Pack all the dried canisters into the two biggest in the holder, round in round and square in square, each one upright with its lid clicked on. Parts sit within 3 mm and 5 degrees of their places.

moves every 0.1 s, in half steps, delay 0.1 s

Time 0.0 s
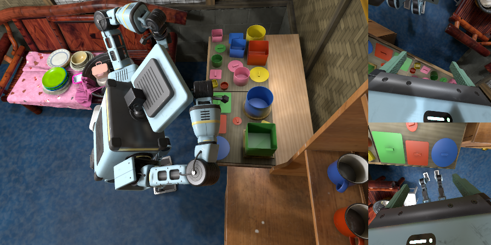C563 R494737372501600501520501402110e490703298 L445722454499600500479500598110e379686486

hold
R500500493
R500500478500504500500
R503500453500508500500
R503500428500510500500
R505500413500512500500e484512417
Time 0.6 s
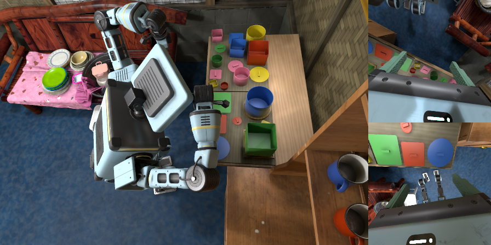C563 R495737365501600501517501401110e490704293 L445722454499600500479500598110e379686486

R504498404500514500500e476512413
R505498401500514500500e474518412
R505500401498514501500e471522416
R505500401498514501500e467524421
R505500401498514501500e462524424
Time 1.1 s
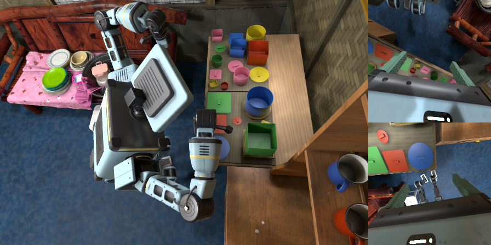C563 R496737339501600501504501400110e484709270 L445722454499600500479500598110e379686486

R505498401500514500500
R506498403500514500500
R506500403497514499500
R505500409497514499500e454524444
R503500428500512500500e454512456
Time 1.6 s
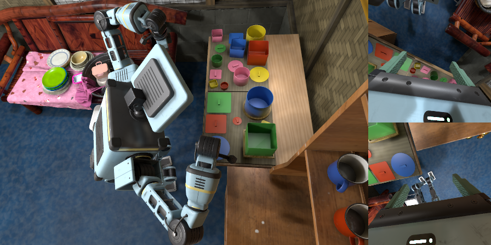C563 R497737312501600501491501400110e473717250 L445722454499600500479500598110e379686486

R502498451500508500500e464502471
R502500475e481500486
R502500492e492498495
hold
R500498500
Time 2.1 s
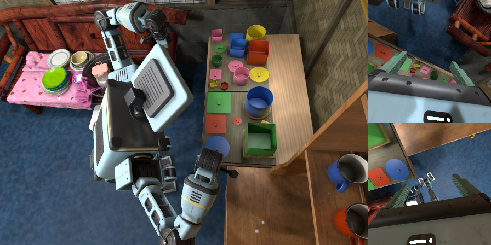C563 R498737303501600501486501401110e465719243 L445722454499600500479500598110e379686486

hold
R500494500 L500494500e507502510
R498482501e498482501 L499482498e515502523
R498466501e497468502 L497468499e518492527
R498454501e497458502 L498456501e516480521
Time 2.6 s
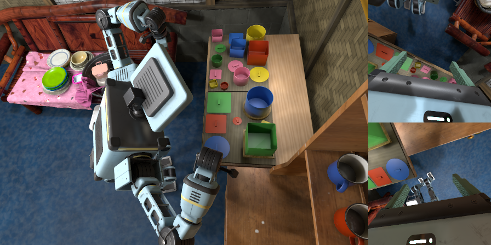C563 R498733303501600501486501401110e465717243 L445719454499600500479500598110e380686488

R500448500e498454504 L500448500499500498500e513472513
R500452500e497456502 L500450500e510468508
R500456500499500498500e497458502 L500456500e506466506
R500460500e496460501 L500460500e506466506
R500460500e496460501 L500462500e505464504
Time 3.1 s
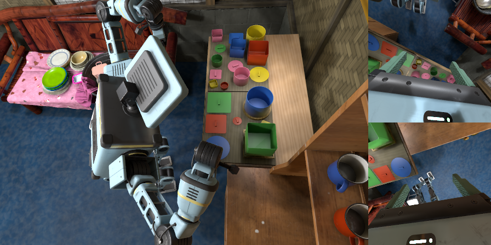C563 R497720303502600500486501401110e464705244 L445706454500600500479500598110e383679491

R502462499e497460502 L502462499e507464503
R503470501501500502500e497464499 L502468499e506466506
R503486501e498474497 L503484501501500502500e508476509
L503498501
hold
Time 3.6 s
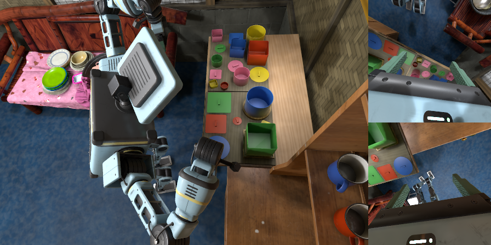C563 R498713303501600501486501401110e463695244 L445698454499600501479499598110e385670493

L500500500
hold
hold
B501501496
B505503484
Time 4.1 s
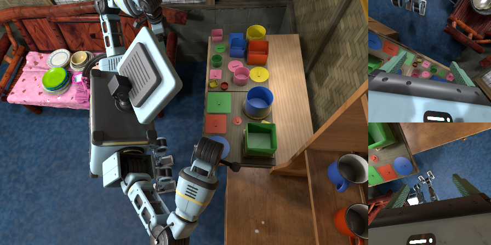C563 R498713303501600501486501401110e463695244 L445699454499600500479499598110e385670493

B510506469
L504500502498500501500 B514509454
B517511443
B520512435
B522512430
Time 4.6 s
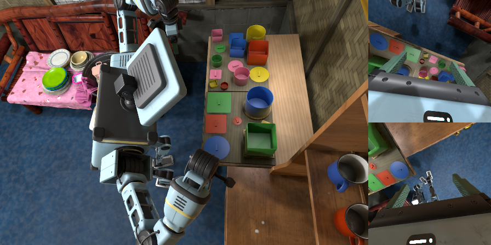C563 R493713292501600501471501404110e452695240 L465699449499600500495500600110e407670497

B522512429
B521512433
B519511439
B516510448
B512507461
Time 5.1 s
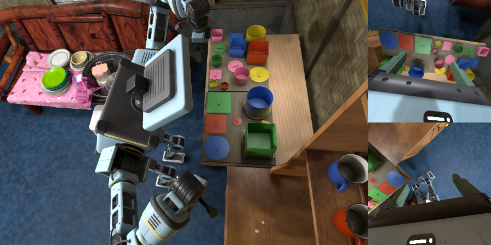C563 R482713275501600500448501415110e428695235 L494699435499600500520500598110e450670495

L497500499 B507504476
hold
hold
hold
hold
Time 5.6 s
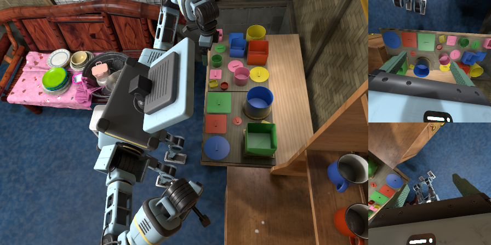C563 R478713272501600500443501418110e421695235 L499699430499600500526500597110e463670492

hold
hold
hold
L502498503497496499500
L505498508493492500500
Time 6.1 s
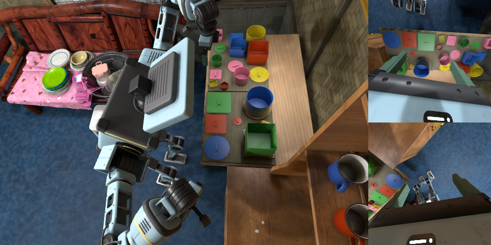C563 R478713272501600500443501418110e421695235 L499699430499600500525500597110e463670492

L509498513490488499500
L511496517487486499500
L513494520486482500500e487520520
L516496525483478499500e485524524
L519496528478476500500e486534530
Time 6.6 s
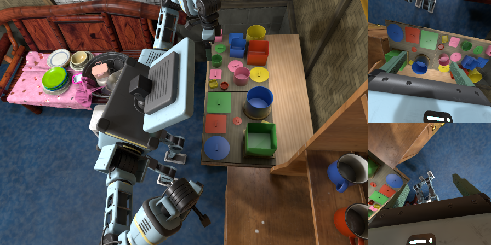C563 R478713272501600500443501418110e421695235 L502698435500599488512511599110e462674497

L521498532477472501500e489540531
L525500534473470503500e490548533
L527502535470470505500e493554533
L529506536468468506500e495560532
L531510537468468509500e498566530
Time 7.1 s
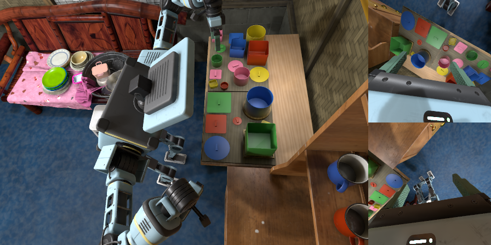C563 R478713272501600500443501418110e421695235 L509698443504593464485536592110e459686505

L535514535464468511500e503570527
L541518530462468515500e508576523
L545522525462470518500e516580518
L548526519461472521500e522584512
L550530508460474524500e532586505
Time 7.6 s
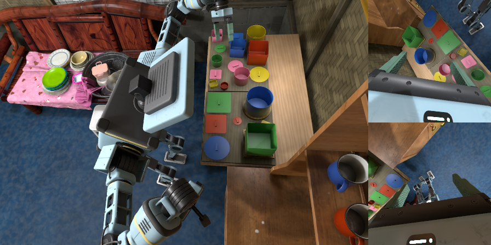C563 R478713272501600500443501418110e421695235 L520702452507576436454560566110e461706512

L553534497463478527500e537584495
L558534483464482529500e551580486
L560536468464486533500e554580477
L561532451465490535500e564574466
L560528434471494536500
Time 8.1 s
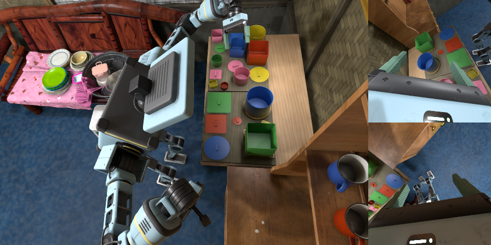C563 R478713272501600500443501418110e421695235 L535711447502551414428561534110e472729510

L560524416475498535500
L556522399481502536500
L551528388490504535500e575528432
L541536387500508529500e567510435
L533546397511508521500e560498439
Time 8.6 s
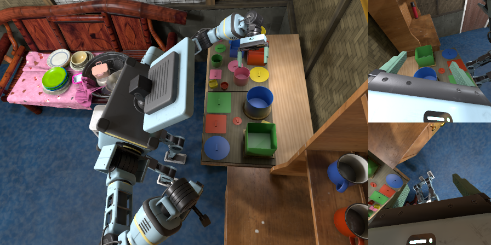C563 R478713272501600500443501418110e421695235 L550718421487534407411538526110e494742494

L527554406520508516500e553490442
L522558414527508511500e548482442
L517556420529508507500e543476445
L513556425532508505500e540472445
L510552431534508504500e538464444
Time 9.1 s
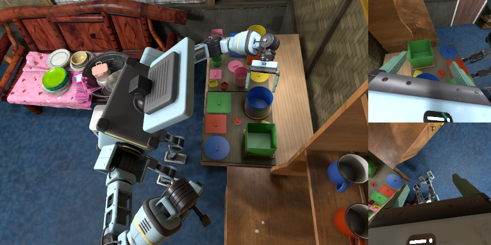C563 R478713272501600500443501418110e421695235 L556733396474551418410519540110e508739477

L507548438536506500500e533464445
L508544447536504496500e529466445
L509540456534504494500e524460449
L510534465536502493500e520454451
L513532472535500491500e517458453
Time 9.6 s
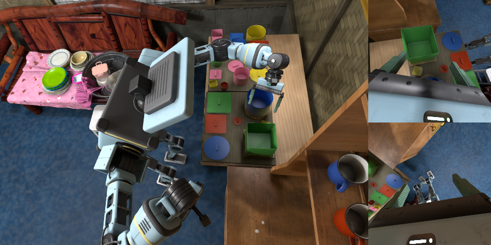C563 R478713272501600500443501418110e421695235 L559745382471575441413505548110e517729462

L516526480534500490500e512458456
L517518489536500489500e508458457
L517514493535498487500e508456457
L519510497530498487500e504460462
L521506503527496487500e501462468
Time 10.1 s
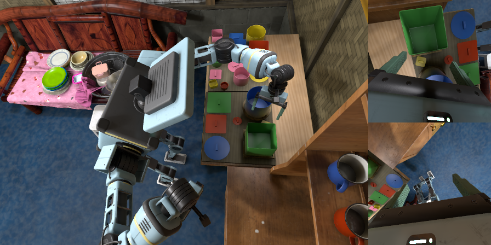C563 R478713272501600500443501418110e421695235 L563751378480593468412498548110e520717449

L522500507526496485500e499462472
L520496508525496486500e499466472
L518494510521496489500e500474474
L518494510518496488500e499476477
L515490509517498489500e495476484
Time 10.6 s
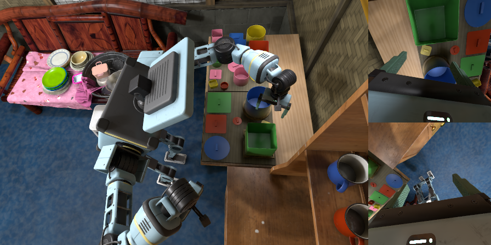C563 R478713272501600500443501418110e421695235 L569750380493599489410498544110e520708441

L513492508513498491500e496480486
L512492507510498493500
L508496505507498496500
L505496504505498497500
hold
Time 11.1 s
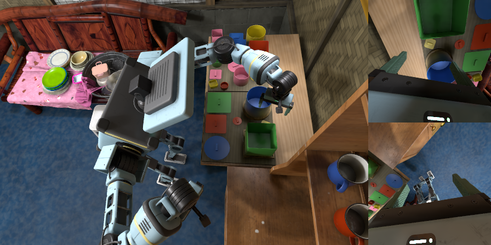C563 R478713272501600500443501418110e421695235 L572748382499600499409500542110e520704438

L500500500
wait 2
L500500500500500500460
L500506500500500500460
L500518500500500500460
L499544498500500500460
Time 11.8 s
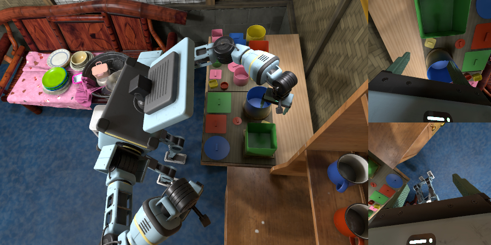C563 R478713272501600500443501418110e421695235 L572749382500600500409500542087e520704437

L497570499500500500465
L497588499
L499594498500502500500
L498592497
L496586498
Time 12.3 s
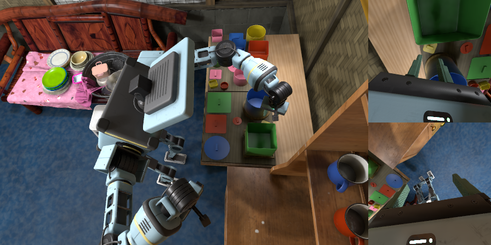C563 R478713272501600500443501418110e421695235 L572768381500600500409500542038e521713439

L497564499
L500540500
L500518500
hold
hold
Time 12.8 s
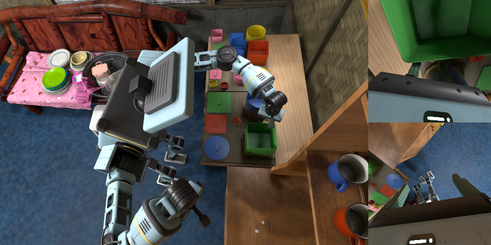C563 R478713272501600500443501418110e421695235 L571783381500600500409500542038e522720439

L500512500
L501528502e501506497
L501540502
L500540500
L500532500
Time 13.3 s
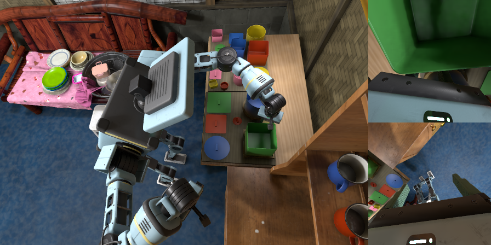C563 R478713272501600500443501418110e421695235 L572789381500600500409500542038e522722439

L500516500
L499506498
hold
L500500500
L500500500500500500462
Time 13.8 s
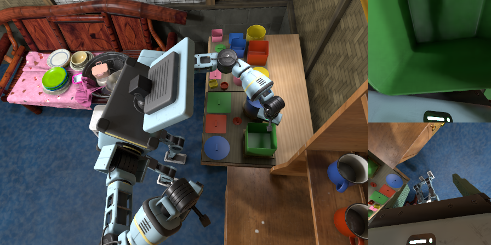C563 R478713272501600500443501418110e421695235 L571792381500600500409500542038e522724439

hold
L500500500
hold
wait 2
L500486500
L500468500
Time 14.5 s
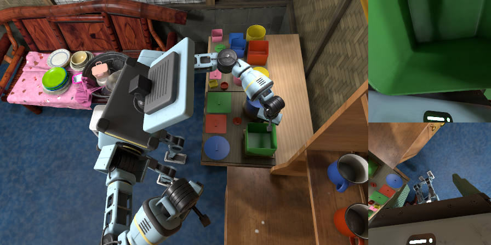C563 R478713272501600500443501418110e421695235 L572792381500600500409500542027e522724439

L498440501
L498416504500498500500
L495400508
L492396510501496502500
L490398511501496502500
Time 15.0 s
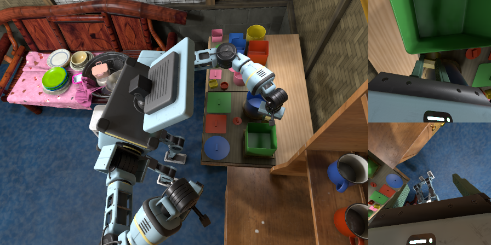C563 R478713272501600500443501418110e421695235 L571775382500600500409500542027e521716441

L487412513500496500500
L478444524500492500500
L465474537500488500500e487480554
L449492557500482500500e479484581
L434498572499478503500
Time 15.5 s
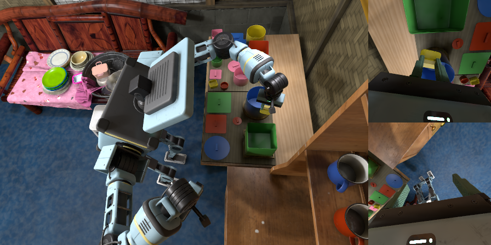C563 R478713272501600500443501418110e421695235 L565756388500600500406500535027e519706449

L429500578499476503500
L429500578501474502500
L429500578501474502500
L431502577499476503500
L434514572498478501500e447510580
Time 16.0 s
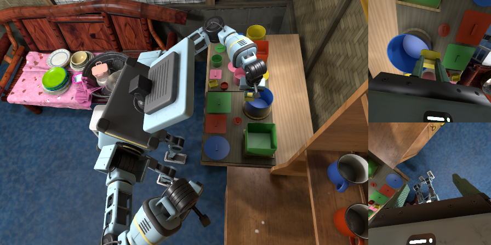C563 R478713272501600500443501418110e421695235 L547756408500600501401500513027e509706475

L438528567500478500500
L438538567501478502500
L436546570501478502500
L434548572501478502500
L434548572500478500500
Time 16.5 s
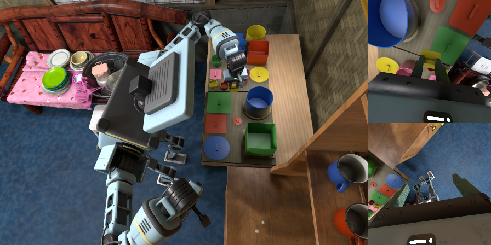C563 R478713272501600500443501418110e421695235 L529764427500600500400500492027e493712496

L434548572500478500500
L434548572501478502500
L438546569501478502500
L443546563501480502500
L457538547500486500500
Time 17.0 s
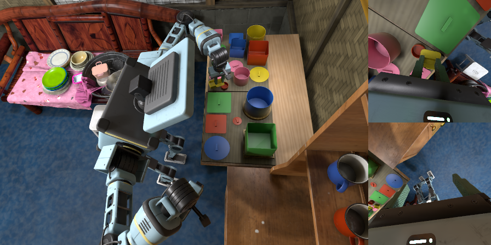C563 R478713272501600500443501418110e421695235 L512777446499600500404500472027e470723511

L474526529502492499500
L489512512
hold
hold
hold
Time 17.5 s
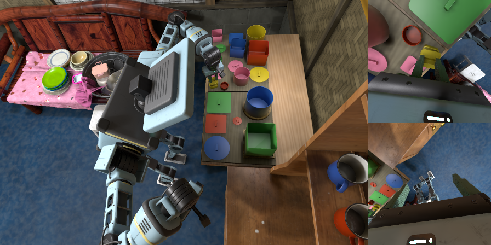C563 R478713272501600500443501418110e421695235 L505783453500600501406500465027e458727515

L500492500500504500500
L500486500500508500500
L500498500500512500500
L501514502500512500500
L501514502500508500500
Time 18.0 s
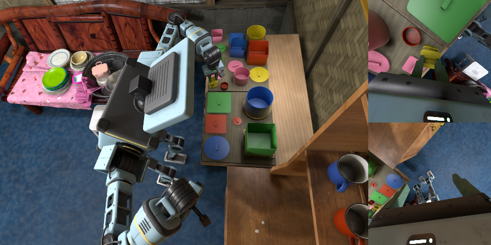C563 R478713272501600500443501418110e421695235 L505782453500600501404500471027e458727515

L500504500
hold
hold
L500512500
L500522500500498500500
L498524501
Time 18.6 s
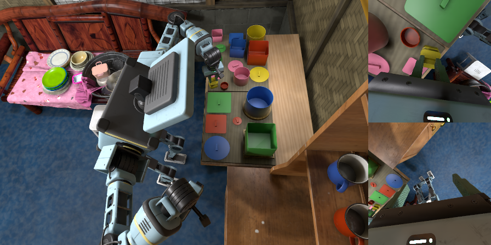C563 R478713272501600500443501418110e421695235 L505784454500600500404500474027e458727515

L500520500
L500518500
L499518498
L500524500
L498530501
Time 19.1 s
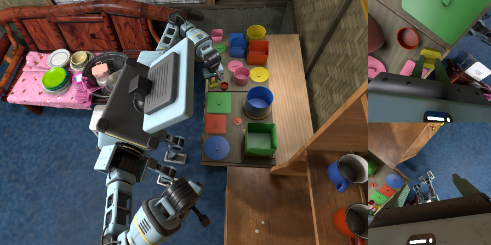C563 R478713272501600500443501418110e421695235 L505788454500600501404501473027e459727515

hold
hold
L498516501
L498508501
L498502501
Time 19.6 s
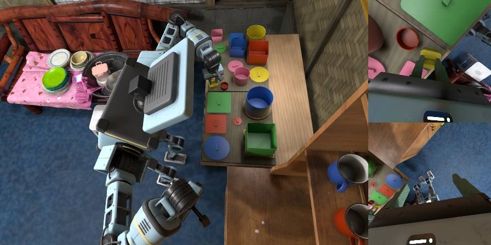C563 R478713272501600500443501418110e421695235 L505789453500600501404500473027e459727515

L500496500
L500496500
hold
hold
L500486500
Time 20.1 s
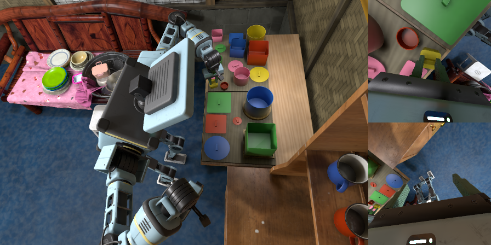C563 R478713272501600500443501418110e421695235 L505788453500600501404500473027e459727515

L499472503
L502456518e479508504
L505448537500502500500e467516505
L508448564500506500500
L510456584501508502500
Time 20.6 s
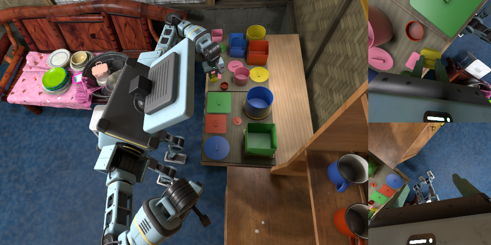C563 R478713272501600500443501418110e421695235 L506778459500600500403500474027e454728516

L510464596501510502500
L512470599500510500500e452520503
L512482602500508500500e458518501
L512492602503510501500e469504501
L512496602503510501500e471490503
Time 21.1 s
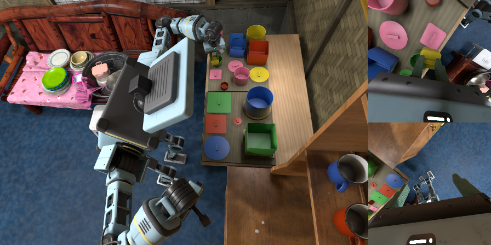C563 R478713272501600500443501418110e421695235 L509770485500600499402499482027e441733517

L511498605502510499500e477488501
L512500607502510499500e482484502
L513502604502510499500
L512500602500510500500
L513500604500510500500
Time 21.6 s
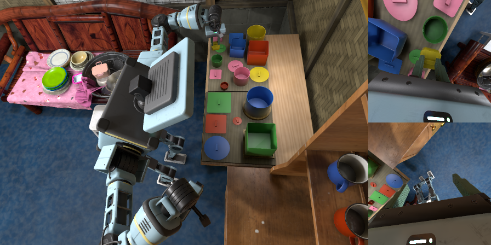C563 R478713272501600500443501418110e421695235 L512770513500600499400500492027e436730517

L513502604503510501500e520494501
L514502601503510501500e527496501
L514502598502510499500e532494501
L513504589502510499500e535492499
L509512566e528494499
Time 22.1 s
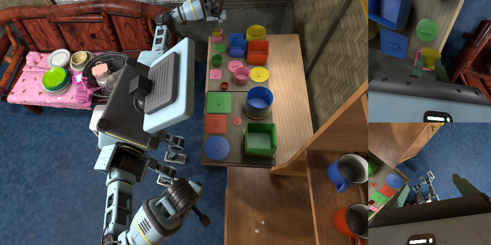C563 R478713272501600500443501418110e421695235 L515770541500600498400500501027e442728517

L506518534503504501500e514498500
L503514512e504500499
Le500500500
hold
hold
L503522501
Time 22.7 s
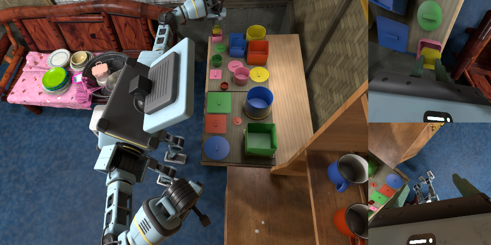C563 R478713272501600500443501418110e421695235 L516773547500600499400500504027e446727517

L504544502
L504560502499500498500
L503564501
L500548500e502508499
L502526499e503508498
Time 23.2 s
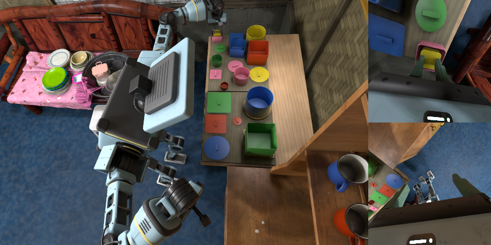C563 R478713272501600500443501418110e421695235 L517785548500600498400500503027e446727517

hold
L500502500
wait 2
L500500500
L500498500
hold
L499498498500500500510
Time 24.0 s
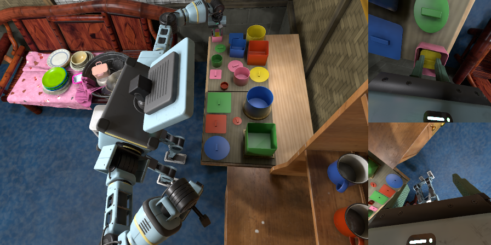C563 R478713272501600500443501418110e421695235 L517788548501600498400501503027e446728517

L499498498500500500505
hold
hold
hold
hold
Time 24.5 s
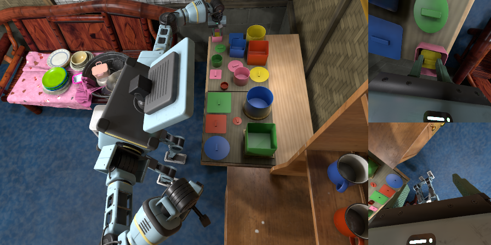C563 R478713272501600500443501418110e421695235 L517788547500600498400501504032e446728517

L500498500
L500484500
L500466500500500500493
L501444497
L500432488
L495450460e484502501
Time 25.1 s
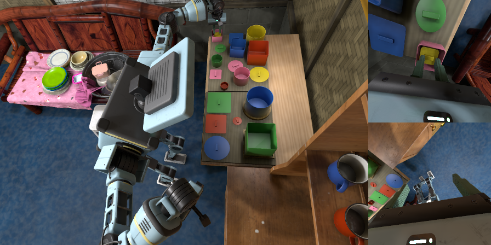C563 R478713272501600500443501418110e421695235 L517780547501600498400501504025e446727517

L494478430500502500500e471508503
L492494407e468510502
L491498398498504501500e469506501
L490500394e479508497
L492500393498504501500e486506500
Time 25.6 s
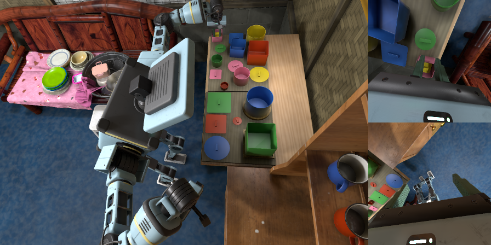C563 R478713272501600500443501418110e421695235 L515773528501600499400501506025e439728517

L491502391e493502500
L489502392498504501500e500500500
L491502391498504501500e507500500
L490502394498504501500e519498500
L491502398e522498500
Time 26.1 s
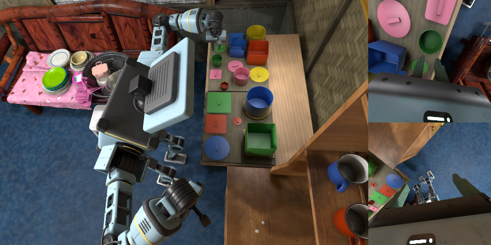C563 R478713272501600500443501418110e421695235 L512773500500600500400500509025e438729517

L491506406498504501500e526496500
L493524416e529492500
L493542428e525494498
L495544453500502500500e518502498
L497536478e510498501
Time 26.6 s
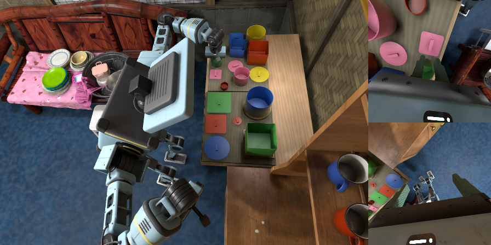C563 R478713272501600500443501418110e421695235 L510778476499600500401499511025e445728517

L500520493e503496501
L499506498e498498501
L500500500e497502499
hold
hold
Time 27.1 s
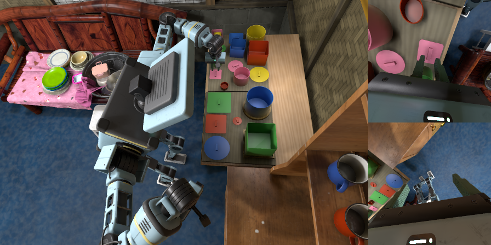C563 R478713272501600500443501418110e421695235 L509783473499600500401499512025e446728517

L501514502
L501528502
L500538500
L500540500
L500530500
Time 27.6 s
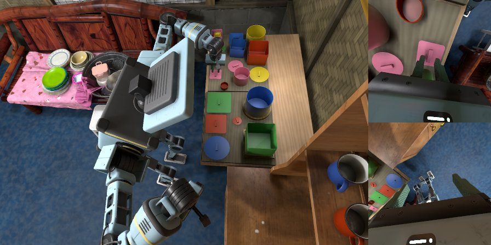C563 R478713272501600500443501418110e421695235 L509788473499600500401499512025e446727517

L500518500
L500508500
hold
hold
L500500500500500500475
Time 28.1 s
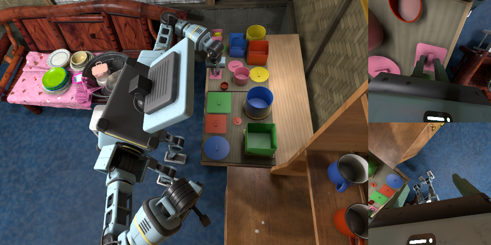C563 R478713272501600500443501418110e421695235 L510793473499600500401499512025e447727517

hold
hold
hold
hold
hold
L500484500
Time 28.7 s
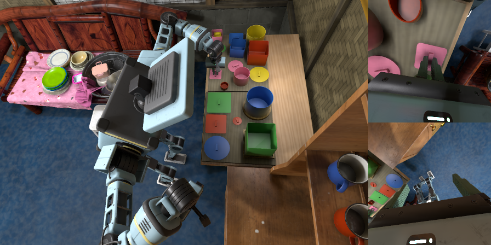C563 R478713272501600500443501418110e421695235 L510793473499600500401499512010e447727517

L501466502
L502438511500494500500
L503420519500488500500e486510500
L503430529500482500500e488510500
L502454537500476500500
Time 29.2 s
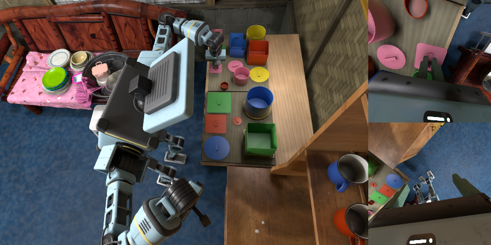C563 R478713272501600500443501418110e421695235 L510779476500600500400500506010e445728517

L505480547498470501500
L507494558500464500500
L504500562500462500500
L504502562500460500500
L504502562500460500500e486506497
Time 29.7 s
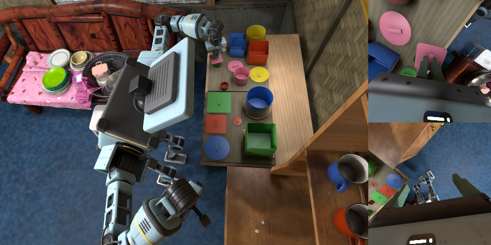C563 R478713272501600500443501418110e421695235 L511775490500600499403499475010e440728517

L506500561503462501500e490508499
L506500561503462501500
L504500562500462500500
L504500562500462500500
L506500561500462500500
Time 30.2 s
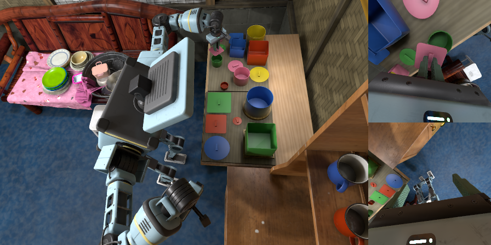C563 R478713272501600500443501418110e421695235 L513775507499600498419499442010e437729517

L506500561500462500500e502502499
L506500561502462499500e504504499
L506500561502462499500e507502500
L506500561500462500500e512500500
L504500562500462500500
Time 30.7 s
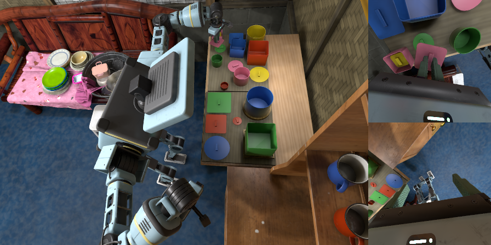C563 R478713272501600500443501418110e421695235 L514775523500600498445498417010e438729517

L504502562501462502500
L505502559501462502500
L505500559502462499500
L504500562502460499500
L505504559500464500500
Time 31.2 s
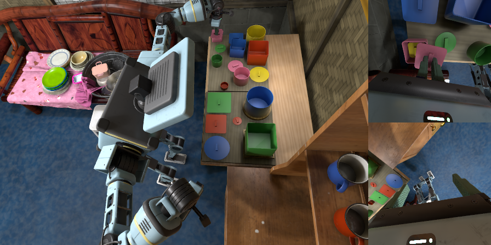C563 R478713272501600500443501418110e421695235 L516775540500600498479498402010e442728517

L504510543500474500500e521500499
L503514527502482499500e512504500
L500508512e503502501
L499502503e500500500
Le503502501
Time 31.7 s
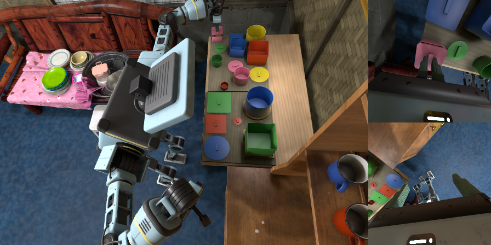C563 R478713272501600500443501418110e421695235 L517777548501600498497498400010e446727517

hold
L500500500
L500502500
L500510500
L500520500
L500522500
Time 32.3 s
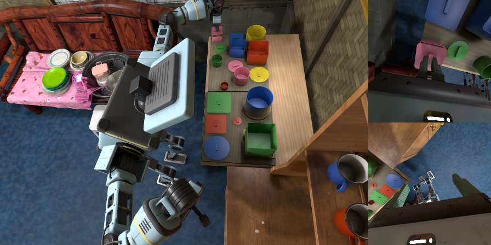C563 R478713272501600500443501418110e421695235 L517778548500600498497498400010e446728517

L500520500
L500520500
L500524500
L498534501
L499542503
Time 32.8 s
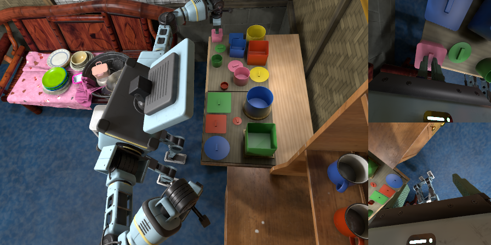C563 R478713271501600500443501418110e421695235 L517782548501600499497499400010e446727517

L499542503
L498536501
L498524501
L499512503
L500504500
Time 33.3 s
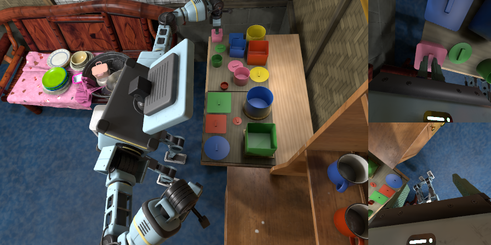C563 R478713271501600500443501418110e421696235 L517783548502600499497499400010e446727517

L500496500
hold
L500496500
hold
hold
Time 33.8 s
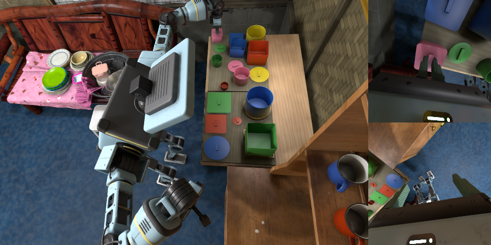C563 R478713272501600500443501418110e421695235 L517783548500600498497498400010e446727517

hold
L500496500
L500488500
Re502500499 L502480499e504506499
L508474497
L520464494500502500500
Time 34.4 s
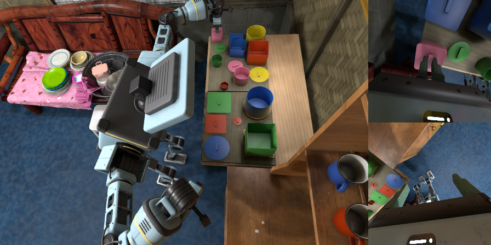C563 R478713272501600500443501418110e421695235 L517780548500600498497498400010e446728517

L531458489501504502500
L541450483501506502500
L550448477500506500500
L555448471500506500500
L557452463500508500500
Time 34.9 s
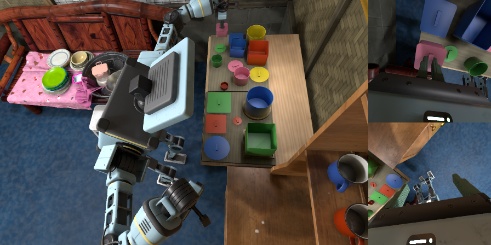C563 R478713272501600500443501418110e421695235 L526768544500600498493498400010e455725515

L556460454500508500500
L553470446500508500500
L548482435500510500500
L544490428500510500500
L532496429500510500500
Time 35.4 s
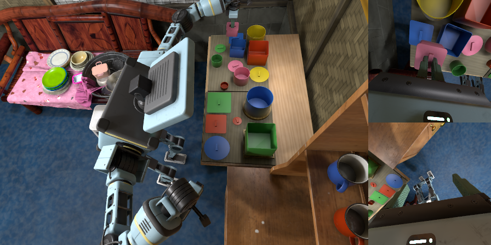C563 R478713272501600500443501418110e421695235 L540758531500600499485499401010e468722512

L523502433500508500500
L514506445497506499500
L510510460497506499500
L505512478
L501512490
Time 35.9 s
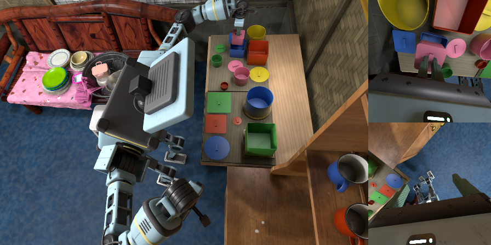C563 R478713272501600500443501418110e421695235 L546759515500600498478498403010e471722511

L499508498
hold
hold
hold
L500504500
L500512500
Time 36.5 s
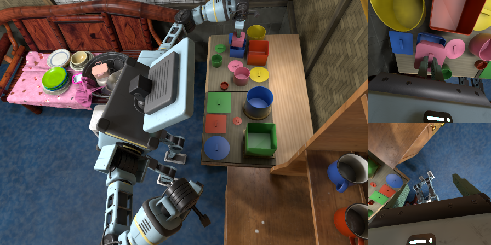C563 R478713272501600500443501418110e421695235 L546761514500600498477498403010e471722511

L500522500
L500530500
L500536500
L500536500501500497500
L500538500
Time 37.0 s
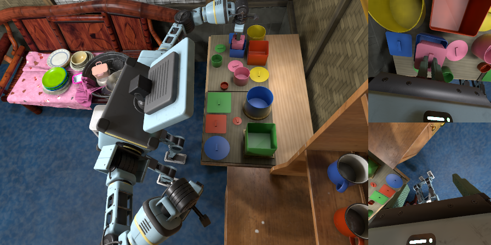C563 R478713272501600500443501418110e421695235 L546767514500600498477498403010e470723511

L502536499
L502536499
L500536500
L498530501
L498524501
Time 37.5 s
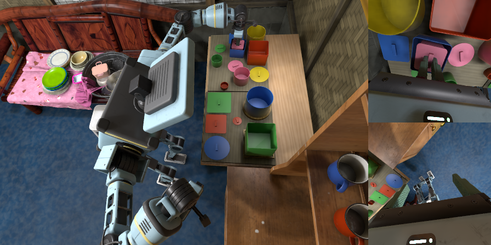C563 R478713272501600500443501418110e421695235 L547777514501600498477499403010e469724512

L500518500
L500512500
hold
hold
hold
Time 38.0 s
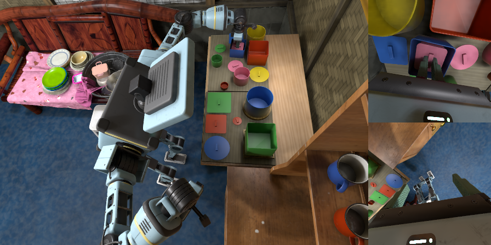C563 R478713272501600500443501418110e421695235 L547782514501600498477499403010e469724512

hold
L500498500
L500496500
hold
L500498500500500500514
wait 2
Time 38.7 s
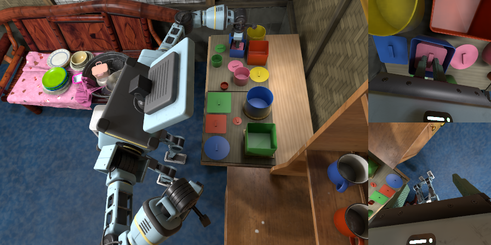C563 R478713272501600500443501418110e421695235 L546781514501600498478498403024e469724512

hold
L500500500500500500532
L502498499501500502500
L503494501501500502530
L503494501501500502500
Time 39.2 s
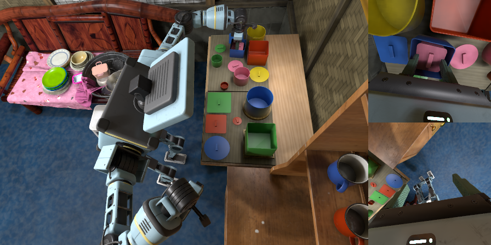C563 R478713272501600500443501418110e421695235 L547781514500600499478499403060e469724511

L502498499
hold
hold
hold
L500494500
L500488500
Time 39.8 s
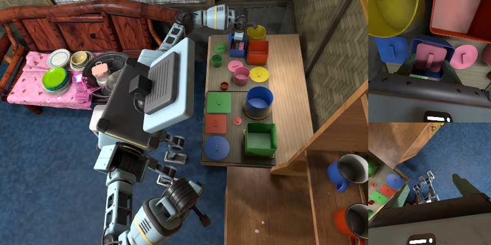C563 R478713272501600500443501418110e421695235 L547780514500600499478499403066e470724511

L500478500
L502470499
L503458498
L503450498
L505446497
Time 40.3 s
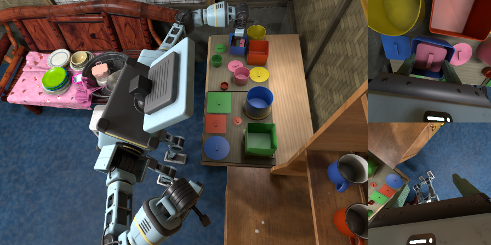C563 R478713272501600500443501418110e421695235 L547772514500600499477499403066e470724511

L507444496
L507444496
L507446496500498500500
L507448496
L507450496
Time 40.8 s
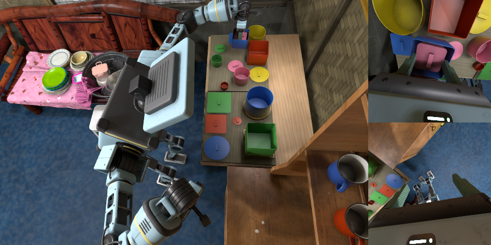C563 R478713272501600500443501418110e421695235 L549757513500600499478499402066e474722509

L512460492
L518476491
L528490484500498500500
L539498479500496500500
L554500469500496500500
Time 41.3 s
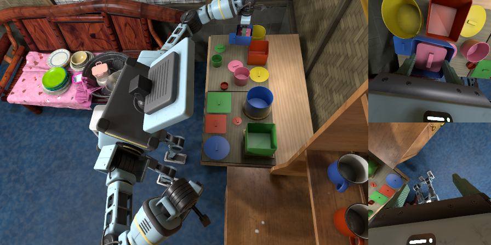C563 R478713272501600500443501418110e421695235 L554750510500600499479499402066e480720506

L565500464500496500500e559484459
L569500462500496500500
L562500464502494499500
L551506472
L537510480
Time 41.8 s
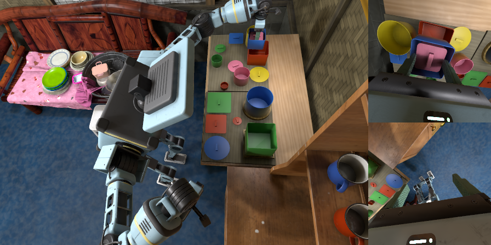C563 R478713272501600500443501418110e421695235 L571750500500600499484499401066e496716494

L521514489500498500500
L508512495
L502506499
hold
hold
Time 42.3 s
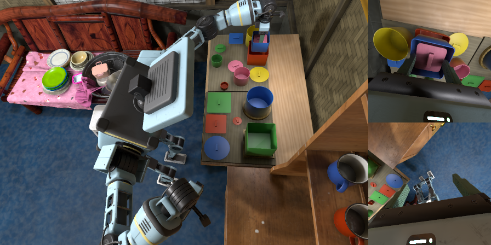C563 R478713272501600500443501418110e421695235 L575753498500600499485499401066e501716489

hold
hold
hold
L498498501
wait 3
L500506500
L500514500
L500524500
L500532500
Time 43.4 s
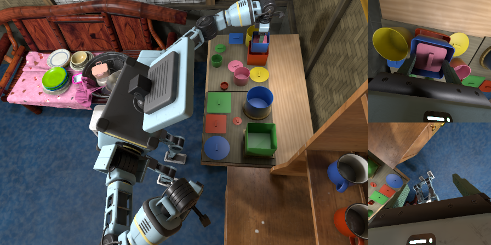C563 R478713272501600500443501418110e421695235 L575754498500600499485499401066e500717490

L500536500
L499536498
L499536498
L500538500
L500538500
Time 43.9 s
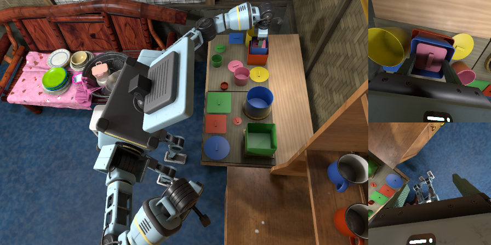C563 R478713272501600500443501418110e421695235 L575764498500600499485499401066e499721491

L500538500
L500538500
L500536500
L500530500
L498526501
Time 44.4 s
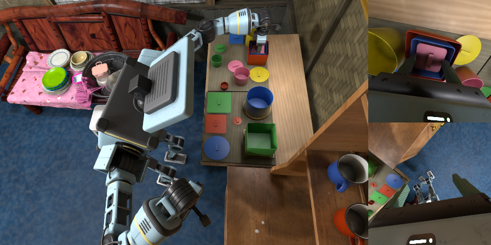C563 R478713272501600500443501418110e421695235 L575774498500600499485499401066e498725492

L500518500
L500512500
L500506500
L500502500
hold
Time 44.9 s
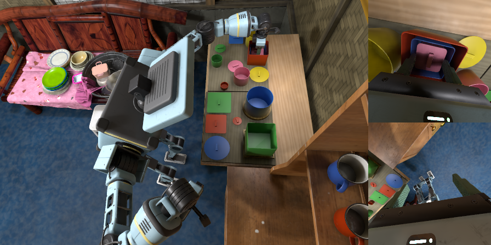C563 R478713272501600500443501418110e421695235 L575779498500600499485499401066e498727492

hold
hold
L500500500500500500490
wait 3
L500498500
L500486500
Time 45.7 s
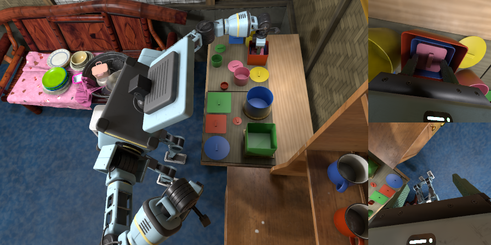C563 R478713272501600500443501418110e421695235 L575779498500600499485499401056e498727492

L500468500500500500468
L498442501
L492424505
L469438518
L443462533
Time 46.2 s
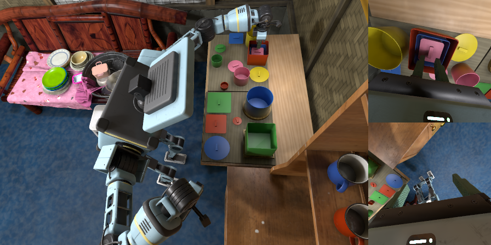C563 R478713272501600500443501418110e421695235 L573766499500600499485499401024e498723493

L429484544500498500500
L427498545
L428520543498498501500
L431538540
L429548544500498500500
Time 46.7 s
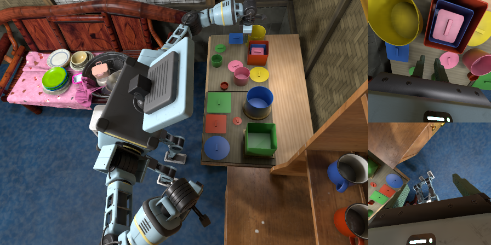C563 R478713272501600500443501418110e421695235 L554766510500600499486499401024e480723506

L429552544500498500500
L429554542
L434552538e439502521
Re498500501 L454542528e458506513
L474532515
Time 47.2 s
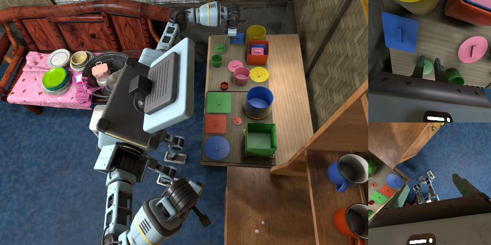C563 R478713272501600500443501418110e421696235 L536780521500600499487499401024e460723514

L492514505500498500500
hold
L502500499
hold
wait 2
B500502500
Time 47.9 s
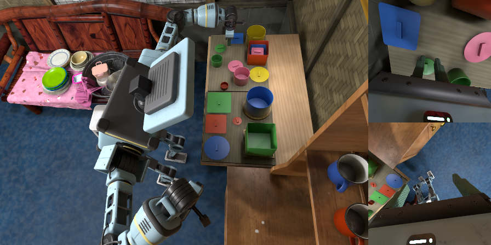C563 R478713272501600500443501418110e421695235 L534783522500600499488499401024e457723515

B502507500
B505515500
B508523500
B509529500
B510531500
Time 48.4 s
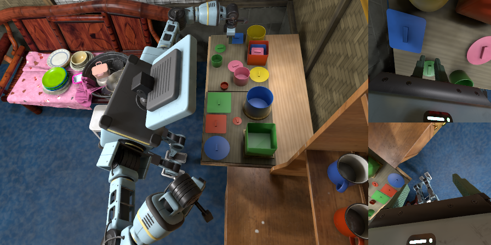C563 R481713276501600501443501418110e424695240 L537783527500600499488499401024e461723520

B510530500
B509528500
B507523500
B505516500
hold
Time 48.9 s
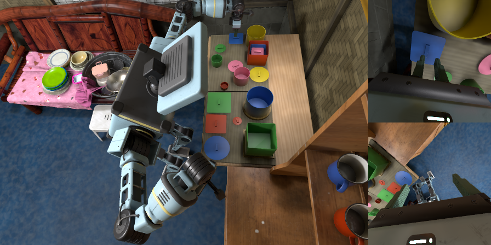C563 R491713291501600500443501418110e433695254 L546783541500600499488499401024e470723534

hold
hold
hold
hold
hold
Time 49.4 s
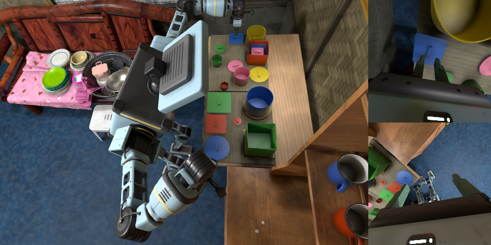C563 R491713292501600500443501418110e434695255 L547783542500600499488499401024e470723535

hold
hold
L500490500
L501486502
L503496501
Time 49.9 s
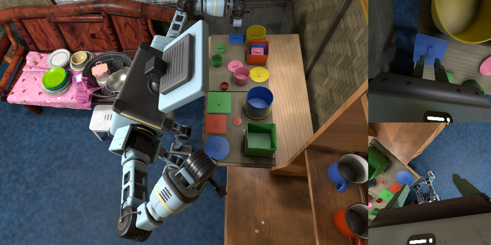C563 R491713292501600500443501418110e434695255 L547782543500600499488499401024e470723535

L503512501
hold
hold
L500500500
hold
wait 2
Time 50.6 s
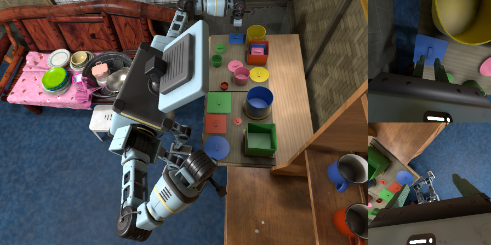C563 R491713292501600500443501418110e434695255 L548783543500600499488499401024e471723535

L500502500
L502502499
hold
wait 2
L500514500
L498530501
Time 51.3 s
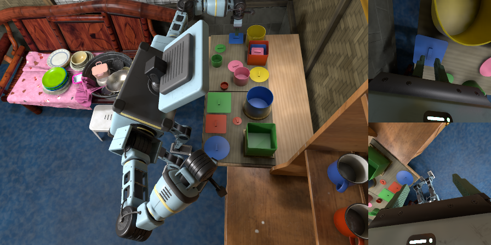C563 R491713292501600500443501418110e434695255 L548783543500600499488499401024e471723535

L498540501
L501540502
L500530500
L500516500
L500508500
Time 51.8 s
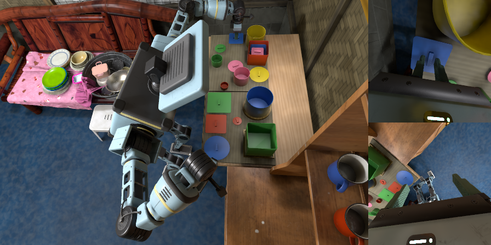C563 R491713292501600500443501418110e434695255 L548792543500600499488499401024e472724535

hold
hold
L500500500500500500476
hold
hold
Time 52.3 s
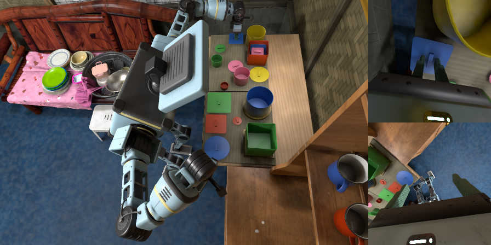C563 R491713292501600500443501418110e434695255 L548793543500600499488499401019e472724535

hold
hold
hold
L500486500
L502468499
L502438496
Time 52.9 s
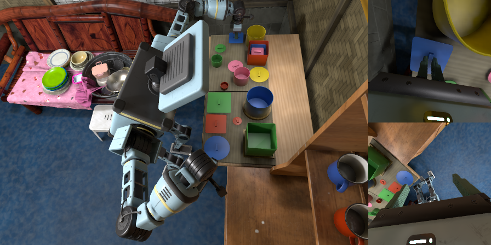C563 R491713292501600500443501418110e434695255 L548791543500600499488499401010e472724535

L502414496
L503400493
L505400490
L509422485
L515450476
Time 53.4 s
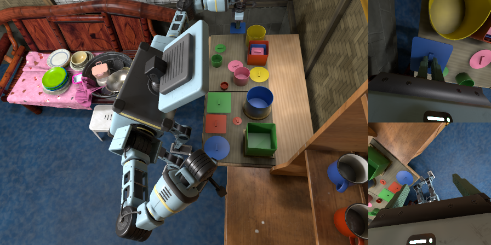C563 R491713292501600500443501418110e434695255 L549767541500600499488499401010e472722535

L531476453
L545494430500502500500
L553502413
L556502406500502500500
L556500406
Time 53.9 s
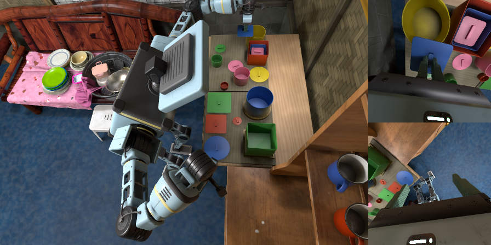C563 R491713292501600500443501418110e434695255 L559763524500600499487499401010e482723532

L557500408500502500500e565498467
L555500412e567494463
L551504417
L535514441500502500500
L520518468
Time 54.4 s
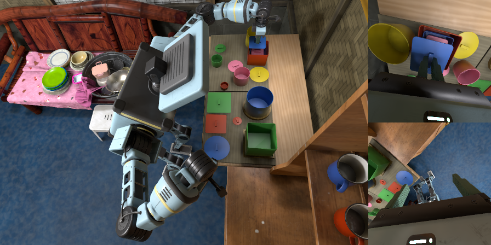C563 R491713292501600500443501418110e434695255 L573763501499600500486500401010e499723523

L505516490
hold
hold
hold
L500514500
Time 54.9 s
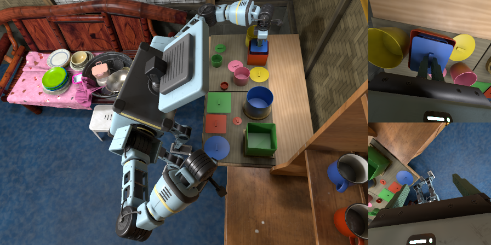C563 R491713292501600500443501418110e434695255 L575766498499600500485500401010e502724521

L501528502
L501536502
L500534500
L498526501
L500518500
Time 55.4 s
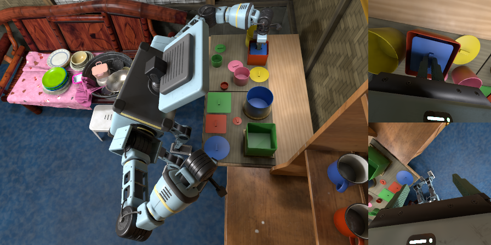C563 R491713292501600500443501418110e434695255 L575773498499600500485500401010e502726521

L500510500
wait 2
L500514500
L500524500
L500534500
L500542500
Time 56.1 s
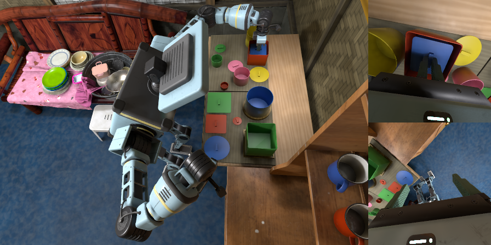C563 R491713292501600500443501418110e434695255 L575774498500600500485500401010e501726521

L498542501499500503500
hold
L498526501
L500514500
L500506500
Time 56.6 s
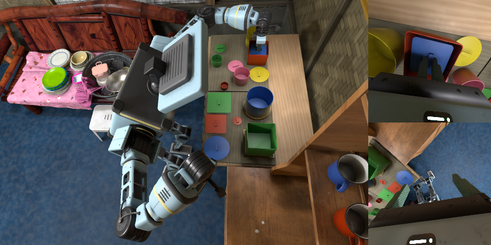C563 R491713292501600500443501418110e434695255 L575775498501600499485499401010e501727521

L500498500
hold
hold
L500498500500500500514
hold
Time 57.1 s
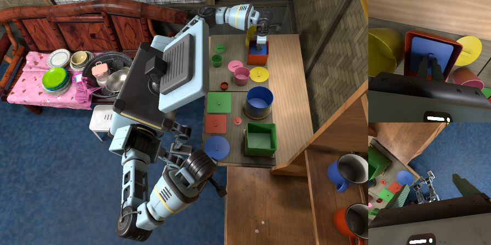C563 R491713292501600500443501418110e434695255 L575775498500600499485499401010e501727521

hold
hold
L500500500500500500540
L500498500500500500540
L500496500500502500540
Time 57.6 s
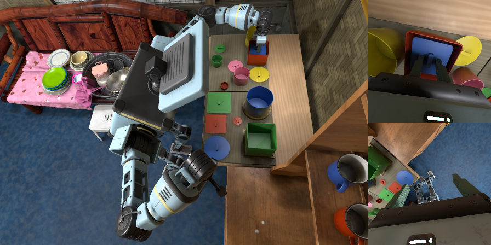C563 R491713292501600500443501418110e434695255 L575775498500600499485499401039e501727521

L500496500500502500537
hold
hold
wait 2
L500496500
L499490498
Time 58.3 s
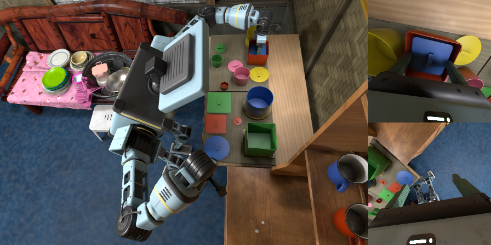C563 R491713292501600500443501418110e434695255 L575774498500600499484499401088e501726521

L501478497
L501470497
L499466491500502500500
L497462481500506500500
L497458466500510500500
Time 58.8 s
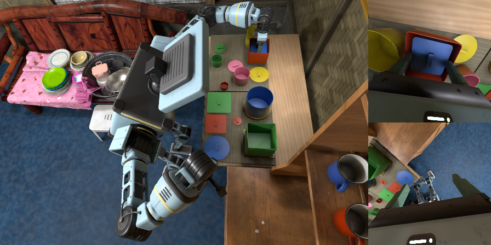C563 R491713292501600500443501418110e434695255 L575768498500600499484499401088e502725521

L496456454500514500500
L494452444500516500500e521480484
L493450438500518500500
L493450431500520500500
L493452428500522500500
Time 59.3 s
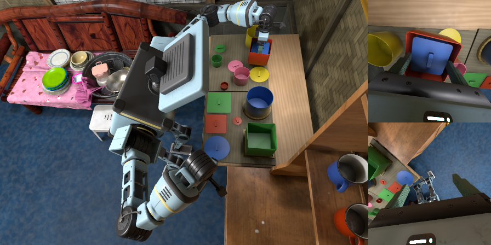C563 R491713292501600500443501418110e434695255 L573756485500600500471500404088e506721517

L494456425498522501500
L491460424498522501500
L490464423500524500500e529474467
Re496496501 L491466420500524500500e524460467
L492470419500524500500e524462463
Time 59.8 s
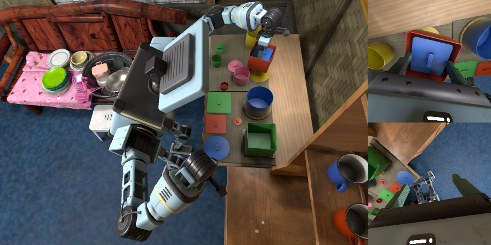C563 R491713292501600500443501418110e434695255 L571745465499600500451500413088e514717509

L491474417500524500500e523464461
L491476417499524498500e523466459
L490480416500526500500e526472452
L490488416500526500500e528482448
L491490413500526500500e524480449
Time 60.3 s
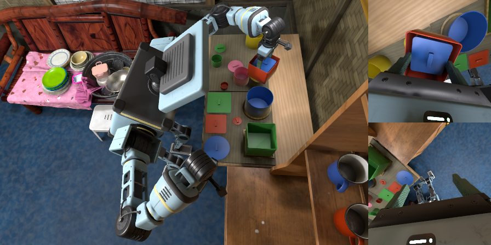C563 R491713292501600500443501418110e434695255 L569738443499600501432500426088e521708498

L490496416500526500500e522474445
L490496416500526500500e519476445
L490500416498526501500
L492498415497526499500
L490500416500524500500
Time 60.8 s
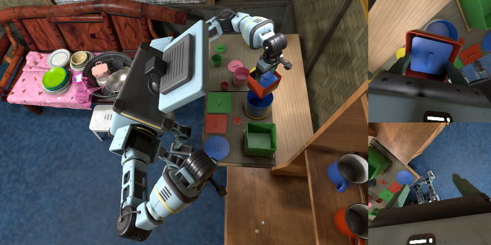C563 R491713292501600500443501418110e434695255 L566737419499600501416500445088e527702483

L489498414500526500500
L490500416500526500500
L490500416500526500500
L490500416500526500500
L490498416499526498500
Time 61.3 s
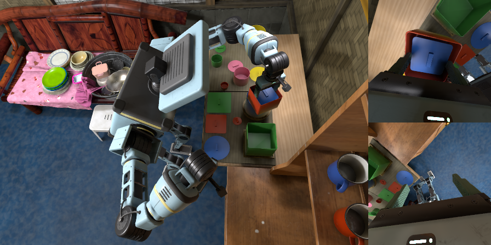C563 R491713292501600500443501418110e434695255 L564737396499600501406499467088e532702463

L490498416499524498500
L490498416500524500500
L488500417500526500500
L490500418500526500500
L492500426500522500500
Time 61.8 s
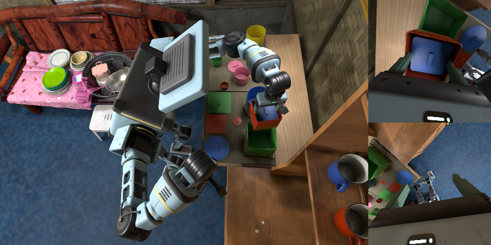C563 R491713292501600500443501418110e434695255 L561737373499600501400499491088e531701441

L493502435500520500500
L493506449499516498500
L495510463499512498500
L499510479
L499510491500502500500
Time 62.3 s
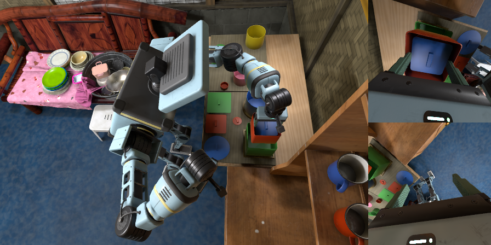C563 R491713292501600500443501418110e434695255 L559739357500600501400500509088e527702424

L501506497
L500502500
hold
hold
L500504500
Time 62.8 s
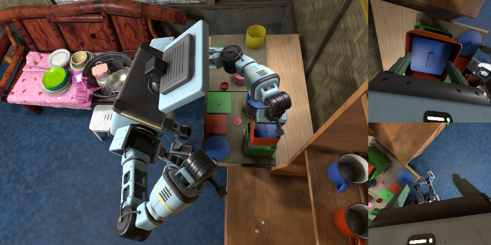C563 R491713292501600500443501418110e434695255 L559741356500600501400500509088e526703423

L500512500
L500524500
L500534500
L498538501
L498538501
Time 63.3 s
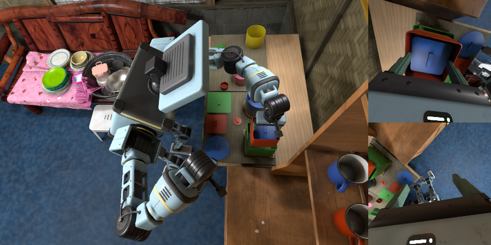C563 R491713292501600500443501418110e434695255 L559746356500600501400500509088e527706424

L498538501
L500538500
L500538500
L499538498
L500538500
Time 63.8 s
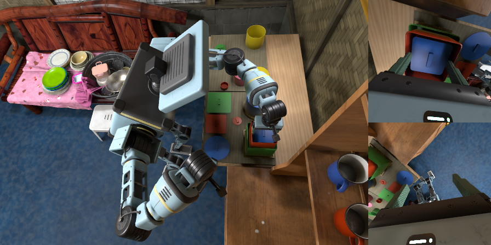C563 R491713292501600500443501418110e434695255 L559757356500600501400500509088e529711426

L498538501e503512505
L498538501
L500536500
L501534502
L500526500
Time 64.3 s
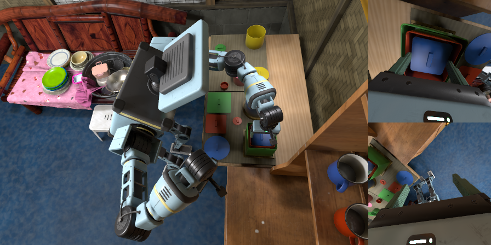C563 R491713292501600500443501418110e433694255 L559768356500600501400499509088e530716427

L500520500
L500514500
hold
hold
L498500501500500500490
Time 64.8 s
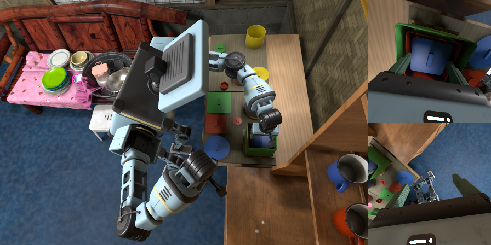C563 R491713292501600500443501418110e433694255 L559773356500600501400500509088e531719427

hold
L500500500
hold
L500498500
L500484500
L500466500500500500460
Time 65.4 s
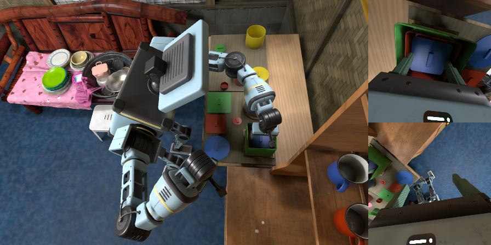C563 R491713292501600500443501418110e433694255 L559773356500600501400500509078e531719427

L500440500500500500460
L498422501500500500460
L485430510500500500467
L467452519
L444476534
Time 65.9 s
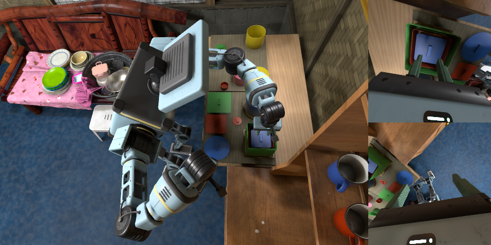C563 R491713292501600500443501418110e433694255 L558757357500600501400500509029e530711428

L424490548
L414500554
L411502554
L412508553e507494558
Re504506499 L416518550e502496551
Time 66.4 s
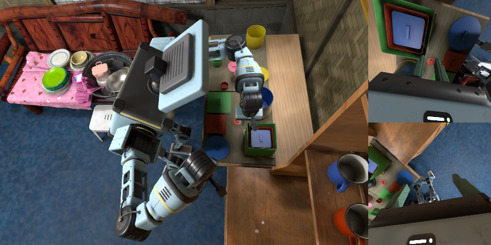C563 R491713292501600500443501418110e433694255 L538754369501600501400501509025e533708445

L421540547
L429560542
L434568541
L435570540
L436570537
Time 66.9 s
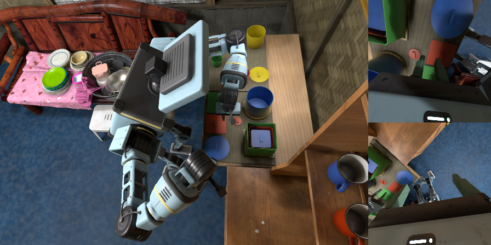C563 R491713292501600500443501418110e434695255 L518766382501600501400501509025e534712456

L443566533
L464554521
L485538510
L495520503
hold
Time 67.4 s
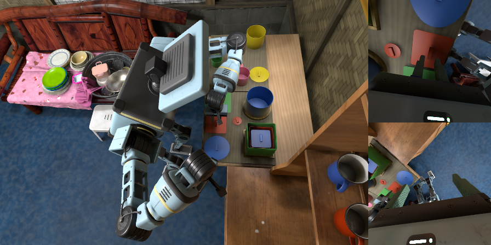C563 R491713292501600500443501418110e434695255 L506782389501600501400501509025e535720459

hold
hold
L502514499e499500496
L502530499
L500540500
L498542501
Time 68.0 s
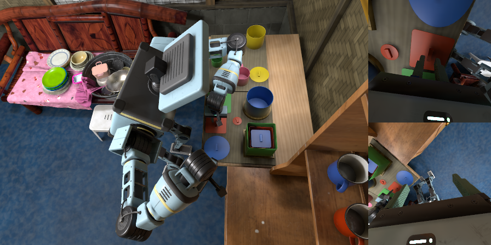C563 R491713292501600500443501418110e434695255 L506786389501600501400500509025e535722459

L500532500
L500518500
L500506500
L500502500
hold
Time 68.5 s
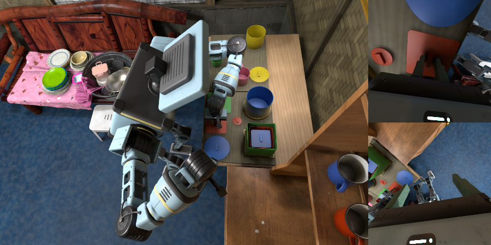C563 R491713292501600500443501418110e434695255 L506793389500600501400500509025e535726459

L500500500500500500475
hold
hold
hold
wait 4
L502486499
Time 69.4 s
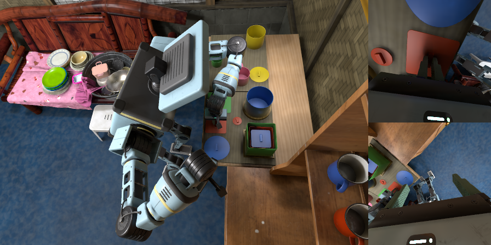C563 R491713292501600500443501418110e434695255 L506793389500600501400500509010e535726459

L505468497
L520444487
L536426479
L550416470
L556416466
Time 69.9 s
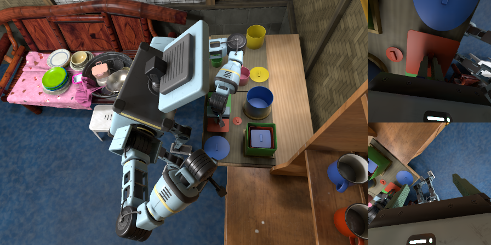C563 R491713292501600500443501418110e434695255 L510782386500600501400500509010e535720458

L558416464e495452482
L558418464
L556430466
L555448467
L563472461
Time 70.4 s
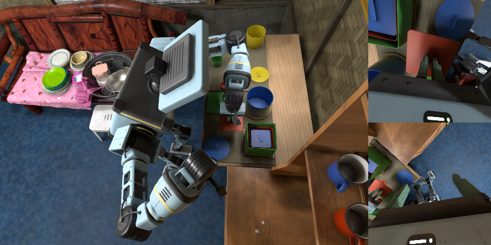C563 R491713292501600500443501418110e434695255 L525760377500600501400500509010e534709453

L577490454
L586502449
L591502445
L589502446
L583504451
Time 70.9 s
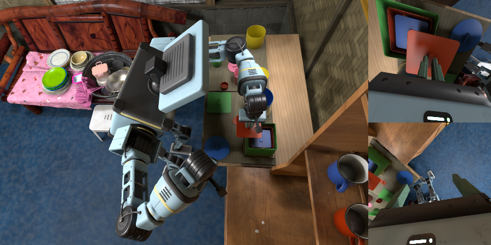C563 R491713292501600500443501418110e434695255 L546756364499600501400499509010e533709439

L558510464
L533514481
L514510493
hold
hold
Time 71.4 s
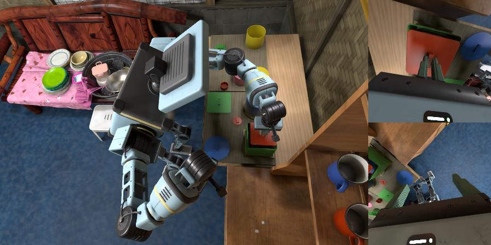C563 R491713292501600500443501418110e434695255 L559757356500600501400499509010e529711426

hold
L500516500
L500532500
L500542500
L500542500
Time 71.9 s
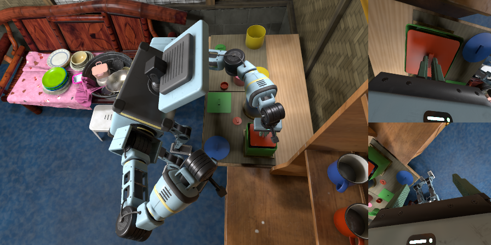C563 R491713292501600500443501418110e434695255 L559762356500600501400500509010e530713426

L500532500
L500520500
L500508500
L500504500
hold
hold
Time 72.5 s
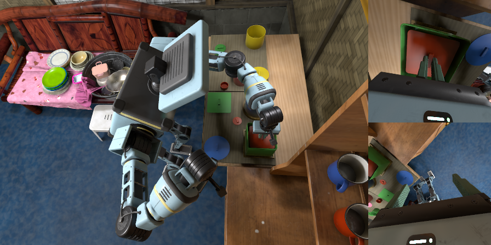C563 R491713292501600500443501418110e434695255 L559768356500600501400500509010e530717427

L500514500
L500524500
L500536500
L500544500
hold
hold
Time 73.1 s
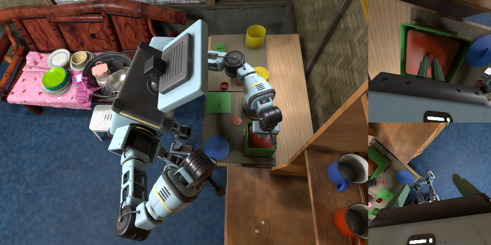C563 R491713292501600500443501418110e434695255 L559769356501600500400501509011e530717427

L500526500
L501514502
L501504502
L498496501
L497496502
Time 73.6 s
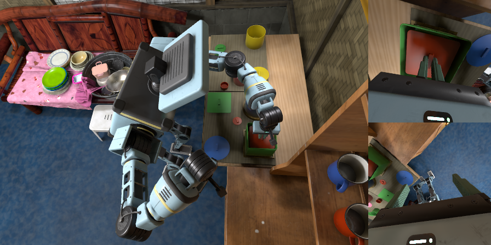C563 R491713292501600500443501418110e434695255 L560769356500600500400500509010e531717427

L497496502
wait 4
L500500500
hold
hold
hold
L498500501500500500514
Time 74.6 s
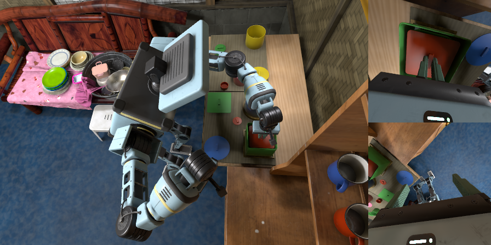C563 R491713292501600500443501418110e434695255 L559769356500600501400500509010e531717427

hold
hold
hold
L500490500
L500474500
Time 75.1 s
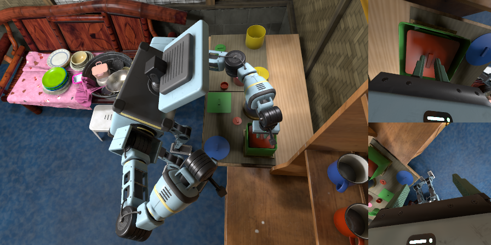C563 R491713292501600500443501418110e434695255 L559768356500600501400500509024e531717428

L498452501
L496432505
L485438524
L463464553e515472571
L448488577
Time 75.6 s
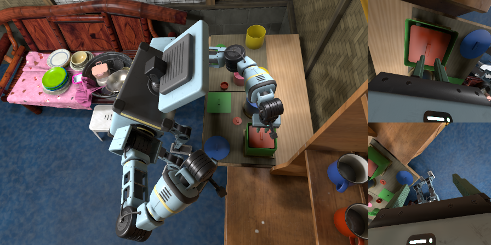C563 R491713292501600500443501418110e434695255 L556755360500600501400500509024e531710430

L439498590
L435508590
L435522588
L437534587
L440544587
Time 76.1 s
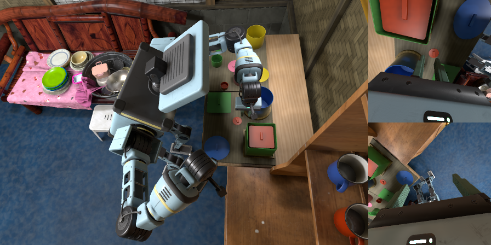C563 R491713292501600500443501418110e434695255 L540757383501600501400501509024e534709457

L440548584
L440548584e484520585
L440546584e479520581
L440548584e474520577
L439550583
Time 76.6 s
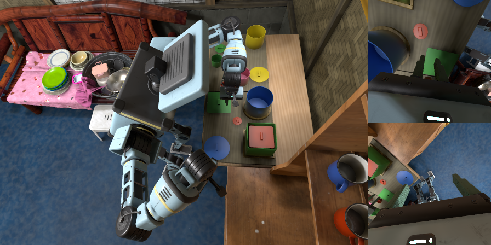C563 R491713292501600500443501418110e434695255 L524770407501600501400500509024e530715481

L443546581
L456544565
L474542536
L488530515
L498514504
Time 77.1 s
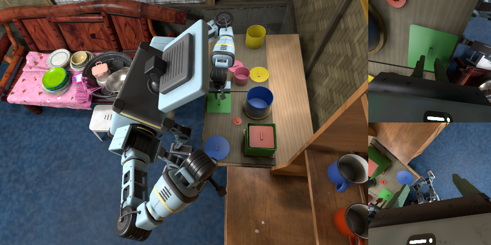C563 R491713292501600500443501418110e434695255 L512782423500600501400500509024e522722498

hold
hold
hold
L500514500
L500528500
L500540500
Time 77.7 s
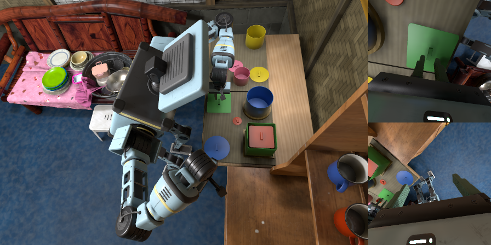C563 R491713292501600500443501418110e434695255 L512784423500600501400500509024e522723499

L500542500
L500532500
L500516500
L500506500
hold
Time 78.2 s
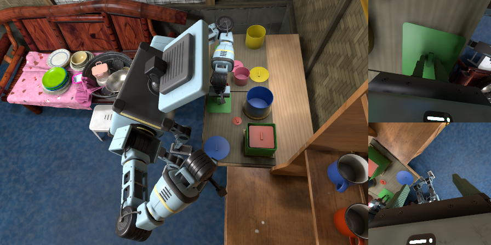C563 R491713292501600500443501418110e434695255 L512793423500600501400500509024e522728498

hold
L500500500500500500476
hold
hold
hold
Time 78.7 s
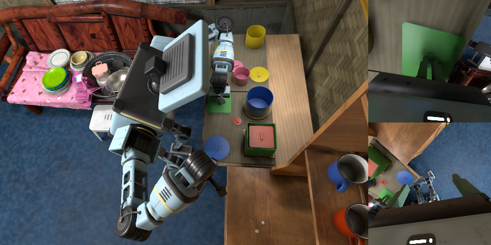C563 R491713292501600500443501418110e434695255 L512793423500600501400500509011e522729498

hold
hold
L501486497e503482498
L503468493e505474497
L515442478
L526422464
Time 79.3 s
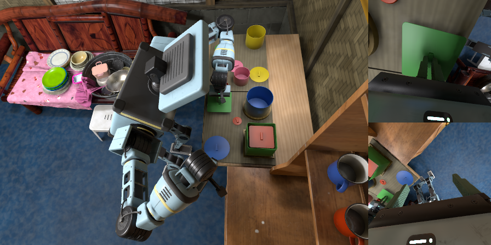C563 R491713292501600500443501418110e434695255 L513788422500600501400500509011e523726498

L535414451
L539412443
L542414439
L543418438e518450440
L544434440
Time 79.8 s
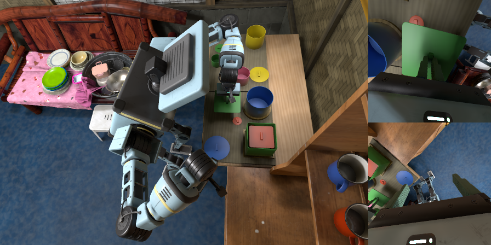C563 R491713292501600500443501418110e434695255 L523765407500600501400500509011e529715485

L545452437
L550476427
L560492416
L563500411
L565502410
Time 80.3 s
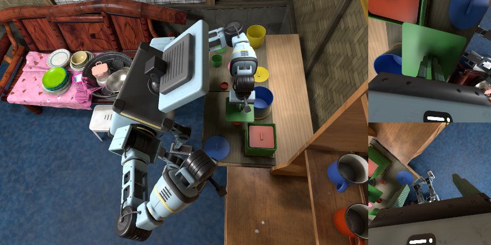C563 R491713292501600500443501418110e434695255 L537755387499600501400499509011e533708466

L567504408
L567504408
L563504411
L560506416499500498500
L543512441
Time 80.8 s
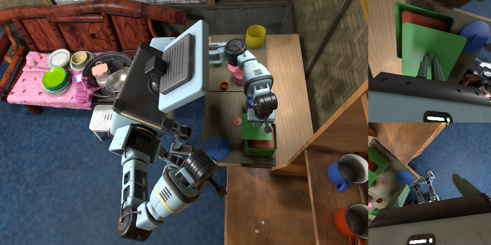C563 R491713292501600500443501418110e434695255 L554756363499600501400499509011e532710438

L526516466
L514510488
hold
L500502500
hold
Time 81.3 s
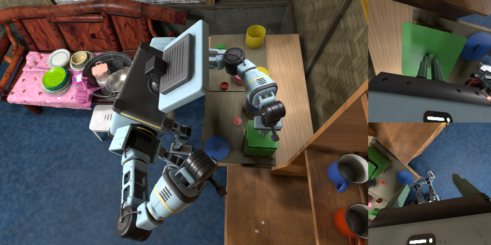C563 R491713292501600500443501418110e434695255 L559758356500600500400500509011e530711427

hold
hold
L501512502
L501524502
L500526500
L500518500
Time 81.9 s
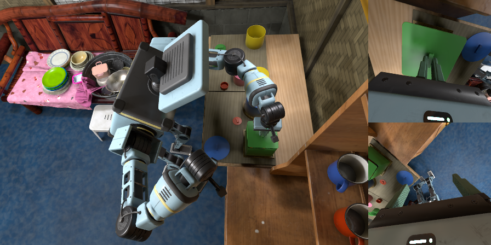C563 R491713292501600500443501418110e434695255 L559760356500600501400500509011e530713427

L500508500
hold
hold
L500516500
L500528500
L500540500
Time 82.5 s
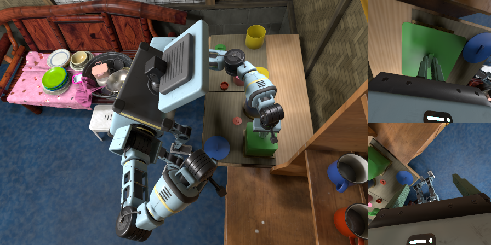C563 R491713292501600500443501418110e434695255 L559763356500600500400500509011e530714427

L501548502
L500546500
hold
L500530500
L500516500
L500506500
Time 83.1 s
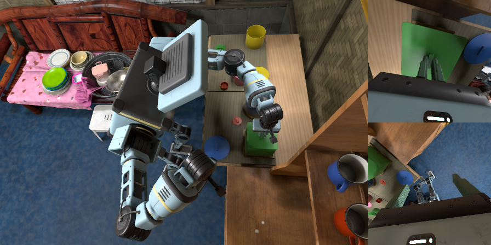C563 R491713292501600500443501418110e434695255 L559764356500600499400500509011e530715428

L500500500
L500498500
hold
L500498500
hold
L500498500
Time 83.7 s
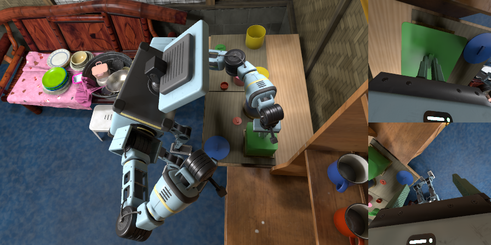C563 R491713292501600500443501418110e434695255 L559764356500600500400500510011e530715427

hold
L500498500500500500514
hold
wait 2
L500498500
L500484500
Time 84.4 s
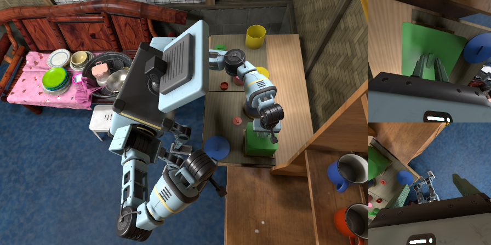C563 R491713292501600500443501418110e434695255 L559763356500600500400500510025e530714427

L497468502
L490464514500496500500
L480468532500492500500
L462484556498486501500e518484574
L448500574496480501500e519486602
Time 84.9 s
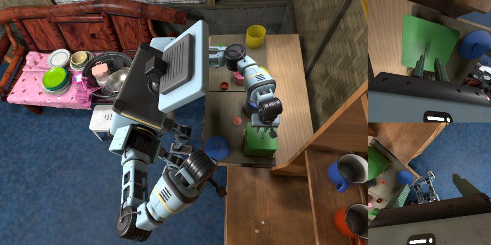C563 R491713292501600500443501418110e434695255 L556756361500600500400500505025e531711432

L443518585496478501500e516502612
L445534584498478501500e509516602
L450556573498480501500e504522586
L455574563498484501500e500532574
L461584554498486501500
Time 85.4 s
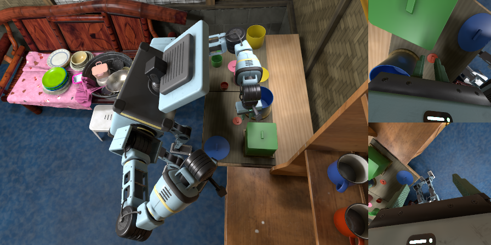C563 R491713292501600500443501418110e434695255 L542765382501600497401501486025e534712458

L467584548498488501500
L477564534500492500500
L487544520500496500500
L495520508500498500500
L497508502
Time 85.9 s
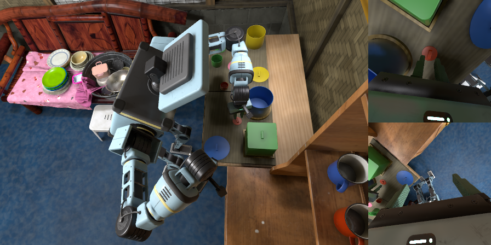C563 R491713292501600500443501418110e434695255 L535782391502600496402501478025e534721470

hold
hold
L502514499
L502528499
L500540500
L500542500
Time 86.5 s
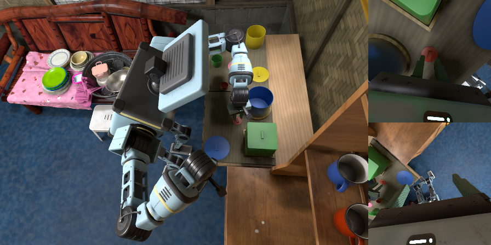C563 R491713292501600500443501418110e434695255 L535786391502600496402501478025e534723470

L500532500
L500518500
L500506500
L500502500
L500500500500500500476
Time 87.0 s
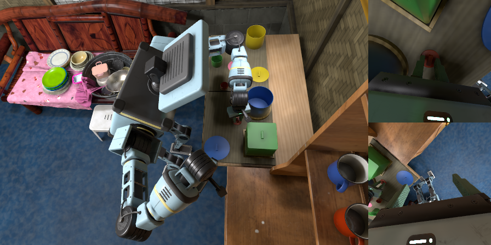C563 R491713292501600500443501418110e434695255 L535792391501600496402501478025e534727470

hold
hold
hold
hold
hold
L500488500
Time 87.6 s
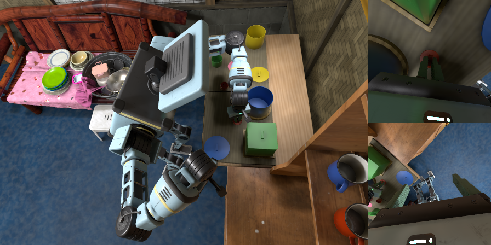C563 R491713292501600500443501418110e434695255 L535793391501600496402501478010e534727470

L501474504e500480507
L495458522500494500500e496472527
L489452545500486500500e489472548
L483458569500478500500e480476568
L479472585501474502500e472486585
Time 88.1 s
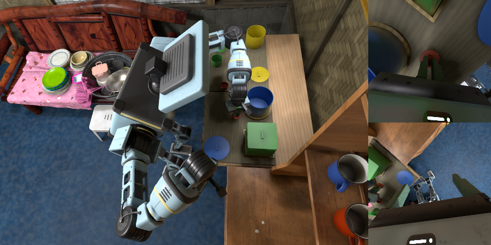C563 R491713292501600500443501418110e434695255 L534783398502600496404501471010e532722475

L479486595501472502500e463494593
L479492595500472500500e455498592
L477498596500472500500e446500593
L475502597501472502500
L477502596501472502500
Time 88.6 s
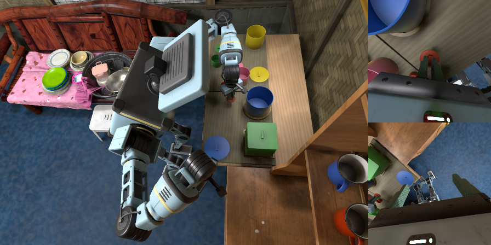C563 R491713292501600500443501418110e434695255 L527780424503600496415501447010e521720500

L477502596500472500500
L478502591500474500500
L480502580502476499500
L488508555503484501500
L495514529501492502500
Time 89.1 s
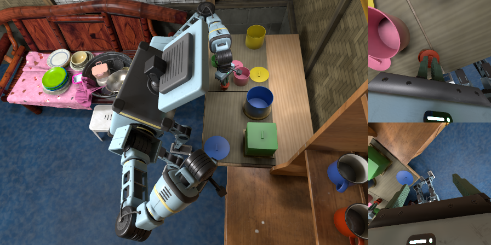C563 R491713292501600500443501418110e434695255 L521781447504600497430501428010e500723522

L499512510
hold
hold
hold
L500510500
L498522501
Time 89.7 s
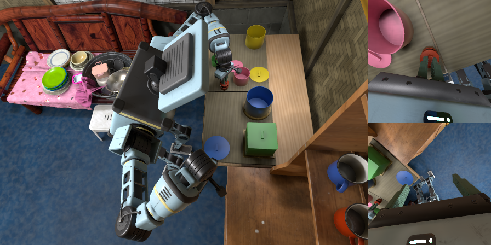C563 R491713292501600500443501418110e434695255 L521783449504600497432500427010e496723524

L500524500
L500520500
L500518500
L500518500
L500524500500498500500
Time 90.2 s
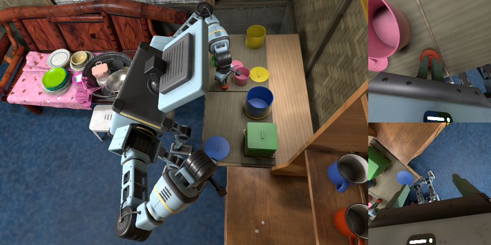C563 R491713292501600500443501418110e434695255 L521788449504600497432500427010e497725524

L500528500
hold
hold
L498518501
L498510501
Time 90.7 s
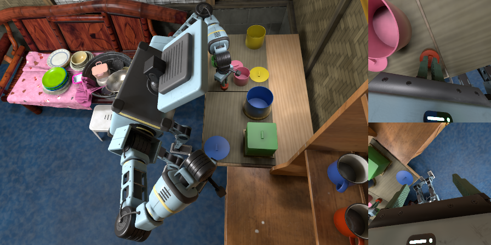C563 R491713292501600500443501418110e434695255 L521788449505600497432501426010e497725524

L498502501
L498498501
L500498500
L500498500
hold
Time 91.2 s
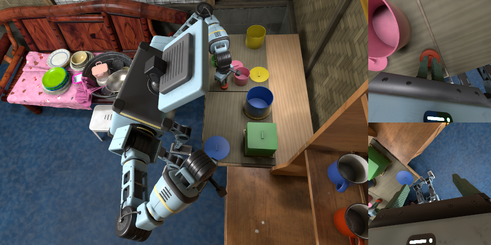C563 R491713292501600500443501418110e434695255 L521788449504600497432500426010e497725524

hold
L500488500
L503474505500498500500
L510464527500490500500
L516460554500482500500
L517458577500474500500
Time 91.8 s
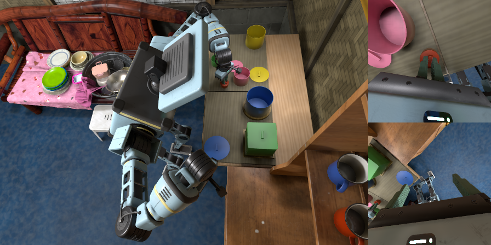C563 R491713292501600500443501418110e434695255 L522783451504600497435500424010e494724526

L513462589500470500500
L504466593500468500500e415506531
Re503504501 L492468594503466501500e412516526
L478470594501464502500
L467476588500466500500
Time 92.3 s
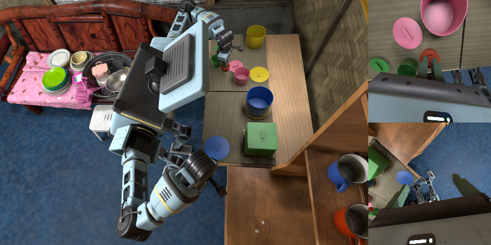C563 R491713292501600500443501418110e434695255 L524773475504600498458500409010e472725535

L455490582500468500500
L454500568503472501500
L466510546503480501500e439514502
L482518524500490500500e464512500
L493514507e484504501
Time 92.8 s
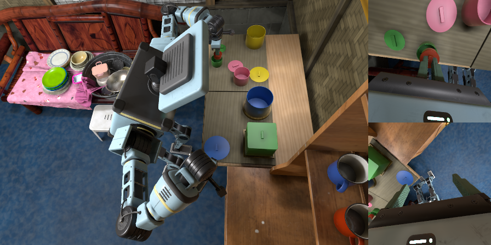C563 R491713292501600500443501418110e434695255 L513771494505600499484500401010e448729537

Le498502497
hold
hold
L501520502
L501542502
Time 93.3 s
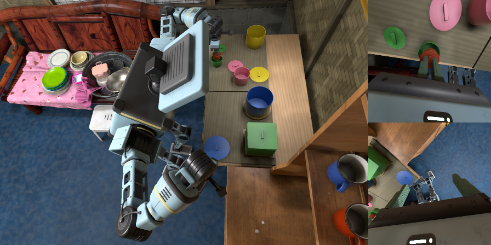C563 R491713292501600500443501418110e434695255 L512773495505600499485500401010e446730537

L501560502501500497500
L501564502
L500546500e498502501
L500524500e500506500
L502508499
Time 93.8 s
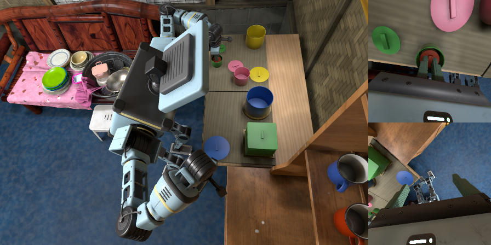C563 R491713292501600500443501418110e434695255 L513787495506600499486500401010e444729537

hold
L500500500
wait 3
L500498500
hold
L500500500500500500514
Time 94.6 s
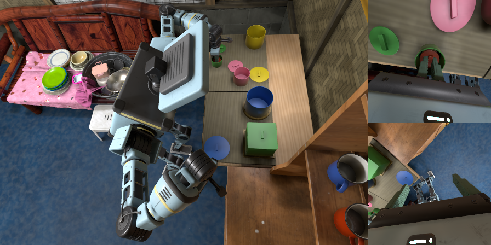C563 R491713292501600500443501418110e434695255 L513787495506600499486500401010e444730537

hold
hold
hold
L500496500
L499484498
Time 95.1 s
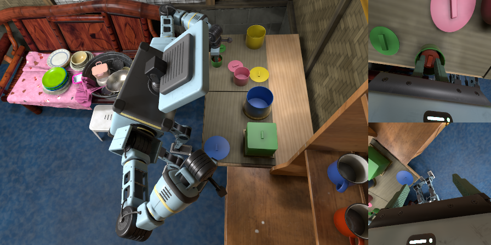C563 R491713292501600500443501418110e434695255 L513787495506600499486500401024e444730537

L500468500
L501448502
L503440508e504506499
L508458531499496503500
L515486555501490504500
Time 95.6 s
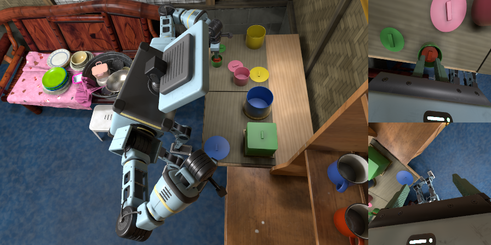C563 R491713292501600500443501418110e434695255 L513777496506600499485500401024e444730537

L518502574501486504500
L521510587501484504500e496500501
L523520590500484507500e501504502
L521532584500486507500e507502503
L515534559502490503500
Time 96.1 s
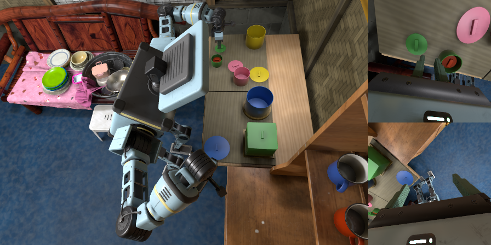C563 R491713292501600500443501418110e434695255 L518777516501600499498499400024e443730537

L507528533501494502500
L502516513
hold
L500500500502500499500
hold
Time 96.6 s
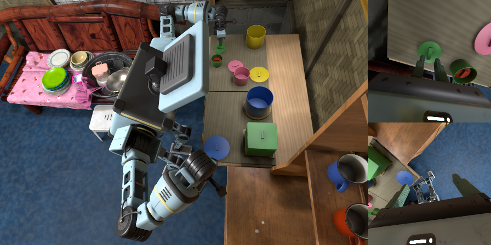C563 R491713292501600500443501418110e434695255 L520783524499600499503499400024e444730537

L500502500
L500514500
L502528499
L502538499
L500542500
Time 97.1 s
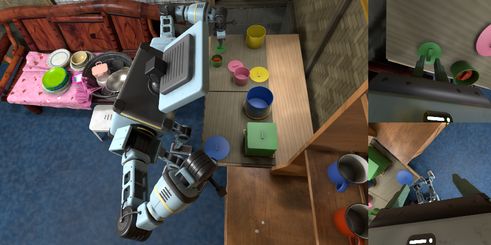C563 R491713292501600500443501418110e434695255 L520786524500600499503499400024e444729537

Re500498500 L500532500e500506500
L500518500
hold
L500502500
L500500500500500500476
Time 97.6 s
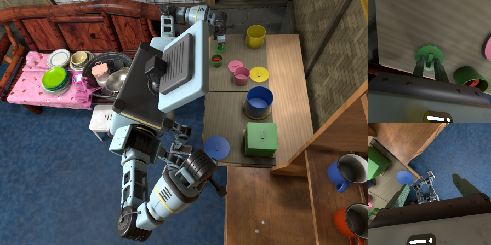C563 R491713292501600500443501418110e434695255 L520793524500600499503499400024e445730537

hold
hold
hold
hold
hold
L500488500
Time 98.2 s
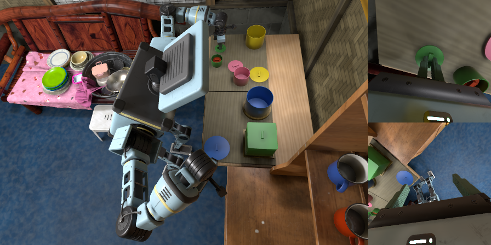C563 R491713292501600500443501418110e434695255 L520793524500600499503499400010e445730537

L499472496
L495452482500504500500
L491436465500506500500e498502501
L490432452500508500500e499504503
L487440444500510500500e504502502
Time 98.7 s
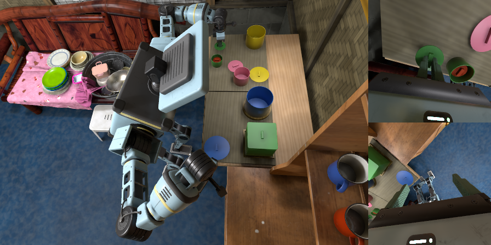C563 R491713292501600500443501418110e434695255 L519782519500600499500499400010e444730537

L484464436498510501500
L482486433499510503500
L481498427499512503500
L481502424498514501500e518498502
L486510442499510498500e516502502
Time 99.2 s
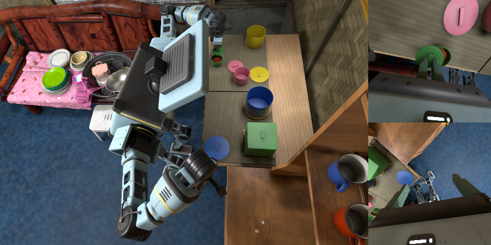C563 R491713292501600500443501418110e434695255 L514775501499600500490500401010e446729537

L492514469500506500500e508502502
L495510489498502501500
L499504498
L500502500
hold
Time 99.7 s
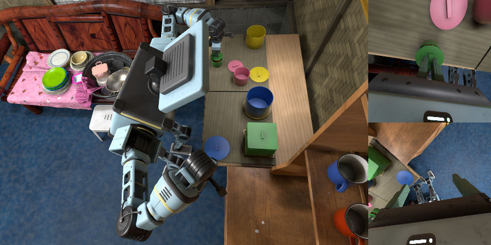C563 R491713292501600500443501418110e434695255 L513777495499600499486499401010e448729537

L500502500
L500510500
L501520502
L501522502
L500520500502500499500
L500518500
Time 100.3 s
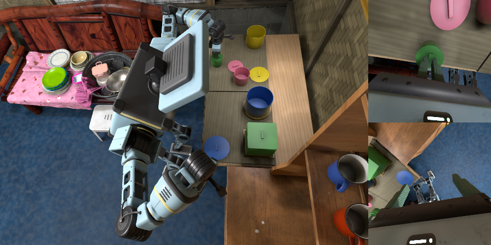C563 R491713292501600500443501418110e434695255 L513781495499600499486499401010e448729537

L500518500
L500524500
L500528500
L500530500
L500526500
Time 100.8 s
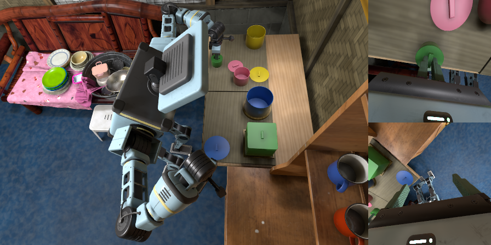C563 R491713292501600500443501418110e434695255 L513783495500600501486501401011e448728537

L500518500
L500508500
L500502500e498506501
L500496500
hold
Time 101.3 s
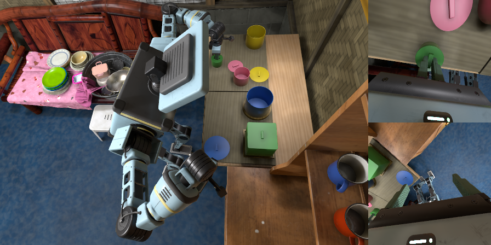C563 R491713292501600500443501418110e434695255 L513783495500600500486500401010e448729537

hold
hold
L500494500
L500488500
L502480499
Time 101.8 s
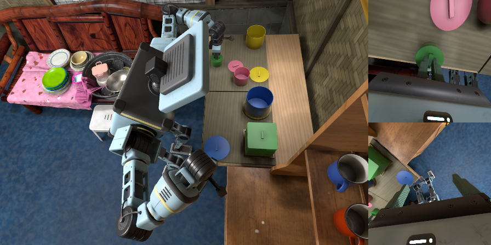C563 R491713292501600500443501418110e434695255 L513781495499600500486500401010e448729537

L506474494
L515466483
L524462475
L535458463
L543454455
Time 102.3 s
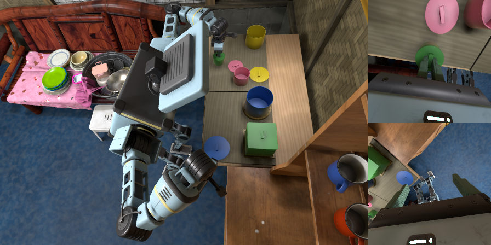C563 R491713292501600500443501418110e434695255 L517773491499600500486500401010e454728537

L546454450
L548456449
L545460452
L541464457
L535472463
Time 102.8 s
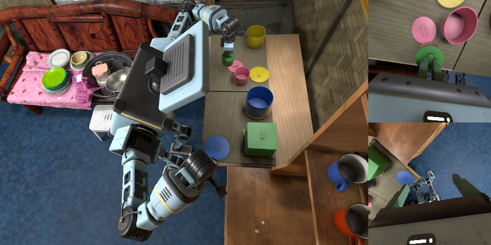C563 R491713292501600500443501418110e434695255 L529761478499600501486501401010e476723534

L530482466
L534492464e548484478
Re497498499 L540498459e550480474
L546502453
L545502452
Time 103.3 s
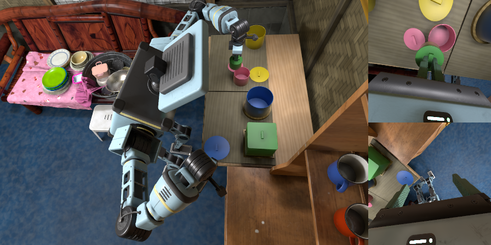C563 R491713292501600500443501418110e434695255 L539758468499600501486501401010e491719527

L538506459
L528512470
L515514483
L506512494
hold
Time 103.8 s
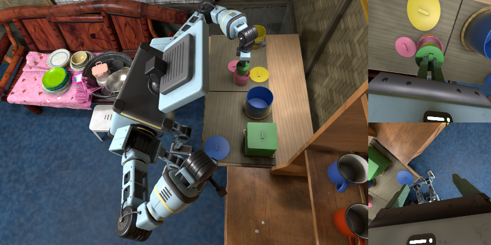C563 R491713292501600500443501418110e434695255 L547760459499600501486501401010e502718520

hold
hold
L500506500
L500514500
L500522500
L501530502
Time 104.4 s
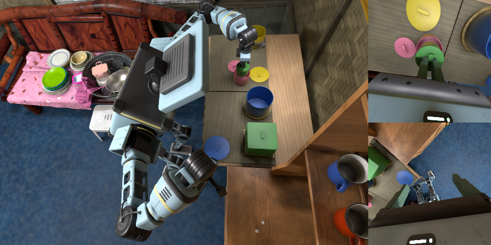C563 R491713292501600500443501418110e434695255 L547762459500600501486501401010e502718521

L501536502499500498500
L500536500
L500536500
L500536500
L500536500
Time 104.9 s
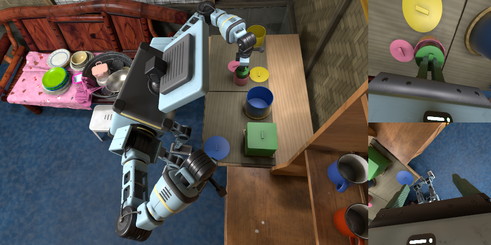C563 R491713292501600500443501418110e434695255 L547771460500600500486500401010e501721521

L498536501
L500530500
L500524500
L500518500
L500512500
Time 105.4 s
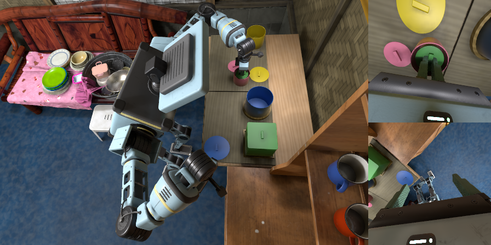C563 R491713292501600500443501418110e434695255 L547780459500600500486500401010e501723521

L500506500
hold
hold
L500500500
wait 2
L500500500500500500514
hold
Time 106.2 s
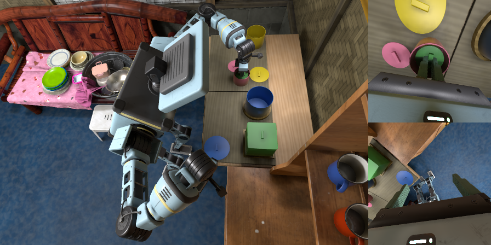C563 R491713292501600500443501418110e434695255 L547781460500600500486500401010e501724521

hold
hold
L500498500500500500529
L500496500
L500492500500500500526
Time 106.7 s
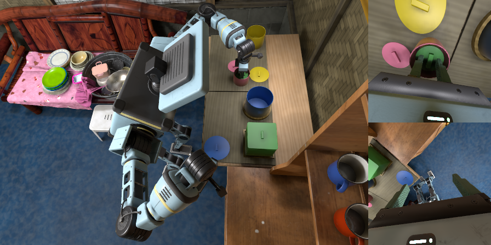C563 R491713292501600500443501418110e434695255 L547781460500600500486500401039e501724521

hold
hold
hold
L500494500
L500488500
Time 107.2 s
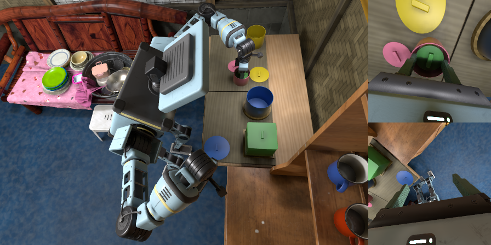C563 R491713292501600500443501418110e434695255 L547780460500600500486500401063e501724522

L500480500
L501474502
L505468511e497484502
L509466525
L516466542
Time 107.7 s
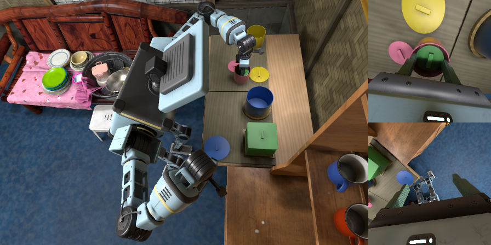C563 R491713292501600500443501418110e434695255 L548773461500600500486501401063e500722522

L523468557
L527466563
L528464568
L529462570
L528464572
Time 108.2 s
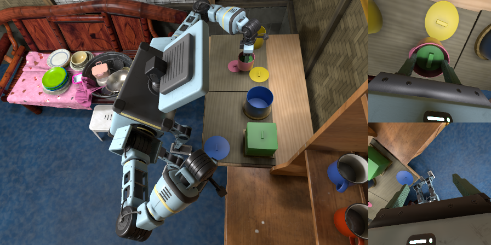C563 R491713292501600500443501418110e434695255 L554764477500600500486500401063e495720525

L528464572
L528464572
L529464570
L528466568
L526470562
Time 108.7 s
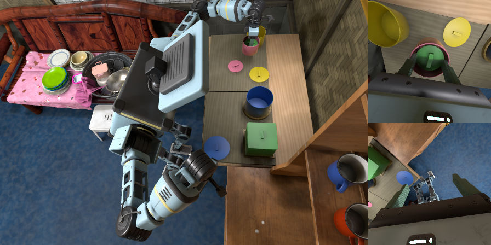C563 R491713292501600500443501418110e434695255 L562754497500600499486499401063e493720526

L523476557
L521484553
L521494553e506492494
L525498560e507492493
L529500570e514488488
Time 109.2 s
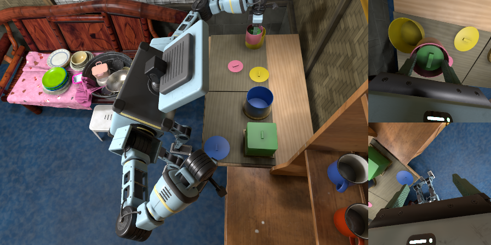C563 R491713292501600500443501418110e434695255 L568750512500600499485499401063e495718525

L527502571e518492488
L526500565
L521506553
L516510540
L510512522
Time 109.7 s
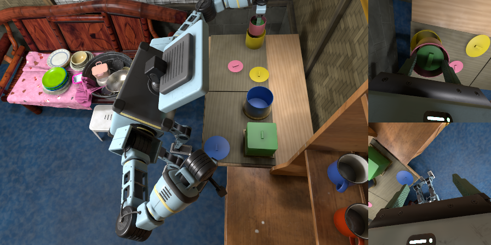C563 R491713292501600500443501418110e434695255 L575751529500600499486499401063e500716522

L503512508
hold
L500502500
hold
hold
L500506500
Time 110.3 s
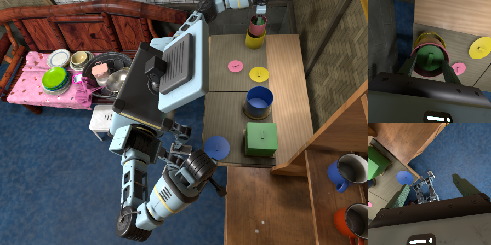C563 R491713292501600500443501418110e434695255 L576753531500600499486499401063e501716521

L500514500
L500524500
L500532500
L500536500
L499538498
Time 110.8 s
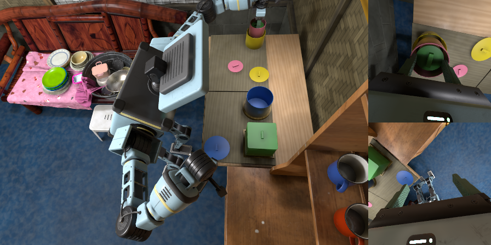C563 R491713292501600500443501418110e434695255 L576759531500600499486499401063e500718522

L500538500
L500538500
L500538500
L500536500
L500536500
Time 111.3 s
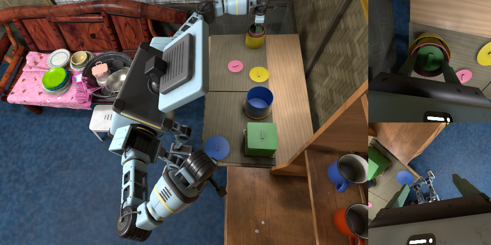C563 R491713292501600500443501418110e434695255 L576770531500600499486499401063e499721523

L500536500
L500534500
L499528498
L500518500
L500512500
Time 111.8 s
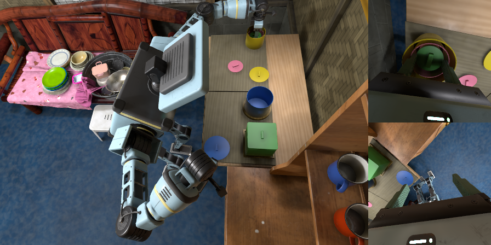C563 R491713292501600500443501418110e434695255 L576778531500600499486499401063e499724523

hold
hold
L500500500
hold
L500500500500500500490
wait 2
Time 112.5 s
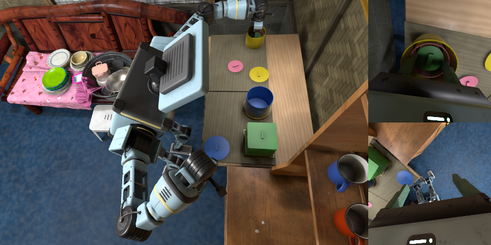C563 R491713292501600500443501418110e434695255 L576780531500600499486499401062e499724523

hold
L500498500
L500484500
L500466500500500500472
L499438498
L498416497
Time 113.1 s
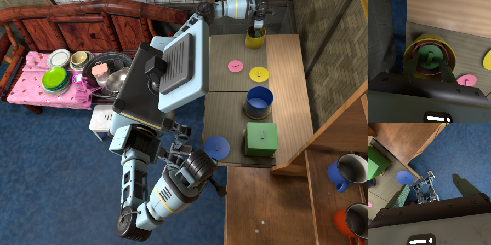C563 R491713292501600500443501418110e434695255 L576776531501600499486499401046e499723523

L490422485500496500500
L478444469500492500500
L459474448501484502500
L447494430500478500500
L439510421498478501500
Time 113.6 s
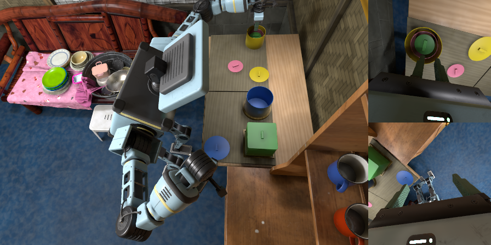C563 R491713292501600500443501418110e434695255 L571759524501600500492500400025e495720525

L437518419498478501500
L440532420498476501500
L441544421498478501500
L441552424498478501500
L443556427498478501500
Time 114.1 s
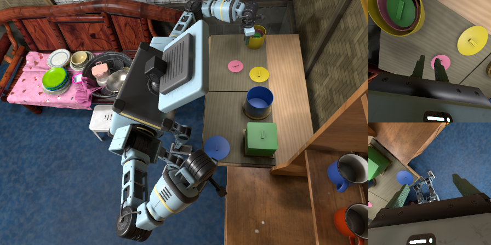C563 R491713292501600500443501418110e434695255 L554766503501600500513500401025e483723531

L448560431497480502500
L454558441497484502500
L469550460498490501500
L484536479500494500500
L495520492
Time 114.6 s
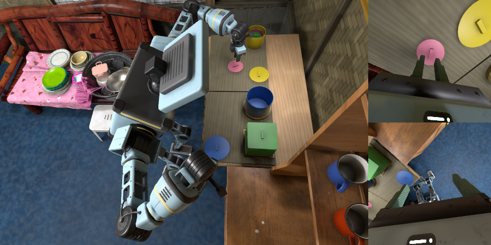C563 R491713292501600500443501418110e434695255 L542781487500600500529500404025e480724533

hold
hold
hold
L500514500
L500528500
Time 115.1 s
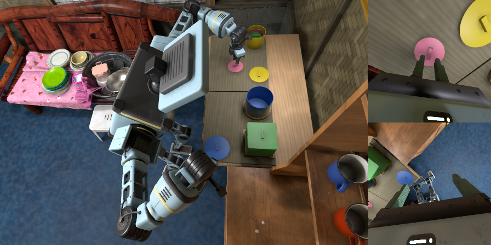C563 R491713292501600500443501418110e434695255 L541783486500600500530500405025e480724533

L501538502
L501540502
L500532500
L500518500
L500506500
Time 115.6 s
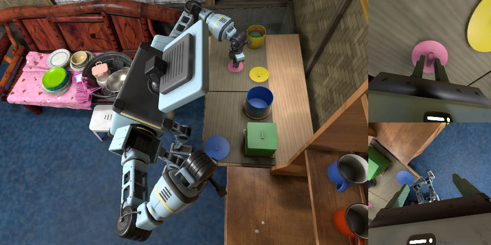C563 R491713292501600500443501418110e434695255 L541793486500600500530500405025e481725532

hold
L498500501500500500475
hold
L500500500
hold
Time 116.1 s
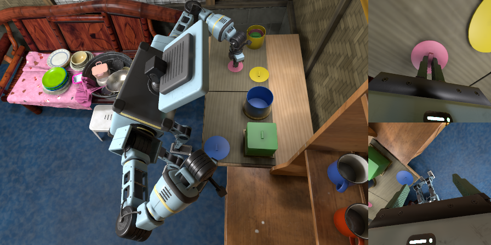C563 R491713292501600500443501418110e434695255 L541793486500600500530500405011e481725532

hold
hold
L500486500
L505470504500502500500
L517450522500508500500
L532436541500512500500
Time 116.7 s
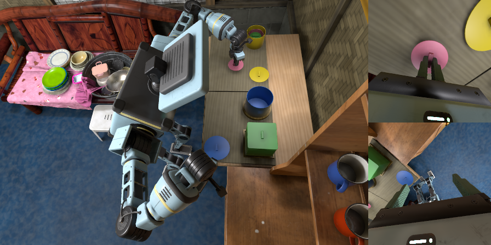C563 R491713292501600500443501418110e434695255 L542789487500600500529500404010e480725532

L543430555500516500500
L548430562500518500500
L552432564500518500500
L553434566500518500500
L548446562502518499500
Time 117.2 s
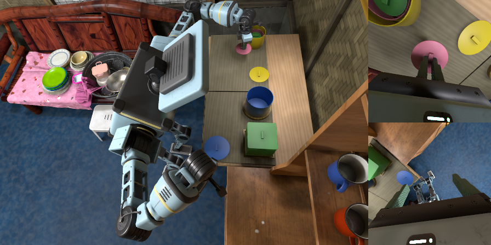C563 R491713292501600500443501418110e434695255 L554770502500600499513499401010e482724532

L546458559502518499500
L550478565502520499500
L557494575502522499500
L560502580502522499500e548494475
L557504575502522499500e552488470
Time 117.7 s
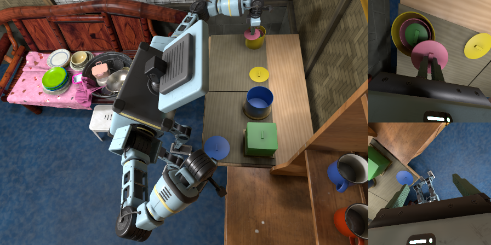C563 R491713292501600500443501418110e434695255 L568762521500600498494498400010e491723527

L539512553502516499500
L521522529502508499500
L510518512
hold
hold
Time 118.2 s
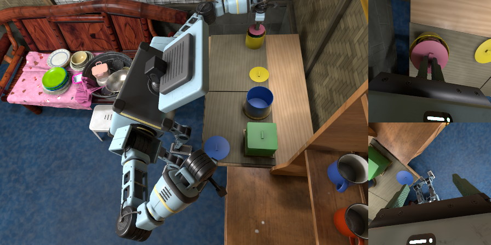C563 R491713292501600500443501418110e434695255 L576765531500600498485498401010e500722522

hold
L500514500
L500528500
L497536499
L497534499
L500526500
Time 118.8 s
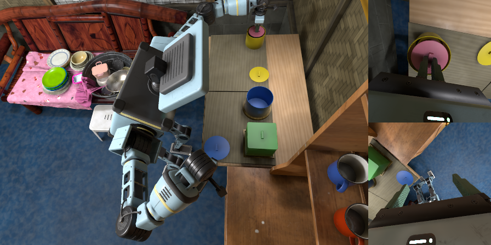C563 R491713292501600500443501418110e434695255 L576770531500600499485499401010e499723523

L502520499
hold
hold
hold
L500516500
L500528500
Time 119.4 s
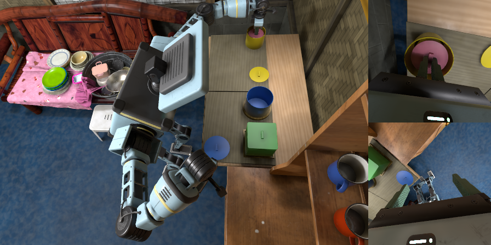C563 R491713292501600500443501418110e434695255 L576774530500600499485499401010e499724523

L500540500
L499548503499502503500
L499546503
L499542503
L499530503
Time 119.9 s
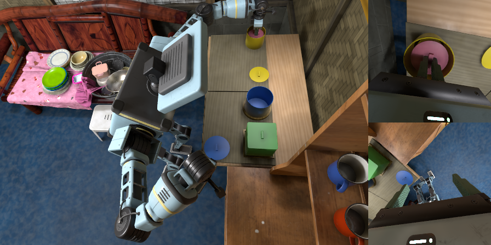C563 R490713291502600501443501418110e434695255 L576775530502600499485499401010e499725523

L499518503
L501508502
L498500501
L498500501
hold
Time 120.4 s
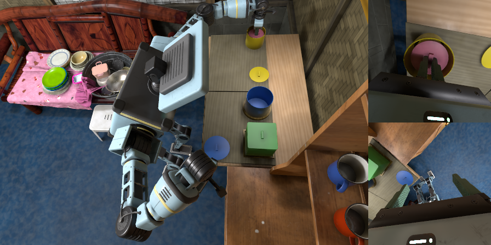C563 R491713292501600500443501418110e434695255 L576775530501600498484499401010e499725523

hold
hold
L500500500500500500514
hold
hold
hold
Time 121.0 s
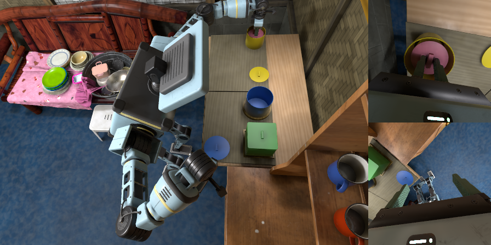C563 R491713292501600500443501418110e434695255 L576775531501600498484499401024e499725523

L500498500501500502540
L500492500501500502540
L500492500500500500540
L498496501500500500535
hold
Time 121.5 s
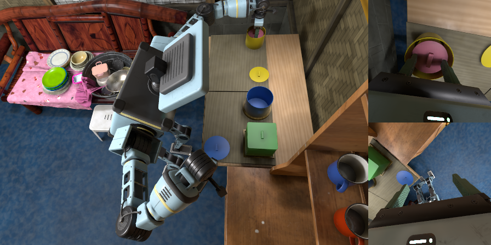C563 R491713292501600500443501418110e434695255 L576774531500600499484499401068e499724523

hold
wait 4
L500496500
L500490500
L501478494
L501472487500504500500
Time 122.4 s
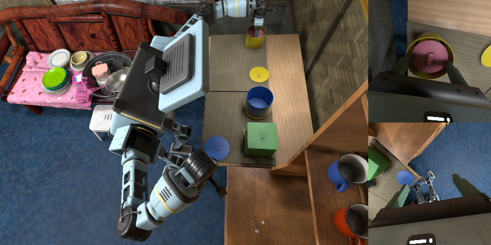C563 R491713292501600500443501418110e434695255 L576773531500600499484499401085e499724523

L499468472500510500500
L496468457500516500500
L494468439500520500500
L493468428500524500500
L493470421500528500500
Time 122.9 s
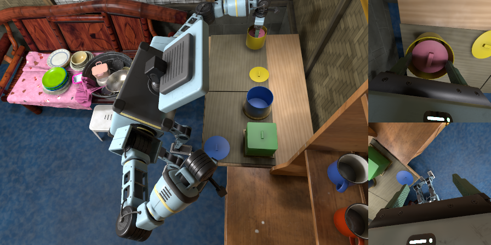C563 R491713292501600500443501418110e434695255 L575765522500600499473499404085e499723523

L493470416499530498500
L492470415500530500500
L491470417500530500500e513486491
L492472419498530501500
L493470416498530501500
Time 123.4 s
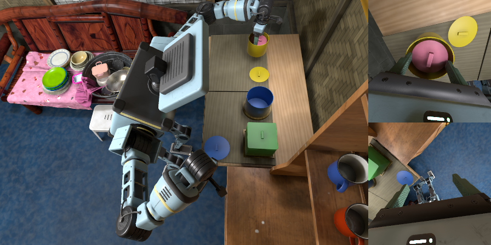C563 R491713292501600500443501418110e434695255 L572757500500600500448500415085e501721522

L492472415500530500500
L493470416500528500500
L491470417498528501500
L491470417498530501500
L491472417500530500500
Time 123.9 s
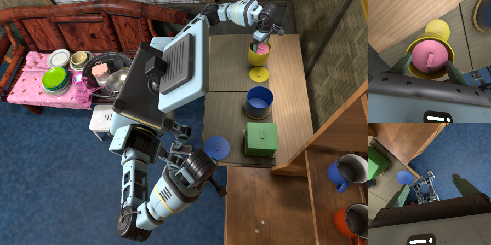C563 R491713292501600500443501418110e434695255 L570749477500600500426500432085e508718516

L493470416500530500500
L493472416500530500500e531474463
Re498496501 L491470417500530500500e527462461
L491472420500528500500e523458461
L491476424500526500500e523466459
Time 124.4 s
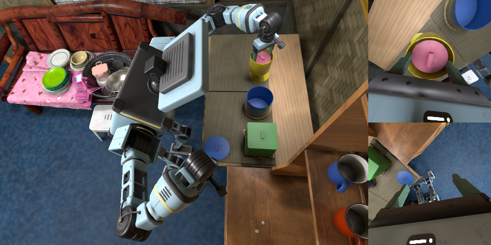C563 R491713292501600500443501418110e434694255 L568741454500600500410500456085e516712506

L494478432500524500500e521472460
L494488439498522501500e517478465
L496490438497522499500e515472464
L494496432500524500500
L492500422500526500500
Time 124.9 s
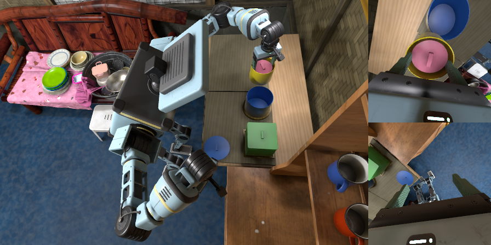C563 R491713292501600500443501418110e434695255 L566737436500600500403500477085e522704495

L491500417500530500500
L493500423500528500500
L492500433500524500500
L494506447500518500500
L495510460500514500500
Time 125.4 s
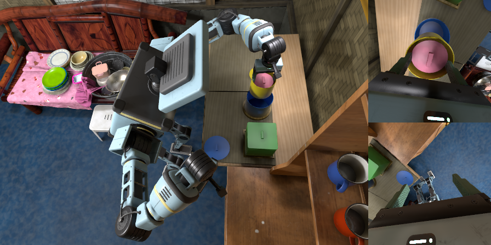C563 R491713292501600500443501418110e434695255 L564737416499600501400499503085e528703480

L497512478500508500500
L499510491500504500500
L499506498
hold
hold
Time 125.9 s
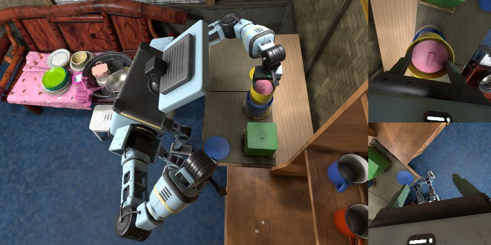C563 R491713292501600500443501418110e434695255 L564740410499600501401499510085e530704476

L500506500
L500514500
L500526500
L500534500
L501538502
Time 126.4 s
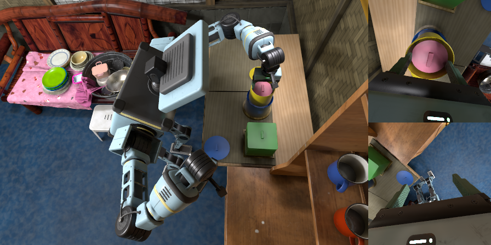C563 R491713292501600500443501418110e434695255 L563745410499600501400499510085e530705477

L501538502
L500540500e500512507
L500538500
L500538500
L498540501
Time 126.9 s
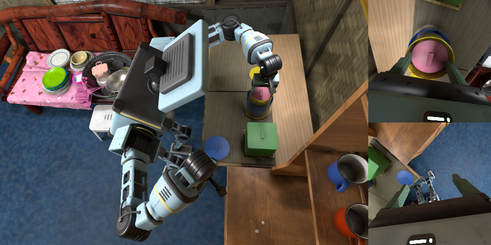C563 R491713292501600500443501418110e433694255 L564755410499600501400499510085e530710478

L500538500
L500538500
L500538500
L500538500
L500534500499500498500
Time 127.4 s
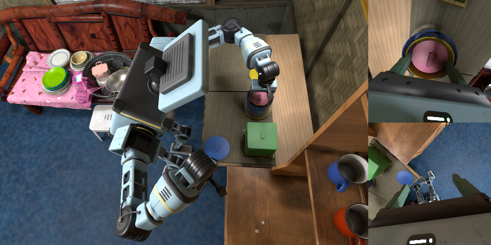C563 R491713292501600500443501418110e433694255 L564766410499600501400499510085e531715479

L498530501
L500520500
L500512500
L499506498
hold
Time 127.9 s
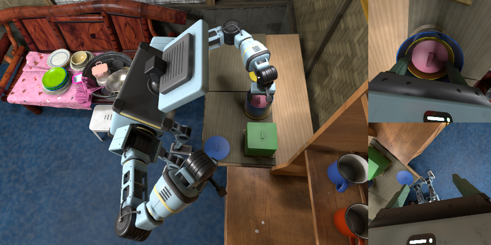C563 R491713292501600500443501418110e433694255 L564773410500600501400500510085e531719480

hold
hold
L500500500500500500490
hold
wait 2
L500492500
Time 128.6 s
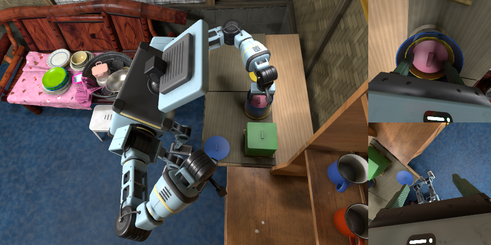C563 R491713292501600500443501418110e433694255 L564773410500600501400500510075e531719479

L500480500
L501456502500500500460
L502432503500500500460
L504428521500502500460e492462513
L509450547500504500472
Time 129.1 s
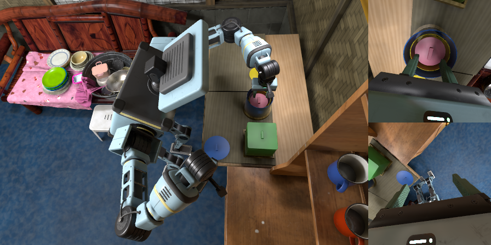C563 R491713292501600500443501418110e433694255 L564761411500600500401500510045e531715479

L515476574500504500500
L518500589500506500500
L518518593500508500500
L516536590500506500500
L516546587501506502500
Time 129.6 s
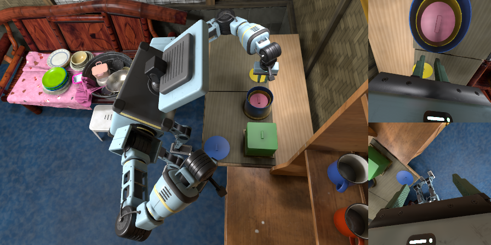C563 R491713292501600500443501418110e434695255 L568759432500600500401500515024e525714493

L515550586501506502500
L517550584500506500500
L515550586502506499500e470512541
L516550583502506499500e473512535
Re503502501 L515552578500506500500
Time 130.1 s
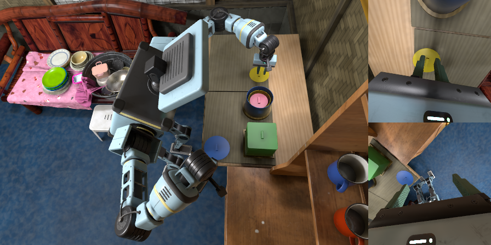C563 R491713292501600500443501418110e433694255 L572773455499600500402499521024e517720506

L510548563500504500500
L506536539500502500500
L505520518
hold
hold
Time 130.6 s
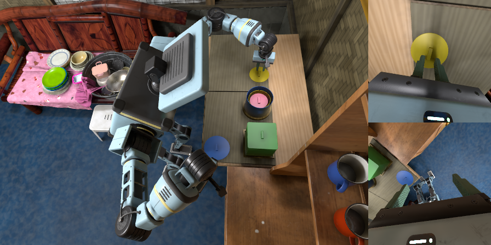C563 R491713292501600500443501418110e434695255 L575783467499600500403499524024e512724511

hold
hold
L499514498
L499528498500502500500
L500540500
L500542500
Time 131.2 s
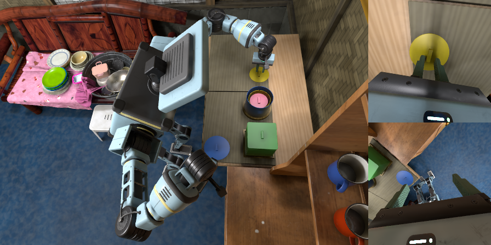C563 R491713292501600500443501418110e434695255 L575787467499600500403499524024e512725511

L500532500
L500518500
hold
hold
L500500500499500498476
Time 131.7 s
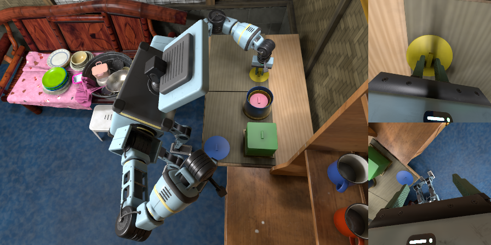C563 R491713292501600500443501418110e434695255 L575793467499600500403499524024e513727511

hold
hold
hold
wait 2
L501486497e503488498
L499470496
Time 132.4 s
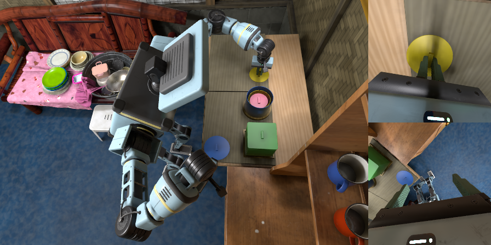C563 R491713292501600500443501418110e434695255 L575793467500600500403500524010e512728511

L497448481500498500500
L493430464501496502500
L491418446500496500500
L488418438500496500500
L489418436500496500500
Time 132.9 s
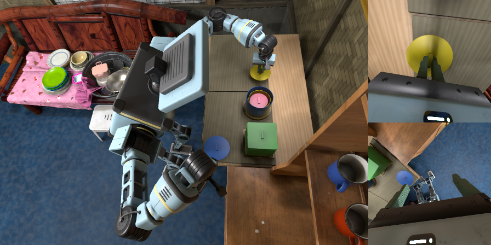C563 R491713292501600500443501418110e434695255 L573778459500600500403500522010e514722509

L489420436500496500500
L489428440500494500500e521464467
L488438441
L486464435498496501500
L486490423498494501500
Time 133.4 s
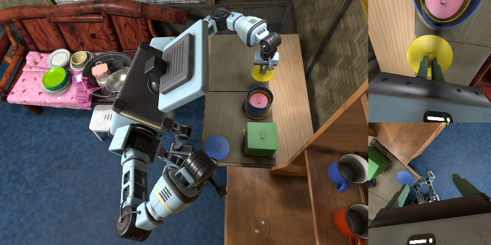C563 R491713292501600500443501418110e434694255 L570757443500600500402500518010e520714501

L484500410500492500500
L481500402500492500500
L480500403500494500500e529488435
L482502411500494500500
L488508438
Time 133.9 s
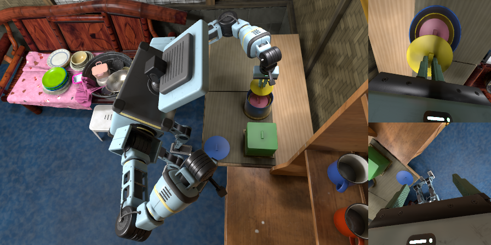C563 R491713292501600500443501418110e434695255 L565756419500600501401500512010e528711486

L493512467
L498510489
hold
L500500500500498500500
hold
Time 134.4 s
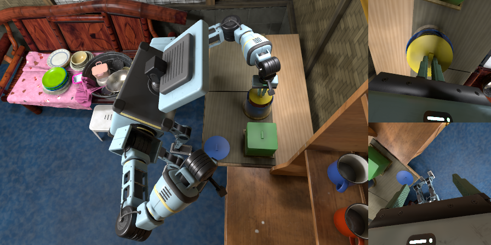C563 R491713292501600500443501418110e434695255 L564758410500600501401500510010e530712479

hold
L501516502
L503532501
L501540502
L500540500
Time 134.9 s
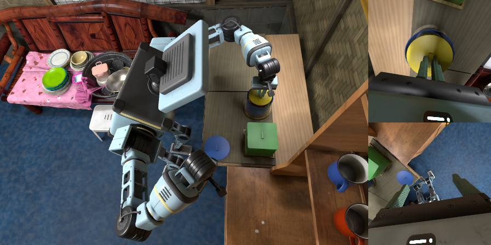C563 R491713292501600500443501418110e434695255 L564761410500600501400500509010e531713479

L500532500
L500520500
L500510500
hold
hold
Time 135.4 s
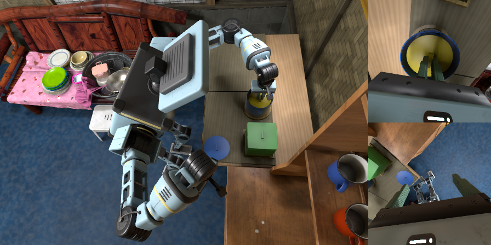C563 R491713292501600500443501418110e434695255 L564768410500600500400500509010e531717480

L500514500
L500526500
L500534500
L500542500
L498542501
L498538501
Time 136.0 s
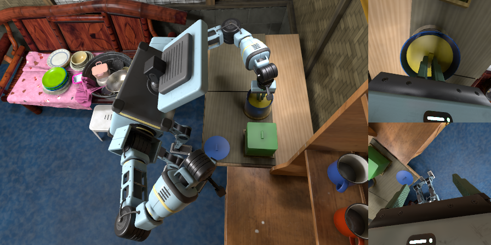C563 R491713292501600500443501418110e434695255 L564769410501600500400501509011e531717480

L498528501
L498516501
L498508501
L498502501
L498500501
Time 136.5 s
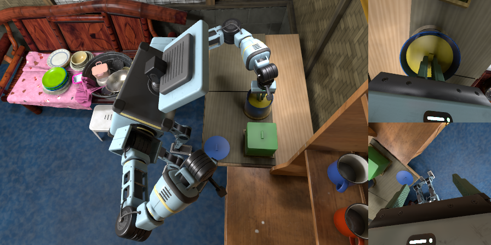C563 R491713292501600500443501418110e434695255 L564769410501600500400501509010e531717480

hold
hold
hold
L500500500501500502514
hold
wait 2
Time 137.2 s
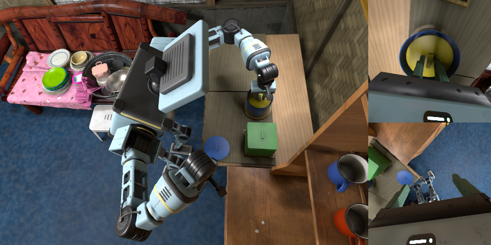C563 R491713292501600500443501418110e434695255 L564769410500600500400500509024e531717480

L500492500
L500478500e499484498
L502456499e498472497
L499436498
L486438485
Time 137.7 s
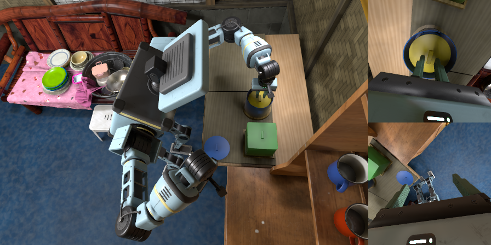C563 R491713292501600500443501418110e434695255 L564762410500600501400500509024e531714479

L465460465
L446482447
L434494436
L428506430
L428518430
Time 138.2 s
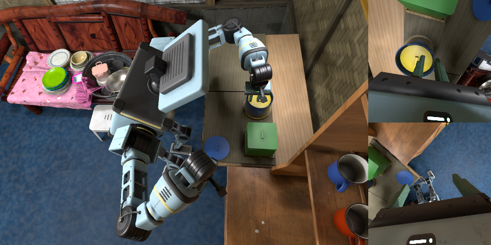C563 R491713292501600500443501418110e434695255 L551754398500600501400500509024e532709473

L429528432e509500451
L431534435
L431538435
L431540435
L430540433
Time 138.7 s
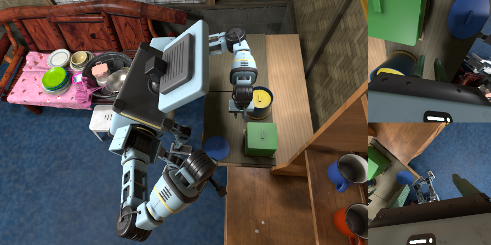C563 R491713292501600500443501418110e434695255 L532763380500600501400500509024e534710458

L431540435500498500500
L433540434
L433540434
L431540435e486514423
L436540439e481514424
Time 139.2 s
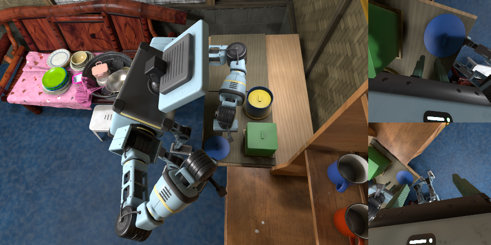C563 R491713292501600500443501418110e434695255 L514774362501600502400501508024e533715438

L452538455
L472536475
L492526491
L498512497
L500502500
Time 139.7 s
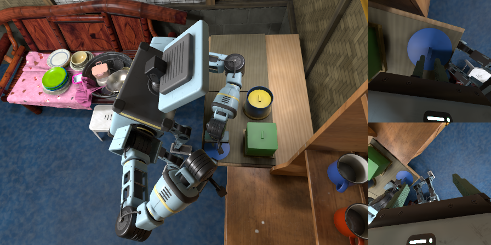C563 R491713292501600500443501418110e434695255 L505783353501600502400501508024e530719425

hold
hold
L500514500
L500528500
L500540500
L500542500
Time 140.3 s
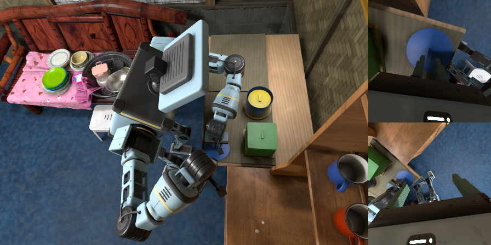C563 R491713292501600500443501418110e434695255 L505786353501600501400501508024e530721425

L500530500
L500518500
hold
L500502500
L500500500500500500476
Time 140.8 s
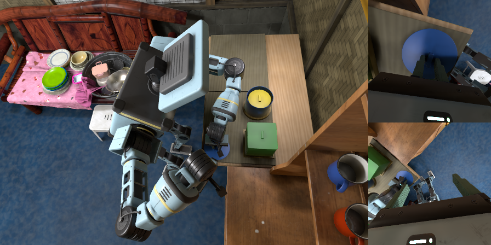C563 R491713292501600500443501418110e434695255 L505793353501600501400501508024e530725424

hold
hold
hold
hold
hold
L501486502
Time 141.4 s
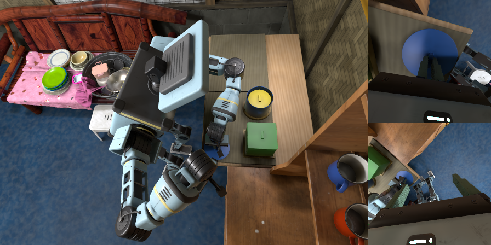C563 R491713292501600500443501418110e434695255 L505793353501600501400501508010e530725424

L504470507
L517452530
L531440554
L540436569
L545440576
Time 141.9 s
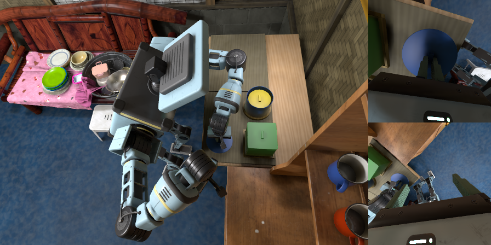C563 R491713292501600500443501418110e434695255 L510782361501600501400501508010e532720432

L552442576
L555442574e504466586
L559440571e498464585
L560440570
L562444565
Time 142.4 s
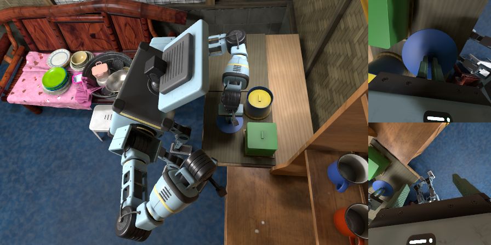C563 R491713292501600500443501418110e434695255 L524765382501600501400500508010e534711455

L564450561
L569466558
L571486557
L579498558
L589500559
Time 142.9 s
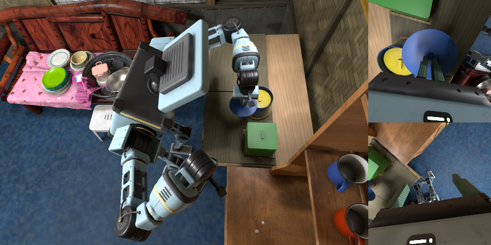C563 R491713292501600500443501418110e434695255 L542756398500600501400500509010e532708472

L591502555
L587502548
L562508533
L535514517
L513512506
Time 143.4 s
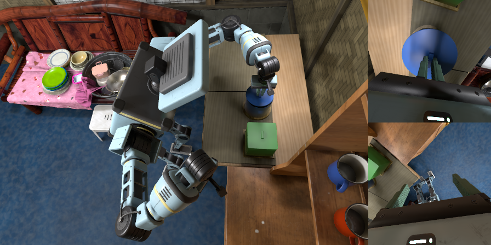C563 R491713292501600500443501418110e434695255 L563757410499600501400499508010e530711479

L503504501
hold
hold
L500512500
L500524500e502504499
L500526500
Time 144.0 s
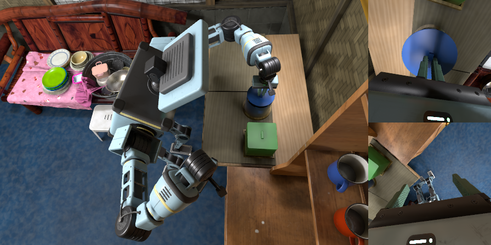C563 R491713292501600500443501418110e434695255 L564759410500600501400500509010e531712479

L500516500
L500508500
hold
hold
L499512498
L499524498
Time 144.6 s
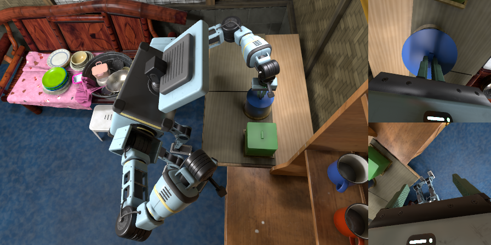C563 R491713292501600500443501418110e434695255 L564763410500600501400500508010e531714479

L499534498
L500542500
hold
hold
L498528501
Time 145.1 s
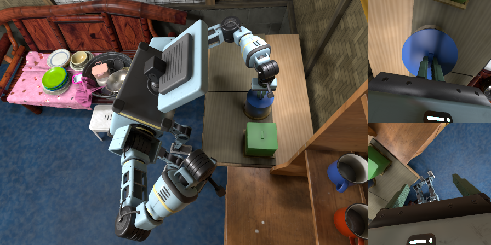C563 R491713292501600500443501418110e434695255 L564764410501600500400501508011e531714480

L498516501
L500508500
L500502500
L500500500
hold
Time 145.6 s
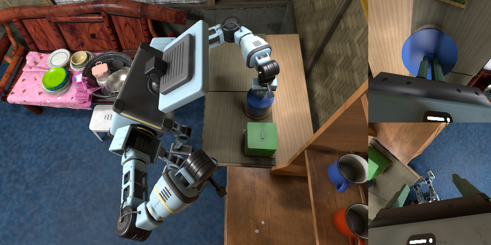C563 R491713292501600500443501418110e434695255 L564764410500600500400500508010e531714480

hold
L500500500501500502514
hold
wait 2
L497492499
L497476499
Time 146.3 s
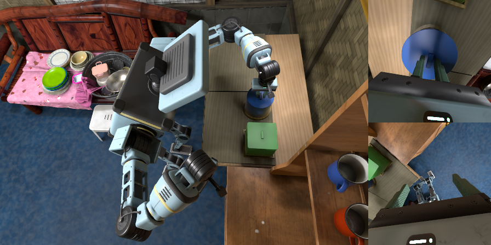C563 R491713292501600500443501418110e434695255 L564764410499600501400499508024e531714479

L482458505500500500540
L452446515500500500540
L428442521500500500540e481468536
L415444524500500500537e476468544
L425458520
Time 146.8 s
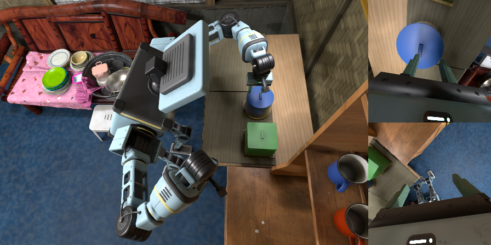C563 R491713292501600500443501418110e434695255 L555753413500600501400500508057e528709484

L446478516
L469492508
L488498503
hold
hold
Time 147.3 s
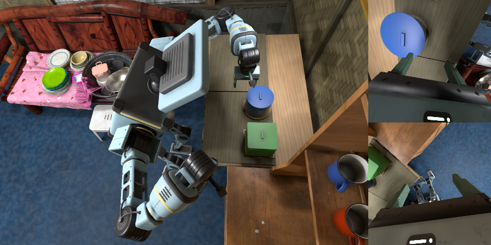C563 R491713292501600500443501418110e434695255 L542747417500600501400500509080e525706490

hold
hold
hold
hold
hold
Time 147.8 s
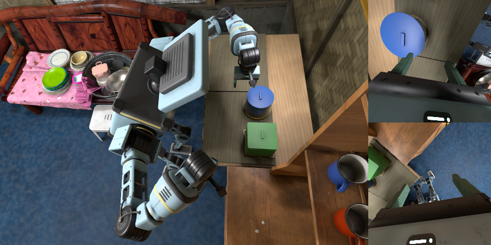C563 R491713292501600500443501418110e434695255 L542746417500600501400500508080e525706490

hold
hold
hold
hold
hold
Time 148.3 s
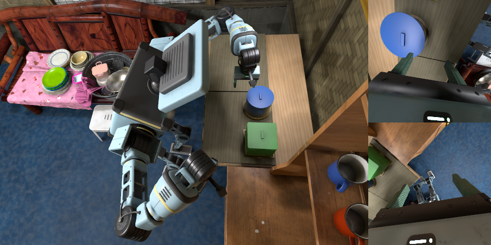C563 R491713292501600500443501418110e434695255 L542747416500600501400500508080e525706490

done
